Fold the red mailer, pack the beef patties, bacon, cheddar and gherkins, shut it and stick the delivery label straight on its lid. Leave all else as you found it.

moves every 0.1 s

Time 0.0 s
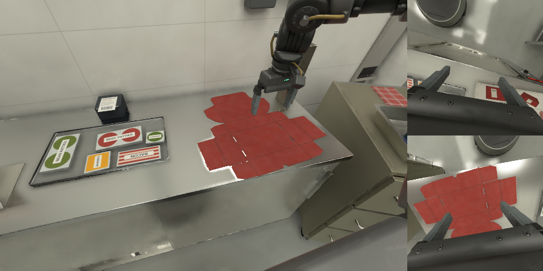C546 R554591363500600500405500469110e600509324 L360598273500600500405500469110e359503215

R500500500500500500460 L500500500500500500460
R500500499500486500460 L500500500500500500460
R499500497500465500460 L500500500500500500460
R498500495500449500460e499494496 L500500500500500500460
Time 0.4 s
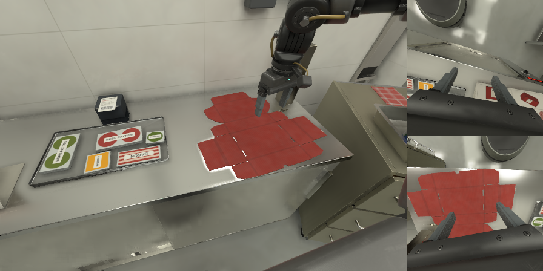C546 R554591363500600500417500444086e600509324 L360598273500600500405500469071e359503215

R498500494500442500460e499492495 L500500500500500500460
R498499494500441500460e499492495 L500500500500500500460
R498499494500441500460e499493496 L500499500500500500460
R498500495500442500460e499493496 L501500500500500500463
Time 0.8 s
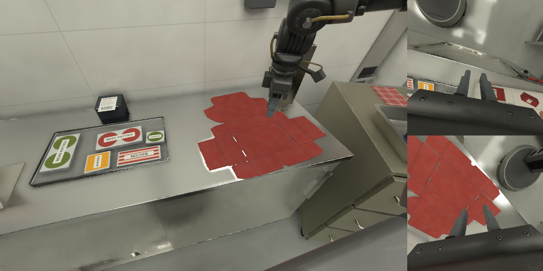C546 R553590361500600500481500402028e600506322 L360598273500600500405500469015e360503216

R499500495500442500465e499495497
R498500495500441500500e503502500
R498500494500441500500e503502500
R498500494500441500500e502499498
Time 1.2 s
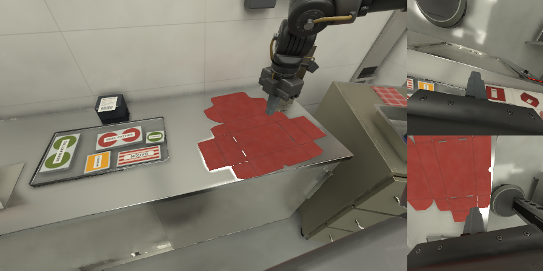C546 R552591359500600500556500417000e600506322 L360598273500600500405500469000e359503216

R499500494500441500500e499494496
R498500495500441500500e501499498
R498499495501441500500e503503500
R499500495500441500500e503502500
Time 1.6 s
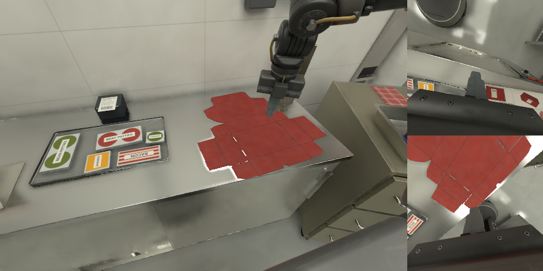C546 R552590357500600500598500481000e601505321 L360598273500600500405500469000e360503216

R499500495500442500500e501497498 L500499500
R499500496500455500500
R499500497500476500500
hold
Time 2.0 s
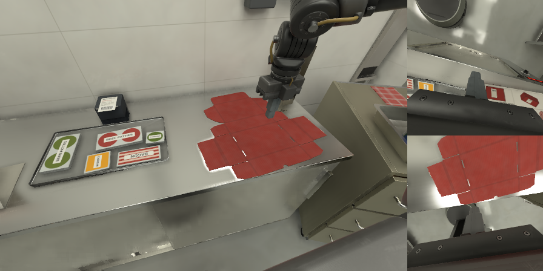C546 R551591355500600500595500531000e601504321 L360598273500600500405500469000e360503216

hold
hold
R500499500 L500499500
R500494500e500494499 L500494500e500495500
R500486500e500487499 L500487500e500487500
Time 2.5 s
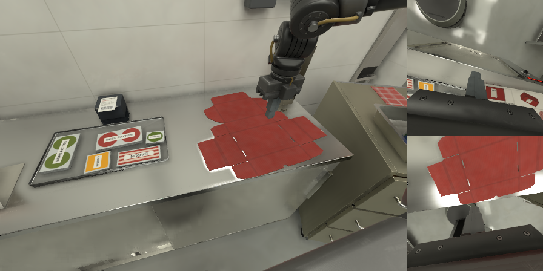C546 R551590355500600500595500531000e600504320 L360597273500600500405500469000e360503215

R500482500e500482500 L500482500e500482500
R500485500e501484501 L500485499e499484500
hold
R500498500
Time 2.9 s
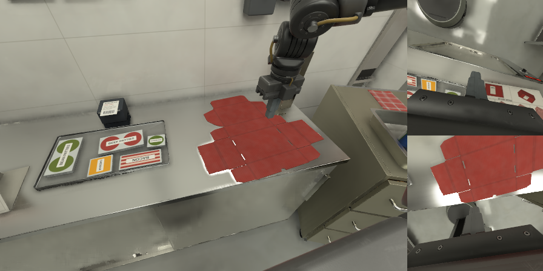C546 R551591355500600500595500531000e600504321 L360598273500600500405500469000e359503216

hold
hold
hold
L501499500
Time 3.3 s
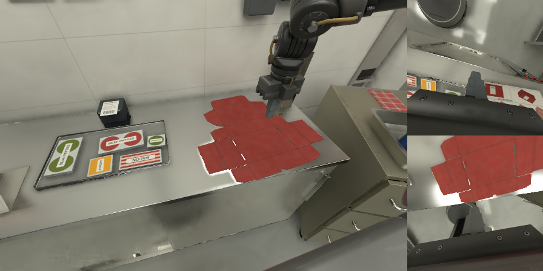C546 R551591355500600500595500531000e600504321 L360598273500600500405500469000e359503215

B500500498
B499500491
B498500481
B497500471
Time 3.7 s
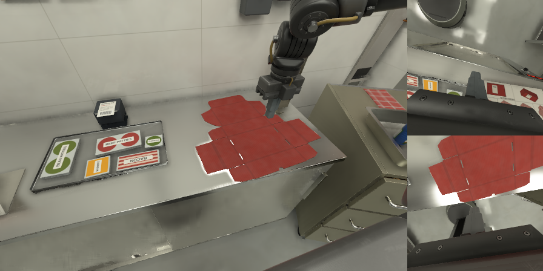C546 R551591355500600500595500531000e601504320 L360598273500600500405500469000e360503215

R503500499 B495500463
L502499501 B494500455
B494500446
B493500439
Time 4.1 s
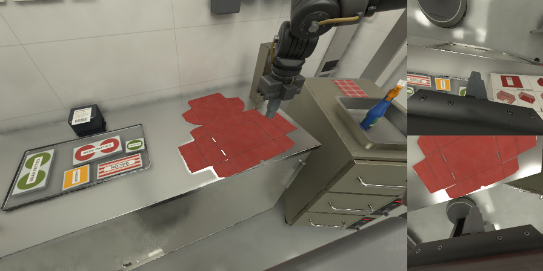C546 R552591355500600500595500531000e601504321 L360598273500600500405500469000e359503216

L500500501 B492500432
R501500500 B492501428
L501499500 B491501424
B490501420
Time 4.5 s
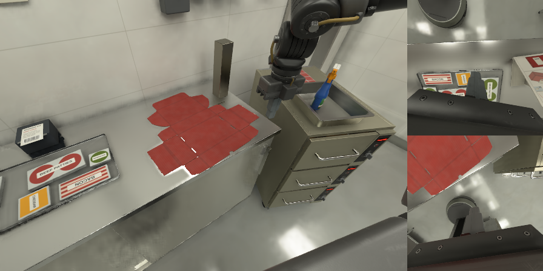C546 R552591355500600500595500531000e601504320 L360598273500600500405500469000e360503216

R501500499 B490501418
B490501416
B490501416
B491501417
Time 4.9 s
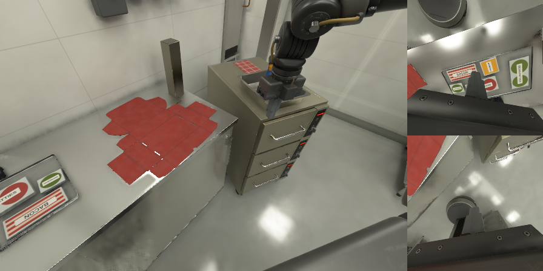C546 R552591355500600500595500531000e601504320 L360598273500600500405500469000e359503216

B491501418
B491501420
B491501426
B491501430
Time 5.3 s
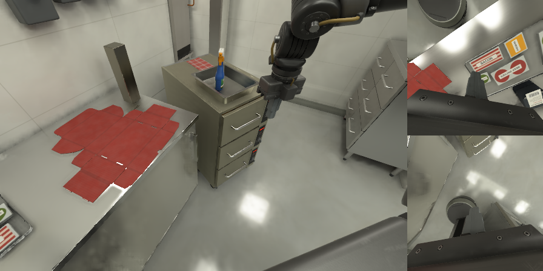C546 R552591355500600500595500531000e601504320 L360598273500600500405500469000e359503216

B492501436
B493501443
B495500451
R498500500 L499500500 B495500458
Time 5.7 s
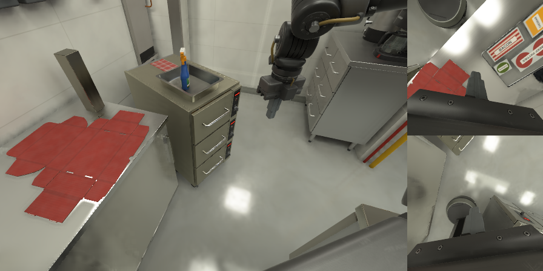C546 R552591355500600500595500531000e601504320 L360598273500600500405500469000e359503216

L499500499 B496500466
B497500475
R499499500 B499500485
L499500499 B500500493
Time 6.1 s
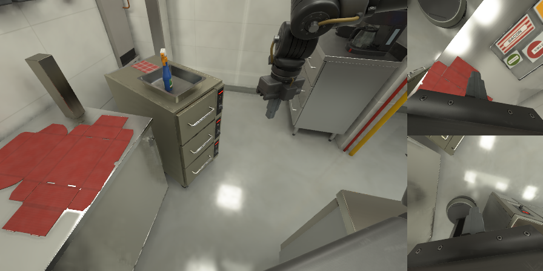C546 R551591355500600500595500531000e600504321 L360598273500600500405500469000e359503216

B506500497
B515500494
B525500490
B535500485
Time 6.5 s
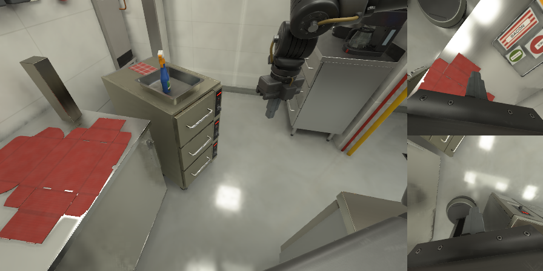C546 R551590356500600500595500531000e600504322 L360598273500600500405500469000e359503217

B544499481
B551499477
L500501502 B558499475
B564499475
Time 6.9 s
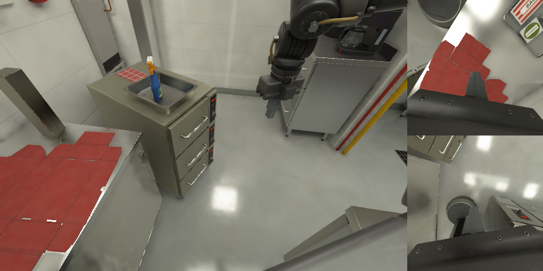C546 R551591355500600500595500531000e600504321 L360598273500600500405500469000e359503216

B568498472
B570498471
B571498471
B569498473
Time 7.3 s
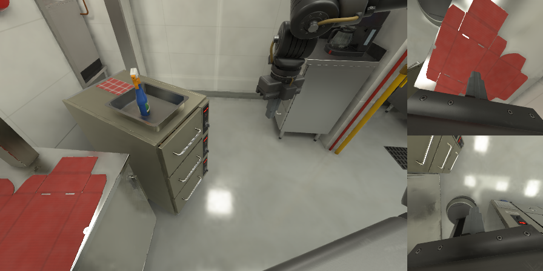C546 R551591355500600500595500531000e601504320 L360598273500600500405500469000e360503215

B568498472
B564498474
B558499477
B552499480
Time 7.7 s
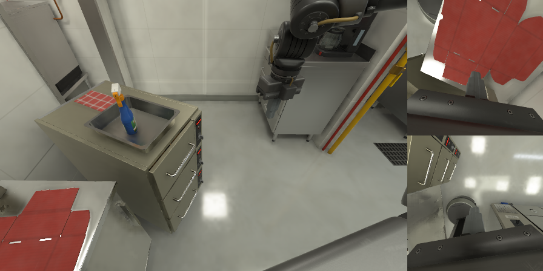C546 R551591355500600500595500531000e601504320 L360598273500600500405500469000e360503215

B544499482
B536499485
L501499497 B525500491
B515500495
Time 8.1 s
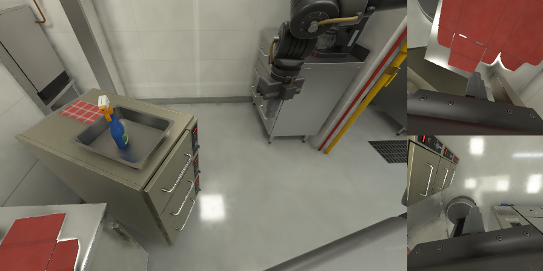C546 R551591355500600499595500531000e601504319 L360598273500600499405500469000e360503215

B506500498
B501500504
B499500513
B498500521
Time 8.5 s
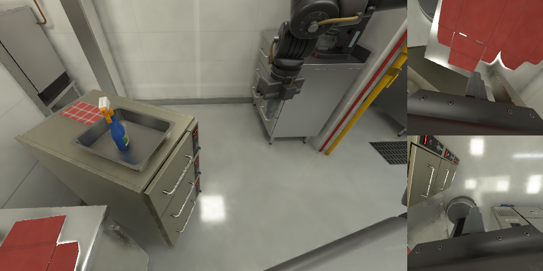C546 R551591355500600500595500531000e600504321 L360598273500600500405500469000e359503216

R498500501 B498500529
B498500536
L499500499 B498500543
L499499498 B498500549
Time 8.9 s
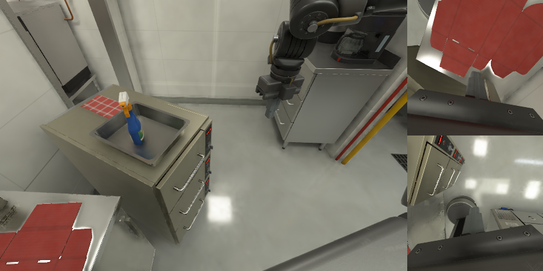C546 R551591355500600500595500531000e600504320 L360598273500600500405500469000e359503215

R500500500 B498500556
R499500500 B497500561
R499500500500499500500 B496500567
L500501499 B496500572
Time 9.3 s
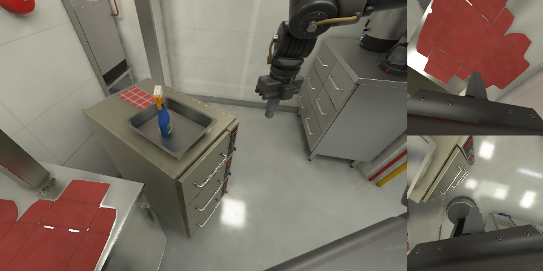C546 R551591355500600500595500531000e600504320 L360598272500600500405500469000e359503215

R499499499 L500500498 B497500576
B497500580
B496500583
B495500585
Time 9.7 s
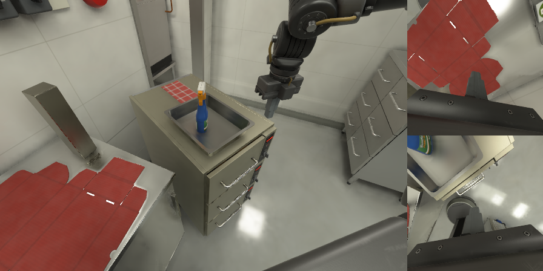C546 R551591355500600500595500532000e600504321 L360598272500600500405500469000e359503215

L500500499 B496500586
B496500588
B496500588
B495500586
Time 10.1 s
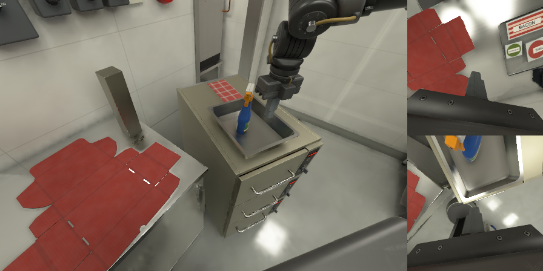C546 R551591355500600500595500532000e600504321 L360598272500600500405500469000e359503215

B496500584
B496500583
B496500579
B496500576
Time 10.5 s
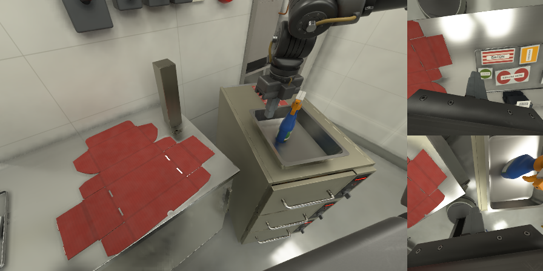C546 R551591355500600500595500531000e600504321 L360598272500600500405500469000e359503215

B497500571
B497500566
R501500500 B497500560
B497500556
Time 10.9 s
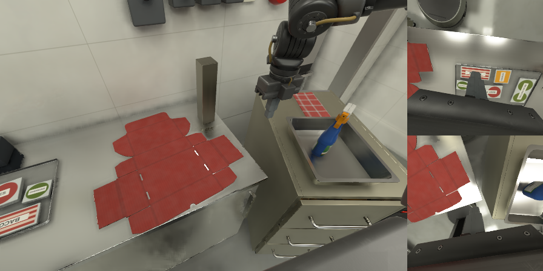C546 R551591355500600500595500532000e600504321 L360598272500600500405500469000e359503215

L501499500 B497500548
R501500500 B498500541
L501500501 B498500534
R502501500 B499500526
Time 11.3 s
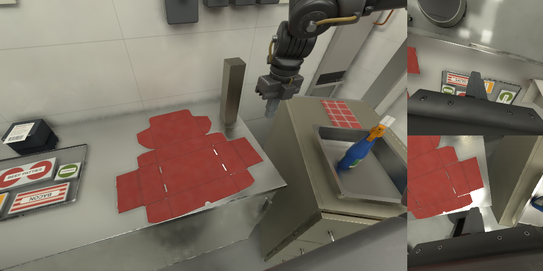C546 R551591355500600500595500532000e600504321 L360598272500600500405500469000e360503215

B499500519
L501499501 B499500511
R501500500
L501499501
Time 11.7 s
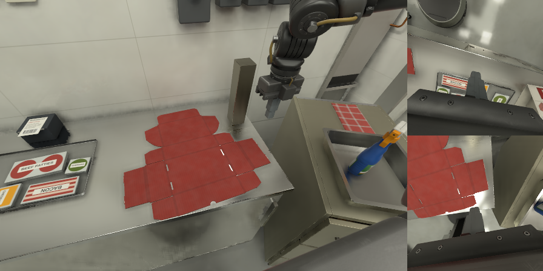C546 R551591355500600500595500531000e601504321 L360598273500600500405500469000e360503215

hold
R500500500500501500500
hold
hold
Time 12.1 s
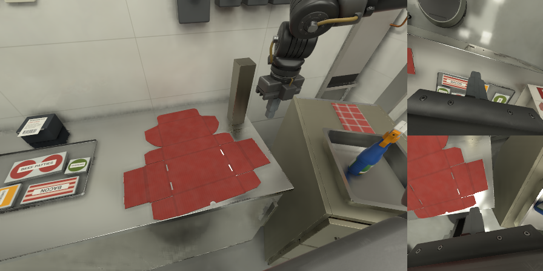C546 R551591355500600500595500531000e600504321 L360598273500600500405500469000e359503215

hold
hold
L500500499
L498501498501500499500
L496502495502500498500
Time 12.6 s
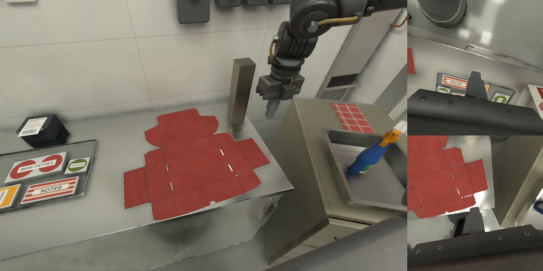C546 R551591355500600500595500531000e600504321 L360598273500600500405500469000e359503215

L495503492502501497500
L494504490503501497500
L494506489504502496500e493511478
L494508488505502495500e493514475
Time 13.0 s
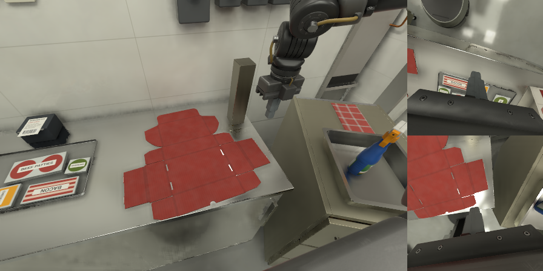C546 R551591355500600500595500531000e601504321 L357600269505600504405506471000e357507208

L495511487505503493500
L497515487506504492500
L500518488507506492500
L504522491509507491500
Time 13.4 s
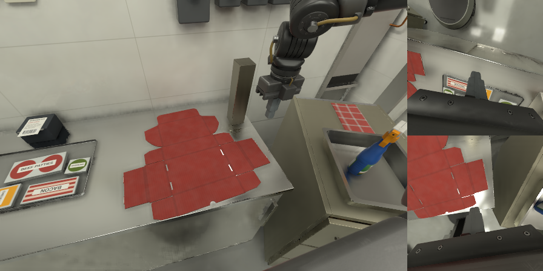C546 R551591355500600500595500531000e600504321 L356605264515598512404517477000e353517197

L509524494510509490500
L514527499511511489500
L520529504512513489500e490548484
L527530510513515488500e490554491
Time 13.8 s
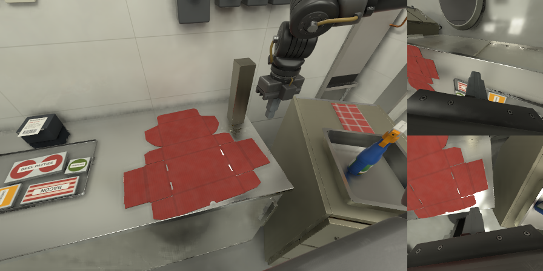C546 R551591355500600500595500531000e600504321 L361615264531592523406533494000e349533188

L534530517514518488500e489559497
L541529523516520489500e491560507
L548526529517522490500
L555521535519525490500e495555527
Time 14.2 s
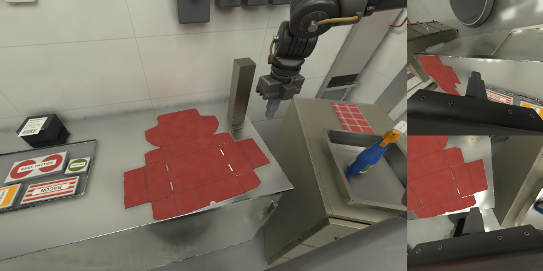C546 R551591355500600500595500531000e601504321 L376626272551580530415545527000e345557190

L560517536519527491500e497553537
L565511539521529492500e499546546
L567505538521530494500e502539553
L567501536522532497500e504528560
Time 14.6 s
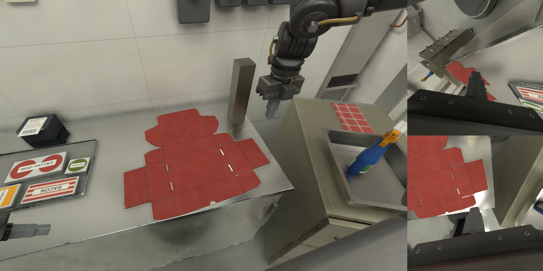C546 R551591355500600500595500531000e601504321 L401631287571566526438540568000e345575207

L562499532521532501500e507519563
L556499527521532505500e509509564
L552498524521532508500e511498565
L547497520521532509500e513488564
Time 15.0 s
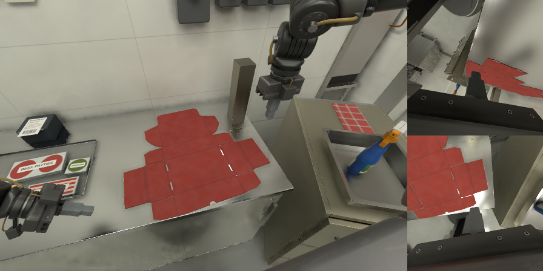C546 R551591355500600500595500531000e600504321 L423631298576564512473514595000e348580232

L542496517520532511500e516480564
L535497514519533512500e519474561
L528498512518532514500e521468556
L521498511518531515500e523462553
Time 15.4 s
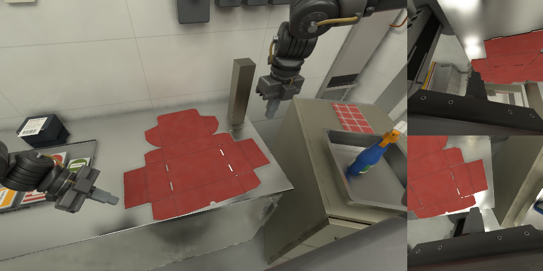C546 R551591355500600500595500531000e600504321 L438630304567574498517488598000e355571256

L513498510517530516500e524458547
L506497509515528516500e526455539
L500496509513527517500e526455535
L494495510512525517500e529454530
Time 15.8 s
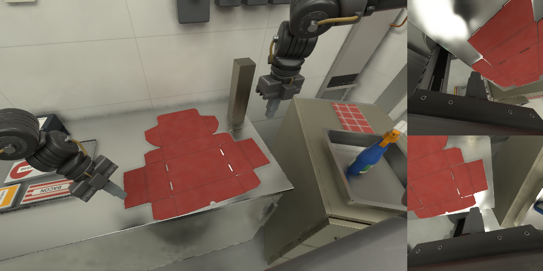C546 R551591355500600500595500531000e600504321 L441629308547588492557477579000e364554272

L490495511511523517500e527455524
L486493512510521517500e528455520
L484493511508519516500e527460516
L483491510507517515500e523465511
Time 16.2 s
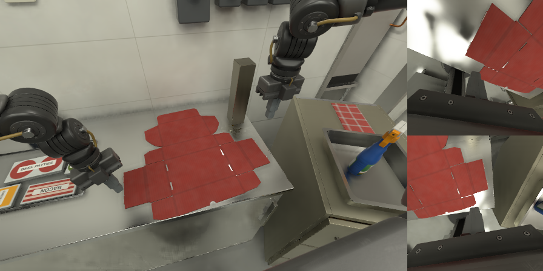C546 R551591355500600500595500531000e600504321 L436627312524597494581483556000e375537280

L483491510506515514500e521468508
L484491509505512512500e520472506
L485491508504510510500e518476504
L488492506503508508500e513481502
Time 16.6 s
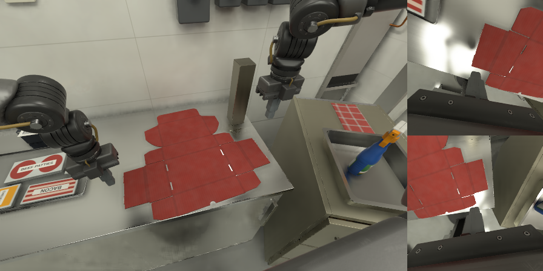C546 R551591355500600500595500531000e600504321 L430624316507600498592494540000e382526283

L491494504502506507500e511487502
L493496503502503505500e507491501
hold
L499498501
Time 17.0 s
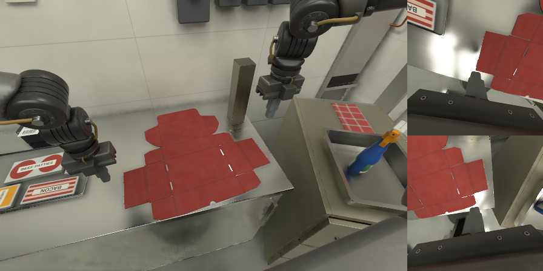C546 R551591355500600500595500531000e600504321 L427622317500600500594500535000e385522283

hold
hold
hold
R508520507500499500500e506517508 L507517507
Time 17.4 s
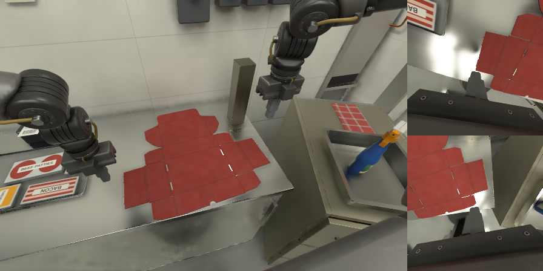C546 R551591355500600500595500531000e600504321 L427622318500600500594500535000e385522283

R516540514500498500500e512533515 L513534514500501500500
R522555520500498500500e513542519 L517547519499501500500
R521555522500498500500e512542517 L517543521
R516552518e507540516 L511529513
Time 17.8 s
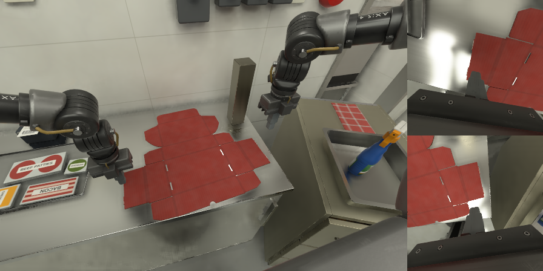C546 R558611362500600499594500533000e604518326 L433638324500600499594500534000e392533291

R510548515501499500500e505542515
R504545513
R502545514 L500499498
R501547515e494535513
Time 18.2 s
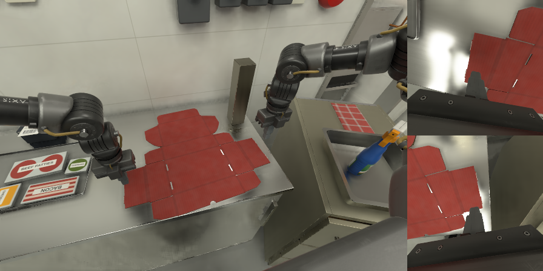C546 R561629369500600500594500534000e604532333 L434639325500600500594500534000e393535293

R501545515e493535512
R500530509
R499512504
hold
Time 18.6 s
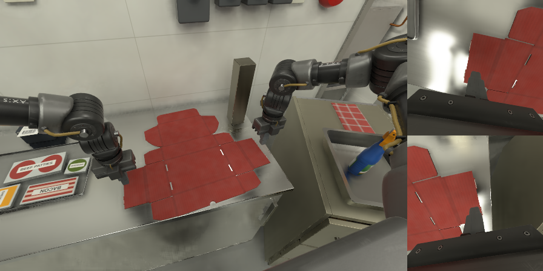C546 R561639371500600500594500534000e602542336 L434639325500600500594500534000e393535293

hold
hold
hold
hold
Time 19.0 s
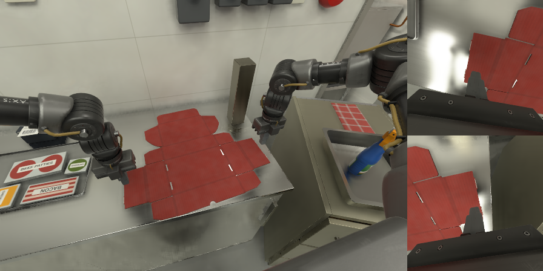C546 R561639371500600500594500534000e602542336 L434639325500600500594500534000e393535293

hold
hold
hold
R496516502 L499516504
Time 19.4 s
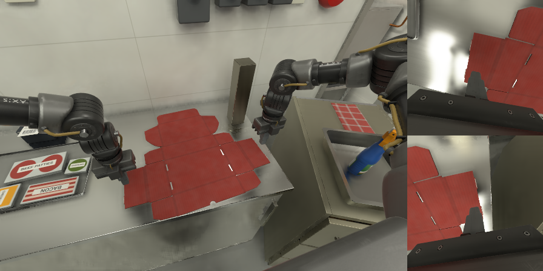C546 R561639372500600500594500534000e602542336 L434639325500600500594500534000e393535293

R492531504 L498531508
R491536505 L497536508
R494528505 L497528506
R497519501 L499519502
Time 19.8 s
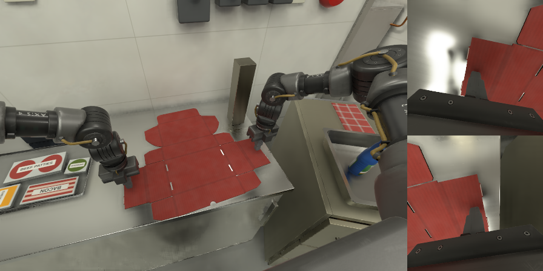C546 R558652373500600500594500534000e598549338 L433652327500600499594500534000e395544295

R500513499 L500514499
R500507499 L501507499
R499505500 L499505499
R492505499 L492505498
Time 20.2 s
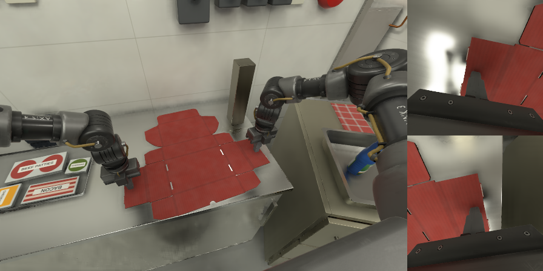C546 R557653374500600500594500534000e597551340 L432653328500600500594500534000e395547297

R484505497 L484505497
R476505496 L476505495
R473505495 L473505495e479507489
R472505497 L472505495e478507488
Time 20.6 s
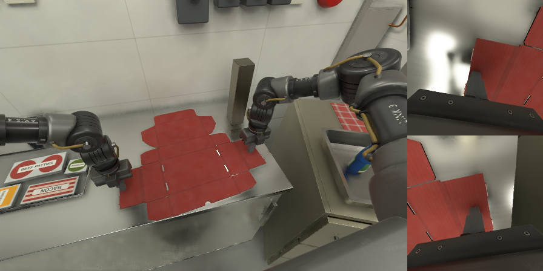C546 R550653372500600500594500534000e592551342 L425653327501600500594499534000e389547294

R474505496 L474505496
R475505496 L475505496
R476505496 L476505496
R476505496 L476505497
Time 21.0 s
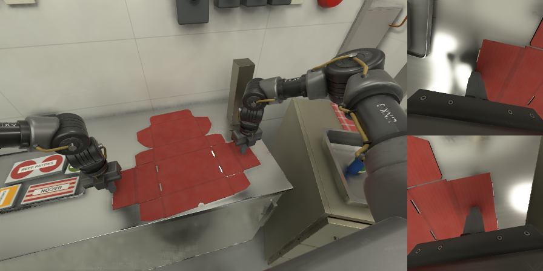C546 R541654371501600500594499534000e585552344 L416654325501600500594499534000e382548289

R476504497 L476505497
R482503497 L483503498
R490501499 L490501499
R497495500 L496495500
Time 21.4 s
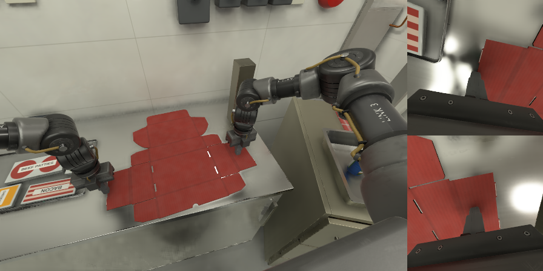C546 R537653369500600500594500534000e583552344 L412653324500600500594500534000e379548286

R500489501 L498489500
R507481503 L494481499
R515478505e513482495 L486478494
R523482507 L478482492
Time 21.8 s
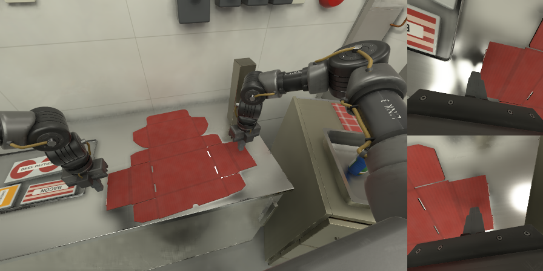C546 R540646370500600500594500534000e585548343 L408646322500600500594500534000e377543284

R525489509 L475489490
R518496506 L482496494
R508499503 L492499498
hold
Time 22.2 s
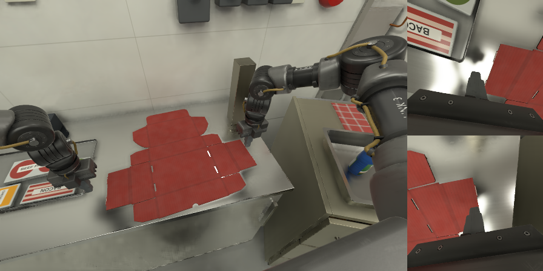C546 R546644372500600500594500534000e590545341 L402644320500600500594500534000e372541279

hold
hold
hold
hold
R513512502 L511512505
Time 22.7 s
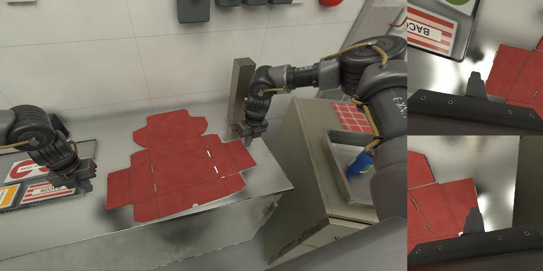C546 R546644372500600500594500534000e590545341 L402644320500600500594500534000e372541279

R524523503500501500500 L521523508500501500500
R522527503 L520526507
R510522502 L511520505
R497511499 L505511502
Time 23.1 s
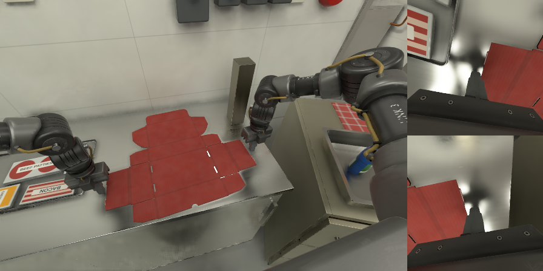C546 R552654373500600500594500533000e592551340 L408653323500600499594500533000e376547284

R491503496 L505505501
R491501496 L505500501
R497501499
hold
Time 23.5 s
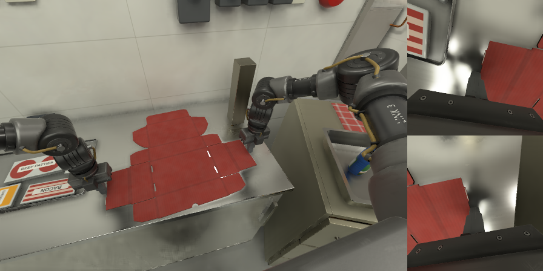C546 R550654373500600500594500533000e592551341 L410654323500600500594500533000e378548285

hold
hold
R499501500 L501501501
R498500500 L501500501
R498497500 L502497501
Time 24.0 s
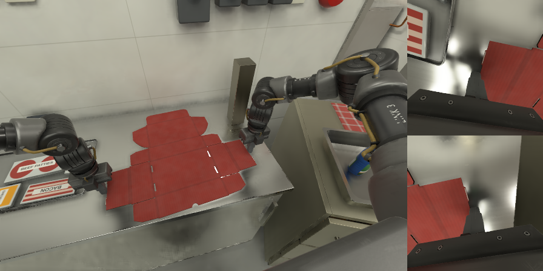C546 R550654373500600500594500533000e592551342 L410654323500600500594500533000e378548286

R498493499 L502493501
R497488499 L503488501
R495484498 L504484501
R492479497 L507480502
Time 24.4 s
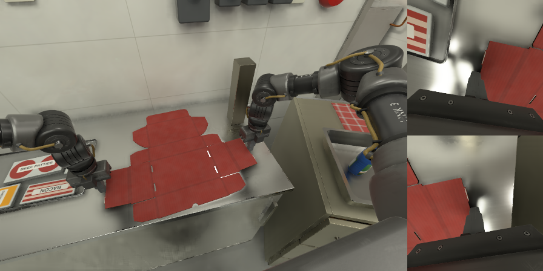C546 R550650372501600500594499533000e592549341 L410650323499600500594501533000e378546285

R489476497 L510476503
R485475496 L515475505
R481476494e491484501 L519476507
R477479493e488485502 L522479508
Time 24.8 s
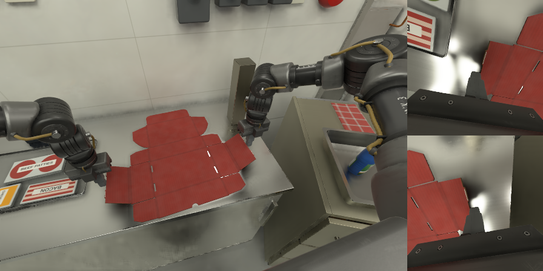C546 R546641371501600500594499533000e591544341 L414641325499600499594501533000e380540286

R476482492 L523482508
R483490494 L517490506
R492498498 L507498503
R506509503 L493508498
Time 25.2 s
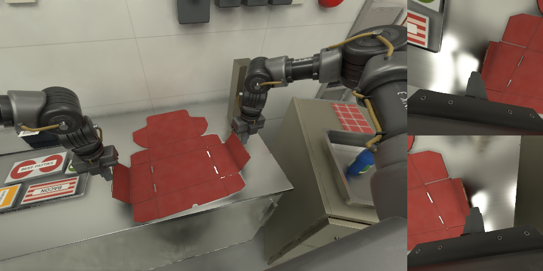C546 R540636369501600500594499533000e588541342 L420636327500600499594501533000e384537288

R517517506 L482517494
R525524509 L474524492
R525523512 L474523494501500500500
R505505517505500502500 L488505511506500502500
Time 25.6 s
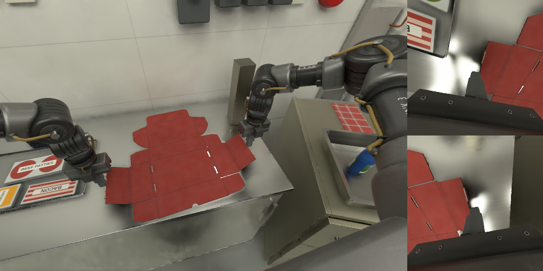C546 R548644372500600500594500533000e592545341 L412644324500600500594500533000e378542284

R481485523512500504500 L507485531511500504500
R460481530518500506500 L521480549517500506500e525488516
R452490537521500507500e482500506 L525489559520500507500e533496522
R450499542522500508500e477507508 L526497565522500507500e536504524
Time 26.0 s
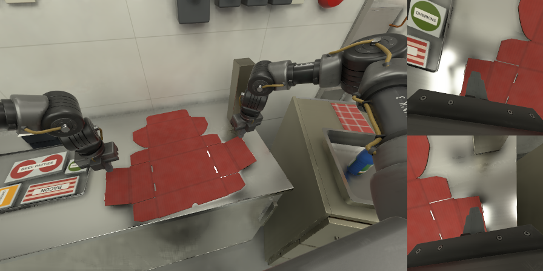C546 R537639384493598520594500533000e589544342 L416638341493598519594500533000e385539290

R449501545522500508500e473510509 L526499567522500507500
R453503547519500506500 L527500565520501505500
R457504550516500505500 L529501565517502503500
R463507554510500503500 L530502565513502500500
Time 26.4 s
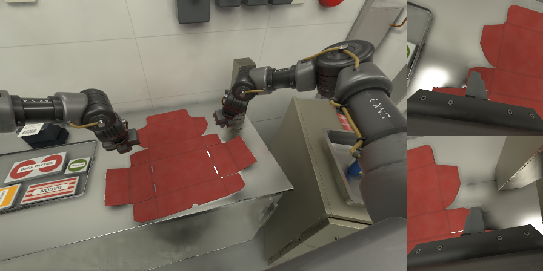C546 R518640401485589543594500533000e577549345 L427638366487589543595499532000e400544298

R469512557505500502500 L531505564510503498500
R476523553 L532507564507503496500
R483533543 L532510561506504496500
R490530525 L530521550505503496500
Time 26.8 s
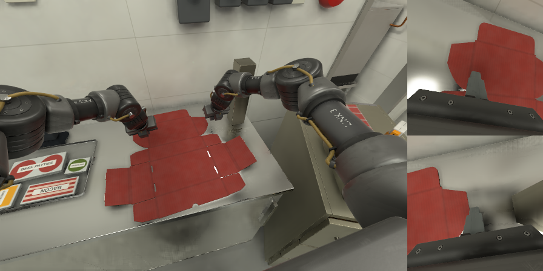C546 R508648420484587546594500533000e558561346 L439641390492585552596492528000e418555304

R497520510 L526533537504503497500
R500509501 L517535519
R500503499 L507528507
R495502498 L500516501
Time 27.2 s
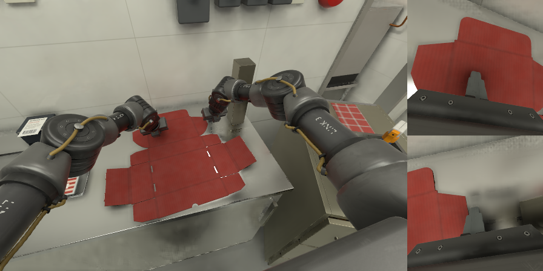C546 R507653423483587547594500533000e552566346 L446652400496583555596488525000e434571306

R491502496 L498510500
R491502498500500500500
hold
R496502501
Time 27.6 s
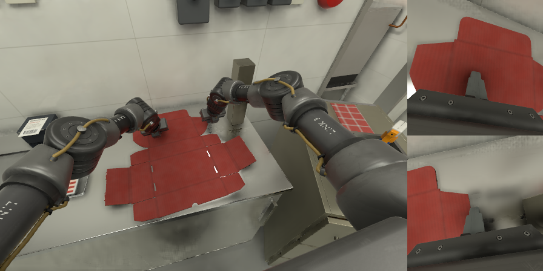C546 R505653423484586548594500533000e551566346 L446652401495583556596488525000e434572306

hold
hold
R496498501
R496493501
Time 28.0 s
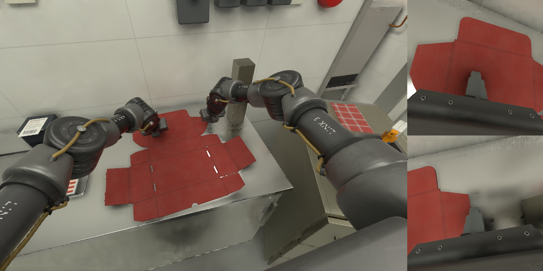C546 R505652423484586548594499533000e551566346 L446652401495583556596488525000e434571306

R495489500
R493486500
R491483499
R488480498
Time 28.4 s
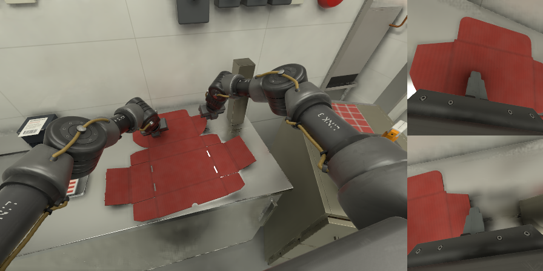C546 R504646422484586548594499533000e552562347 L446652401495583556596488525000e434571306

R483479496
R480480495
R484487497
R492497499
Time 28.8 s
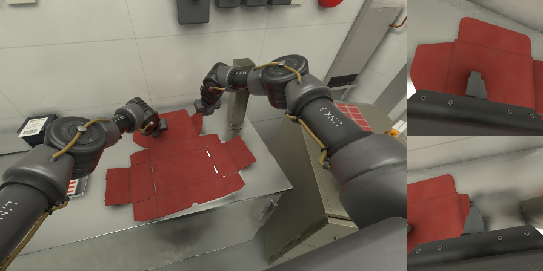C546 R499639421484586548594499533000e550557347 L446652401495582556596488525000e435572306

R505510504
R514519507 L497507499
R519520508 L487494496498499501500e480492499
R513512506 L473479491
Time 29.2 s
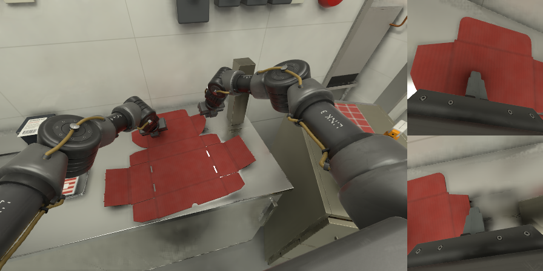C546 R504644422483587547594500533000e552559346 L443651399494583555596489526000e432570305

R490495497500499502500e500494500 L457475487497498503500
R463481485501498504500e490487500 L449482482496497504500
R442483477501496507500e481490499 L445493479495496505500
R438499475501495508500e479504498 L444499481495496505500
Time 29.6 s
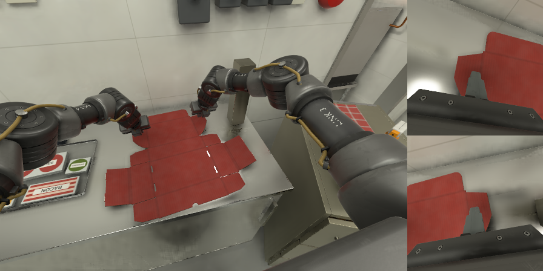C546 R490640417476585547593506537000e550557347 L425645393488585551595496530000e416562305

R442521478500496507500 L452512487496497504500
R453535483500497506500 L463524492497498503500
R472536490 L479525496
R489528496 L492517498499499501500
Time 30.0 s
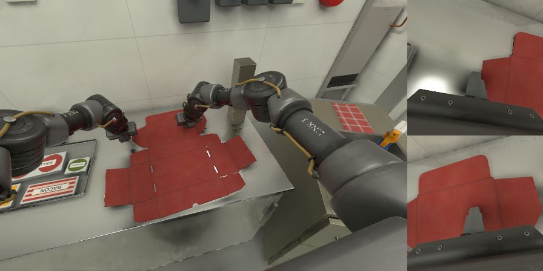C546 R474651410469583546591512540000e541566343 L412652389484586548595500532000e410565302

R500515499 L505507501
L511503503
R502510499 L509503504
hold
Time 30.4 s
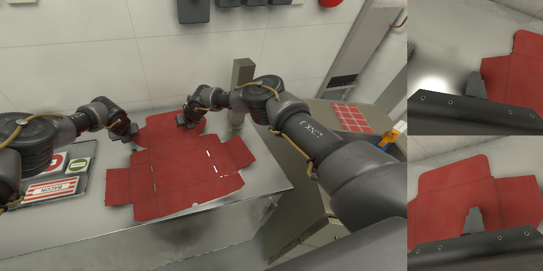C546 R474652411469582548591512540000e540568344 L413653391482586547594501533000e413567304

hold
L505498503
L505493504
L506488504
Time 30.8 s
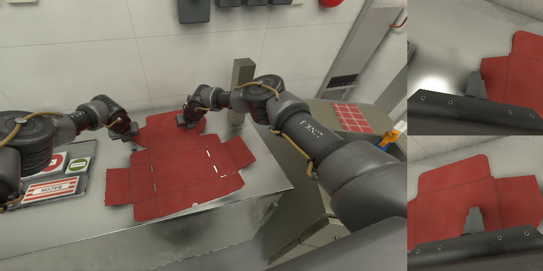C546 R474652411469582548591512540000e540568344 L414651391482586547594501533000e413566304

L507485504
L510483505
L513480506
L518479507
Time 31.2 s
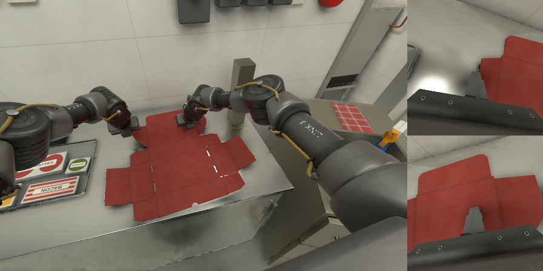C546 R474652411469582548591512540000e540568344 L416644392482586547594501533000e413561304

L520480508
L517487507
L509497504
L496510500
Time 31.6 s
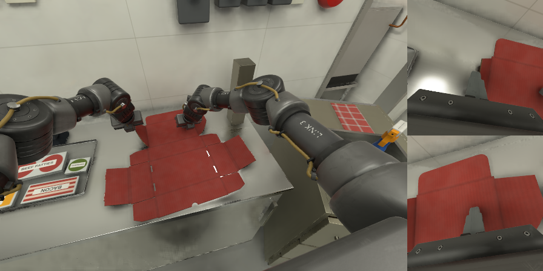C546 R474652411468582548591512540000e540568344 L420639393482586547594501533000e416558305

R502506497 L486519497
R504489487497499499500 L482520495
R507471474496499499500 L484514495500501497540
R511464459495499501500 L492504495499502488540
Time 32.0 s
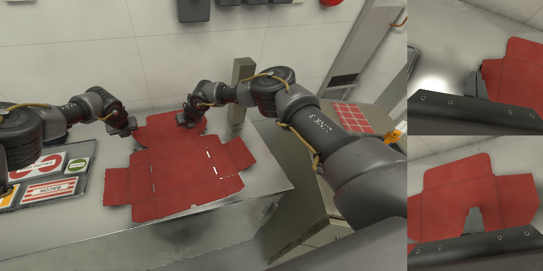C546 R476646404469584545591512540000e545563344 L414645390485587547595499532007e410561302

R514472444493498501500 L500495494498503478540
R514484436490498501500e534478503 L504493494498504472540
R513489436489498501500 L505494496498504470540
R514491436489498501500 L505496497499504469526
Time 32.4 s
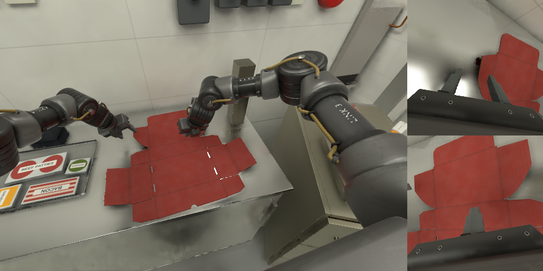C546 R481640381466588534590519540000e559555347 L415644389519587545589466529065e399563298

R515492435489497501500 L506496496500504469500
R515495435490497501500e521493499 L507496496502503469500
R511502438490498501500e513496499 L506497496505501470500
R501522453492499500500 L504500495508498471500
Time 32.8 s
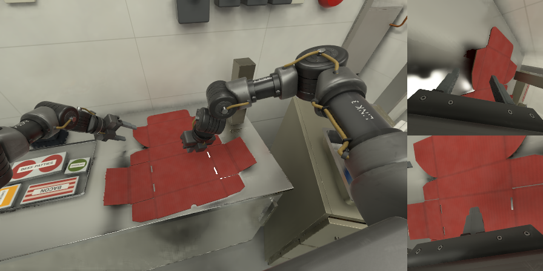C546 R485638357464591522588525540000e567551346 L417642387553571547570432524070e391571294

R491539472495499500500 L501502495511495473500
R490540487 L500505495514493474500
R495527496 L499505496515491476500
R500518499 L499502497511493484500
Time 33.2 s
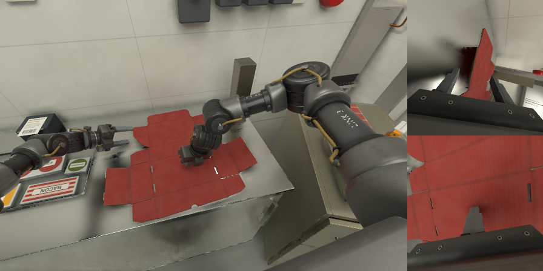C546 R483652352464591519588526540000e564560346 L418643385566541563541410515069e382587282

R501516498
R501512499
L501502501
hold
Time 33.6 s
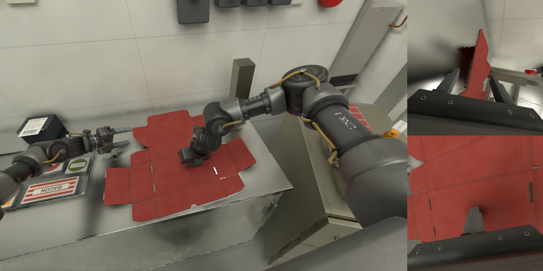C546 R482652353463591520588527540000e563563347 L418643386566538565539409513070e380591280

hold
hold
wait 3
L499502503
hold
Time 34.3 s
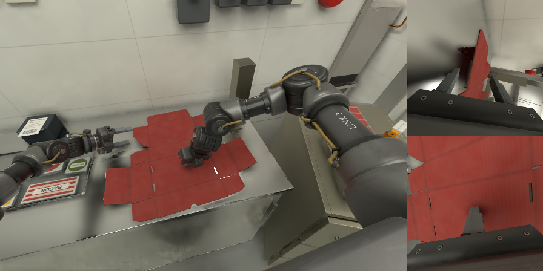C546 R482652353463591520588527540000e564562347 L417643386566538565539409513070e380591280

L499502503
hold
hold
hold
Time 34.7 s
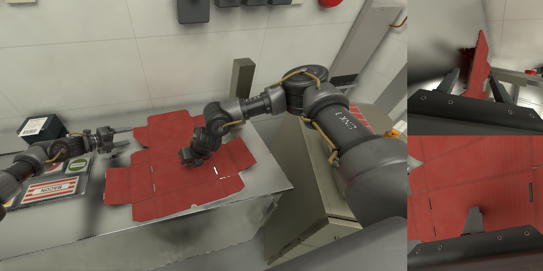C546 R482652353463591520588527540000e564562347 L417643386566538565539409513070e381591280

L515502510500501500500
L530502519
L540501524501502500500
L537501523502501501500
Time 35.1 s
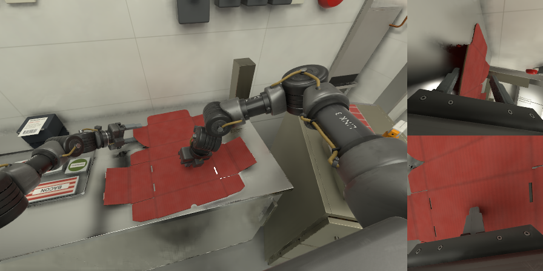C546 R482652353463591520588527540000e563562347 L428643392568537564539409511070e389592286

L535500521504500501500
L531498518506500502500
L523488509512502502500
L513478498517506503500
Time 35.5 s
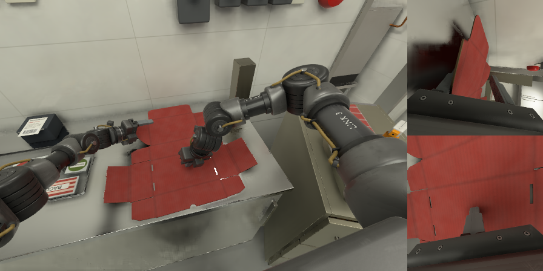C546 R483652353463591520588527540000e563562347 L438640397567532567542409501070e397593290

L507466487523512504500
L505459480526517506500
L505456475528521509500
L505459472528523512490
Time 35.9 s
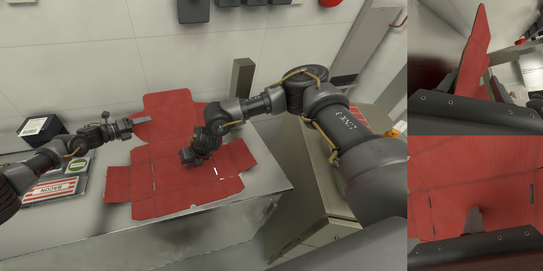C546 R483652353463591520588526540000e564562347 L441625389579518558547421461070e387590285

L505463468528526516500
L505470466527527519470
L506476464526527523500
L508482463525525525468
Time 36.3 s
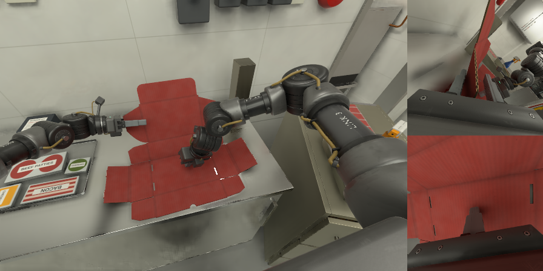C546 R483652353463591520588526540000e564562347 L444614375590525536544456422033e379577284

L508488465523523525500
L507493469521521523474
L506497475517514517500
Re499507500 L505498480513506510500e490474492
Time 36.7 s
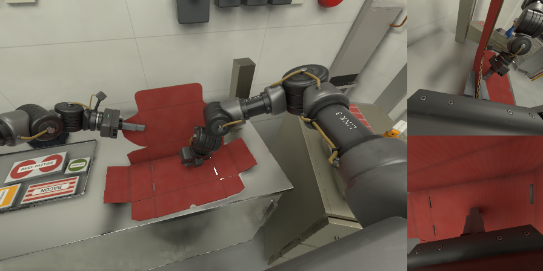C546 R483652353463591520588527540000e563562347 L446611364588541525532491406003e374559283

R500512499 L503499488507501504500
R502508498 L501500495
R510489494498500499500 L501501498500501502500
R522470488497500498500 L502502496502501502500
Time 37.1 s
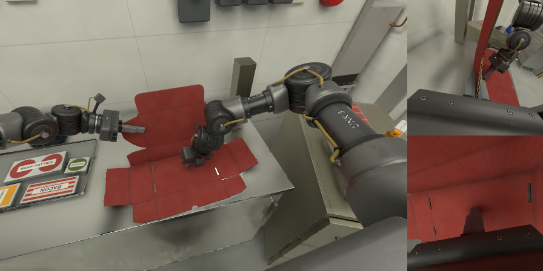C546 R485649350464592518588526540000e565561346 L448610360587541527531496405002e373555280

R542463482496501498500 L503502491505500503500
R559473476494501498500e553474492 L504502487507500504500
R571486474491501497500 L505503485508500504500
R573493476490501496500 L506504484510500505500
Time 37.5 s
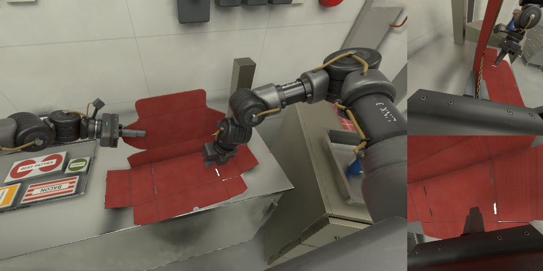C546 R507640343467594511589527537000e583552344 L449610356585541532532507405002e369554278

R575500478489501494500 L506505480513500506500
R575505480489501492500 L507507476516501507500
R575509481489501490500e550498476 L509511471518501508500
R569511483490500490500e540497478 L510515469519501508500
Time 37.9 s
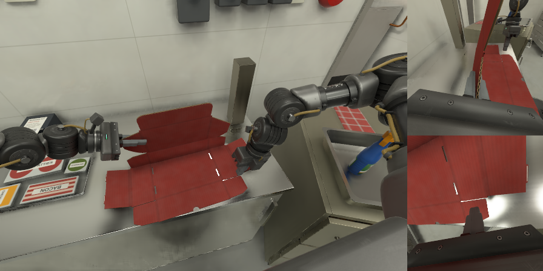C546 R535642335477597499592522532000e605550336 L452611347582539541530532410002e364552272

R547508489492500493500 L510520467520500508500e487515484
R522504496496500496500 L509523469520500507500e487527483
L508526472519500507500e489533484
L506527478516501506500e494531489
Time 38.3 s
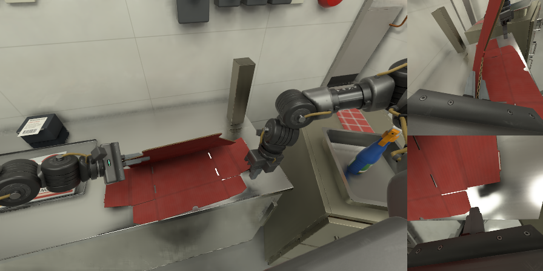C546 R544644333482598494593519531000e612551332 L456618335578534552526558423002e359560266

R499500502 L505524484513501505500
L504519488509500504500
L503512492
L501507497501499501500
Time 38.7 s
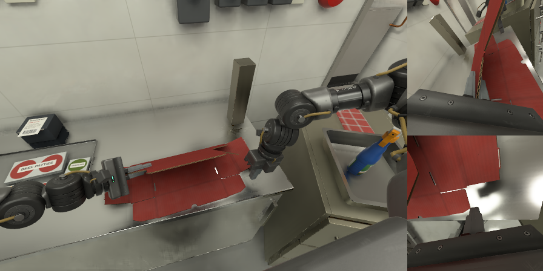C546 R544644333482598494593519531000e612551332 L457623330577530556523569432002e358569263

hold
hold
hold
L496493512488500498500
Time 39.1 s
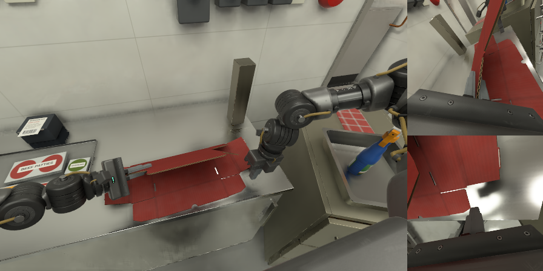C546 R544644333482598494593519531000e612550332 L457623330577530556523569432002e358570263

L492483525478500494500
L487475540470500492500
L485477548467500491500
L482481556462499489500
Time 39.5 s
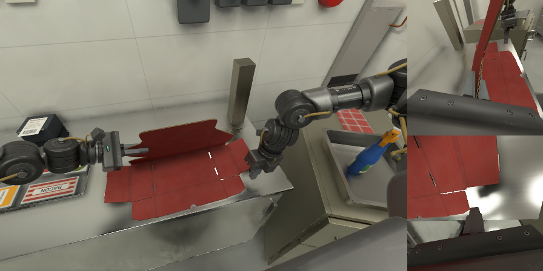C546 R544644333482598494593519531000e612551332 L453613345582539541528534410002e361558269

L481488559460499489500
L481498558461499489500
L483505553465499491538
L485510545469499492500
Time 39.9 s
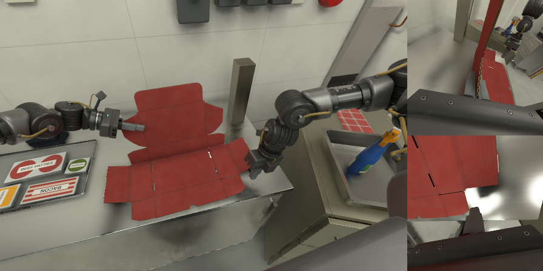C546 R544644333482598494593519531000e612550332 L445611366589541520530483406005e375559283

L488512537474499493500
L491506524483499495500
L494500507492499498500
L488496496
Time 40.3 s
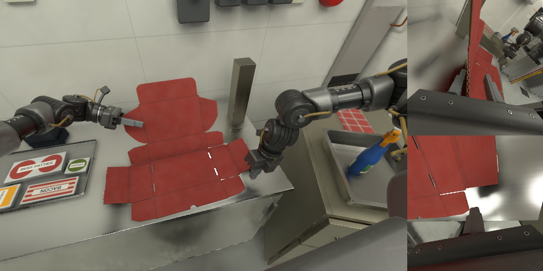C546 R544644333482598494593519531000e612550331 L442613373591539513528462412040e389566293

L476493491
L464493490
L457492488
R492500495499511499500 L455491487
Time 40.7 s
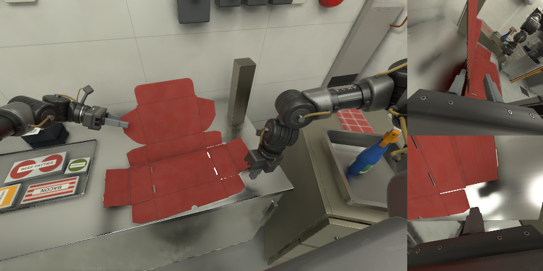C546 R544644333482598494593519530000e612550332 L429610369591539513529463412040e383563289

R480498485497528497500 L454489485
R474497480496536496500 L466491482501497502500
R477497482497532496500 L484495478503493504500
R482498487498525497500 L500498474505489507500
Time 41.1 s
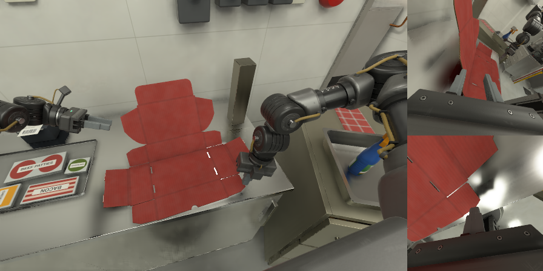C546 R536643327485599497598514489000e603550337 L418608362589542520536466413040e373558280

R485498488498522498500e473495511 L507498471507488508500
R484499487497524498500 L512498470502486510500
R477498482496533496500 L523501465486479514500
R469498478496541495500 L536506463470470516460e496459487
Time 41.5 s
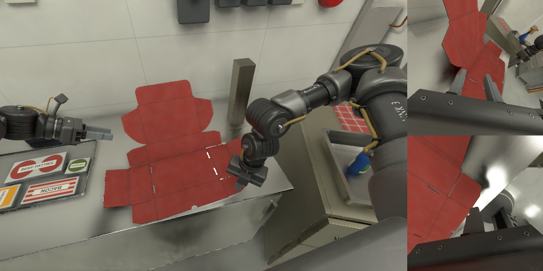C546 R528643321489599498588509453000e591549342 L425608350574557535560467427040e359549265

R465500475496546494500 L549513470462463514500
R465506475497547494500e425498511 L557520482462460511500
R463518476498546493500e417508506 L561524495464459507500
R465524480499540493500e422515500 L560528502468461506500
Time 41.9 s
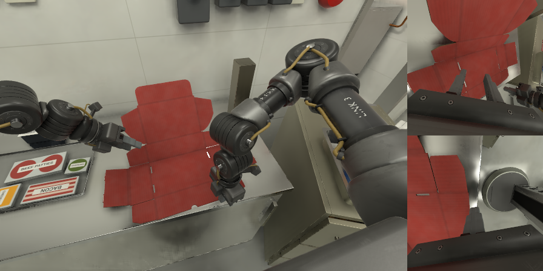C546 R514647311497600500545501411000e561548346 L446615344547583532588454488040e370538276

R478518486500524495500 L556533508473468506500
R491506494500510498500 L553539511478476506500
L548545514485486506500
L542552516491493505500
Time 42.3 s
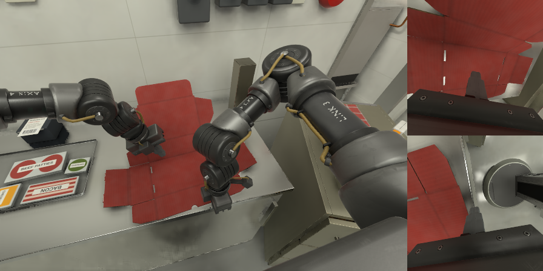C546 R510649309500600500532500405000e549551346 L465631348532593519590464525000e396541296

L532559517495498503500
L522557514e537538516
L512545508e523530509
L505529504501500500500
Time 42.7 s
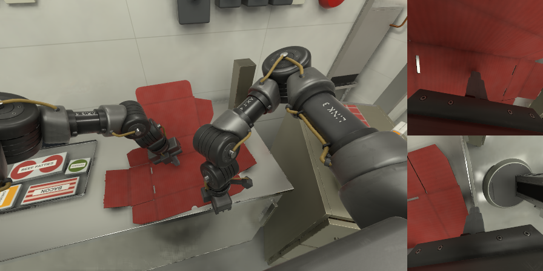C546 R510650309500600500532500405000e549552345 L474652353531594516590466527000e412556303

L501520501
L499516500
L499513500
L499513500
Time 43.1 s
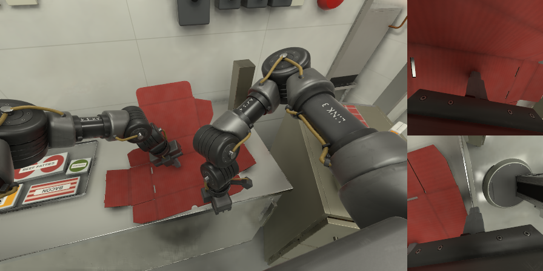C546 R510650309500600500532500405000e549553347 L474654354531593518590465527000e413560305

hold
R500501502
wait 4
R500501504
hold
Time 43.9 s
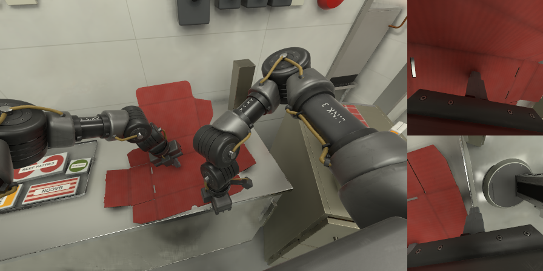C546 R510650309500600500532500405000e549553347 L474654354531593517590465527000e413560304

R499501504
hold
hold
hold
R500507505
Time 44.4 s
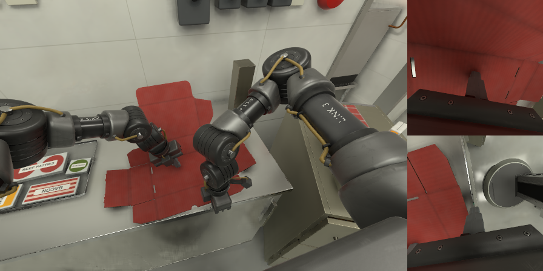C546 R510651310500600500532500405000e549553347 L474654354531593517590465527000e413560304

R500512507
R500514507
R499512506500499500500
R497507509
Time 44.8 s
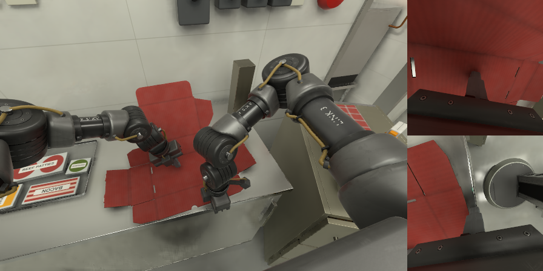C546 R510655312500600500532500405000e550557347 L474654354531593517590465527000e413560304

R496503512
R496502512
R498501509
R498499509
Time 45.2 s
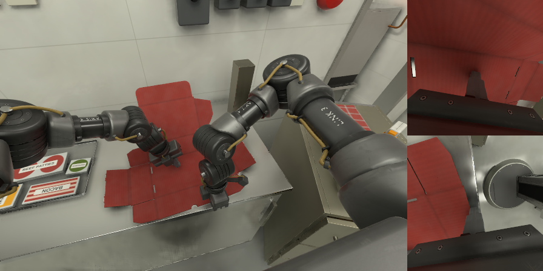C546 R509655314501600499533499406000e551557347 L474654354531593518590465527000e412560305

R497495508
R497491507
R496487507
R496484509
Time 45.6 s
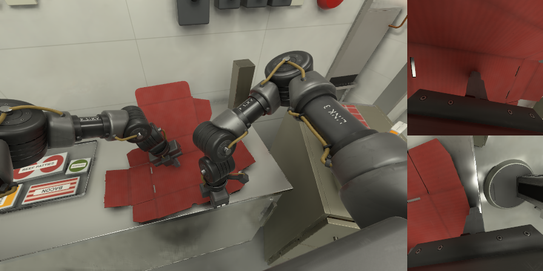C546 R509652314501600499533499406000e551554347 L473654354531593518590465527000e412560304

R495482510
R494480512
R493480515
R492481519
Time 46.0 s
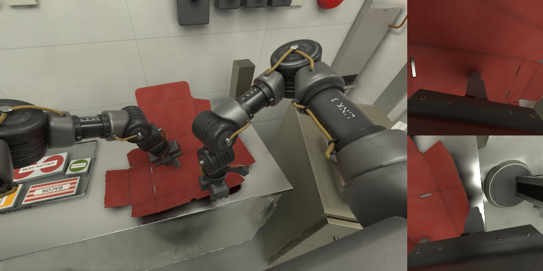C546 R508645317501600499533499406000e553548347 L473654354530594518590465527000e412560305

R491482523
R489485527e505483498
R488492532503501502500
R486501538506500507500
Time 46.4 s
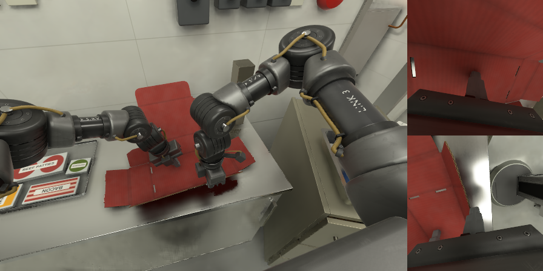C546 R505638324501600500533500406000e554541346 L473654355530593518590465527000e412560305

R486511541507500511500
R488515538506500513500
R491515534505500512500
R493516528504500508500
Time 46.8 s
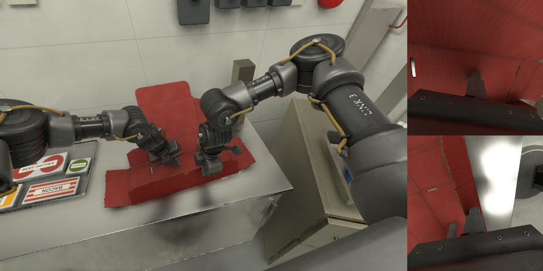C546 R500642337486599507532511406000e563547347 L474654354531593518590465527000e412560304

R495517522
R497513514
R499507507500500500500
hold
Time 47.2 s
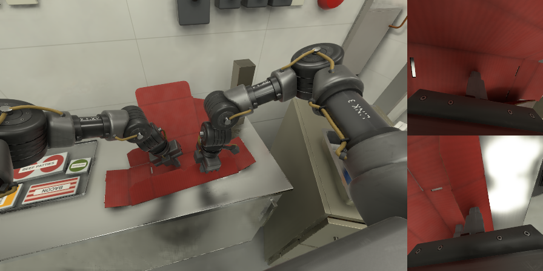C546 R499645342483598508532514406000e565550347 L474654354531593518590465527000e413560305

R501504504
hold
hold
hold
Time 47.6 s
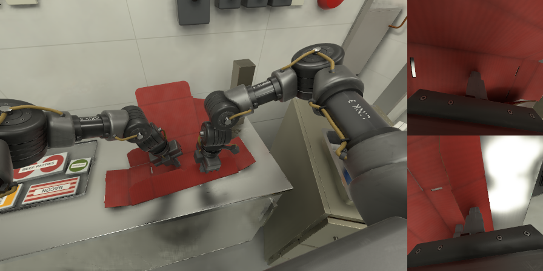C546 R499645342482598508532514406000e565551347 L474654354531593518590465527000e413560305

R508496488500496501500e507493499
R516489472501490502500
R526492460503477501500
R532501462507464498500
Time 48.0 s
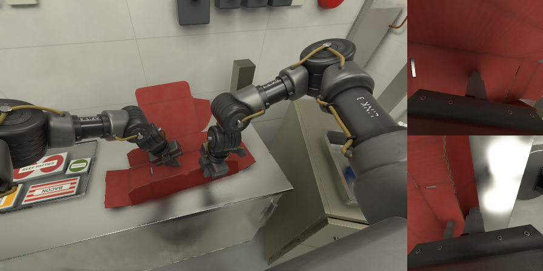C546 R504642333480598508544516412000e570548347 L474654354531593518590465527000e413560304

R537507474510454496500
R539508488511451496500e533506495
R541509502512449495500e545506491
R541509511513449495500e551508487
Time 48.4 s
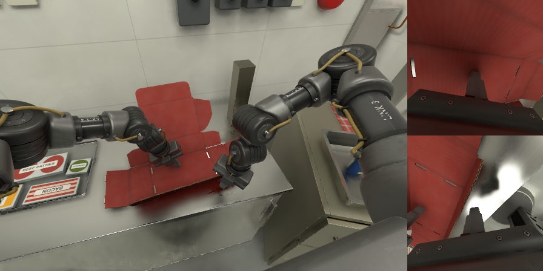C546 R519645326479597509588523459000e583551345 L474655354531593518590465527000e413560304

R537512518513450495500e551511484
R532512524513453495500e547513483
R522510531511462496500e534509487
R511503537509471497500e522501490
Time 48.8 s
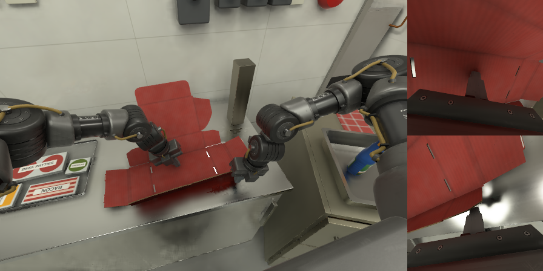C546 R531648334478597513596519521000e600554339 L474654354531594518590465527000e412560304

R496496540505483499500e504495498
R483488539e488488505
R470485531e473487511
R461486519
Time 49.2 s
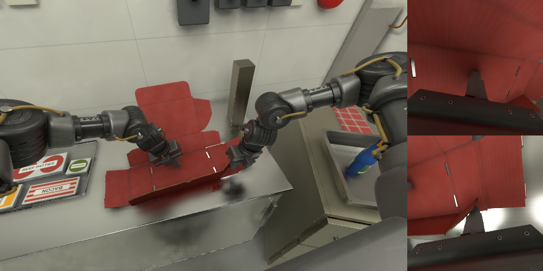C546 R527645348477596514592517536000e598551340 L474654354531594518590465527000e412560304

R456489504499500501500
R456493491499500503500
R462501478498499506500
R467507470498498508500
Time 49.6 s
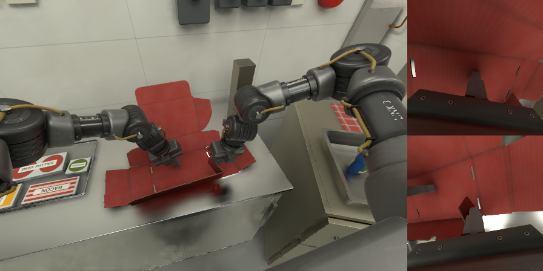C546 R511641345473596512591521536000e585550344 L474653354531593518590465527000e413559304

R477512468497498508500
R485513475498499507500
R497504503
R507491533499500502500e518490495
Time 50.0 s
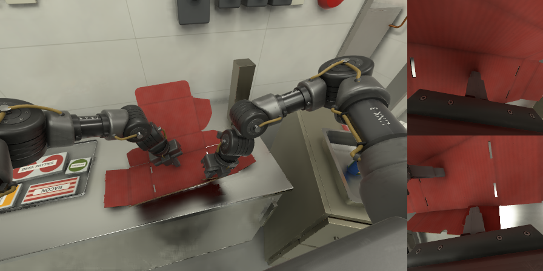C546 R504645336465593509588529537000e584556345 L474653354531593518590465527000e413559304

R519484555
R528487561500499501500
R535492564502499503500
R537497565504499505500
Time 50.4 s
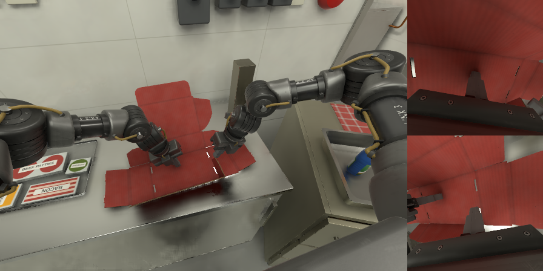C546 R513640358463592510587531538000e595552341 L474654354531593518590465527000e413559304

R535501566506499508500
R529505565507498509500e521511491
R520512560507498509500e508514496
R509519550506498507500e495516503
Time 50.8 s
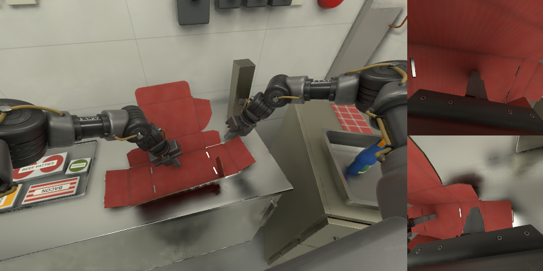C546 R524641383453587516582537542000e603556338 L474654354531594518590465527000e412560304

R495526532504499504500
R484526516502500502500
R482516500
R486505489
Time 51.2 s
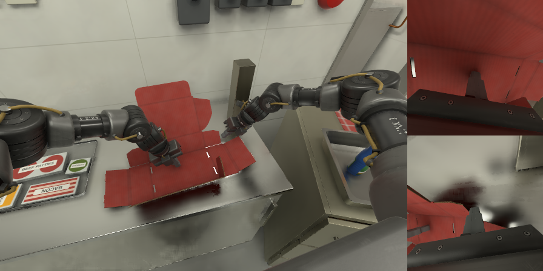C546 R521649390449584518580539545000e598562340 L474654354531593518590465527000e413559304

R492493478
R493488468
R485486462501498499500
R474487463503497497500 L500513499
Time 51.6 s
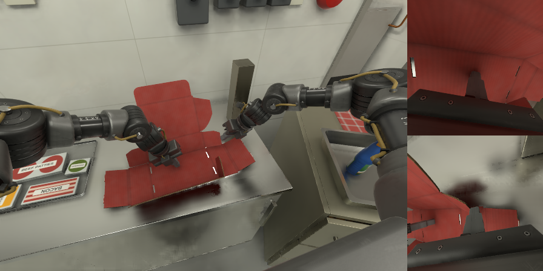C546 R519643381450584521582537544000e602559338 L473654354530594518590466527000e412559304

R463488471508495494500
R455491481513494491500 L500513499
R453500492516493488500e447489522
R453510502518494486500
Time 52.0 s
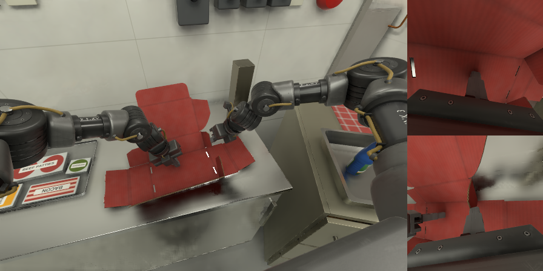C546 R506636373456583533581522554000e593554342 L473654355530593519590465527000e412560305

R457520511516495486500
R464527516512497489500 L499513499
R474531519506499492500 L499513499
R478523518
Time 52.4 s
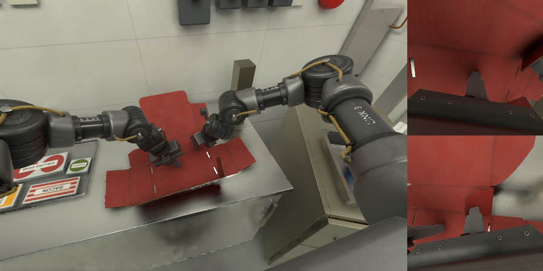C546 R491643376465582546580501560000e572557347 L474654354531593518590465527000e413560304

R488514511
R495506505
R499502502501500500500
hold
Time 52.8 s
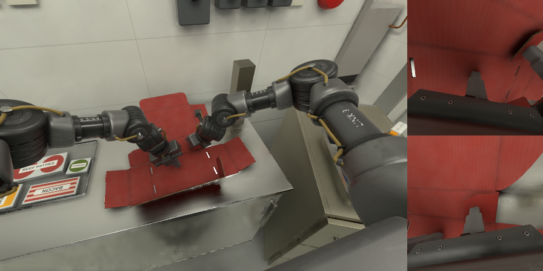C546 R488646379466582547580499560000e568559347 L474654354531593518590465527000e413560304

hold
hold
hold
hold
R500503501
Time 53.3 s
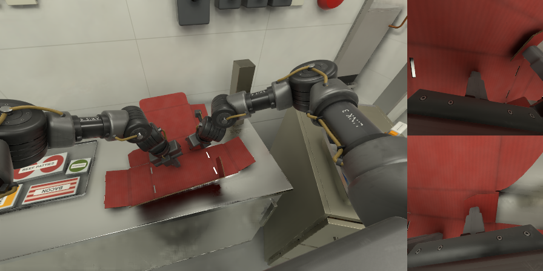C546 R488646379466581547580499560000e567560347 L474654354531593518590465527000e413560304

hold
hold
hold
R506491494499500500500
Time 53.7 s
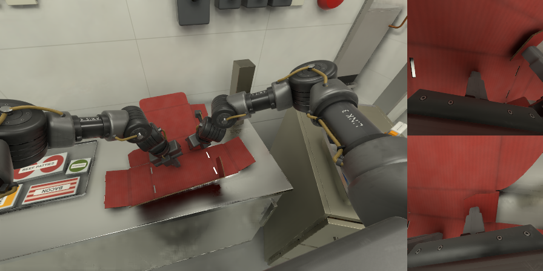C546 R488647378466581547580499560000e568560347 L474654354531593518590465527000e413560304

R512479487
R517465480498502500500
R519460479496507501540e513466497
R521460483489521505540e508462496
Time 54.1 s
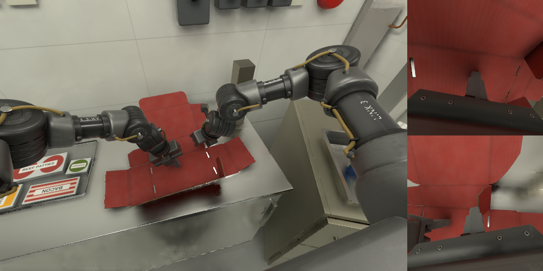C546 R495633370467583546583502555000e573551347 L474654354531593518590465527000e413560304

R523465488480536509540e502465496 L500513499500500501500
R522473494475547510540e501471496 L500512499504500502500
R521480498474551510540 L500512499508500503500
R516487502475552508540 L500512499510500504500
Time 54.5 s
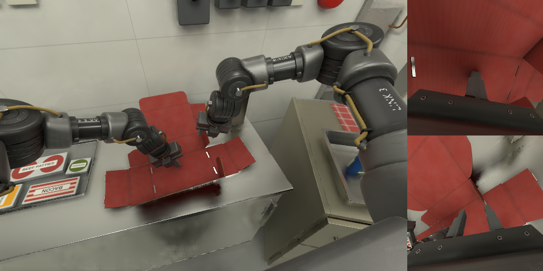C546 R503622367480592534597523494049e575540345 L474654354528593525591466525000e412559304

R512492506476553507540 L500512499511500505500
R507500510478554504540e476491501 L500512499511500505500
R503507514479555501536e466485500 L500512499511500504500
R499511517480554499500e460489500 L500512499511500504500
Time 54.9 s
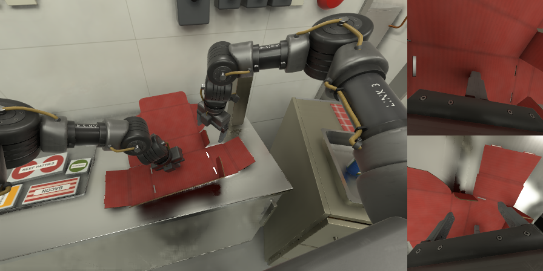C546 R506623370494599515566515426106e567536345 L474654354522589541592467520000e410559304

R497512517481551498500e460498500 L500512499510501504500
R498508512488534498500e473502500 L500512499506501503500
R500504507495515499500
hold
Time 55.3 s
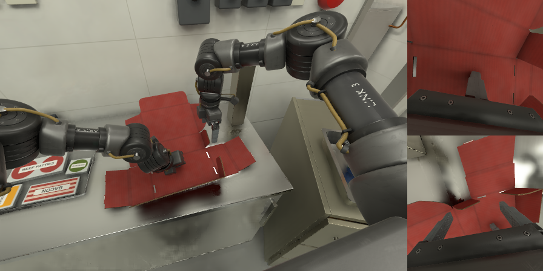C546 R505625374500600502532502405107e556536345 L474653354520585549593468517000e411559303

L500513499498500500500
hold
hold
R497520512503498501500
R496537520506498502500
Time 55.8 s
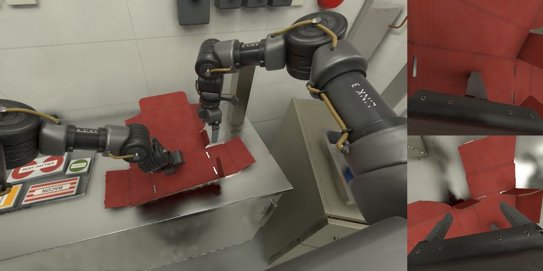C546 R505626375499600504533504406107e556537345 L474653354520585549593468517000e410559304

R497544518505498502500
R498533509
R502513496497500500500
R505495487493500498500
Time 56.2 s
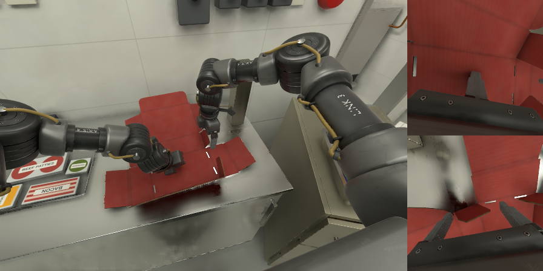C546 R504638378498600506534507406107e555545346 L474653354520585549593468517000e410559303

R507485481489500496500
R508486478488500496500
R509491476490500497500
R510496475494500498500e511491499
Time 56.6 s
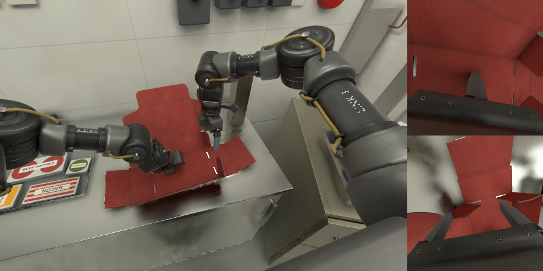C546 R508633369502600493534493406107e556542346 L474653354520585549593468517000e411559304

R510502474498500499500e517496500
R509506476501500500500e519499500
R506508484
R503507492499500500492
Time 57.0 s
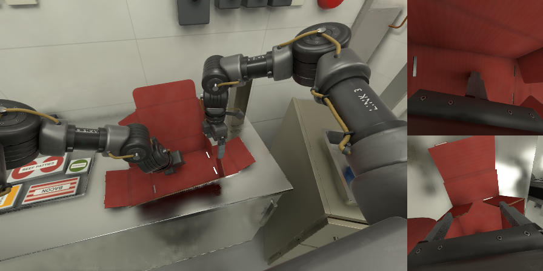C546 R511633360502600494534493406106e562540346 L474653354520585549593468517000e410559304

R500509499500500500500
R498512504502500501471
R498515506506500502500
R499517507510500504460
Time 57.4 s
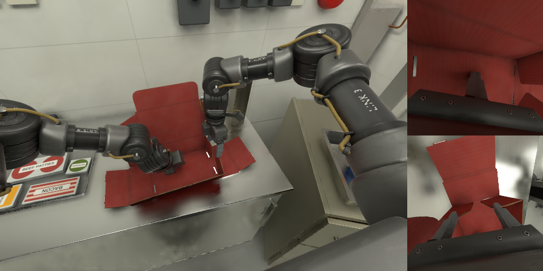C546 R510634361502600496534495406076e563541346 L474653354520585549593468517000e410559304

R500520506516500505468
R501522504518500506500
R500517502513500505500
hold
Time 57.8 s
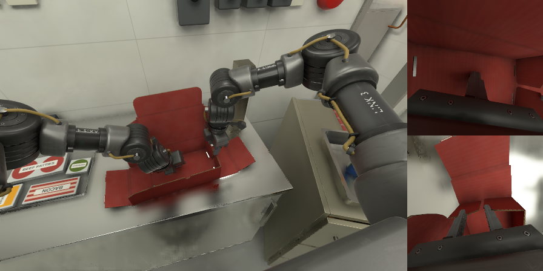C546 R509637363494598517533518408041e568544347 L474653354520585549593468517000e410560304

hold
hold
R502515499 L490494488
L477476476
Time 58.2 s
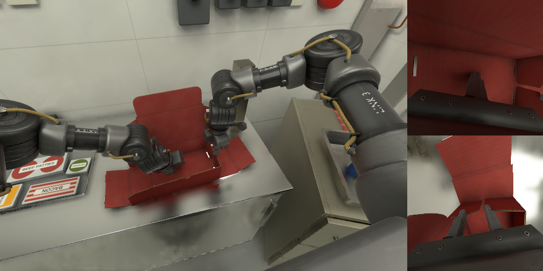C546 R509637362493598518533520408041e569544346 L473652353520585549593468517000e409559303

L459469468e457467484
L448472468498500500500e448469476
L441484466494500500500e446475471
L440491467488499501500
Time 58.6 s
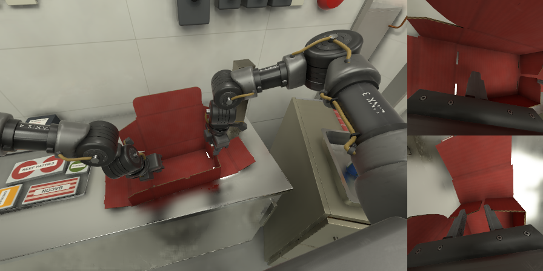C546 R510637362493598518533520408041e569544346 L456642339520587546593469518000e391548295

L439497467480498501500
L440501466474497502500
L447505461473496502500
L458506455476497502500e480490482
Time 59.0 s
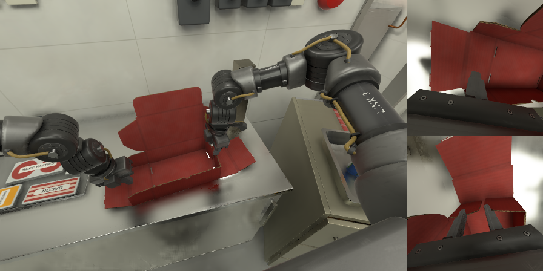C546 R510637362493598518534520408041e569544346 L434642325517597520593478529000e378542285

L481506449485498501500e485495486
L503507447493499500500e492500492
L521509455
L531509470
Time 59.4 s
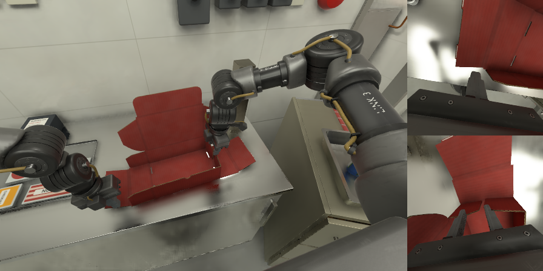C546 R510637362493598519534520408041e570544346 L432644306516598508592482534000e374541282

L539510489
L539510504
L520507520
L497504532
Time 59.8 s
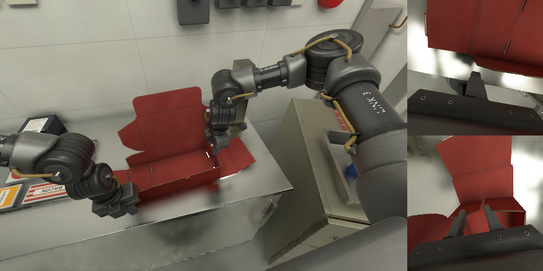C546 R509637362493598518533520408042e569543346 L445648305516599507593483534000e384545290

L485501542501500500500e499497499
L488501545502500501500e504497503
L500500547505500502500e515499510
L514500545506500502500e524501515
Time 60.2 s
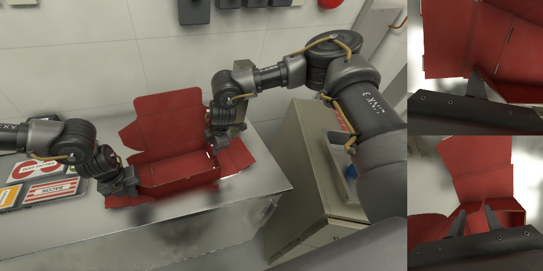C546 R510637362493598519533520408041e570544346 L441648321515598510593483533000e386545292

L528500538506500501500e531502518
L538500529504500499500e533503518
L544500514501500494500
L546500502498501490500
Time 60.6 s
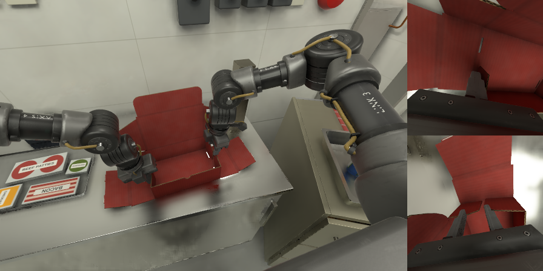C546 R509637362493598518533520408042e569544346 L454648332516598515593480532000e397546298

L541501491497501489500
L533501487497500491500
L520502489498500494500
L509501496
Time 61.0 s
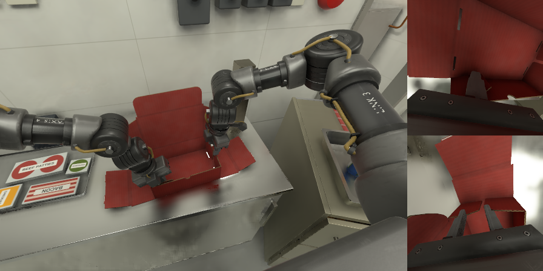C546 R510637362493598518533520408042e569544346 L467648328528595512590470532000e399550299

hold
hold
hold
L482499514508500499500
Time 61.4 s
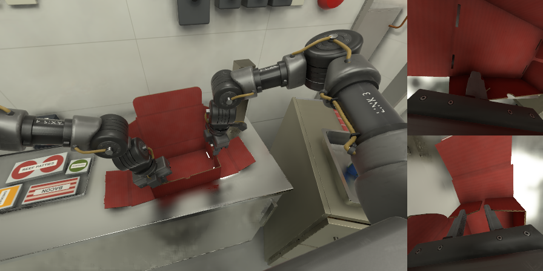C546 R510637362493598518533520408042e569544346 L468648328529595512589469532000e399551299

L463495524517501496500
L447487523520502490500e432503459
L441482513518503484500
L438484508510503480500
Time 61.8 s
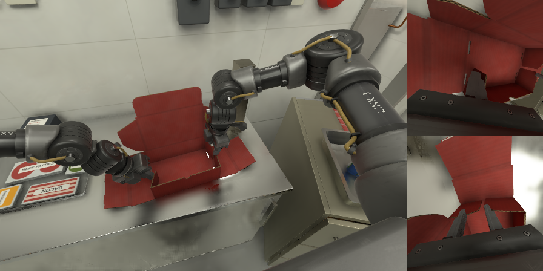C546 R510637362493598518533520408041e570544346 L450643334539586532586453522000e377552285

L438491506502502478500
L438497510495502477500
L440502513492502478500
L450503526493502484500
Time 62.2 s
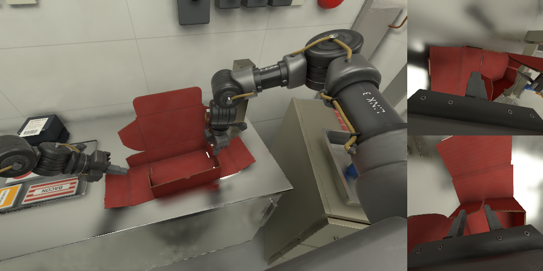C546 R510637362493598518534520408042e570544346 L427640337563572529569431521000e360559267

L461504540496501490500
L476504551498501495500
L488506553
L509507542
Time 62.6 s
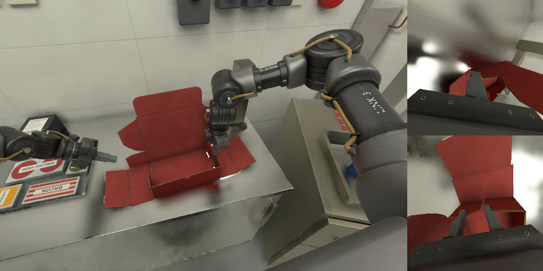C546 R510637362493598518533520408042e569544346 L415642353571566525562425522000e367564276

L528509526
L538509509e513504512
L535508497501499501500e502501502
L523505481504499502500
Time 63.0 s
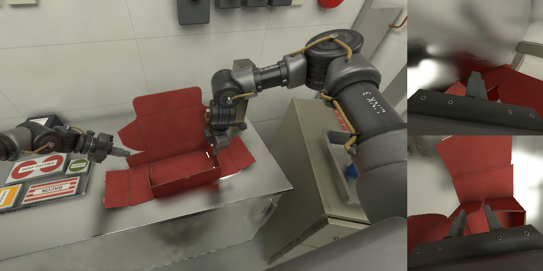C546 R509637362493598518533520408042e569543346 L426644359570567525563425522000e374567282

L514503468509499504500
L514501464516499509500
L522501467521499515500
L532501476521497521500
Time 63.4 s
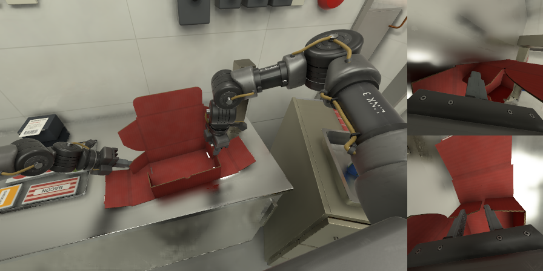C546 R510637362493598518534520408041e570544346 L433645346562568540571430510000e364565272

L537501486519494526500
L539500498516492531500e536486540
L538500508513492535500e563479561
L536500521508495536500e589470572
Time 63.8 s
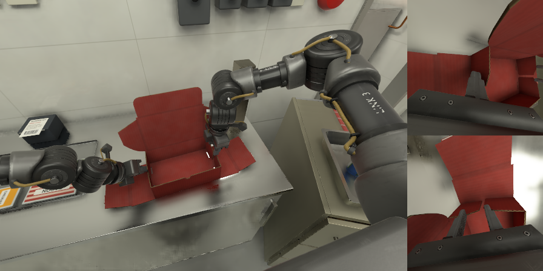C546 R510637362493598518534520408041e570544346 L447645343528575560592462505000e375561284

L531500530502498535500e602473564
L523499536499500528500e589479545
L515499535498501520500e565488526
L506501524498501510500
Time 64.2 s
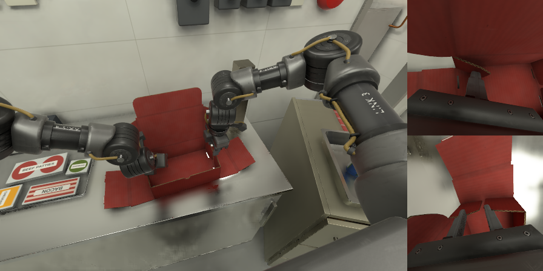C546 R509638362493598518533520408041e569544346 L456645354499579561600498504000e406553302

hold
hold
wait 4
L500502503
hold
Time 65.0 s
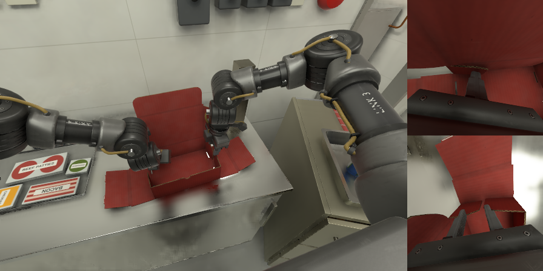C546 R510637362493598519533520408042e569544346 L457645357497580560600501504000e410552303

hold
hold
L500491490498500500500
L500478479497500499500
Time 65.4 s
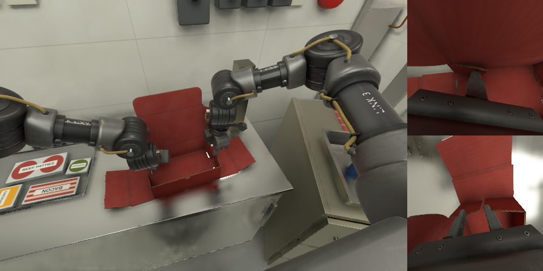C546 R510637362493598518533520408042e569544346 L457643354497581559600501504000e409552303

L501464474498499498500
L504456479501498497500
L509450497505496495500e501463494
L514448516509493492500e506467495
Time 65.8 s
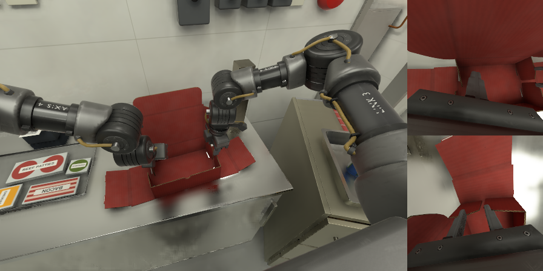C546 R510637362493598519533520408041e569544346 L459625349499578562600496507000e407539301

L518448530512491490500e509472496
L517452536512491490500e508479497
L510469542508494493500e506493500
L503486548505497496500e502504502
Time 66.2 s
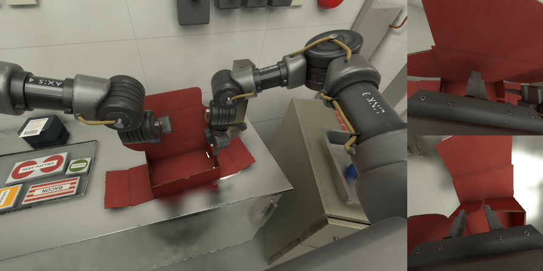C546 R509637362493598519533520408042e569544346 L464609363500569572597483516000e410531300

L494504550502499498500
L488514549
L485524545
L485530541
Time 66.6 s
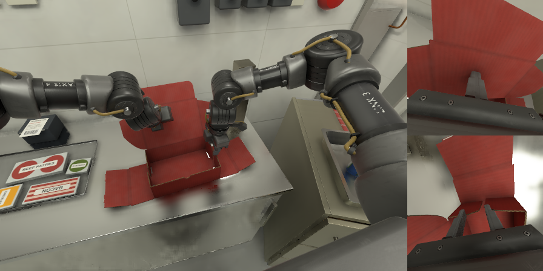C546 R509637363493598519533521408043e570544346 L460615380501569573597482516000e410538302

L488535535
L490531525
L489508501500500500500e493500498
L487482476499500499500e478477490
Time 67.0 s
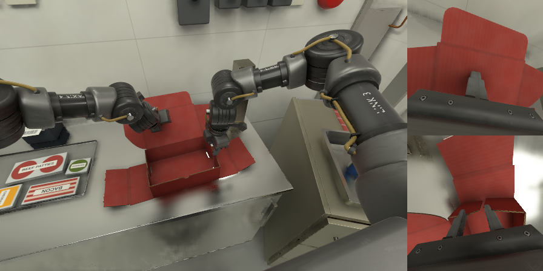C546 R509637362492598519533520408042e569544346 L456621385501569573597481516000e410547303

L484477453494501496500
L483489442488502493500
L481501437484502491500
L481506436482503490500
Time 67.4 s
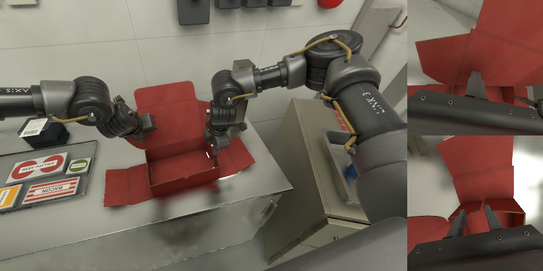C546 R510637362493598519533520408042e569544346 L449617364510578562595474517000e395538295

L477510437481503489500e451496469
L471514440480503489500e451501466
L463519445480502488500e449508461
L458523452480502488500
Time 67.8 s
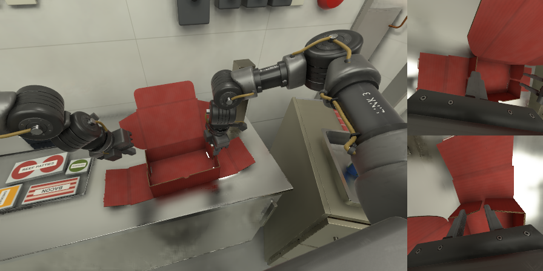C546 R510637362493598518533520408042e569544346 L438622341524588542591465521000e376538282

L452526457482502488500
L451528462484502490500
L448531468489501493500
L449533475493501496500
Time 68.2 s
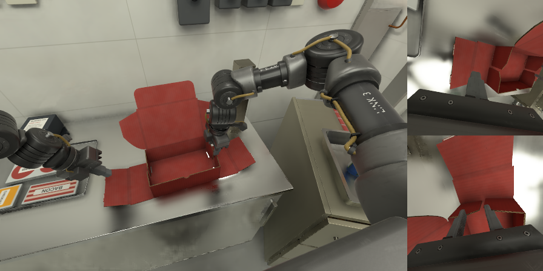C546 R510637362493598518534520408042e570544346 L419632327536590525587458526000e360546266

L456538482e480518473
L468541488
L484544495
L494543499
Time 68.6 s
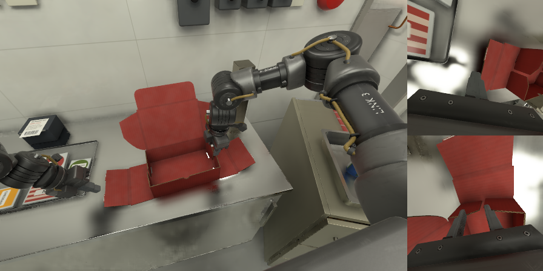C546 R510638362493598518534520408042e569544346 L408649322537590523587458527000e355555259

L500530501
L500513502
hold
hold
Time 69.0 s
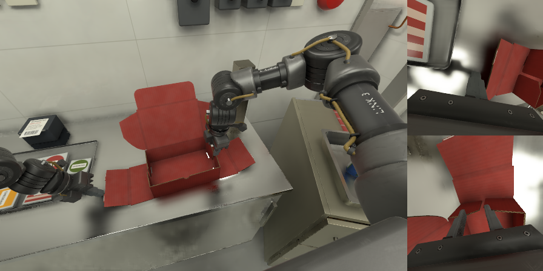C546 R510638362493598518533520408042e569544346 L408654322536590523587458527000e355560260

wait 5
L501500501
hold
hold
L500501502
hold
L504501506
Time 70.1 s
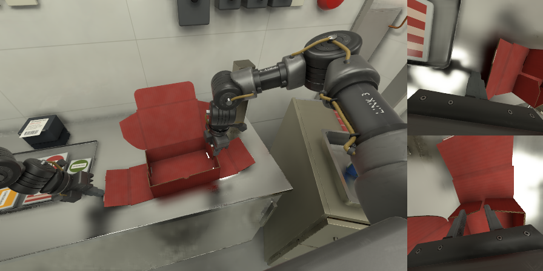C546 R510638362493598518533520408042e569544346 L408654322536590523587458527000e355560260

L511501512500501500500
L516497515502503495500
L517490512505503486500
L516484510508503481500
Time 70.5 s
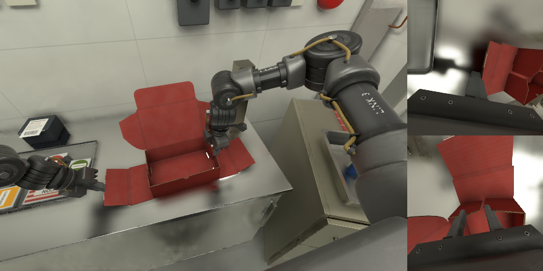C546 R509638362493598518533520408042e569544346 L413651326547585526582448522000e356561261

L518480513509503479500
L521488515508502483500
L524506515506501487500
L523511512503501493500e507515510
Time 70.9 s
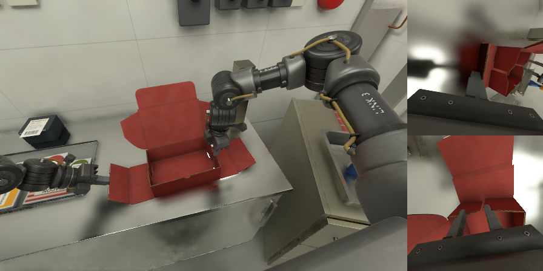C546 R510638362493598518534520408042e570544347 L421648331563570533570430514000e355568257

L521500509501501499500
L519489508499500504514
L520482508498500505500
L518481508498499505532
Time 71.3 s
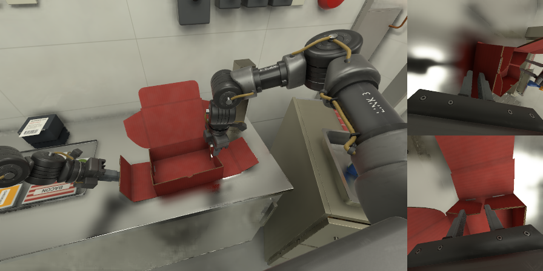C546 R509637362493598517534519408043e569544346 L427642333561573532572433515021e357565261

L517483507498499505500
L520488508498499504524
L524491509
L530494511500500502500
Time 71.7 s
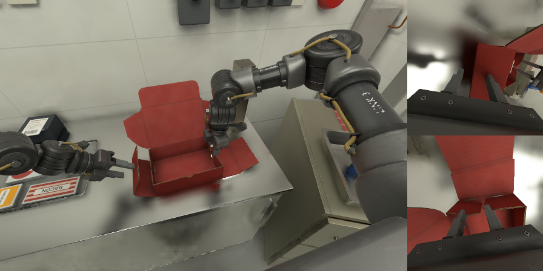C546 R509637362493598517534519408042e569544346 L435637336558575531575435517052e360561267

L535496513
L538499514502501502500e521499526
L538502514505501502500e521501525
L532506512505498512500e529492531
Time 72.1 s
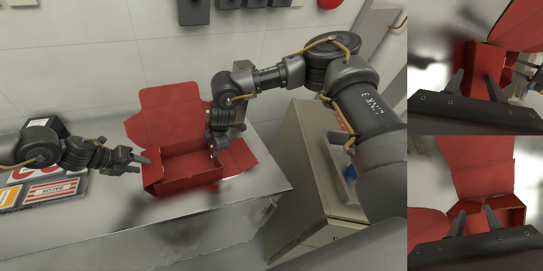C546 R509638362493598518534519408042e569544347 L448636341556575535576437513052e367560276

Re497508501 L521510507502494528500e547474545
L510511504500490541497e573459558
L502516502501487545500e594462560
L498517504502487540500
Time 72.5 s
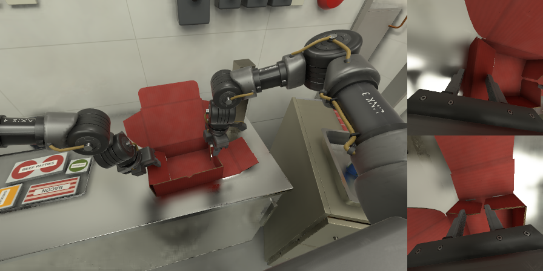C546 R509637362493598517534519408043e569544346 L453640341510591541594478525050e389549294

L495520506502489530500
L489526504500493519492
L483531501498496511500
R499514501 L479530500497498507480
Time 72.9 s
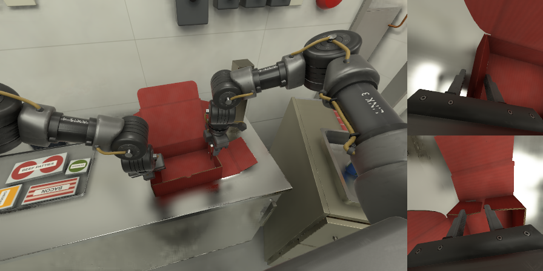C546 R509638362493598517534519408043e569544346 L451647342489590542595497532036e409549303

L487511501
L489502500499500503479
L491499500
L493498501
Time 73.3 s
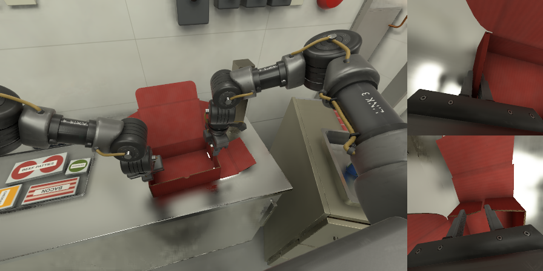C546 R509637362493598517534518408043e568544346 L449648341488590541595498532012e408550303

hold
R501514501
L494500501500499502497
hold
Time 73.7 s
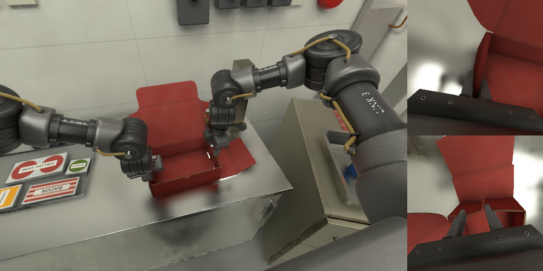C546 R509638362493598517534518408043e569544346 L449647341487590541595499532010e409550303

hold
hold
hold
hold
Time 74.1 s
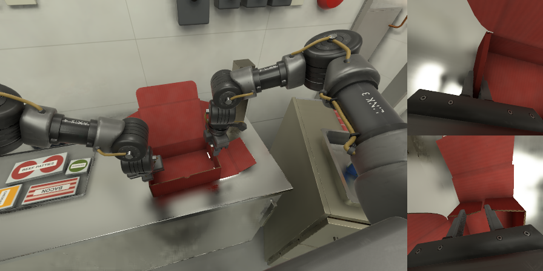C546 R509638362493598517534518408043e569544346 L449647341487590541595499532010e409550303

hold
hold
hold
hold
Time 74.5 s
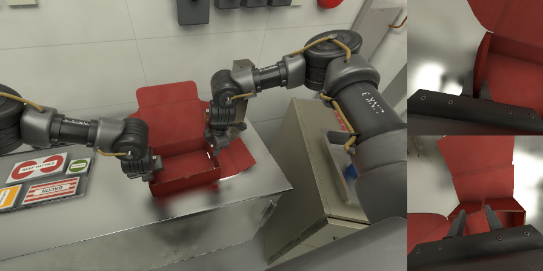C546 R509638362493598517534518408043e569544346 L449648341487590541595499532009e409550303

hold
R501511501499500499510
R501505501
R502489499499498499500
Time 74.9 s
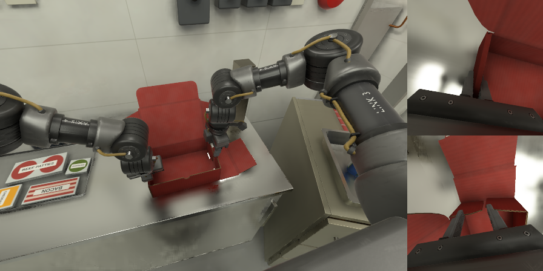C546 R510637361494599516534517407052e569543345 L449648341486590541595500532009e410550303

R504471497500492500500 L496500502
R515463500499473502500e532474491 L498506501
R526469504498454503460 L501512499
R528484506500442503460 L501515499
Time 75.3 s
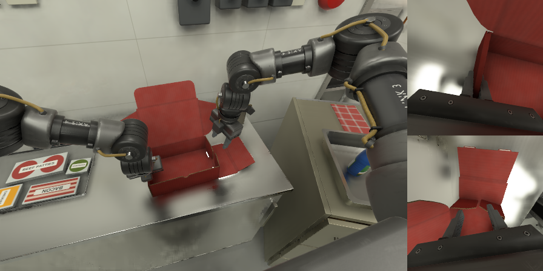C546 R516625362486599510568517429046e579536343 L448649342486590542595500533009e409551303

R520497507503441504460 L501518499
R510507505506443504461e525502493 L501519500
R504512503508446504500 L501520500
R501514502509447504500
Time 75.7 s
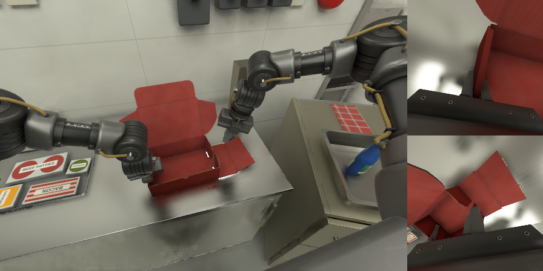C546 R520627363476597504597525496000e590536341 L448651342486591539594500533010e409553303

R500515503509451504500 L500517501
R500511503506467503500
R500505502503485502500 L500515502
L500510502
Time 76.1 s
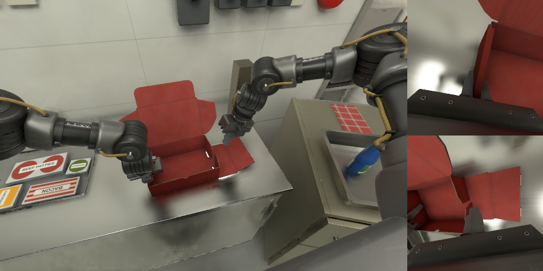C546 R521630363471596500590527534000e592539340 L448651341487592538594500533009e409553303

R499501502 L500506502
hold
L500505502
hold
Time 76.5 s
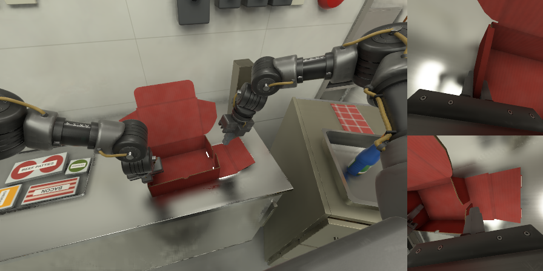C546 R520630363471596501590527534000e593539340 L448651341487591538595500533009e409553303

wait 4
R500500500
hold
hold
hold
L493504503504501501500
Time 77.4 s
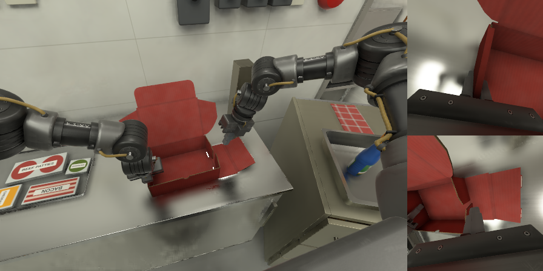C546 R520630363471596501590527534000e593539340 L448651341487591538595500532009e409553303

L484502502504502501500
L468502498
L458503492e466496486
L452503487
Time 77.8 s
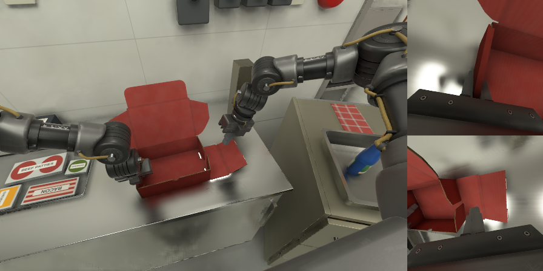C546 R520630362471596500590527534000e593539339 L437651339488591540595499531009e400552299

R499504500499500501500 L450503486
R499526500497500508500 L452504486
R498549500495500515500e520544498 L453504487
R500560500496500513500e513548499 L465505491
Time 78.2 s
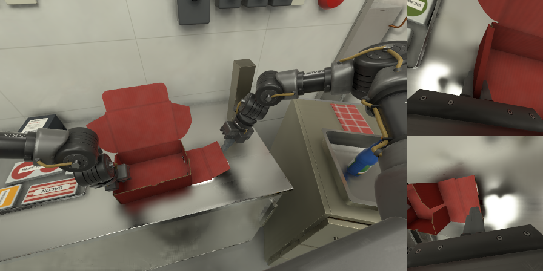C546 R520642362460592496586539533000e596547340 L420651333488591540595499531009e384550290

R501554501e502537502 L478507495
R500533500 L489507498
R498514500
hold
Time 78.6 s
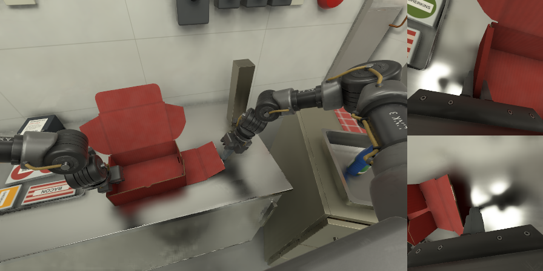C546 R520653362457590495585542532000e596557340 L417651332488591539595499532009e379550287

hold
hold
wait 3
R498499500
hold
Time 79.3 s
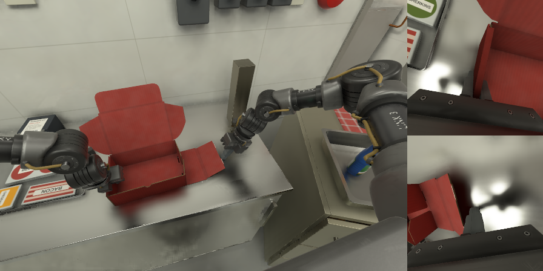C546 R520653362457590496585542532000e596557340 L417651332488591539595499532009e379550287

hold
hold
R490501502
R481499503499499502500
R478493502498498510500
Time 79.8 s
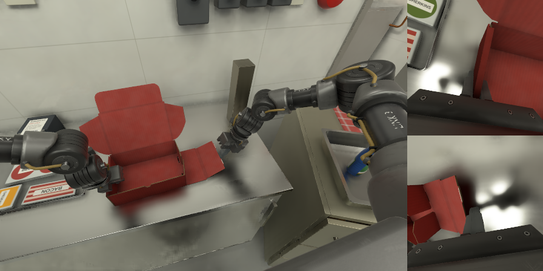C546 R515652363455589494584544533000e594557341 L417651332488591539595499532009e379550287

R482486499496497518500
R482481498495497522500
R477481499496497521500 L497506500
R472496498497498516500
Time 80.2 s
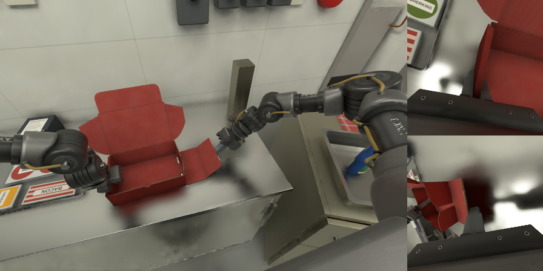C546 R507646362434574488568566533000e599562339 L416651332487591539595500532009e379550287

R471511496498499510500
R477507494
R480492494500500499514
R479485493501500496500
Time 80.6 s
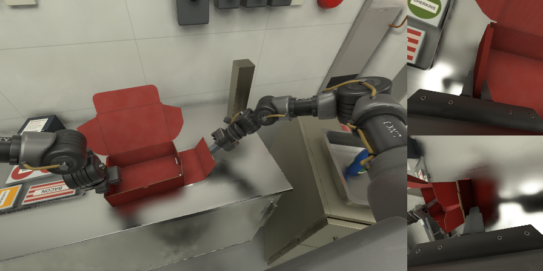C546 R501645361431571487565569532000e597566339 L416651332487592538595500532009e379550287

R480482494502500495534e486482508
R482481495502501495500
R481484494502501495530
R478488493
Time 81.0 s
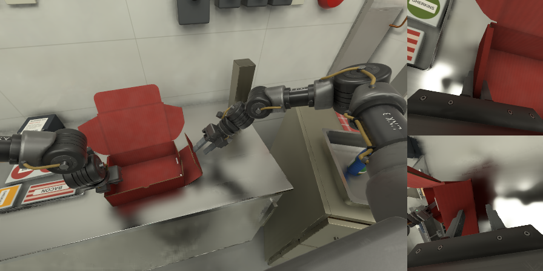C546 R494638358435575489569564533052e592559342 L416651332487591538595500532009e379550287

R474492492
R469496491501500500500
R464497490502500500500
R462500489504500501500
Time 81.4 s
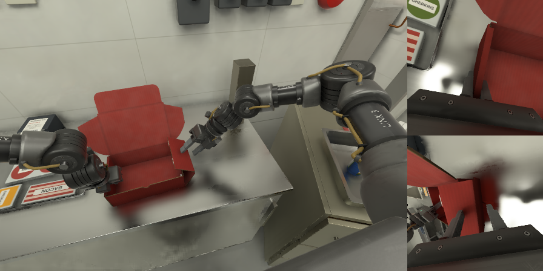C546 R482635355435575491569564534052e585558344 L416651332487592538595500532009e379550287

R463502489507501499500
R473507491515504486500e452481508 Le500507501
R486510495522508472497e425462507
R495513499527512465500e404456500
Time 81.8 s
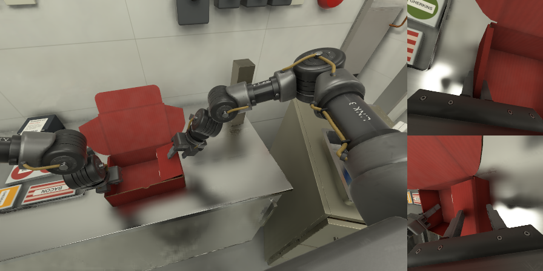C546 R473638351452587512582540540049e567553347 L416652332487591538595500531009e379550287

R499516502527514466497
R501519504522512473500
R502519507515509481494
R506521508508505489500
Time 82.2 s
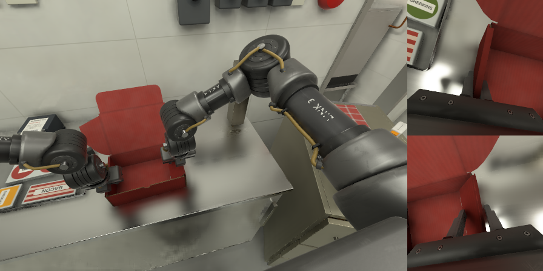C546 R474644352484590539594503533042e535546343 L417651332488591539595500531009e380550287

R508520506504502495482
R508512504
R507504503500500499480
R506499504
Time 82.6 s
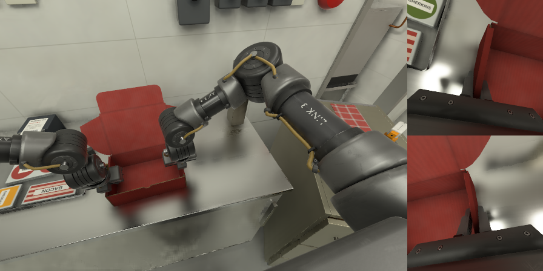C546 R475648353486590541595501532012e532549342 L417651332488591539595500530009e379550287

R505497504
hold
hold
R504500503501500499497
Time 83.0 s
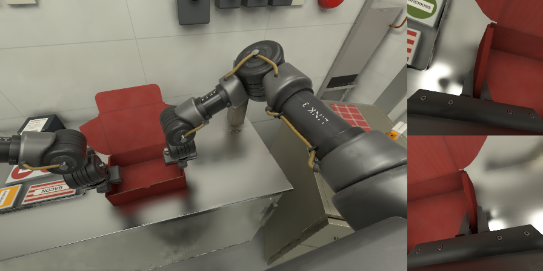C546 R476647353486590541595501532010e532548342 L417651332488591539595499531009e379550287

hold
hold
hold
hold
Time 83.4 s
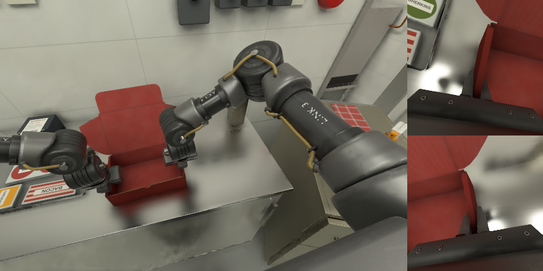C546 R476647353486590542595500532009e532548342 L417651332488591539595499530009e379550287

hold
hold
R502499502
hold
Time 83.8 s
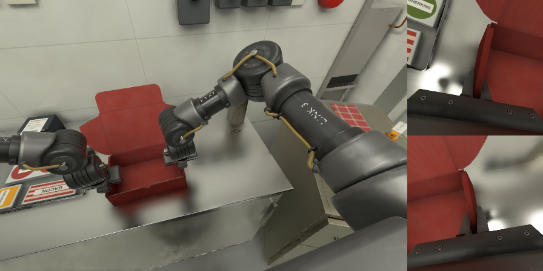C546 R476647353487590542595499532009e532548342 L417651332488591539595499530009e379550287

hold
hold
R502506502
R502513502
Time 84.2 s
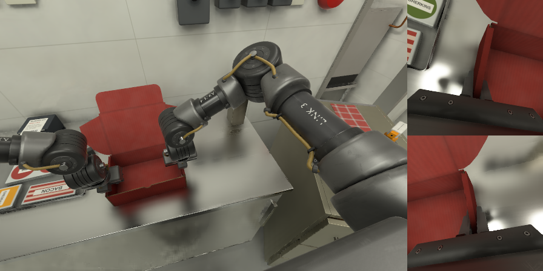C546 R476648353486590542595500532009e531549342 L417651332488591539595499531009e379550287

R502516502499499501496
R502517502499499500497
R502518502
R502521502
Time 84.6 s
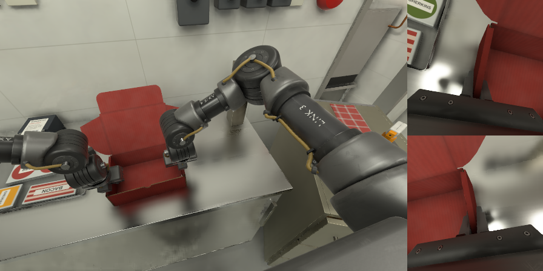C546 R476650354486590542595500531009e531551343 L417651333488591539595500531009e379550288

hold
R502520502499499500508
hold
R501515503
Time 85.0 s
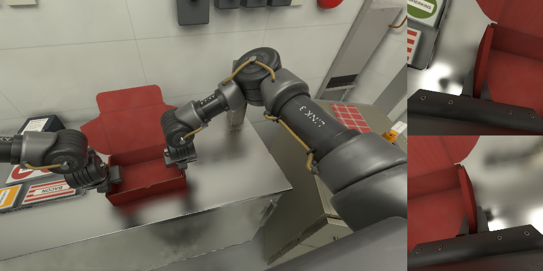C546 R476651353487592538595500531010e532552343 L417651333488591539595500531009e379550288

hold
hold
hold
R501505503504500501521 L497502505503500501521
R501496501504500501525e497494499 L497497507503500501526
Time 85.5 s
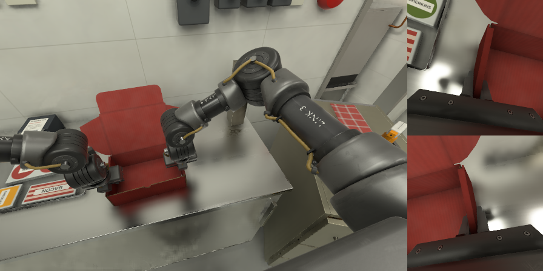C546 R476651353488592538595500531010e532552342 L417651332488592538595500531011e380550287

R501483501e499485499 L497484507
R500469500503500501500e502473498 L498469502502500501500
R502455495499500500500 L501451494498500500500
R506447491495499499500 L498443487494497498540e498452487
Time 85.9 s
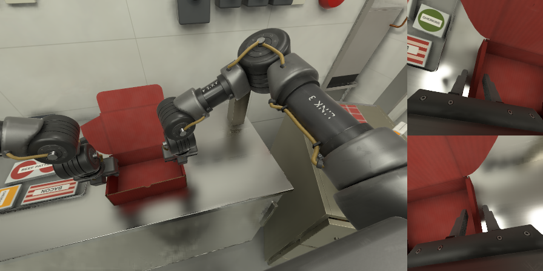C546 R477638351488592538595500531034e533543341 L417637332488592538595500531042e379542285

R512444499494495501500 L477455485493484496540
R518448512495490505477 L454476485494469496540
R525454528497484509500 L437496486496459496540
R529461537498480512500 L433505488497456497532
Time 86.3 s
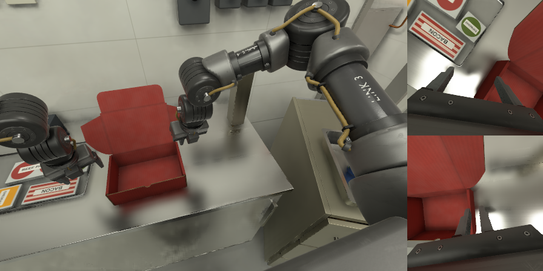C546 R485619357476592530589509545012e552530342 L399629326481595525575498566100e374532277

R532464541499478513500 L432508488498455498500e480507482
R532465541500479514500 L433508488499455498500e483508484
R531464541500479514500 L431508488499455498500e484510485
R528467537500480513500 L432509487499456498500e486512487
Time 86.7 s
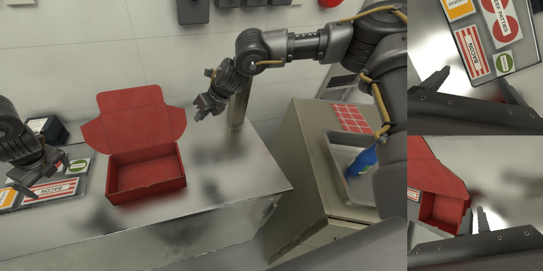C546 R496605373453586519570524567011e583531340 L373632321473596509524497597110e365536270

R518478526501486509500 L430510487498455498500e489514491
R508491512 L430510488499455497500e492516495
L432509489499456497500
L436509489499459498500
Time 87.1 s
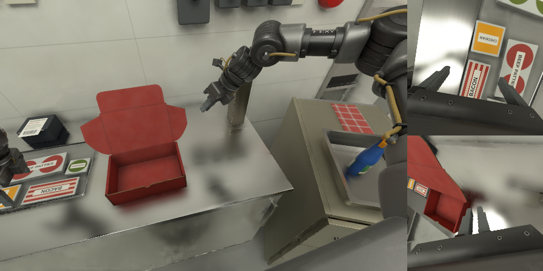C546 R500601378446583515562527573011e592532338 L346635317478597492465500594110e362541267

L457505492499473499500
L482502497500488500500
hold
hold
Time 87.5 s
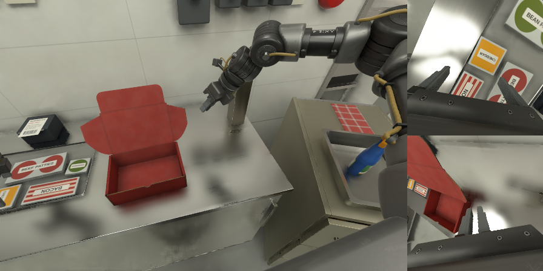C546 R500601378446583515562527573011e591532338 L339636315480597487449501586110e363545269

L501499500500501501500
L500500500
hold
hold
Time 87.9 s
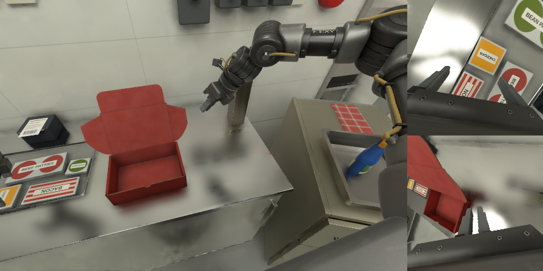C546 R500601378446583515563527573011e592532338 L339636315479597488449500586110e363545269

hold
R502500499 L500499499
L500499498
R501500500
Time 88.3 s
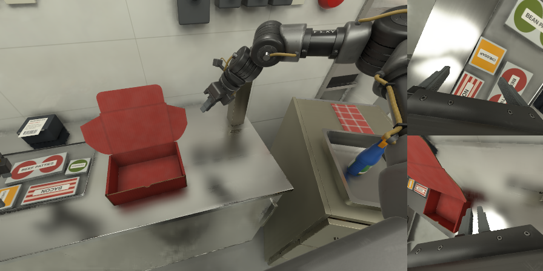C546 R500601377446583515563527573011e592532338 L339636315479597488449500586110e363545269

hold
hold
hold
B500500495
B500500482
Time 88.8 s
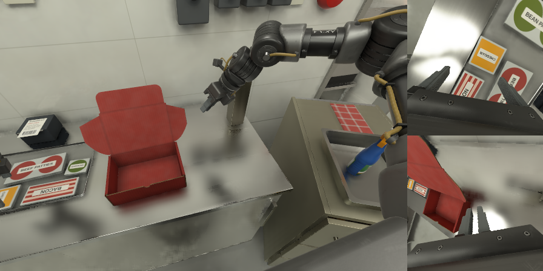C546 R500601378446583515563527573011e591532339 L339636315479597488449500586110e362545268

R501500500 L501500501 B500500463
B500500449
R504501501 L503499503 B500500442
B500500448
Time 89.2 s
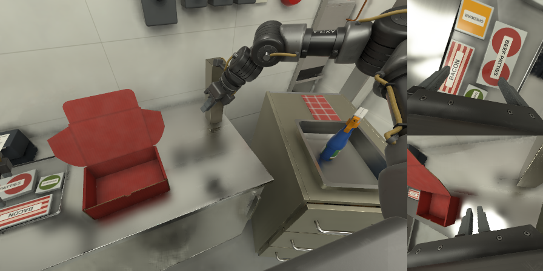C546 R500602377446583515563527573011e589532339 L339636315479597488449500586110e361545265

B500500460
L498501497 B500500480
hold
R496499499 L497501497
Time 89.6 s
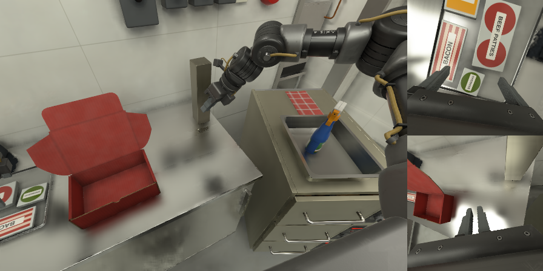C546 R500601378446583515562527573011e592532338 L339636315479597487449500586110e363545269

hold
hold
R502500500
L501499500
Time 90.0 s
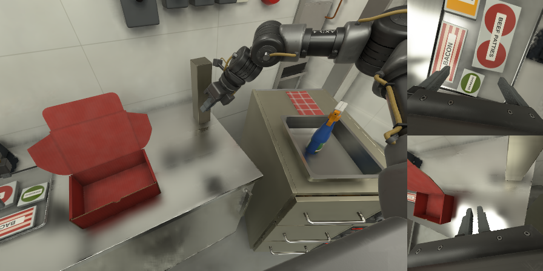C546 R500601377446583515563527573011e592532338 L339636315479597488449500586110e362545268

hold
hold
L475502497
L451503494
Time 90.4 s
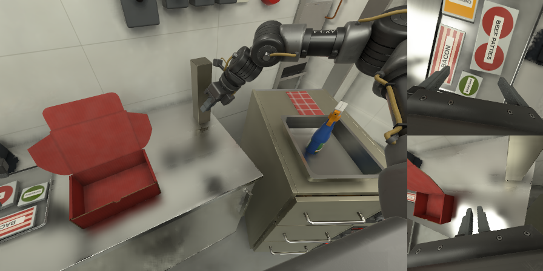C546 R500601377446583515563527573011e592532338 L333636314479597487449500586110e362545269

L436505492
L437506493
L457503496
L481500499501501501500
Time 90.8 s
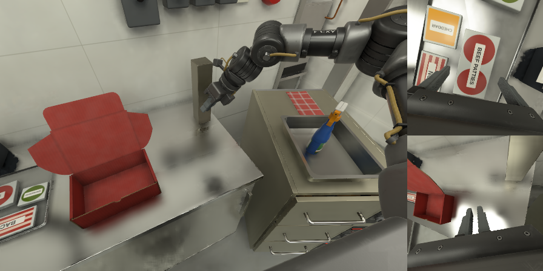C546 R500601377446583515563527573011e592532338 L314638311480597487449501586110e366554274

hold
hold
hold
hold
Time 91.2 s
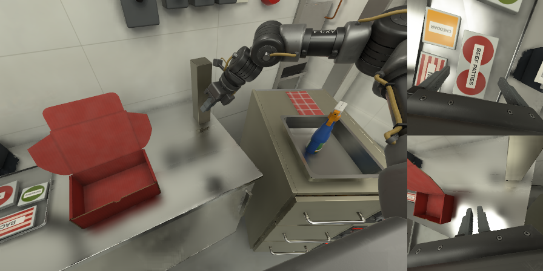C546 R500601377446583515563527573011e592532338 L313638311479597488450500586110e365554274

hold
hold
L496515497
L492529494
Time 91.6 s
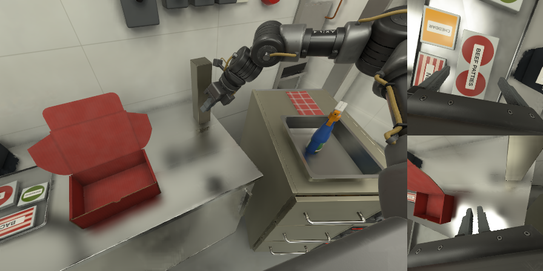C546 R500601377446583515563527573011e592532338 L312641311479597488450500586110e365555274

L492536494
L495530498
L499521500
L500512500
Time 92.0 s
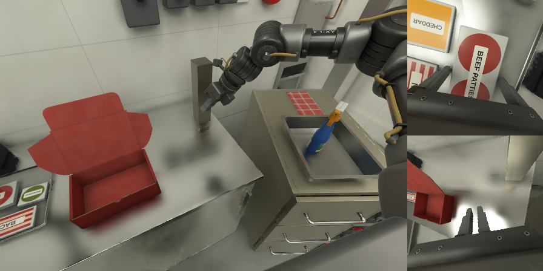C546 R500601377446583515563527573011e592532338 L311652310479597488450500586110e368566275

L501505500
L500502500
hold
hold
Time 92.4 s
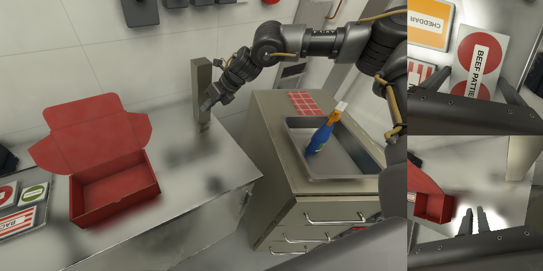C546 R500601377446583515563527573011e592532338 L311653310479597488450500586110e368567276

hold
L500500500500500500478
hold
hold
hold
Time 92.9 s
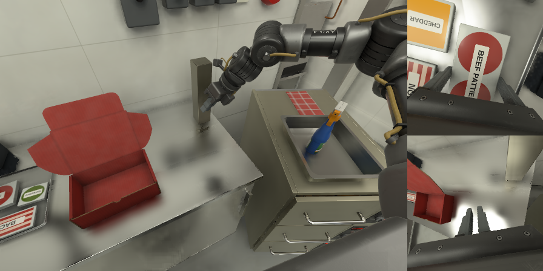C546 R500601377446583515563527573011e592532338 L311653310479597488450500586100e369567276

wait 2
L500497500
L500491500
L500481500
L501471500
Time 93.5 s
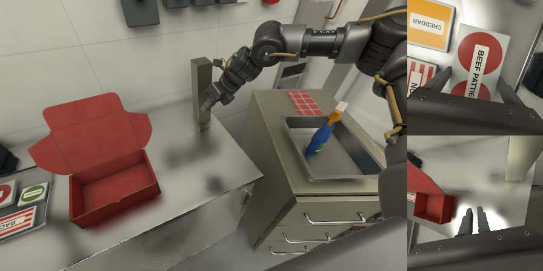C546 R500601377446583515563527573011e592532338 L311650310479597488450500586099e368565275

L501470500
hold
L501494499
hold
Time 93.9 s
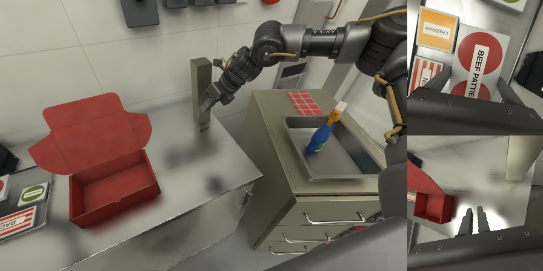C546 R500601377446583515563527573011e592532338 L311643310479597488450500586099e366559274

hold
L515492497499500500500
L531484495
L542476495e476471467
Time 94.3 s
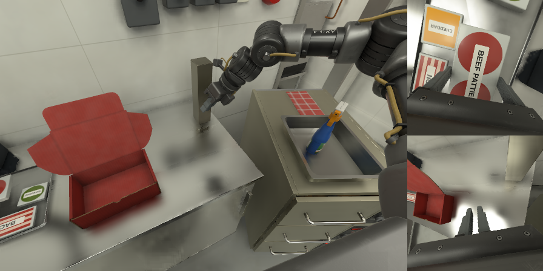C546 R500601377446583515563527573011e592532338 L316641309479597487450500586099e362554269

L550473493e481472469
L556470493e489466476
L560469492e497459484
L562469491500500499500e502459489
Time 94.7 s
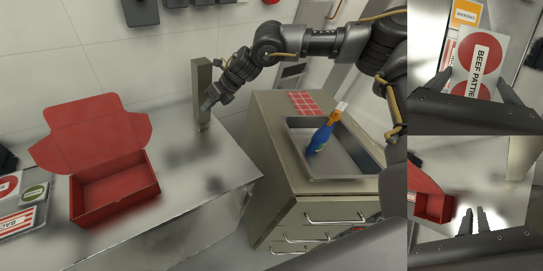C546 R500601377446583515563527573011e592532338 L336630307479597488450499587099e357541260

L563469490e508459496
L563470489e512461500
L563473489499501500500e516464505
L565478490e519468510
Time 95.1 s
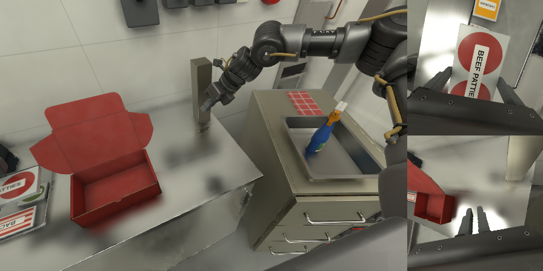C546 R500601377446583515563527573011e592532338 L360619304479597489450499587099e361526259

L566490492e521479517
L567501495e523490525
L566510505499500499500e528500535
L564514517e535505543
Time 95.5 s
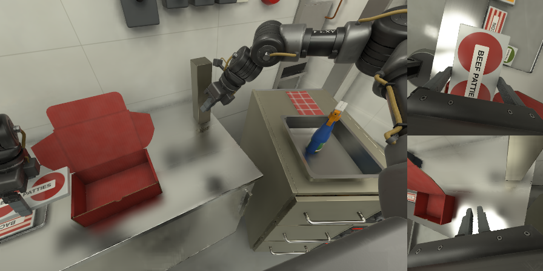C546 R500601377446583515563527573011e592532338 L385618302478597489451499587099e369521268

L561516527e541510547
L559516533e546512547
L558515537e549514544
L556516536500501500500e551516540
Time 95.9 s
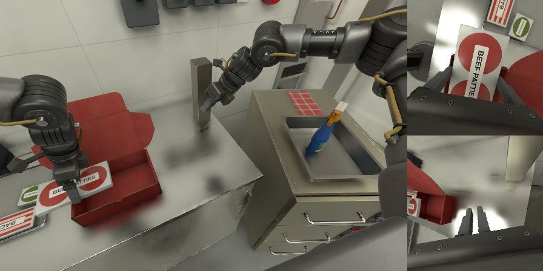C546 R500602377446583515563527573011e592532338 L407625314479597488451500587100e386526285

L549523532e546522534
L537532524e537527527
L521543514e522533519
L508549506e511535513
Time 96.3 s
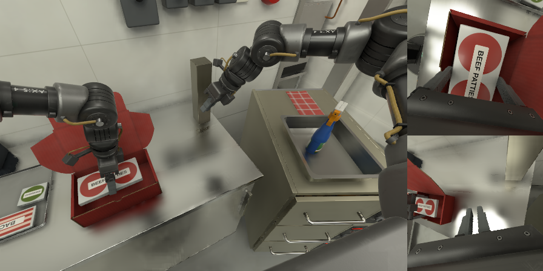C546 R500601377446583515563527573011e592532338 L423636325478597488452500587099e401535297

L500546500e503535508
L499537499e500532505
L499525499e498522502
L500514500
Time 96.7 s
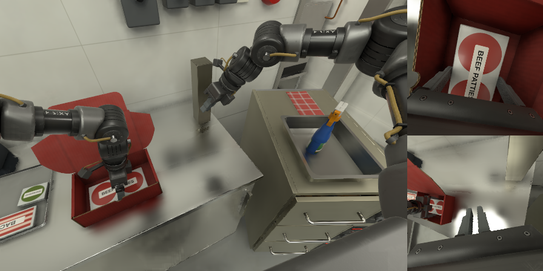C546 R500601377446583515563527573011e592532338 L423652325479597488452500587099e403548300

L500505500
L500504499500500500510
hold
hold
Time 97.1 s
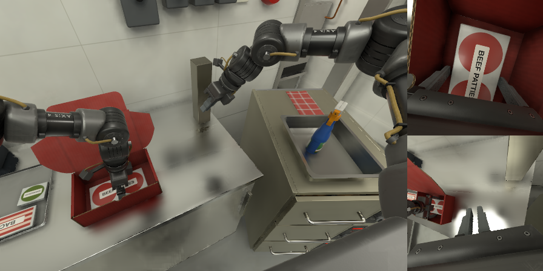C546 R500601377446583515563527573011e592532338 L423653325479597488452500588109e403549300

hold
hold
hold
L499483500
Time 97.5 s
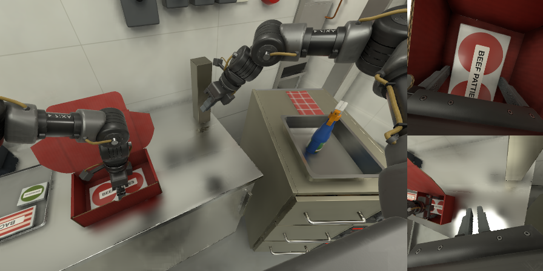C546 R500601377446583515563527573011e592532338 L423653325479597488452500588109e403549300

L499465500
L499446500
L495441495500500499500e493450487
L480452483501501498500e477451477
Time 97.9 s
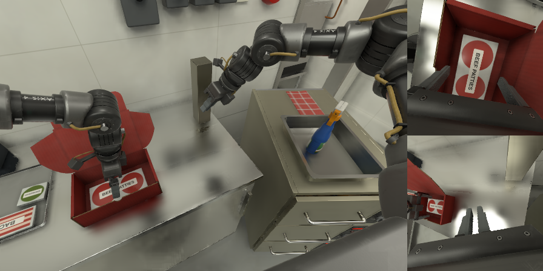C546 R500601377446583515563527573011e592532338 L423636324479597489452500588109e400536296

L463471469501501497483e456465467
L451489459501501495500e442483459
L446494458502501495500
L444499461502501495500
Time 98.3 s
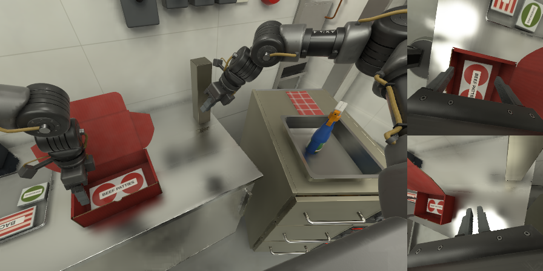C546 R500601377446583515562527573011e592532338 L406628311484598491453500588092e381526282

L444502468502501495500
L441507477502501495500
L438511484502501496500e455521450
L434514486502501496500
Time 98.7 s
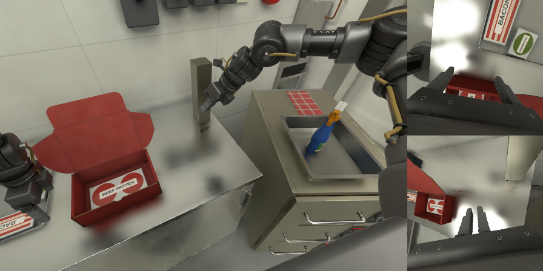C546 R500601377446583515563527573011e592532338 L383630301490599495455500589092e361531261

L434516486502501496500e467526453
L436515486502501496500e473525455
L437514486502501496500
L436513487503501496500e483522464
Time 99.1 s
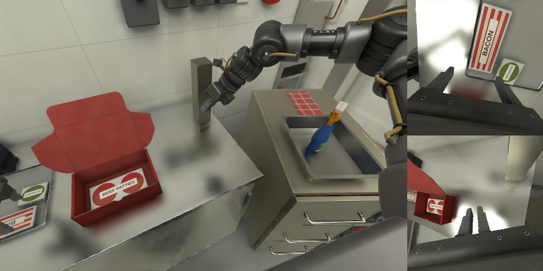C546 R500601377446583515563527573011e592532338 L358636295497600497456501590092e350540244

L440513488503501496500e488519473
L460509492e493514484
L483504497e498505495
hold
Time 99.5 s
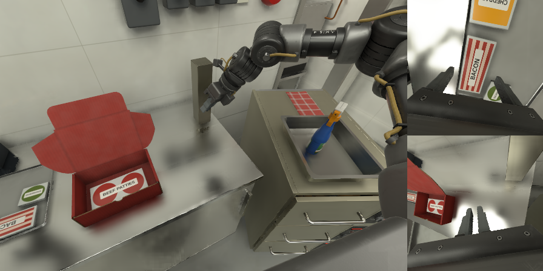C546 R500601377446583515563527573011e593532338 L342641292501600500457501590092e347546236

hold
hold
hold
hold
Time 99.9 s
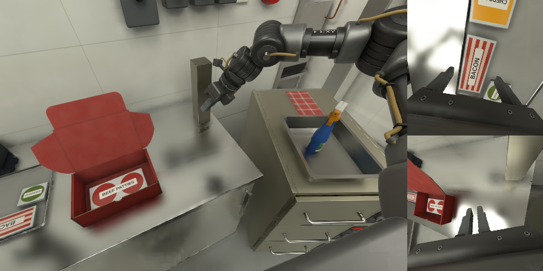C546 R500601377446583515563527573011e592532338 L342640292500600500457500590092e347545236

L501509501500500500460
L503518501500500500460
L504524501500500500460e499518503
L504524502500500500464
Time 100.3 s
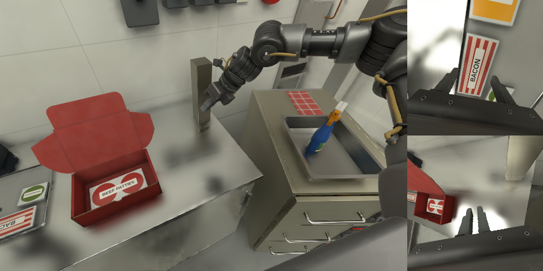C546 R500601377446583515563527573011e592532338 L343645292500600500457500590067e346549238

L502520501
L501515501
L501508500
L500503501
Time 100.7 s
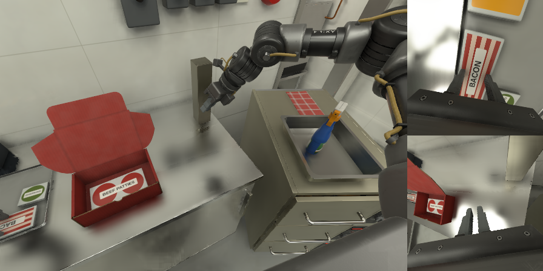C546 R500601377446583515563527573011e592532338 L343651293500600500457500590045e347553239

L499503503500500500500
L497503507
L495503510
L495503509
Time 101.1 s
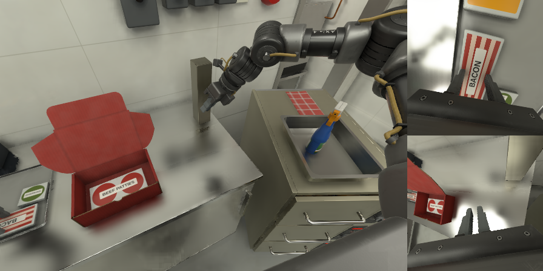C546 R500601377446583515563527573011e592532338 L342651295500600500457500590045e347553241

L497503506
L498502502
L499497500
L499491499500500500540
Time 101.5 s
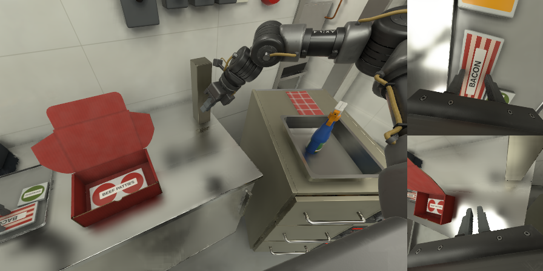C546 R500601377446583515563527573011e592532338 L342651296500600500457500590045e348553242

L500481500500500500540
L501475500500500500540
L501480499500500500539
hold
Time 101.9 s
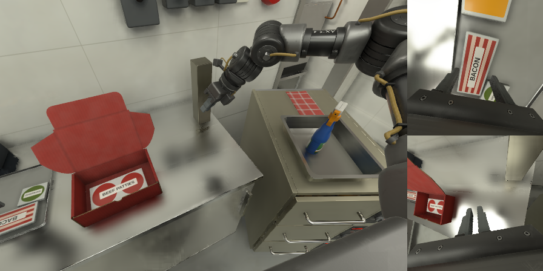C546 R500601377446583515563527573011e592532338 L342644296500600500457500590078e347549240

hold
hold
hold
hold
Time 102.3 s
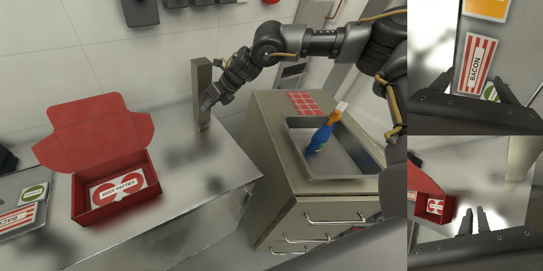C546 R500601377446583515563527573011e592532338 L342643296500600500457500590088e348549240

hold
hold
hold
L500516500500500500496
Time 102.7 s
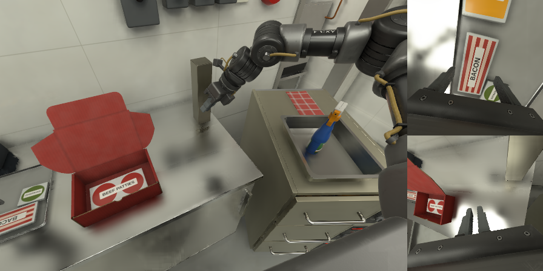C546 R500601377446583515563527573011e592532338 L342644296500600500457500590088e347549240

L500529500
L500530500
L500518501
L501507500
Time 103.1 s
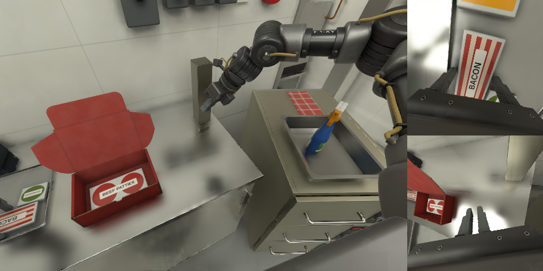C546 R500601377446583515563527573011e592532338 L342653296500600500457500590084e348554242

L501502499
hold
hold
L500500500500500500479
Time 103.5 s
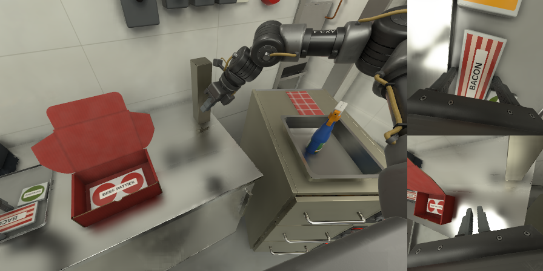C546 R500601377446583515563527573011e592532338 L342654296500600500457500590084e348555242

hold
hold
hold
L500498500
L500494500
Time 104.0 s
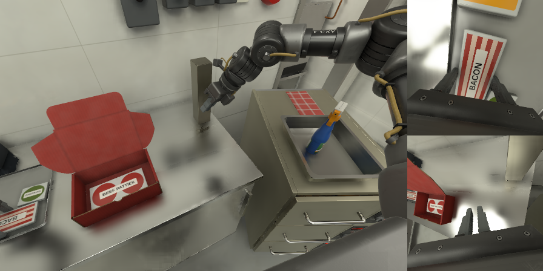C546 R500601377446583515563527573011e592532338 L342654296500600500457500590074e348555242

L500487500e499490497
L500477500e499485496
L501470500
L501476500
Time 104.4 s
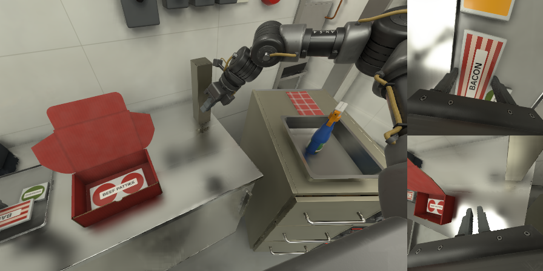C546 R500602377446583515563527573011e592532338 L342647296500600500457500590074e348551241

hold
hold
hold
hold
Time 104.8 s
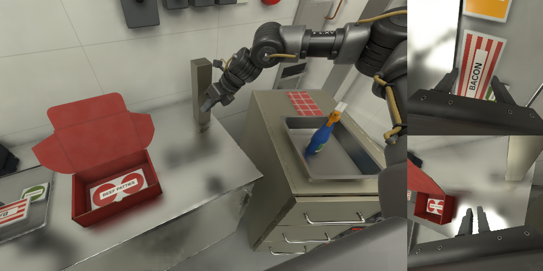C546 R500602377446583515563527573011e592532338 L342644295500600500457500590074e348550240

L524490501
L548480501500499500500
L563473502
L564473503e506483511
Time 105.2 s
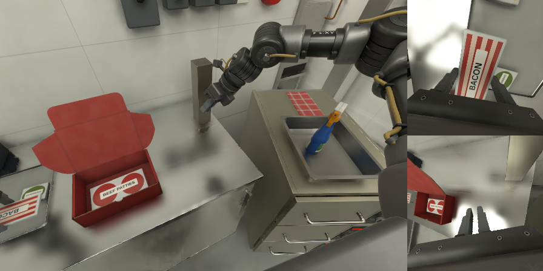C546 R500602377446583515563527573011e592532338 L356638296500600500456499590074e348547240

L563474507e510481520
L562476512e516475530
L562482520499499499500e522478541
L562490528e528483549
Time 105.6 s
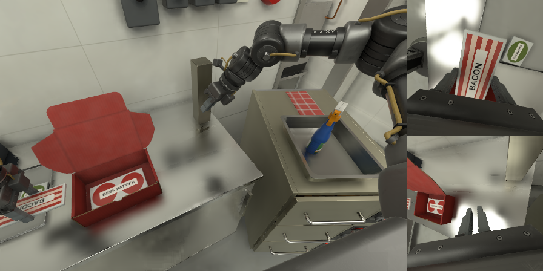C546 R500601377446583515563527573011e592532338 L380629301500600500455500589074e353538251

L561496533500499500500e532492552
L560500534e535496551
L559501534
L559503533500499499500
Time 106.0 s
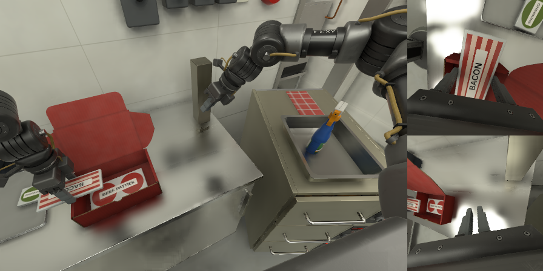C546 R500601377446583515563527573011e592532338 L403628314500600500454500589074e367536271

L558505533
L554512530
L538527521e534517531
L520541511
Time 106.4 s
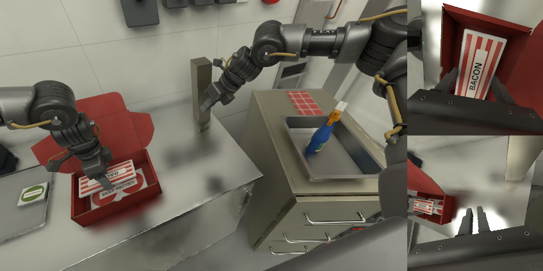C546 R500601377446583515563527573011e592532338 L423633325500600499454501589074e382540287

L505544503
L500537500
L498525499
L500515500
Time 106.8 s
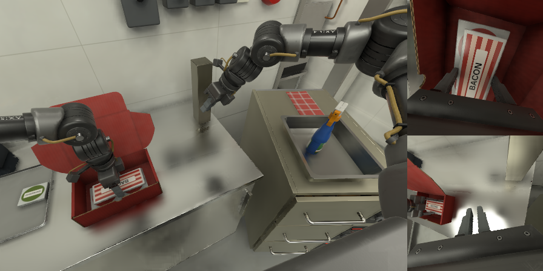C546 R500601377446583515563527573011e592532338 L425648326501600500454501589074e385550290

L500506500
L500502499500500501513
hold
hold
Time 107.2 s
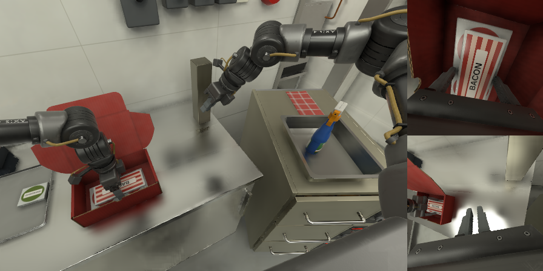C546 R500601377446583515563527573011e592532338 L424650326500600500454500589087e385551291

L500500500
hold
hold
L500483500
L499466499500499499521
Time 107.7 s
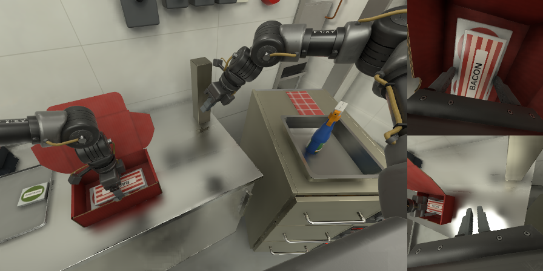C546 R500601377446583515563527573011e592532338 L425649326500600500454500589087e385551290

L495449496e490463488
L487447490500500499500
L471460480501500499500
L456480469501500498500
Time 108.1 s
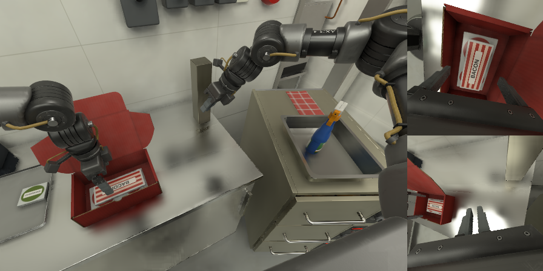C546 R500601377446583515562527573011e591532338 L419630323501600501453500588108e378537283

L445494462501499497500
L444499461501500496500e450502443
L444502461502500497500e455503440
L446504462502500497500
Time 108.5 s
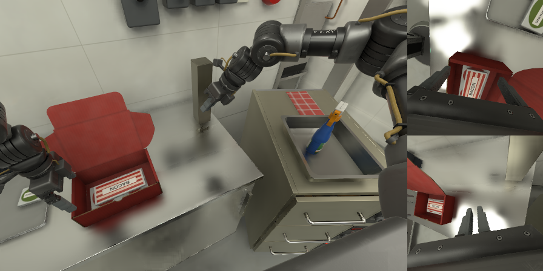C546 R500601377446583515563527573011e592532338 L399629308505600503453500588108e359538262

L444506466501499497500
L441506471501499497500
L437507476501499497500
L436508479501500497500e484509453
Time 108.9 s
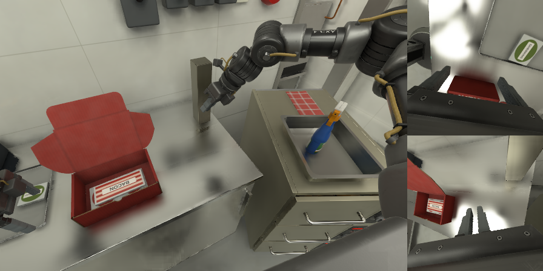C546 R500601377446583515563527573011e592532338 L376631296510599505452500588108e348543239

L436507481501500497500e488508459
L436507481502499498500e492508466
L437507481502499498500e494509472
L437507482502499498500e496508480
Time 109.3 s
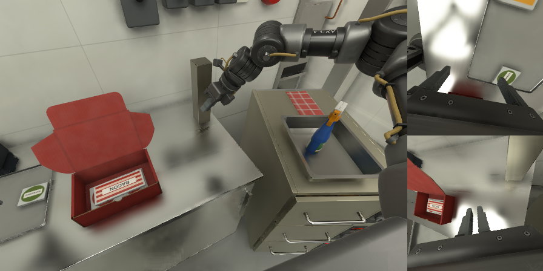C546 R500601377446583515563527573011e592532338 L351634288514599508452500588108e344546225

L436507482501500497500e498506491
L436507482501500497500e499504498
L437507482502499498500e501503507
L437507483502499498500e501508517
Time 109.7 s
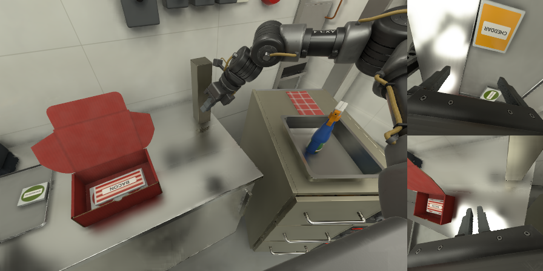C546 R500601377446583515563527573011e592532338 L327637281518598510451500587108e344548223

L443506484501499498500e504510530
L450507486501500498500
L459505490501500499500
L475502495
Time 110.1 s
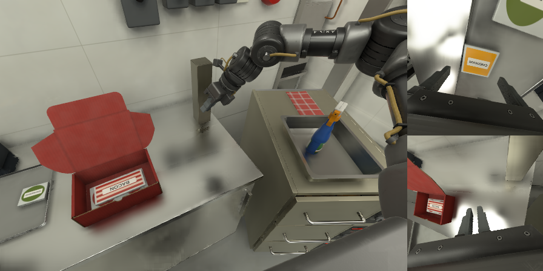C546 R500601377446583515563527573011e592532338 L307639274522597512451500587108e346553237

hold
hold
hold
hold
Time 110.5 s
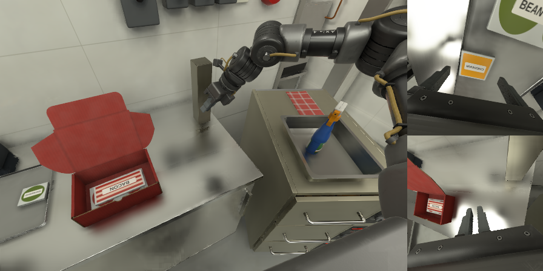C546 R500601377446583515563527573011e592532338 L304639274521597512451500587108e347555240

hold
hold
L500500500
L499504499
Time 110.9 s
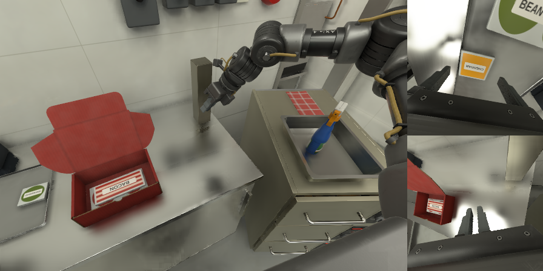C546 R500601377446583515563527573011e592532338 L304639274521597512451500587108e347555240

L497517498
L495528498
L496531499
L498526499
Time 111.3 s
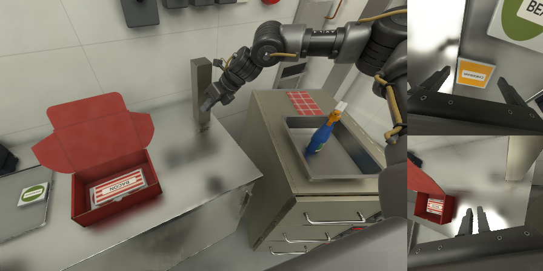C546 R500601377446583515563527573011e592532338 L303648274521597512451500587108e348562243

L500518500
L500511500
hold
hold
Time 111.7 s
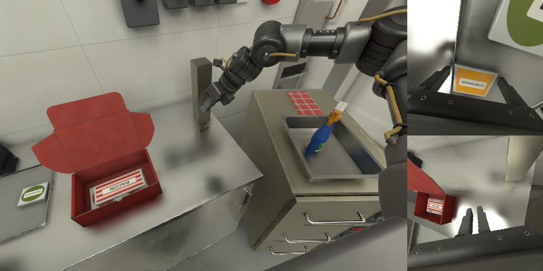C546 R500601377446583515563527573011e592532338 L303653274521597512451500587108e349566244

L500500500
L500500499500500500470
hold
hold
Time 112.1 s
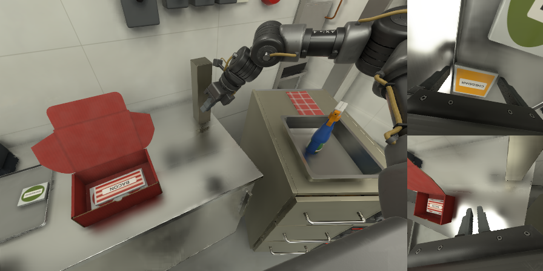C546 R500601377446583515563527573011e592532338 L303653273521597512451500587108e349566244

hold
hold
hold
hold
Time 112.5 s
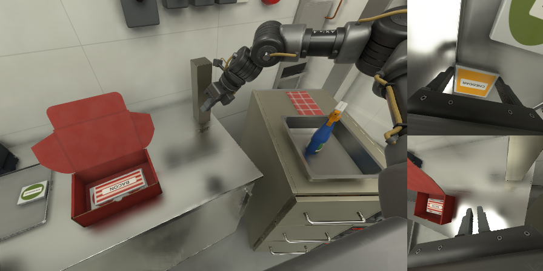C546 R500601377446583515563527573011e592532338 L303653274521597512451500587092e349566244

hold
hold
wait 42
L500495500
L500490500
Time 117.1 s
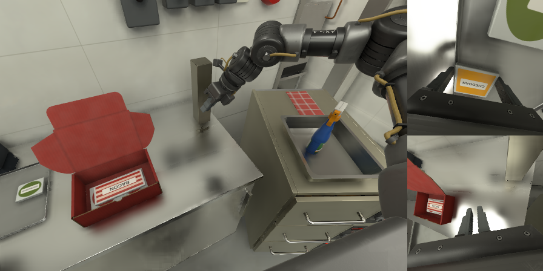C546 R500601377446583515563527573011e592532338 L303653273521597512451500587092e349565243

L500479500
L501469500
L501471500
hold
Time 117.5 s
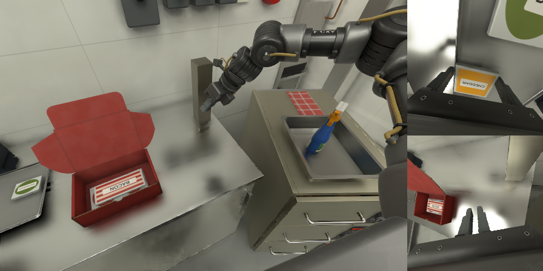C546 R500601377446583515563527573011e592532338 L303645274521597512451500587093e348559242

hold
hold
hold
hold
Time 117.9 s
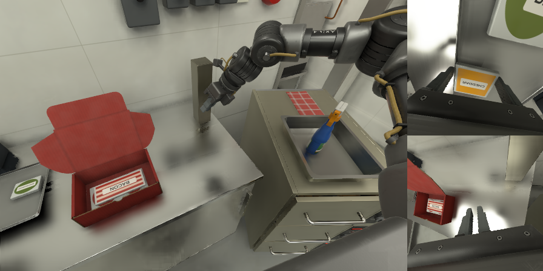C546 R500601377446583515563527573011e592532338 L303644274521597512451500587093e348559243

hold
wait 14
L522495503
L542491506
L556483509
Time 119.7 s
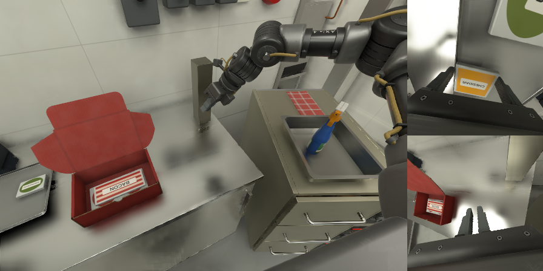C546 R500602377447583515563527573011e593532337 L310644275520597512449500586093e346555232

L562482509
L566483512
L566486512
L564489514499502498500e500496492
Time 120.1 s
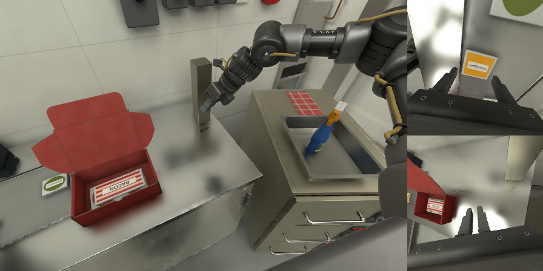C546 R500601377446583515562527573011e592532338 L333637280520597513450499587078e343553217

L563490517e499494500
L563490521
L562490525500501499500
L560490529
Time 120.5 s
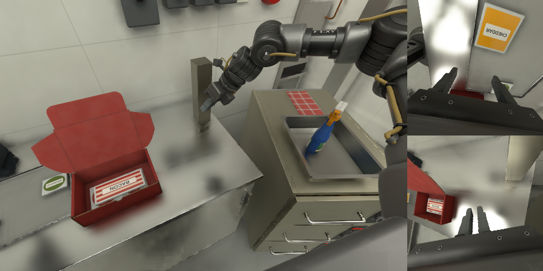C546 R500601377446583515563527573011e592532338 L357632288520597513451499587078e343551220

L559491531
L558492531499501499500e508491542
L557493531
L558495532
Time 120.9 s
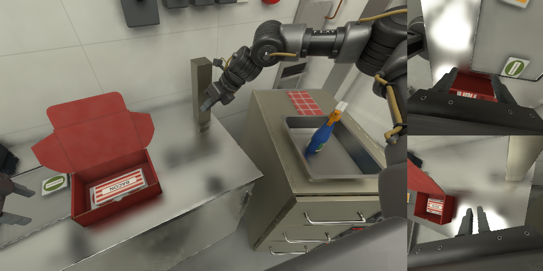C546 R500601377446583515563527573011e592532338 L379629300521597512452500588078e346548235

L558497532500501499500
L558499532
L557500532e526495552
L557502532e529497552
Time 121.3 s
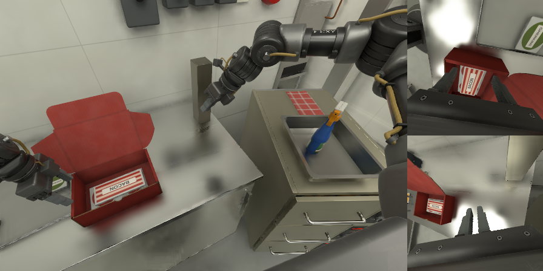C546 R500601377446583515563527573011e592532338 L401629313521597511452500588078e354547256

L556503531500501500500e533500551
L547514526e527508541
L530530517e519520528
L513539508e508530515
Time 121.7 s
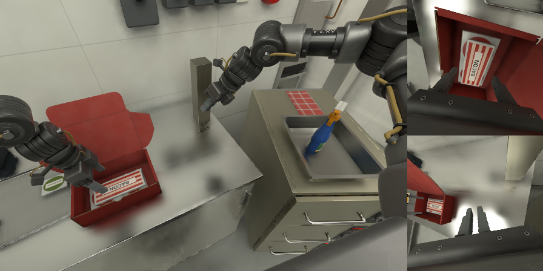C546 R500601377446583515563527573011e591532338 L419634323521597511453500588078e364550272

L503538502
L499528500
L500518499
L501509500
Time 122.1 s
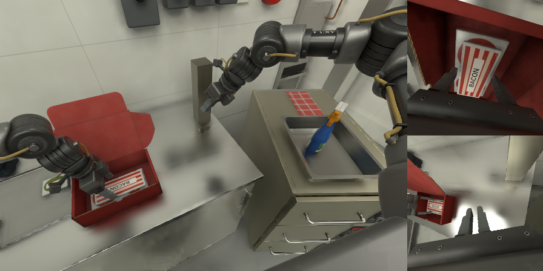C546 R500602377446583515563527573011e592532338 L421646324522597511453500588078e366559274

L500504500501500500524
hold
L499500499500500500500
hold
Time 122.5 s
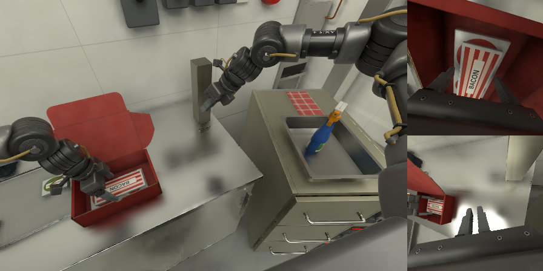C546 R500602377446583515563527573011e592532338 L420647324522597512453500588097e366560274

hold
hold
hold
hold
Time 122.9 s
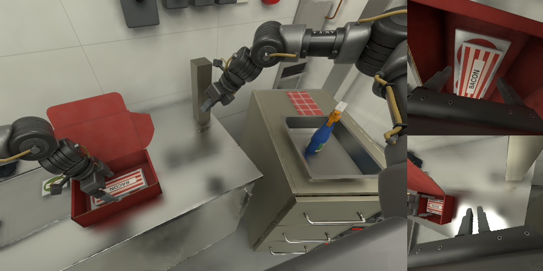C546 R500602377446583515563527573011e592532338 L420647324521597511453500588102e366560274

L500482499
L498464499
L489449495500500501500
L477448488499501502486
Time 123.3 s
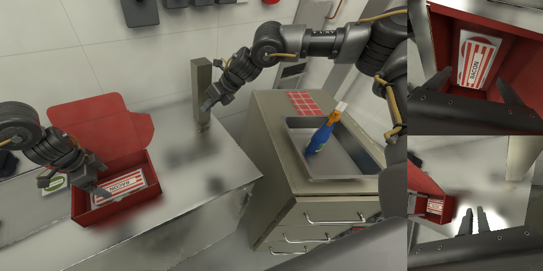C546 R500602377446583515563527573011e592532338 L418633322521597511453500588102e364553272

L460455480498501504500e481466471
L448466475497502505500e480465465
L441477471497502505500e480469460
L439484470497503505500e482473459
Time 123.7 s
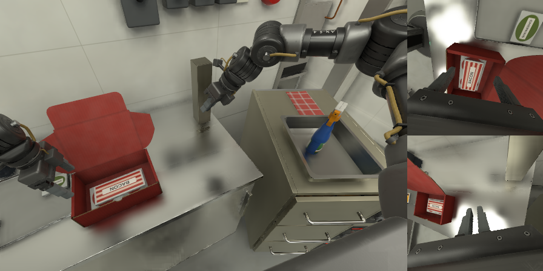C546 R500601377446583515563527573011e592532338 L398621313515598508455499590088e357540259

L438496469497503506500e483485461
L438508473497502506500e485498467
L440521485497502506500e490509482
L440529501497502505500e496512497
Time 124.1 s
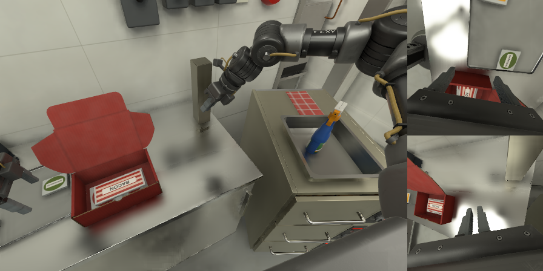C546 R500601378446583515563527573011e592532338 L375624305508600504459500591088e351538246

L442532518497502505500
L445531530498502506500
L447529537498502506500
L451527535499502505500
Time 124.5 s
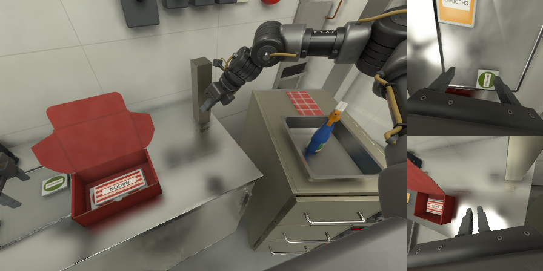C546 R500601377446583515563527573011e592532338 L353636315503600500461501592088e354544255

L467518524499501504500
L486509511
hold
hold
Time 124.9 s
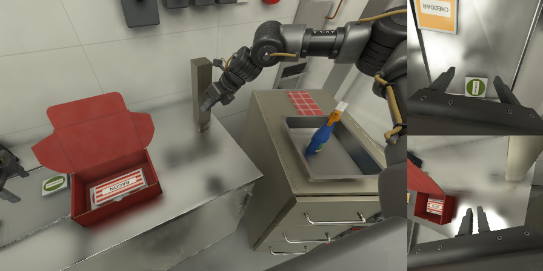C546 R500601377446583515563527573011e592532338 L347640319500600499462501592088e359547264

hold
hold
hold
hold
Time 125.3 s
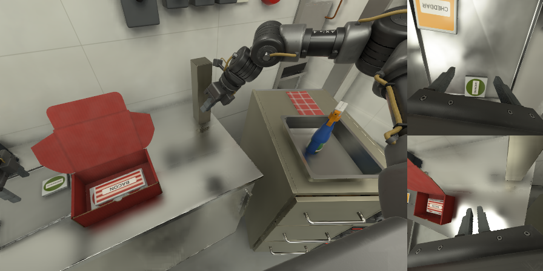C546 R500601377446583515563527573011e592532338 L347640319500600500462500592088e359547263

L514505510506496488496
L528510520512492476500
L535514525515490470500
L534516524515490471500
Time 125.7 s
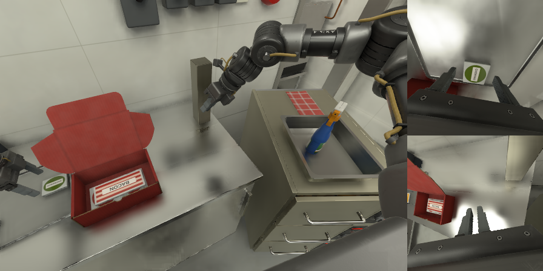C546 R500601377446583515563527573011e592532338 L357644327527595515453499588084e356554260

L523519516510493480500
L511522508505496490500
L504519503
L502514500501500499500
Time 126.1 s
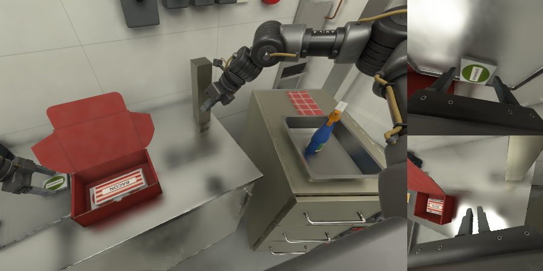C546 R500601377446583515563527573011e592532338 L362651330538589523448500586084e355563258

L501507500
L500503499501500500474
hold
L500500500500500500500
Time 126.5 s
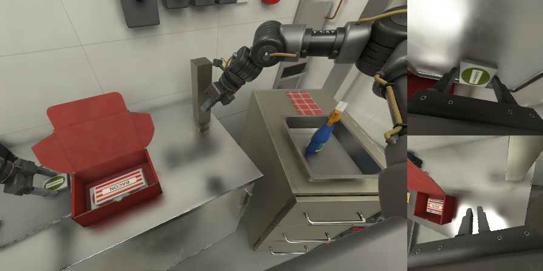C546 R500601377446583515563527573011e592532338 L362652330539589524449499586071e355564258

hold
hold
hold
L500499500
L499494500
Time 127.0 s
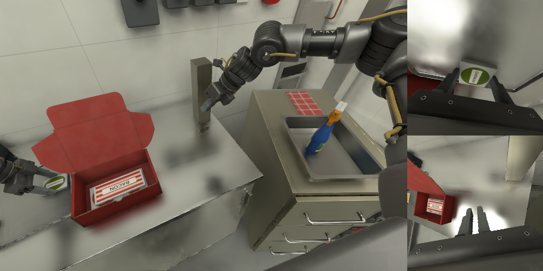C546 R500601377446583515563527573011e592532338 L362652330539589524449500586069e355564258

L499487501
L499477501
L500471500
L500477500
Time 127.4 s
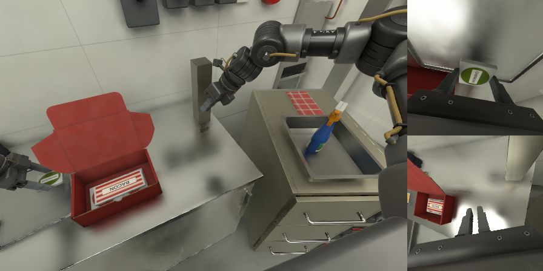C546 R500601377446583515563527573011e592532338 L361644330539589524449499586069e354560257

hold
hold
hold
hold
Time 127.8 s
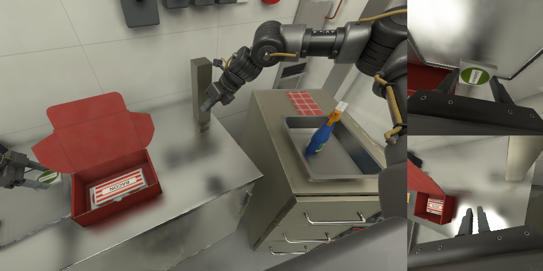C546 R500601377446583515563527573011e592532338 L361642330539589524449500586069e354559257

L514484485
L527469471
L536457461500501500500e478479451
L537457460500502499500e484481457
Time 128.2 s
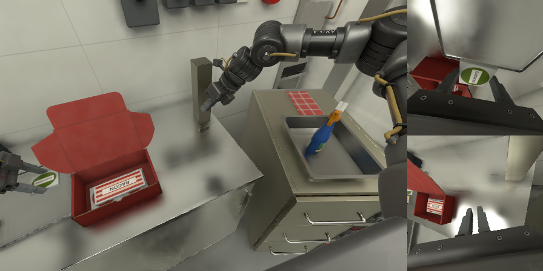C546 R500601377446583515562527573011e592532338 L371631320538589524449499586069e349554245

L539462464e490485465
L542469470
L549485489499502499500
L556500508
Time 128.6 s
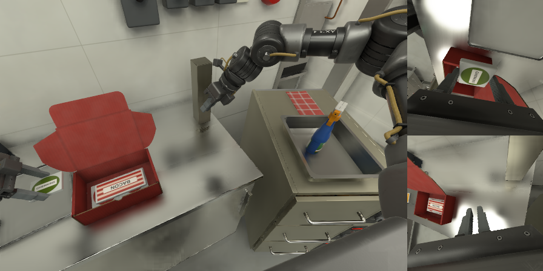C546 R500601378446583515563527573011e592532338 L388622312539589523450500587069e346550235

L562510521500502499500
L563511525500502500500e517504546
L562511524e519503547
L560512522500502500500e523504548
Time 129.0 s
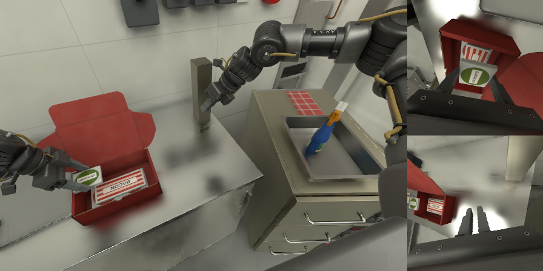C546 R500601377446583515563527573011e592532338 L412626321540589521452500588069e352551252

L549522518
L535530514
L518536507
L506534502
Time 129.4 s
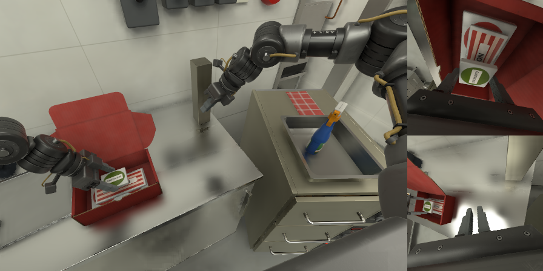C546 R500602377446583515563527573011e592532338 L425638326540589521453500588069e359559265

L499524500
L499515499
L500506500
L500502499500500500513
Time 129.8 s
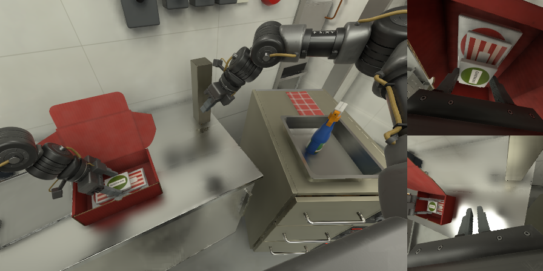C546 R500602377446583515563527573011e592532338 L425644326540589521453500588069e360563265

L500500500
hold
hold
hold
hold
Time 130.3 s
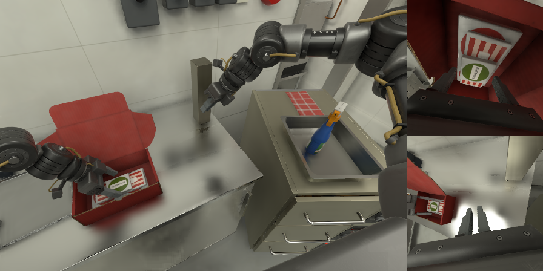C546 R500602377446583515563527573011e592532338 L425644326540589521453500588082e360563265

L500485500
L498470498500500500503
L490459494500500502500e493471491
L480461486498500505460
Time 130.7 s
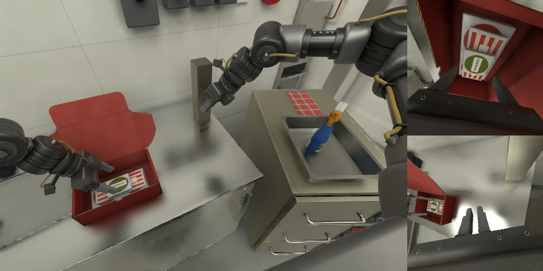C546 R500602377446583515563527573011e592532338 L423635325539589521453500588085e358558263

L466473477495499508460
L454488469493498510460
L447498465493498511467
L447501465493499511500e488488474
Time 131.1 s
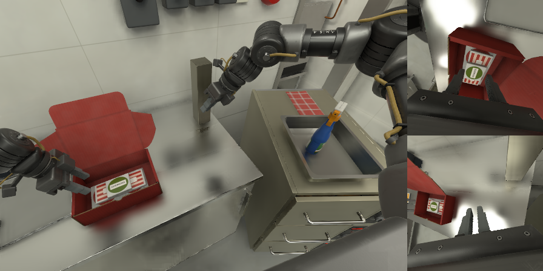C546 R500601377446583515563527573011e592532338 L408627314528595516451500587041e353549255

L448506466493499512500e490491477
L449513466493498512500e491496478
L451521467493498511500
L452525468493498511500e493504483
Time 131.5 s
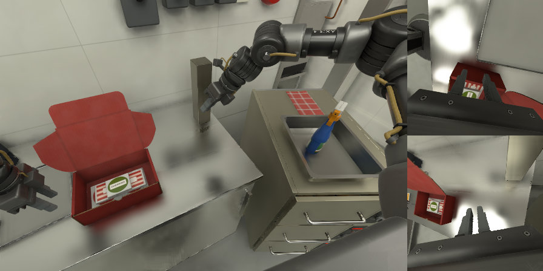C546 R500601377446583515563527573011e592532338 L388631302514599508449500586036e349547245

L452528468494498511500e495501485
L455526471495499511500e495501486
L470518480496499507500
hold
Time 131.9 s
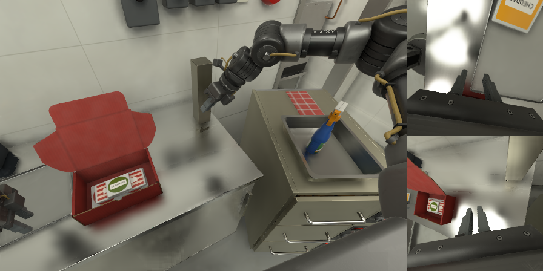C546 R500601377446583515563527573011e592532338 L372641291501600501448500585036e347549240

L498501499
L500500500500500501500
hold
hold
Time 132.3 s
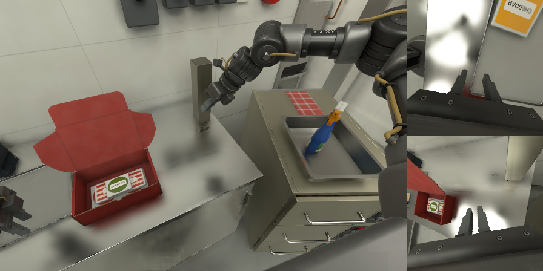C546 R500601377446583515563527573011e592532338 L371641290500600500447500585036e347549240

hold
L500516501500500500494
L500532502
L500535501
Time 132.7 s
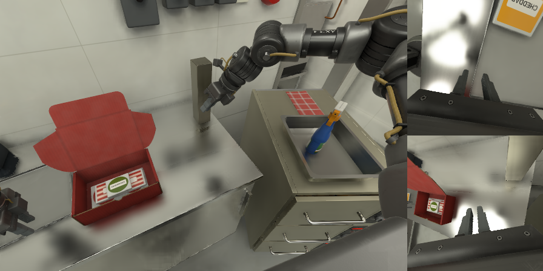C546 R500601377446583515563527573011e592532338 L371647291500600500447500585030e347552242

L500525501
L500512500
hold
hold
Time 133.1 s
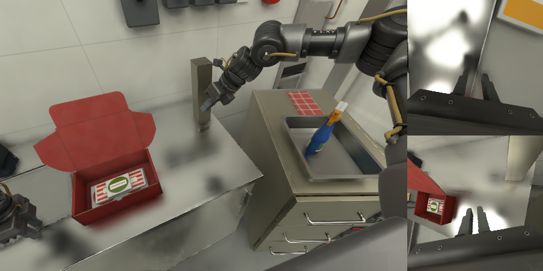C546 R500601377446583515563527573011e592532338 L371653291500600500447500585030e348555243

hold
L500500501500500500470
hold
L500500500
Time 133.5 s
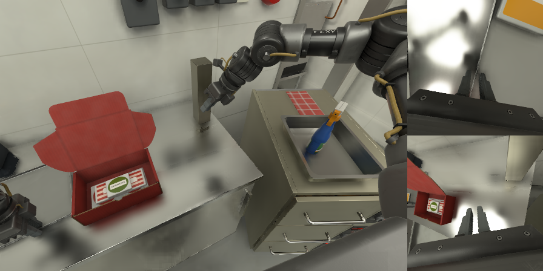C546 R500601377446583515563527573011e592532338 L371653291500600500447500585012e348555243

hold
hold
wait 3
L493500497500501500500
L486500495500502500500
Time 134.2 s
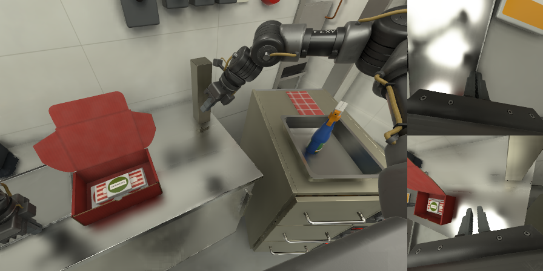C546 R500601377446583515563527573011e592532338 L371653290500600500448500585003e348555242

L480500493500503500500
L480500493500503500500
L480500494500503500500
L481500494500503500500
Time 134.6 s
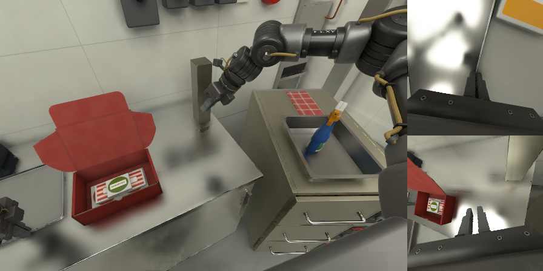C546 R500601377446583515563527573011e592532338 L363653288500600500451500587003e346555237

L481500494500503500500e497496490
L481500494500503500500
L481500494500503500500
L482500493500503501500
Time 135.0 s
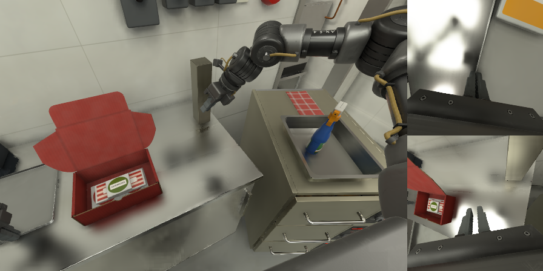C546 R500601377446583515563527573011e592532338 L356654286501600500455500589003e345555234

L487500495
L494500498500501501521
hold
hold
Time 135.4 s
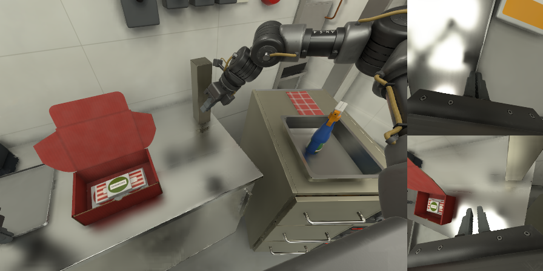C546 R500601377446583515563527573011e592532338 L353654284500600500456500590003e345555232

hold
hold
hold
hold
hold
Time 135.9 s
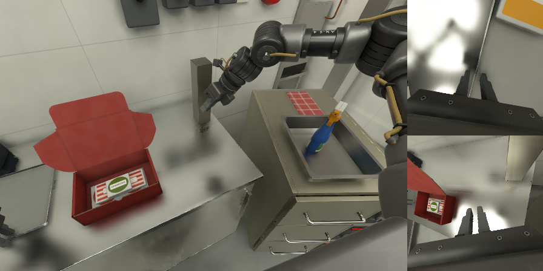C546 R500601377446583515563527573011e592532338 L353654285500600500457500590024e345555232

L496485500500504500506
L489472499500512500540
L475472498500529500540
L463483497500545500540
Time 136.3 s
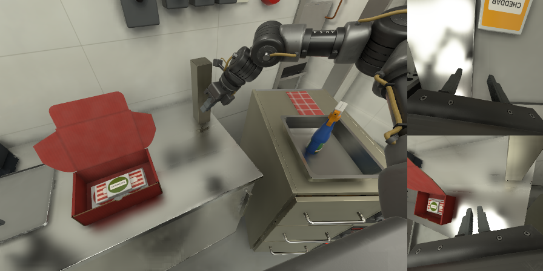C546 R500601377446583515563527573011e592532338 L347645284500600500481500598065e344552229

L453490496500556500540e500491496
L451493496500558500536e501490501
L450492497500559500500
L452492496500559500500
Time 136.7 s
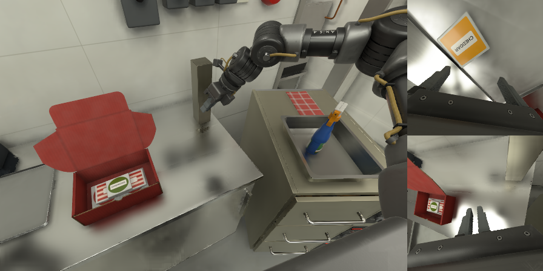C546 R500601377446583515563527573011e592532338 L328642282501600500555499584108e345548229

L453492497500558501500
L455492497500555501500
L468494498500538501500
hold
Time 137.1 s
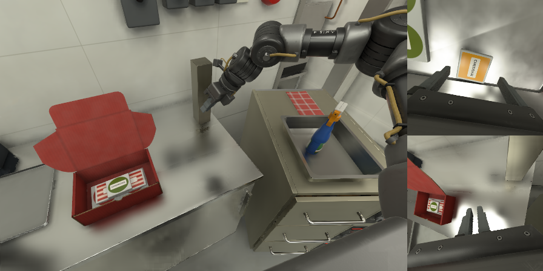C546 R500602377446583515563527573011e592532338 L313640281500600500593500537108e346547234

hold
hold
L501500500500500500500
L500500500
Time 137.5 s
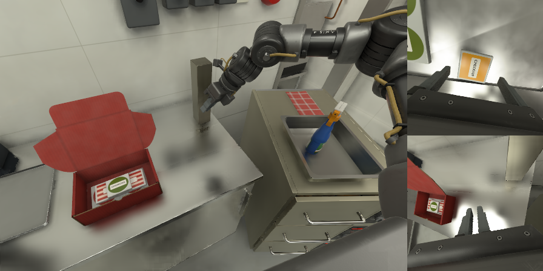C546 R500601377446583515563527573011e592532338 L313640281500600500593500536108e346546235

hold
hold
hold
L500514498e498515498
L499528496501499500500e498524497
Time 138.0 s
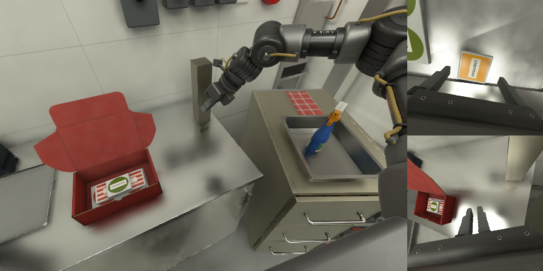C546 R500601377446583515563527573011e592532338 L313641281500600500593500536108e346548235

L499534496e498526498
L499527499e501518501
L500519499e500512502
L500512500e502507502
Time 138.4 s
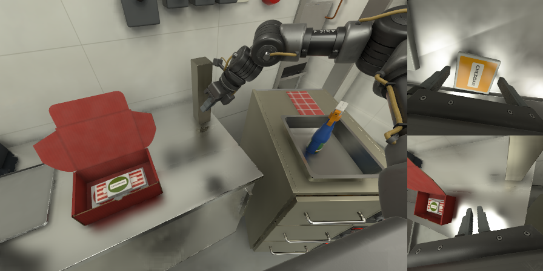C546 R500601377446583515563527573011e592532338 L313652280500600500593500537108e346556235

L500506500e500505501
hold
L500500500
hold
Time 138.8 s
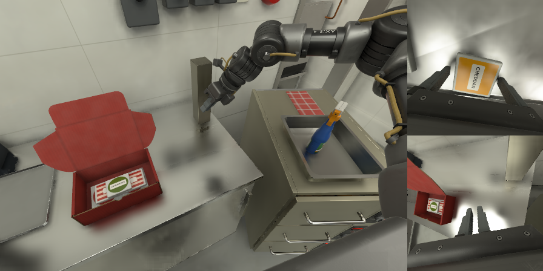C546 R500601377446583515563527573011e592532338 L313653280500600500593500537108e346557235

hold
L501499500500500500470
hold
L500500500
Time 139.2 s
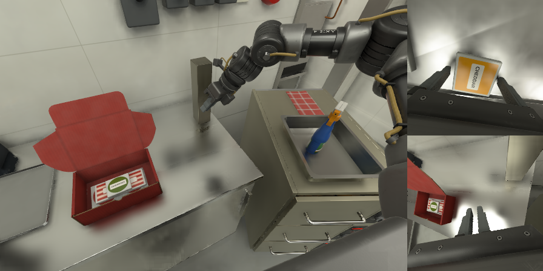C546 R500601377446583515563527573011e592532338 L313653280500600501593500537100e346557235

hold
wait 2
L500499500
L500494500
L500487500
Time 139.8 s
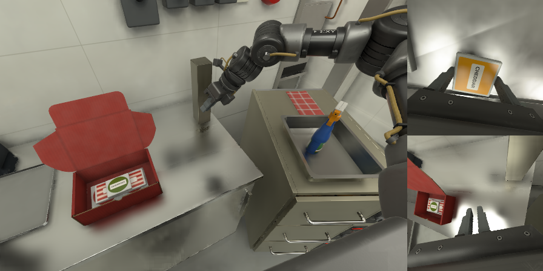C546 R500601377446583515563527573011e592532338 L313653280500600500593500537089e346557235

L500477500
L501471499
L501477499
hold
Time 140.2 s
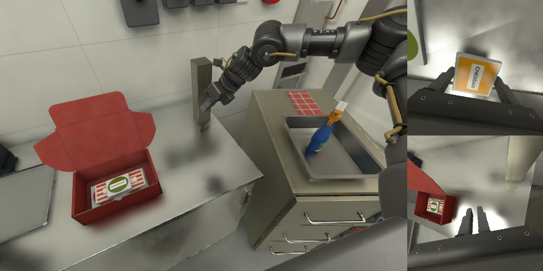C546 R500601377446583515563527573011e592532338 L313644280500600501593500537089e345552232

hold
L499500501
hold
hold
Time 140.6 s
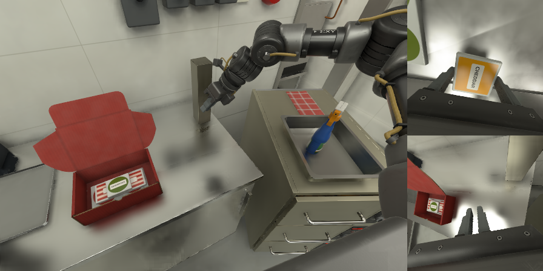C546 R500601377446583515563527573011e592532338 L313643280500600500593499537089e345552233

L524495509500499500500
L546490518
L561486525500499500500
L562486524499499500500
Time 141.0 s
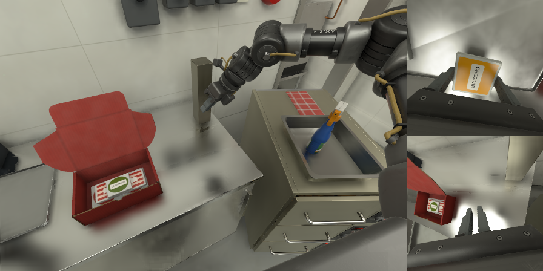C546 R500601377446583515563527573011e592532338 L327641286500600500593500538089e345550232

L563487525e504489514
L562487525500498500500
L561487525e509486526
L562487525e511484529
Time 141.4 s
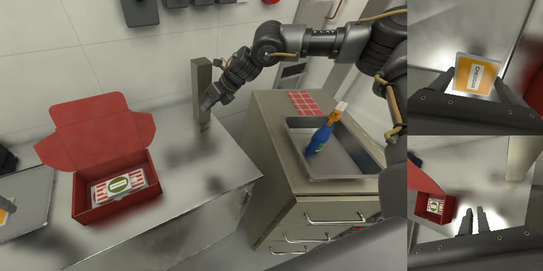C546 R500601377446583515563527573011e592532338 L350636296499600500592501540089e347547239

L562486525500499499500e514486534
L563487525e517487537
L562488525500499499500e521482539
L561489525500499499500e525481541
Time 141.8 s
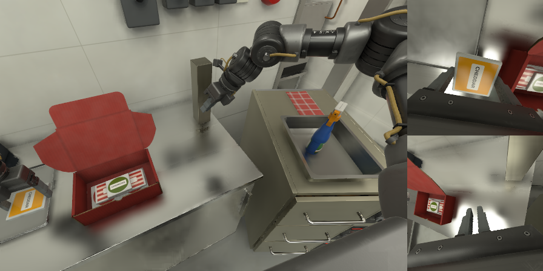C546 R500601377446583515563527573011e592532338 L374631306500600500591500541089e353541253

L560491524
L561493524500498500500
L562497524
L561499525500499500500
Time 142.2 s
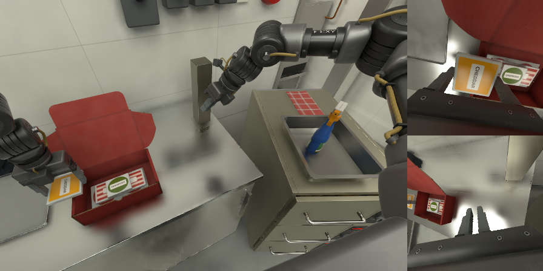C546 R500601377446583515563527573011e592532338 L398628315499600500590500543089e365537269

L561501525500499499500
L560503524e542501540
L549515519500499500500
L534528513
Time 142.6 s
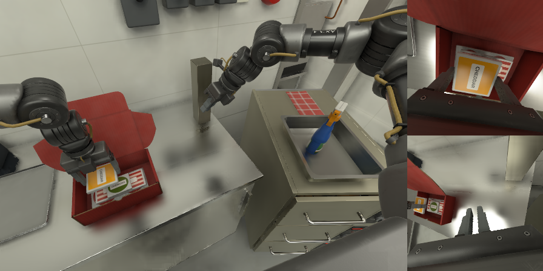C546 R500601377446583515563527573011e592532338 L420631324500600500590500544089e380538285

L517535506
L505533502
L499524500
L499515499
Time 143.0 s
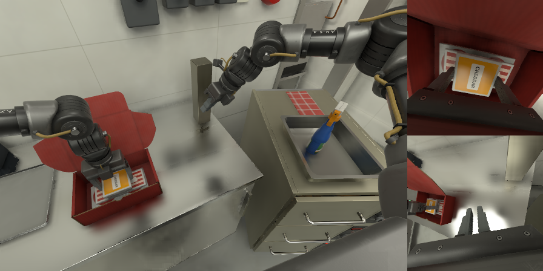C546 R500601377446583515563527573011e592532338 L424643326500600499590501544089e384547289

L500506500
L500502500500500500513
hold
hold
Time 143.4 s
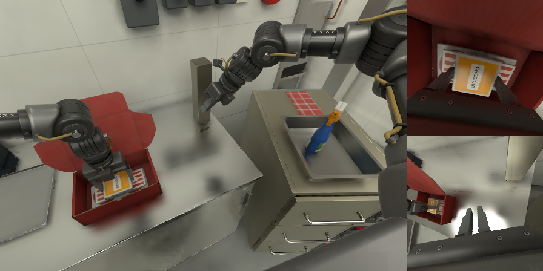C546 R500601377446583515563527573011e592532338 L424644326500600500590500545090e383548290

hold
hold
hold
hold
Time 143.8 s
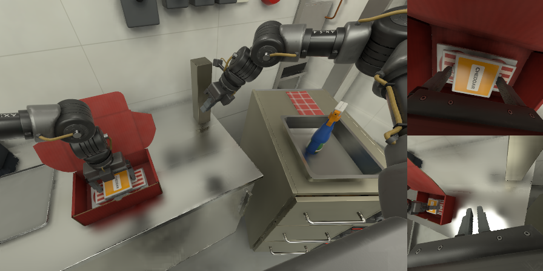C546 R500601377446583515563527573011e592532338 L424645326500600500590500544102e384549290

hold
L500484499500500500503
L499467500
L493451504
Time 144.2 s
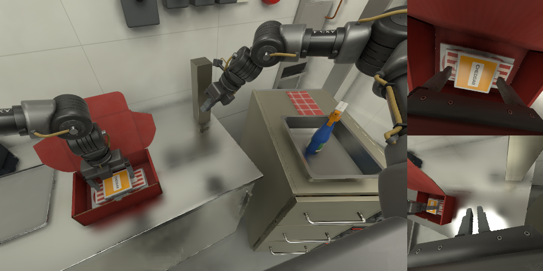C546 R500602377446583515563527573011e592532338 L424639326500600500590500544102e383545288

L484447507500500500460e495459487
L472448513500500500460e495458485
L465454517500500500460e497461485
L474471513500500500460e499476491
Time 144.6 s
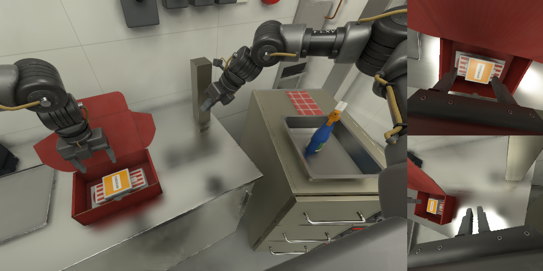C546 R500601377446583515563527573011e592532338 L415620331500600500590500544071e381530283

L489488506500500500460
L499498501500500500460
L501500500500500500467
hold
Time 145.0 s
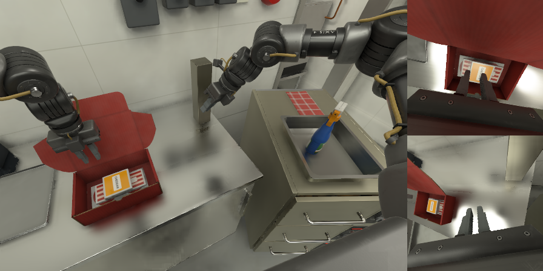C546 R500602377446583515563527573011e592532338 L412617332500600500590500544016e381527282

hold
hold
B500500505
B500500519
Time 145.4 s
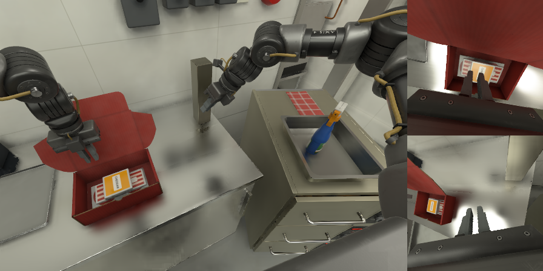C546 R500602377446583515563527573011e592532338 L412617332500600500590500544012e381527282

R499500500 L499500499 B500500537
B500500548
R496499499 L496500498 B500500548
L498500499 B500500537
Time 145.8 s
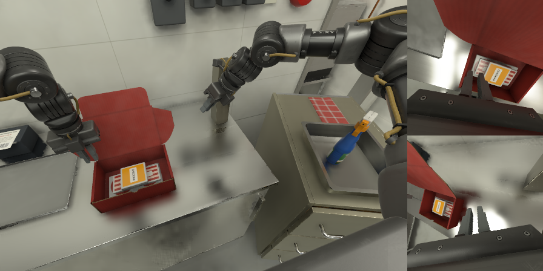C546 R500602377446583515562527573011e592532338 L412617332500600500590500544012e382527282

B500500518
R505500500 L504499501
hold
hold
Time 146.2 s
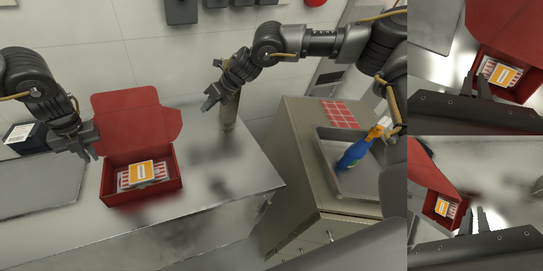C546 R500602377446583515563527573011e591532338 L412617332500600500590500544012e381527282

hold
hold
hold
hold
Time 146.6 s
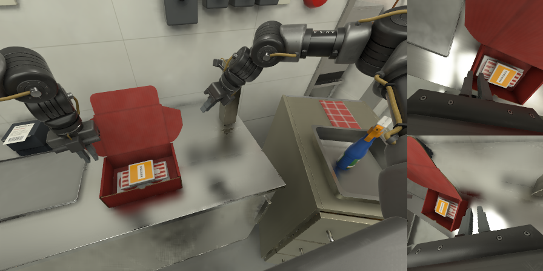C546 R500601377446583515563527573011e592532338 L412617332500600500590500544012e382527282

hold
hold
hold
R483502514 L479491510509510496500
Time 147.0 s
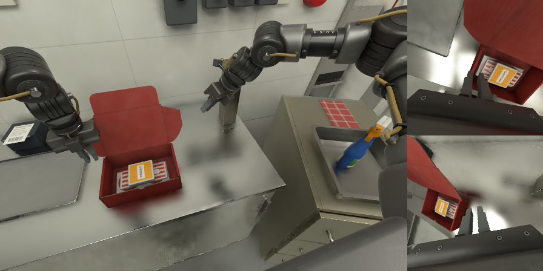C546 R500602377446583515563527573011e592532338 L412617332500600500590500544012e381527282

R467505526499500499500 L460483520517520493500
R459515525 L445477527523525490500
R460524514499501499500 L442479527524526490500
R467532505 L444478527524526490500
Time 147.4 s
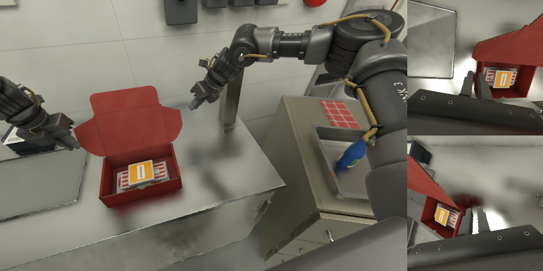C546 R487607385447584514563527573011e577535343 L395610341515596524597482514012e366528267

R474532502 L452480528523526491500
R485522501 L470495529519521492500
L488513529515515494500
L507529525508508497500
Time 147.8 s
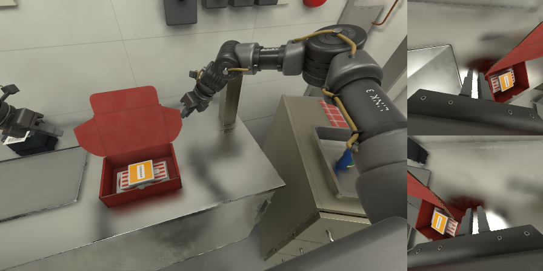C546 R479616386447584514563528572011e569541345 L381607351534585540594472480012e359536260

L518532520
L517522512
hold
L502501500
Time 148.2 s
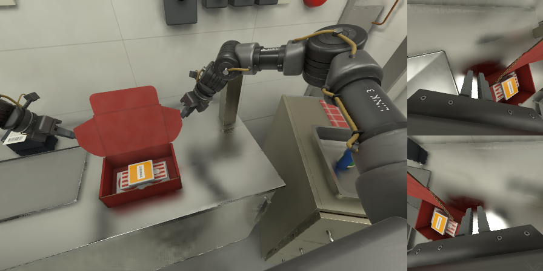C546 R479615386447584514563528572011e569541345 L385616357535584542593472477012e361542265

hold
hold
hold
hold
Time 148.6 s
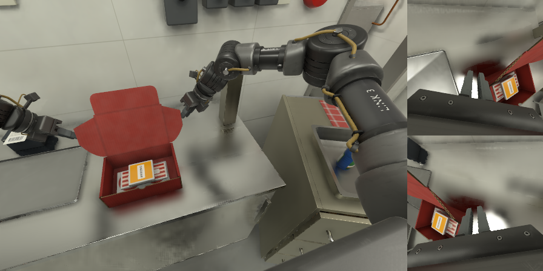C546 R480615386447584515563527572011e569541345 L386616357535584542593472477012e361542266

hold
hold
R493498494499499500500 L506498498
R488496489499499500513 L511496497500500500513
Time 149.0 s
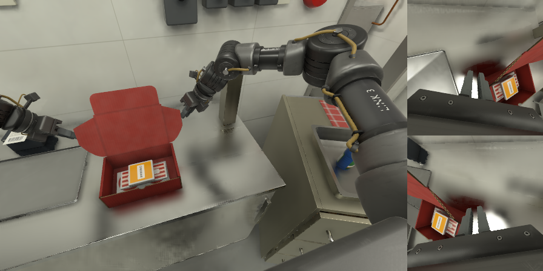C546 R479615385447584514563528572011e569541345 L386616357535584542593472477012e361542265

R490493485502500501500 L513493492502500500500e495493491
R498492485505500502531 L510491486505500501533
R502492485507500502500 L508490484507500502500
R503494486507498503521 L508492485507502501531
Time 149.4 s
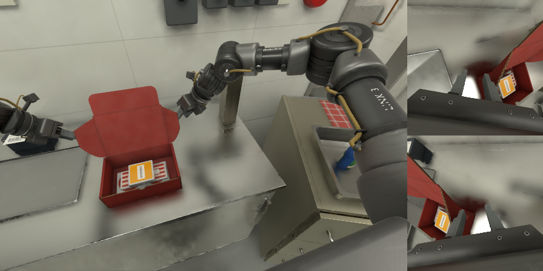C546 R477613380446582518562525574045e571540344 L390613352534582546594475476043e357540260

R499496488504487507500 L509494491507513496500
R494498491500474512500e515514500 L511498497507527490500
R484500495496462516500e499521503 L518500505506539485500
R475502497494456518505e474525507 L524502511506544482504
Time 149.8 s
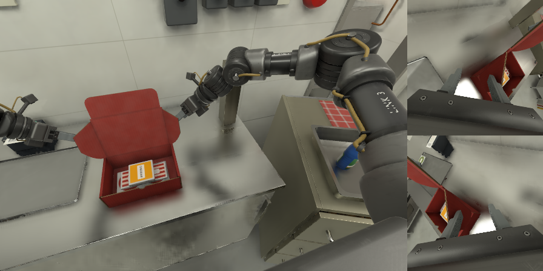C546 R475612376432573501535530589059e575544345 L394612351555573540579469447060e356543260

R471504498493459517500 L525503515504540482500
R471504499493466515500 L523504517502533484500
R473504499493473511500 L522504515500526487500
R476503499495484506500 L520503512499516492500
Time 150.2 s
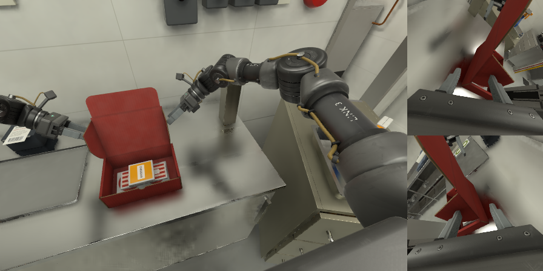C546 R465613376428557460483541590064e555554346 L403613356582557509538459417064e374552282

R478501495497494502500 L521502508
R477496484 L527497500499501500500
R478492476501501500481 L531492493500500501481
R485493481504499502500 L523493493504501501500
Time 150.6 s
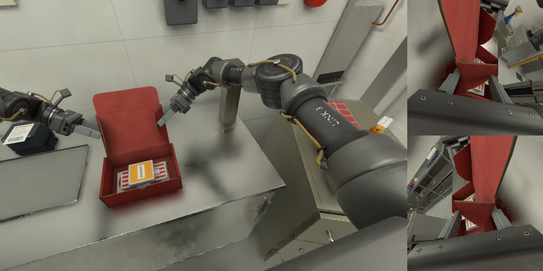C546 R456612371430555455477543587064e547555345 L412612357584554503531457415064e378553286

R495499493508497504462 L510499497509503501462
R500502499514496506500 L502501498515504503500
R502501496519496507490 L501501496520504505460
R504499490521497507490 L503499489522503506490
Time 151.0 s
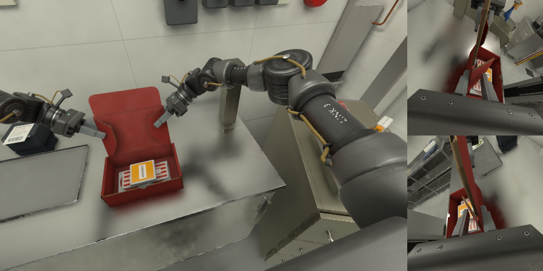C546 R455612368428556460470526592027e552553345 L415612355582557509528474408019e373550280

R506497485521499506473 L505497484521501506481
R506497484519500506500 L506497483519500506500
R505498486516500505500e523488499 L504498486516499505500
R502499493509501503500e512492499 L502499492
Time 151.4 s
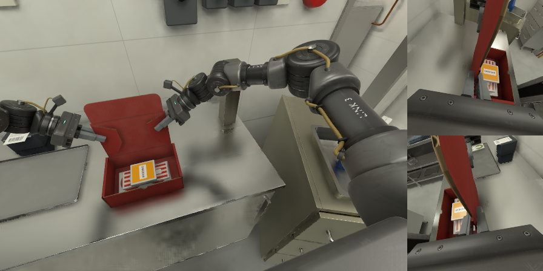C546 R457611363424559473467500594008e563548346 L417611350577559523528500404006e362547269

L501500497503500501500
L500500500
hold
hold
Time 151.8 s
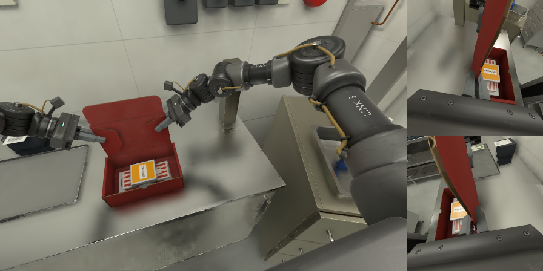C546 R457611362423559475467497594008e564547346 L417611349577559524528503404005e361546267

hold
L505500495501497500523
L510500491501494500540e492497488
R500499501 L511500487500493500538
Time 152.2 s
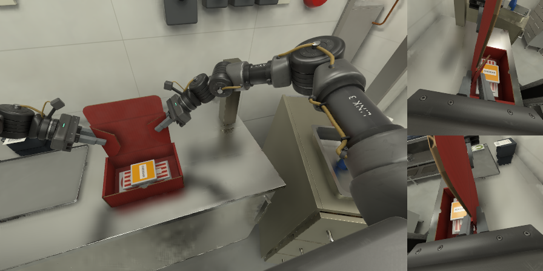C546 R457611362423559475467497594008e564547346 L418611348576559528531504405024e360546265

L509499486500495499540
L506500487500497499529
L504500489500499500525
L503501490
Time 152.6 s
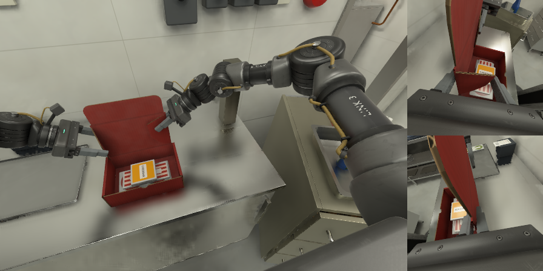C546 R457611362423559475467497594008e564547346 L421611343575558531536503407078e357545260

L499499490
L485494487
L467487484
L454479485
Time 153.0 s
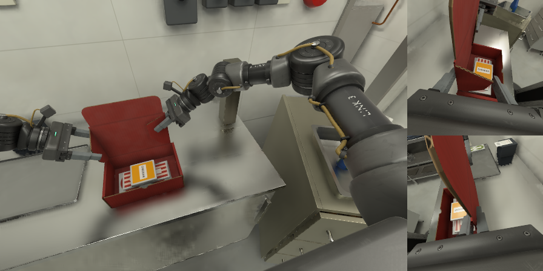C546 R457611361423559474466497594008e563547346 L416609339575559531536504407078e354544255

L450474489498498500500
L457467503488487502500
L467463518476474505460
L483462529466462507460
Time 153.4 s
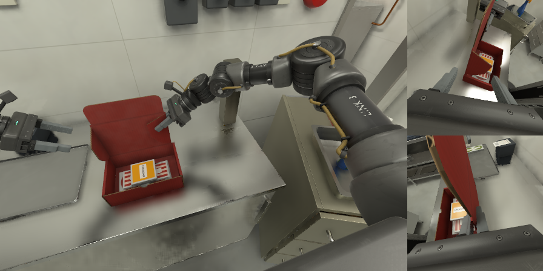C546 R457611362423559475468497595008e565547346 L399598339568565534550491414078e353536250

L495467532461454508460
L510472531462448507460e541456541
L520476528466444506460e547461543
L533481524471440506465e550467541
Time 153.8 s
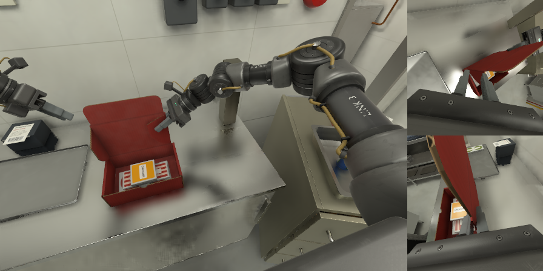C546 R457611362423559475468498595008e564547346 L400586350540586532591467474020e367520263

L543486520477439506500e556474543
L552489518482438506500
L558493517487439506500
L563497515492443505500e580485542
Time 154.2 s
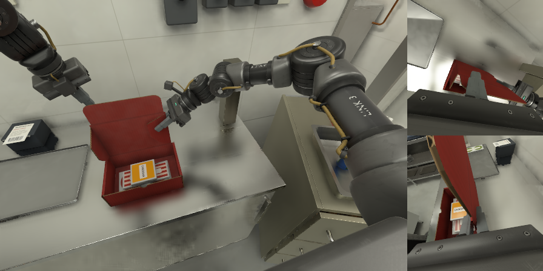C546 R457611362423559475468497595008e564547346 L418582358509596528579476556000e390512280

L561501513496450505500e583486534
L541501507499468504500e559491520
L519500503e528497508
R499499500501500500500
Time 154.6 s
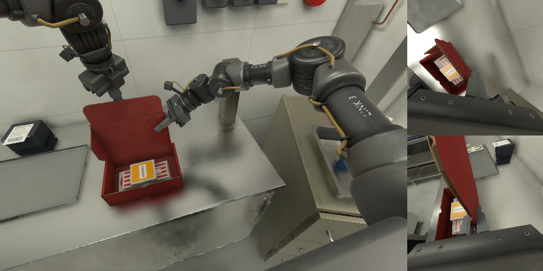C546 R457611362423559476468497595008e563547346 L435582361492597524546482587000e411508289

hold
L498501499500500500500
hold
hold
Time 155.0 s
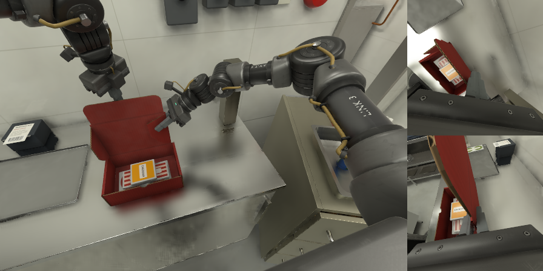C546 R457611362423559475468497595008e564547346 L435582361492597525546482587000e413509290

hold
hold
hold
R500498499
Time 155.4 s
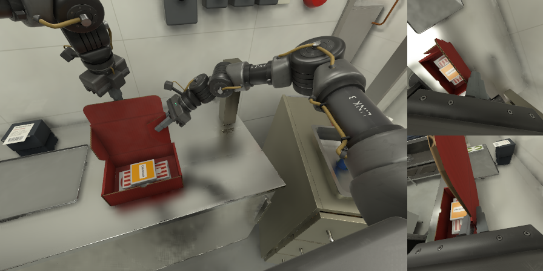C546 R457611362423559475468497595008e564547346 L435582361492597525546482587000e413509290

hold
hold
hold
L502500497500501500500
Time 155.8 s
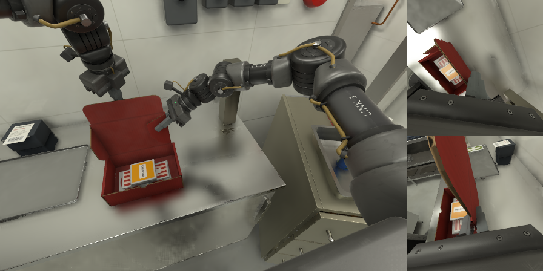C546 R457611362423559476468497595008e564547346 L435582361492597525546482587000e412509290

L504500493500502500500
L506500485
L507499478
L507500476e489490489
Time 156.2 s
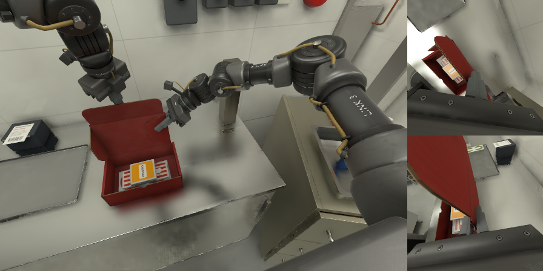C546 R457611362423559475467496594008e564547346 L437583356492596525548482586000e410507288

R500500501 L507502477e492488489
L508506477e493491491
L508510476e491496494
L508514476
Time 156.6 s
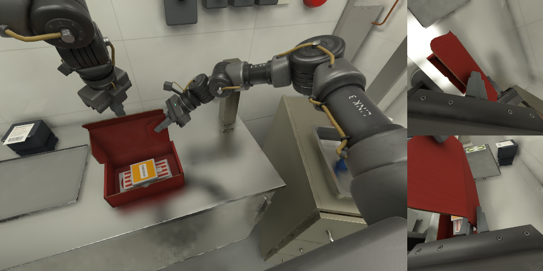C546 R457611361423559474465495593009e564547346 L440585348492596526548481586000e406505285

L506517477
L506522479
R501498503498504500519 L505525483
R506498501499506500500 L504524487501500500500
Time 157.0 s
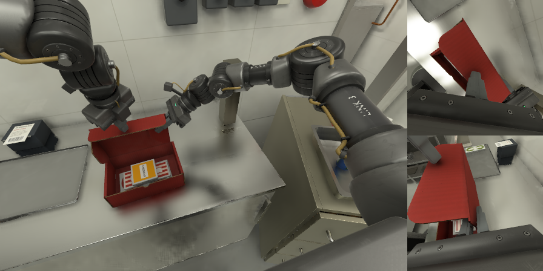C546 R457612361423559475466495594009e564547346 L442593341492596526548481586000e403507285

R511498498499509500539 L503519491502500500500
R511498494499510500500 L502512494502500500500
R508498490499508500540
R505498488499505501540
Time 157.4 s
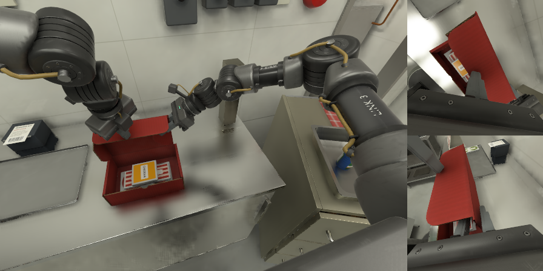C546 R461611359421559483476495597029e570546346 L442597339492596528548479585000e402510286

R504501488499502500540 L499502500500500501500
R503502490499500500540 L499507501502500501500
R505500492499500500530 L499511502505500502500
R519494498 L499512501506500502500
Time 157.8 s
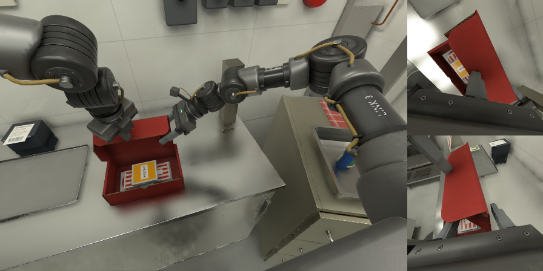C546 R463611355421558483476496597076e573546345 L442599340490594532548476584000e402510287

R536486507 L500510500506501502500
R548479515 L500507498505500502500
R547473521498501499500 L501505498505500501500
R532474529488510493500 L501503498503500501500
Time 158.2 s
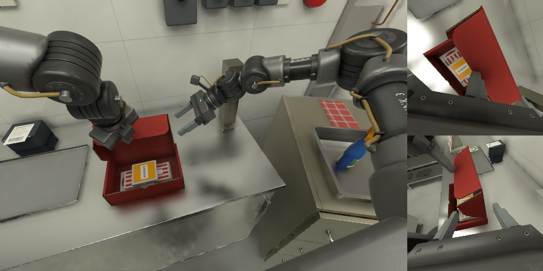C546 R479603361421559483478498598078e587542342 L442602339489591539549471582000e401512288

R513477537477520486460
R494483538468528480460
R482490533465531478460
R469497520466534478500
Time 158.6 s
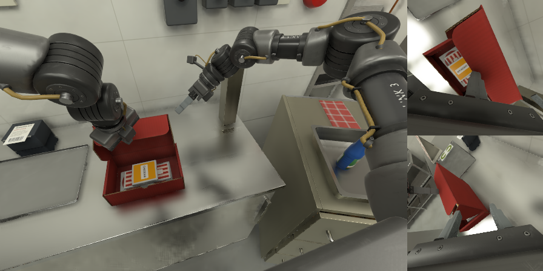C546 R477597374432571483518539590057e577535343 L443602339489591539549471582000e402512287

R458500508468537479460 L499501501
R446504494471539479460
R440507485474540480462
R443508479478536482500
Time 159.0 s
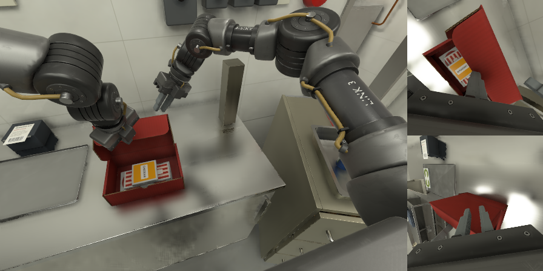C546 R457599372445582486569554549013e551534343 L443602339489591539549471582000e402512288

R455508476483529485500
R476507473489518491500e472498493
R494506473495508496500
R504503482
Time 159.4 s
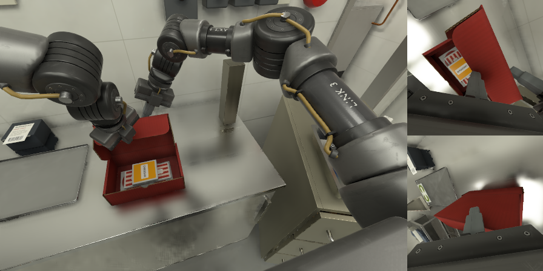C546 R449601362452586486583550525000e538533341 L443601339489591539549471582000e402511288

hold
R500500499500500500500
hold
hold
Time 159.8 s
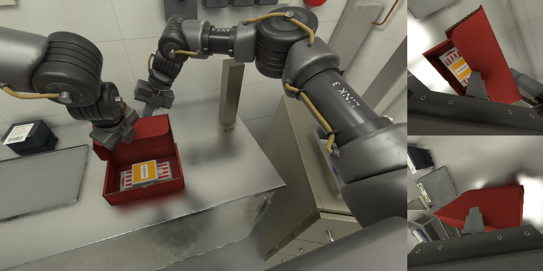C546 R449601361452586486583550525000e539533341 L443601339489591539549471582000e402511287

R506502489500501500500 L504506492504501501500e505499502
R512505479500502500500 L509512484507502502500e510499504
R514508471 L511518477506502502500
R512510470 L510521475
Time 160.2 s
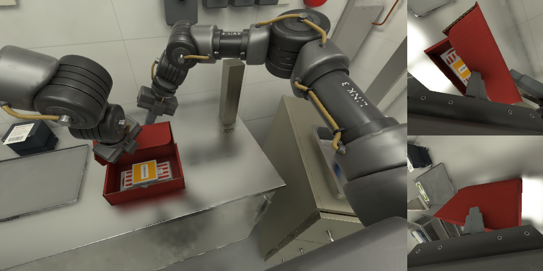C546 R453603353451586488583550523000e545534343 L445606332487588545551467579000e405511289

R509514471 L508524476
R507517473 L507527478
R506520475 L505529481
R507522476 L505530483
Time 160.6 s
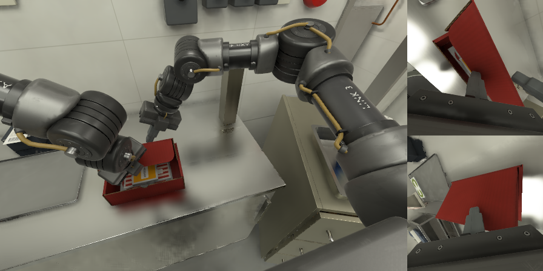C546 R456609343451586488583550524000e551538344 L448617324488588545551467579000e409517293

R506523479 L504529487
R505524483 L503527491
R504523487 L502524494
R503522489 L501522496e510517509
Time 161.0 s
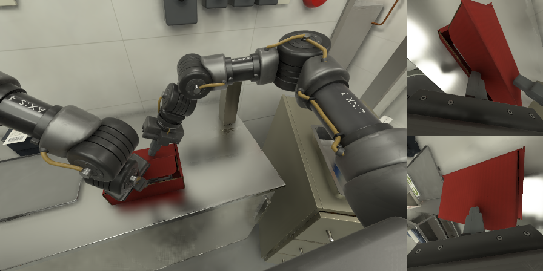C546 R457617337451586487583551523000e552544345 L449627320488589545551467579000e413525298

R503519492 L500518498e508512506
R502518494 L500515499e507512505
R502517495 L500512500
R502515496 L500509499
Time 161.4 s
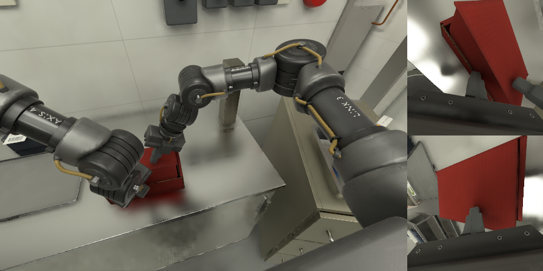C546 R458623334451586487583551523000e552548346 L450633318488589545551467579000e415530300

R502513497 L502504496
R501512498 L501498490500500499500
R501513498 L493487481494501495500
R501514499 L484480475489502491500
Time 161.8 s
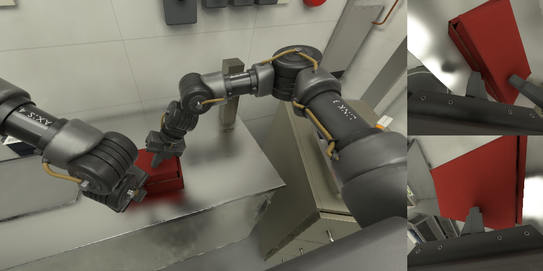C546 R458627333451586487583551523000e551551346 L448631313491591541550469581000e412529299

R500516498500500499500 L485483482490503492500
R499517499 L492493491495502495500
R500515499
R502512501
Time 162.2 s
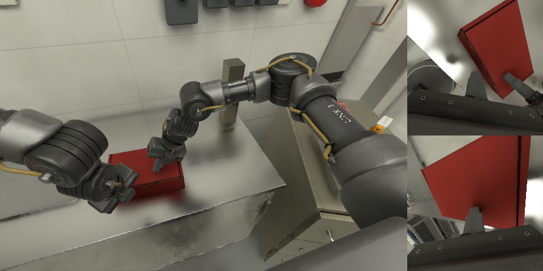C546 R459633332452587487583550523000e552555346 L446628310498594535550471581000e399527293

R502509501
R500507500
hold
R500502500 L496499500500500500530
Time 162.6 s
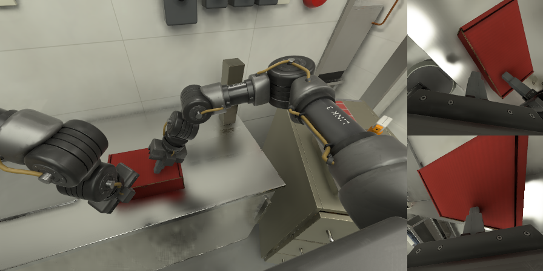C546 R459635333452587487583550524000e552557346 L446628310498594535550471581000e399527293

R501493500 L484495500498501497500
R504484499501500499530e503485500 L469490498497501494500
R515476498504500498500e511474500 L459487497496501492500
R528473495507500496500 L457486496496502491500
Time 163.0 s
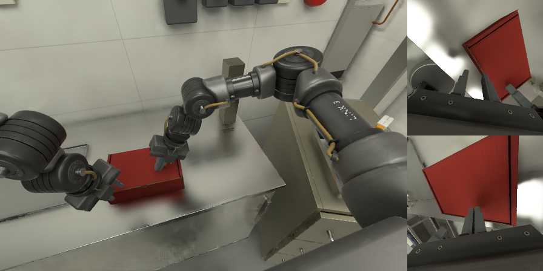C546 R463629332453588490584548525009e554552346 L434624309505595531549470582030e382527282

R540472495509501494500 L458486497496502491500
R546473495510501494500 L460487497495502492500
R547472496511501494500 L459486498495502492500e459505445
R544474496510501494500 L461487498496502492500e469503451
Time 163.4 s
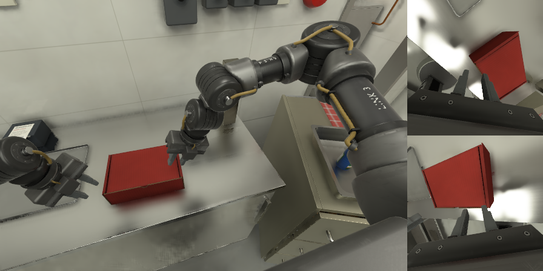C546 R480618331460591503588538530030e563539345 L418619308517595525548470582030e360530261

R528483497507500495500 L474492498498501494500e481503468
R512492498 L489496499e493501487
L499500500e499500498
Le501500501
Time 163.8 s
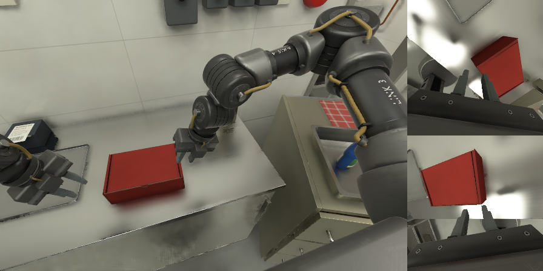C546 R485615330463592507589533531030e567533343 L413617307521595524548469582030e356530252

hold
hold
hold
hold
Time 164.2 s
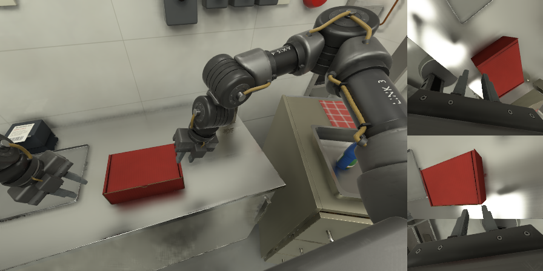C546 R485615330463593507589533531030e567533344 L413618307521595524547469582030e356531253

hold
R501501501
hold
hold
hold
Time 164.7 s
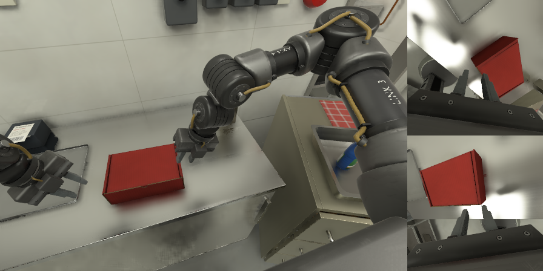C546 R485615330463593507589533531030e567533344 L413618307521595524548469582030e356531252

B504500500
B515500500
B526500500
L499502504499500500500 B527500500
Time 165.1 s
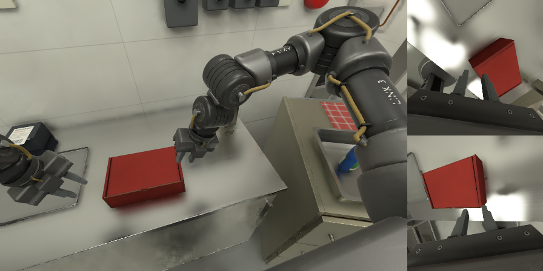C546 R485615331463592507589533532030e566533345 L413617308521595524548469582030e355531254

B517500500
hold
L502496493
hold
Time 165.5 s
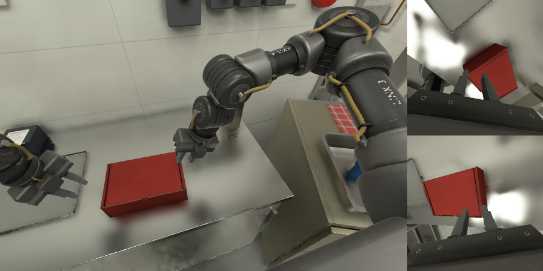C546 R485615330463593506589533531030e567533342 L414618307521595523548470583030e356530251

hold
hold
hold
hold
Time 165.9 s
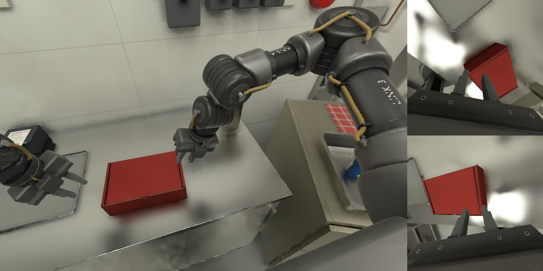C546 R485615330463593507589533531030e567533342 L413618307521595523547470583030e356530251

hold
hold
hold
L476502512505494500500
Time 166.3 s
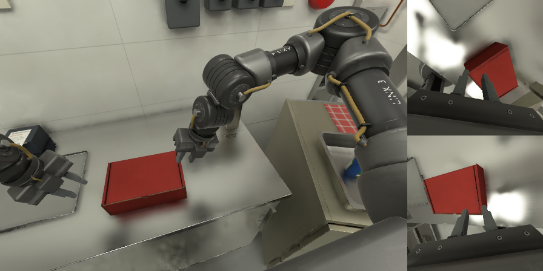C546 R485615330463593507589533531030e567533344 L413617308521595523548469582030e356531253

L452502523511488501500
L435502527514483501500
L433501527515483502500
L434501528515483502500e486517468
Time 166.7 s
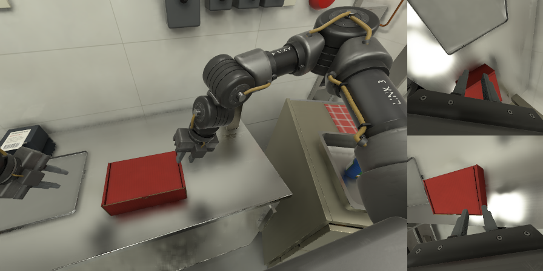C546 R485615330463593507589533531030e567533344 L393618317514590541532457584030e349537240

L435501530515483502500e489515472
L436501530515483502500
L435502529515482502500
L434502529515482502500
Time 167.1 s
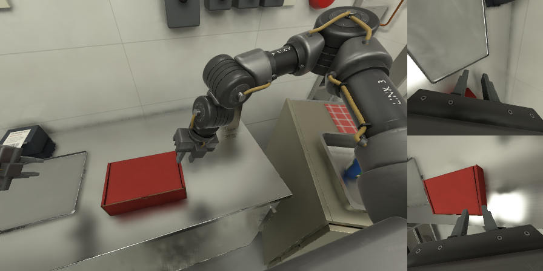C546 R485615330463593507589533531030e567533343 L368619327501581559515442580030e345544231

L433501529516483502500
L435501529516483502500
L435501529515483502500e500513503
L435501530515483502500
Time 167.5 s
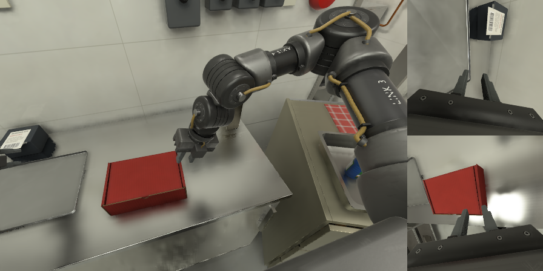C546 R485615330463593507589533531030e567533344 L342620338484568572499427569030e345550230

L435500530515483502500
L435501529516482502500
L440501527515483501500
L461500518510489501500
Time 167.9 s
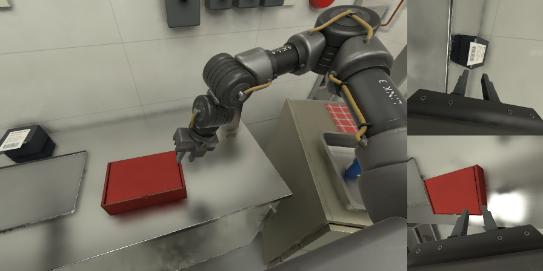C546 R485615330463593507589533531030e567533343 L318620349466553578487416552030e346557237

hold
L498498502
hold
hold
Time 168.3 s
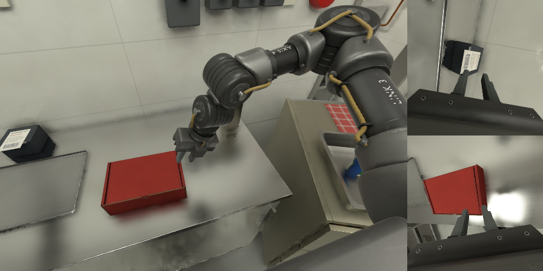C546 R485615330463593507589533531030e567533344 L313620351462550578486414548030e347558239

hold
hold
hold
hold
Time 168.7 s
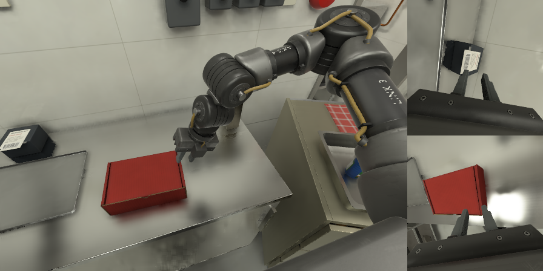C546 R485615330463593507589533531030e567533343 L313620351462550578486414548030e347558239

hold
L498515502510500503500
L496530503520500506500e504539505
L493539505523499507500
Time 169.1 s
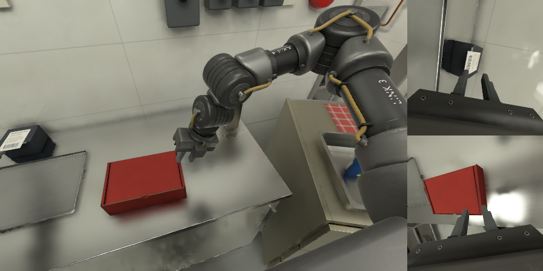C546 R485615330463593507589533531030e567533344 L312627352460535585490407534030e347565240

L491530511521499506500
L491521518515500504500
L491513522509500503500
L493506519505500502500
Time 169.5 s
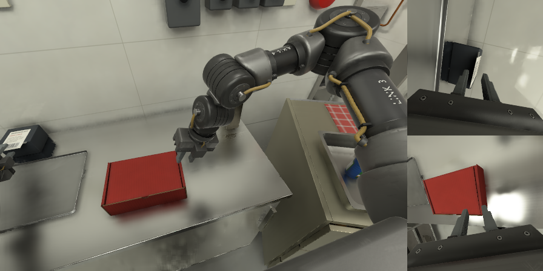C546 R485615330463593507589533531030e567533343 L309635359459518589495402518030e354582249

L495503513
hold
L499500502500500500470
hold
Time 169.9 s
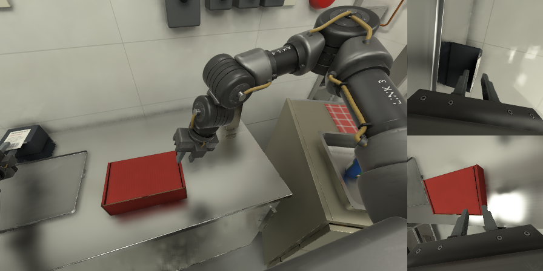C546 R485615330463593507589533531030e567533343 L308636361459517589495402517021e358586253

hold
hold
hold
hold
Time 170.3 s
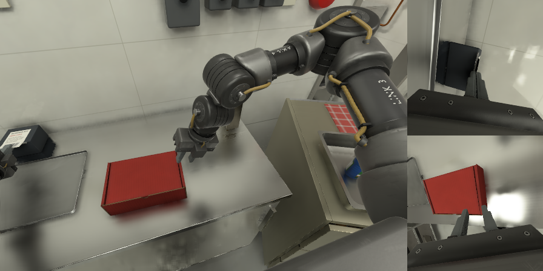C546 R485615330463593507589533531030e567533344 L307635361459517589495401516000e357586253

hold
hold
L500494500
L500485499
L501473498497500499500
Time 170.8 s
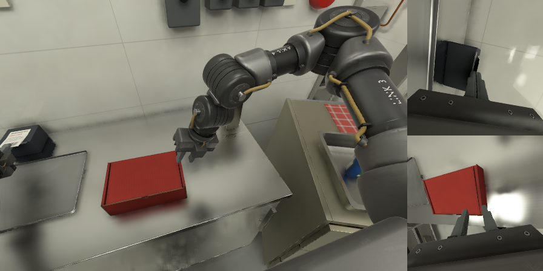C546 R485615330463593507589533531030e567533343 L308633361459517589495402517000e356583252

L502466497496500499500
L502460496494500498500e484458484
L503461495494500498500e486460485
L502473497
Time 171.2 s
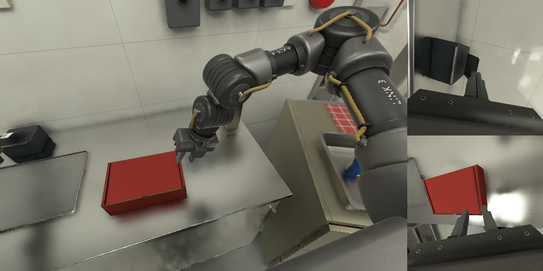C546 R485615330463593507589533531030e567533344 L308619360459524588493403523000e350569246

L501489498
L500499500499500500500
hold
hold
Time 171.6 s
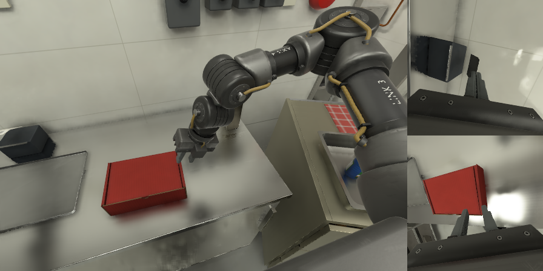C546 R485615330463593507589533531030e567533343 L309617359459526587493403525000e349567245

hold
R501498500 L500497500
R500492500e500492500 L500492500e500493500
R500484500e500484500 L500484500e500484500
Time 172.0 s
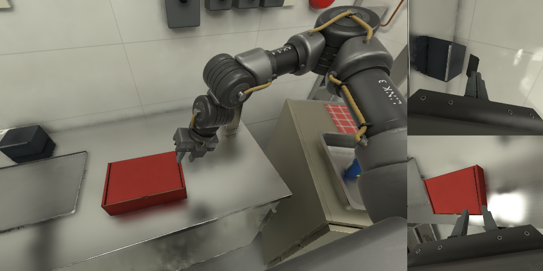C546 R485615330463593507589533531030e567533343 L308616359459526587493403525000e349566245

R500476499e500476500 L500476500e500477499
R501471499e501473499 L500470499e499474498
R500472500e500474499 L500472499e499474498
R500476500e500477500 L501476500e500477499
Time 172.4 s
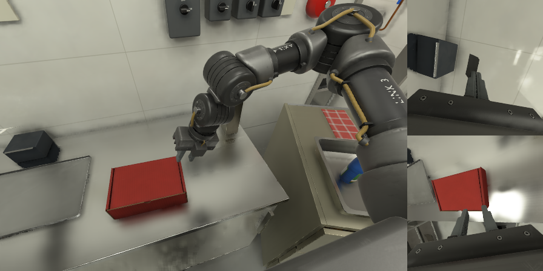C546 R485613330463593507589533531030e567532343 L308615359459525587493403525000e349566244

R500477500e500477500 L501477501e500477500
R500478500e500478500 L500478501e500478500
R500479500e500479500 L500478500e500478500
R500480500e500480500 L501480499e500479500
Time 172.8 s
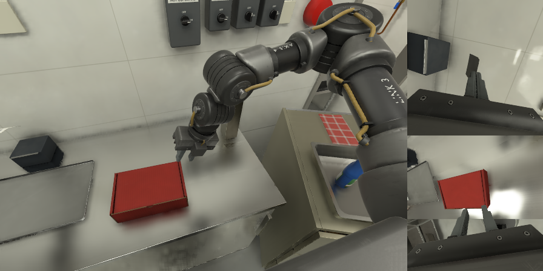C546 R485613330463593507589533531030e567532343 L308615359459526587493403525000e349566244

R500481500e500481500 L501481500e500480501
R500487500e499485501 L500487500e501485502
Le501493503
hold
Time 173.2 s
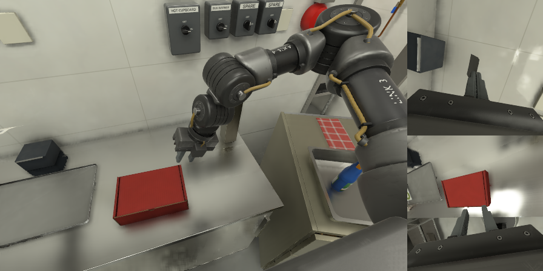C546 R485615330463593507589533531030e567533344 L308616359459526587493403525000e349566245

hold
hold
hold
L524503493
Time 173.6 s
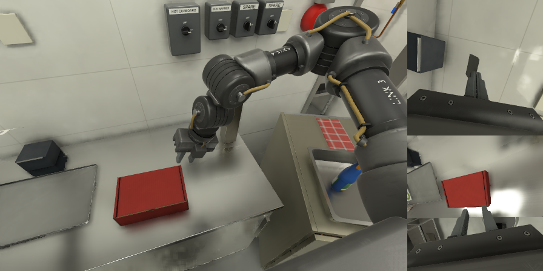C546 R485615330463593507589533531030e567533343 L308617359459526587493403525000e349567245

L548508488500501500500
L563510484
L563509483e497500491
L564511484
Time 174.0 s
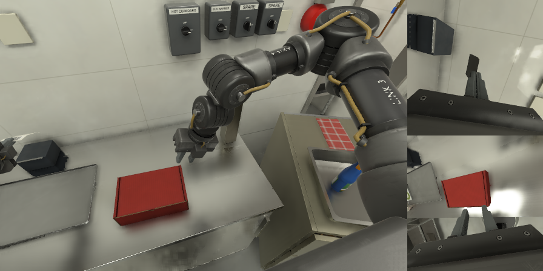C546 R485615330463593507589533531030e567533344 L329620354459526588493403525000e347567240

L564512484
L564512484500501500500
L564511484e506513512
L563511484e509521515
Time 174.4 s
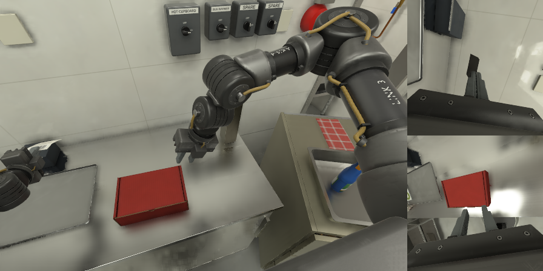C546 R485616330463593507589533531030e567534343 L353625348460526588493403525000e349571241

L564511485e513530518
R501500500 L565511484500501500500
L563510485e526549526
L553510487e529556520
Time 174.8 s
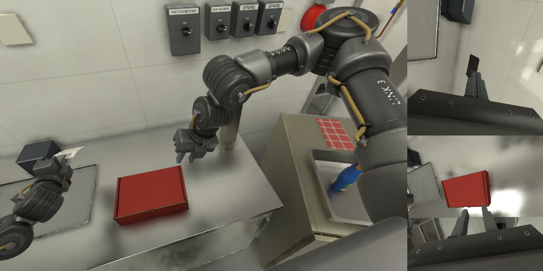C546 R485615330463593507589533531030e567533344 L378628342461526588493404526000e355584249

L543509489501500500500e530559510
L538507491e533567494
L538507491501500500500e542580478
L539507489e553586469
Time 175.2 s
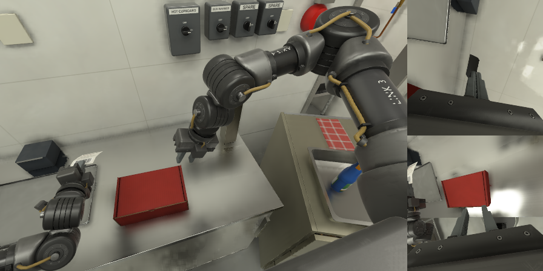C546 R485615330463593507589533531030e567533343 L395631338462527589493404526000e367609248

L540507488e563580469
L547508487e575573471
L555510485e587565471
L561511483e597557468
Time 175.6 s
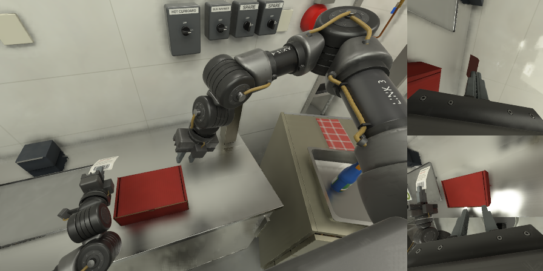C546 R485615330463593507589533531030e567533343 L413635334463527589493404526000e395637237

L562511483501500501500e600545463
L563511483e601533458
L563511483e600519455
L563511483e593507457
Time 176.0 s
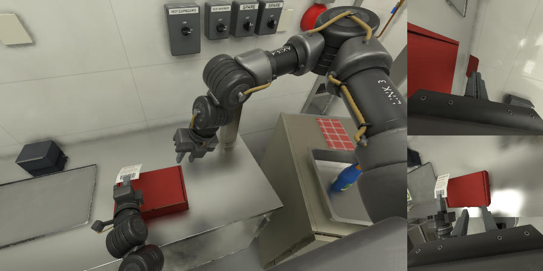C546 R485615330463593507589533531030e567533343 L437639327463526589493404526000e433651223

L563510483e574499467
L548508487e546496481
L526504494
hold
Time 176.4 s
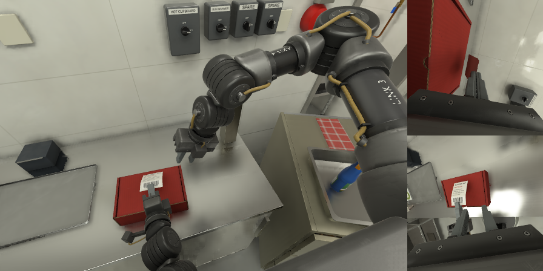C546 R485615330463593507589534531030e566533344 L455642323462526589494403525000e453650214

hold
L499500500
hold
hold
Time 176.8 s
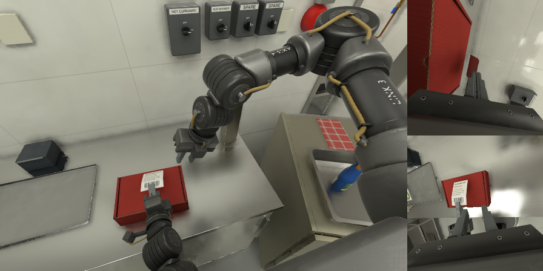C546 R485615330463593507589533531030e567533343 L455642323462526589494403525000e454650214

hold
hold
hold
hold
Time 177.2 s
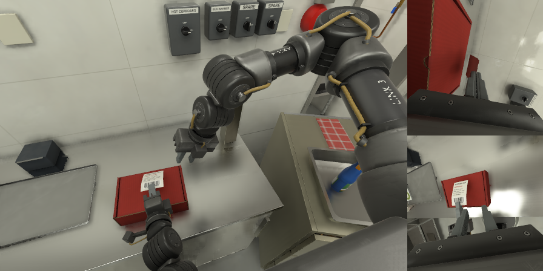C546 R485615330463593507589533531030e567533343 L455642323463526589494403525000e454650214

L500509502
L500517504
L500518504
L500514502
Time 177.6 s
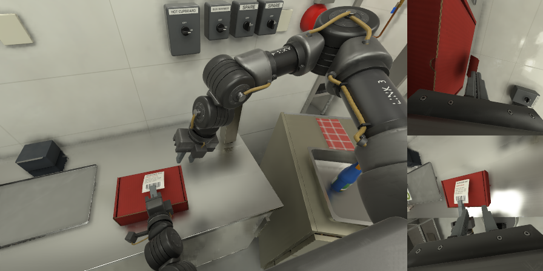C546 R485615330463593507589533531030e567533343 L455647324462526589494403525000e452650214

L500512498497500499500
L501512494495500498500
L502512493493500498500
L502513494493500498500
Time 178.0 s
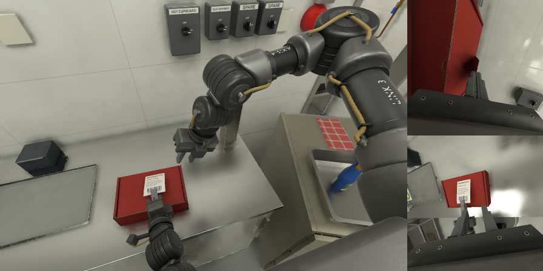C546 R485615330463593507589533531030e567533344 L456652322463531588492405530000e453650213

L501512496493500499500
L501512497494500499500
L501509498495500499500
L500508499496500499500
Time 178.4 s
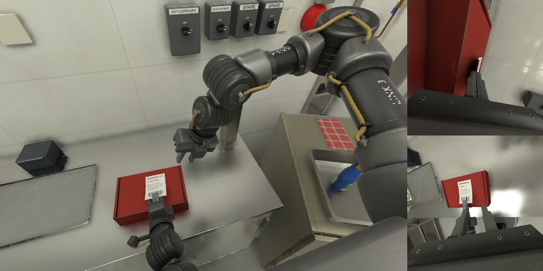C546 R485615330463593507589533531030e567533343 L456656321463539585490408538000e455650212

hold
hold
L500500500
hold
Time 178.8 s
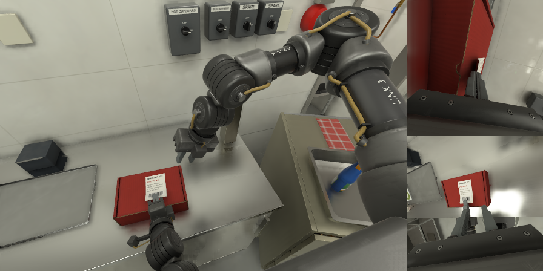C546 R485615330463593507589533531030e567533343 L456657321464540584490409539000e455650212

hold
R484513504499500498470
R469527508498501497500
R459537511497501496500
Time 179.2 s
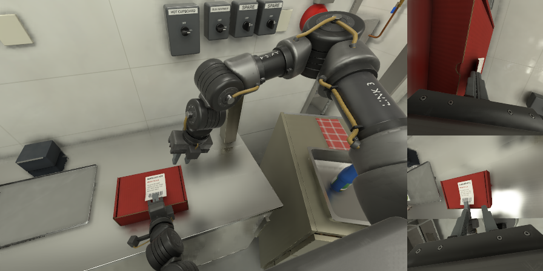C546 R479620332465593506590532531029e559537345 L456657321463540584490409539000e454650213

R457537511498502496500
R458536511498501496500
R459536510498501496500
R459537511498501496500
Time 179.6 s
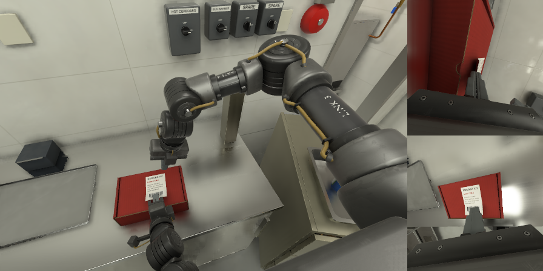C546 R464634336470596502592528528000e541547344 L456657321464540584490409540000e455650212

R459537511498502497500
R466535509498502497500
R475535507
R487535504e479521492
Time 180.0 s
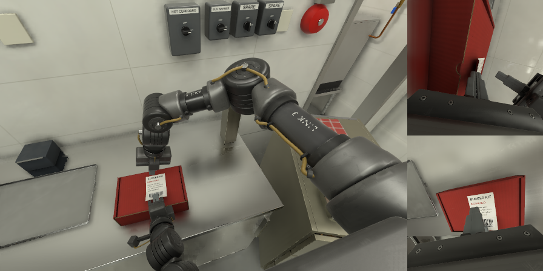C546 R450648339475597500594524526000e525557339 L456657321464540584490409540000e455650212

R495536502e488523495
R499529500
R500520500 L500500500500500500512
R500510501
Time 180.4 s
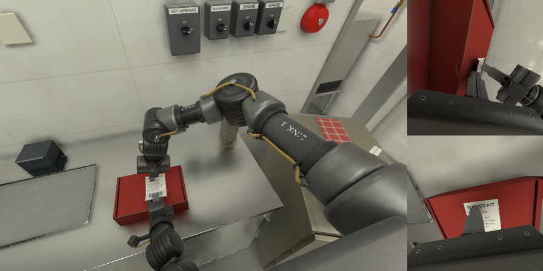C546 R449659339475597500593524526000e522564337 L456657321464540584490409540000e455650212

hold
hold
hold
L499499501
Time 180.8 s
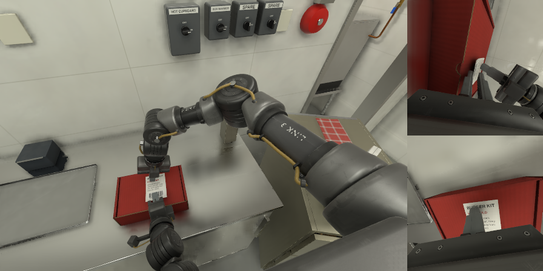C546 R449659339474597500593525526000e521565338 L456657321464540584490409539012e455650213

L500497499
L503493492
R500503500 L507491484500500500503
R501497500 L509489479e508497484
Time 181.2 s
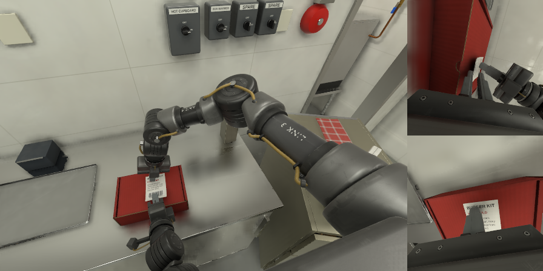C546 R449659339474597500593525526000e522565338 L457655318464540584490409540015e457649210

R501491496 L506489478500500500525e502498485
R504492482 L487486478500503499500e493499476
R507499469 L467484478500506500500e483500465
R507508473 L452481478500508500500e466501465
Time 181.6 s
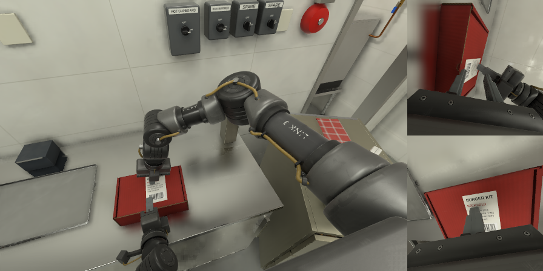C546 R450658333474597500593525526000e523563338 L453650309467541585491409540040e455649200

R503511487 L450481479501509500500
R500509498 L450481480501509500500
R499503500 L454483482500508500500
R500495500 L469488488500505500500
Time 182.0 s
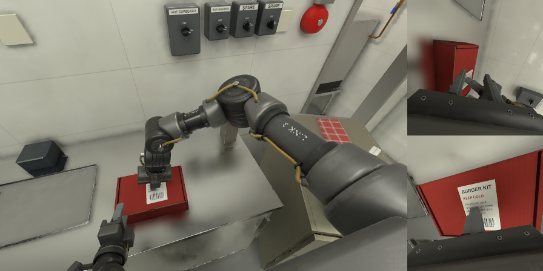C546 R451660330475597501594524526000e523565338 L435643301478540589496409541040e432649192

R500487496
R505489481
R509498468
R508510472
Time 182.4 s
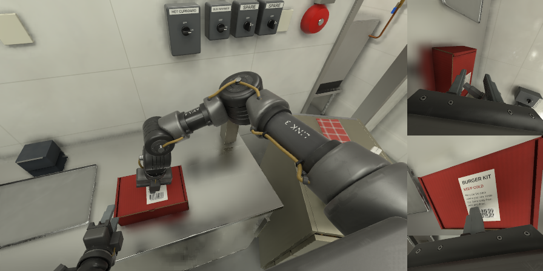C546 R453657323474597501593525526000e524564338 L431641300479540589496409541040e426648190

R503515487
R500512498
hold
R500504501
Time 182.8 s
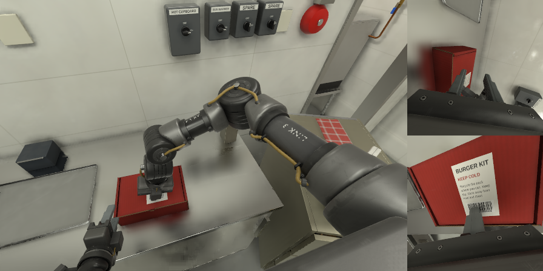C546 R454660320474597501593525526000e524567338 L431641300479540589496409540040e426648190

hold
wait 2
L499500501
L499501501
hold
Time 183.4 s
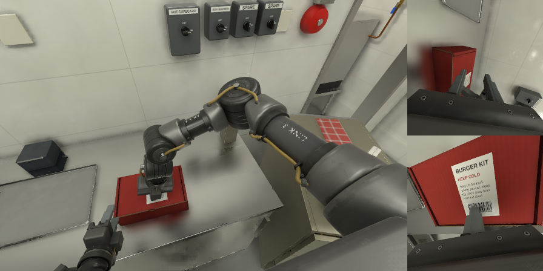C546 R454660320474597500593525526000e524567338 L431641300479540589496409540040e426648190

L499501501
hold
hold
R502491501
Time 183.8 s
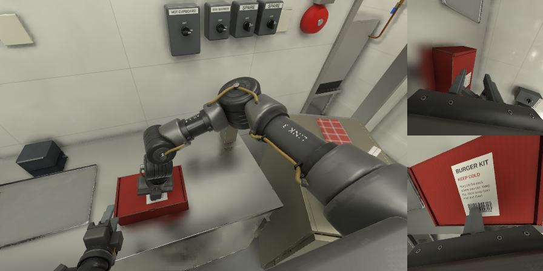C546 R454660320474597500593525526000e524567338 L431641300479540589497409540040e426648191

R508477501500500499540
R523465501e520470510
R539462499e534468514
R550462500e546467514 Le501501502
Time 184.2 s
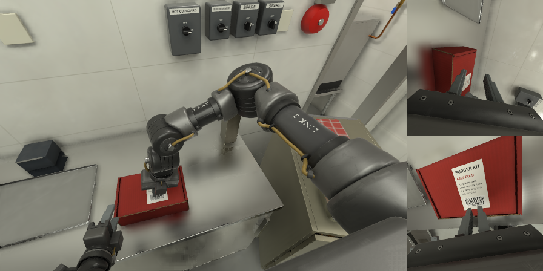C546 R462650320475597501594524526019e531558341 L431642300479540589496409540040e426648190

R552462500e549469512
R551463500e551469509
R547464500e547471505
R532477499e532479502
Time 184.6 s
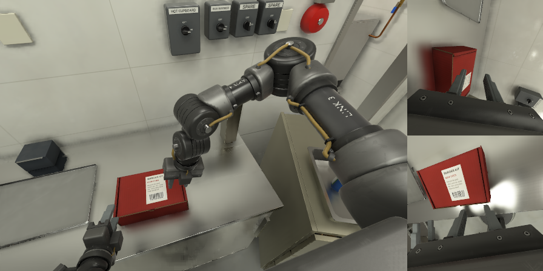C546 R481635320475597501594524526040e549546345 L431641300479540589496409541040e426648190

hold
hold
R499500501
hold
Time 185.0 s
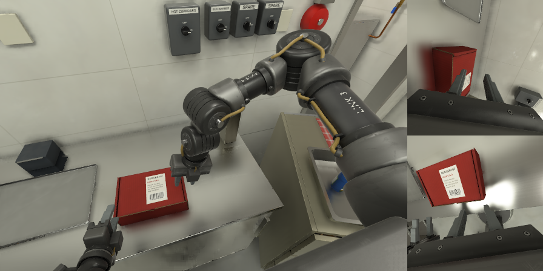C546 R485633320475597501594524526040e553543345 L431641300479540589496409540040e426648191

hold
L501499500
hold
hold
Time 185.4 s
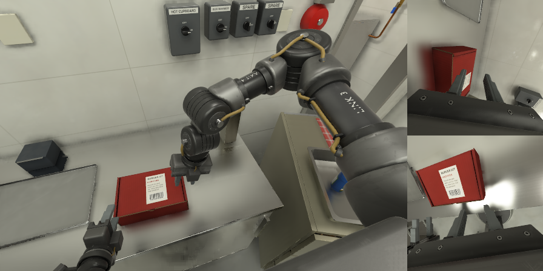C546 R485633321475597501594524526040e553543345 L431641300479540589496409540040e426648191

hold
hold
hold
hold
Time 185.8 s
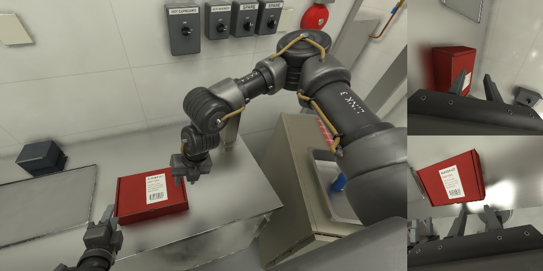C546 R485633321475597501594524526040e553543345 L431641300479540589496409540040e426648191

hold
hold
hold
hold
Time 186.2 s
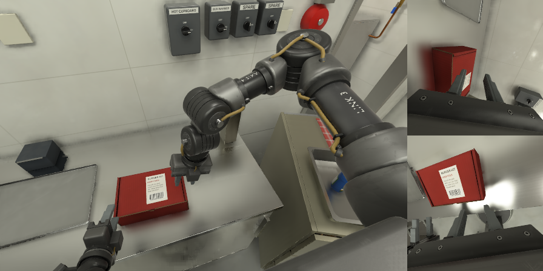C546 R485633321475597501594524526040e553543345 L431641300479540589496409540040e426648191

done
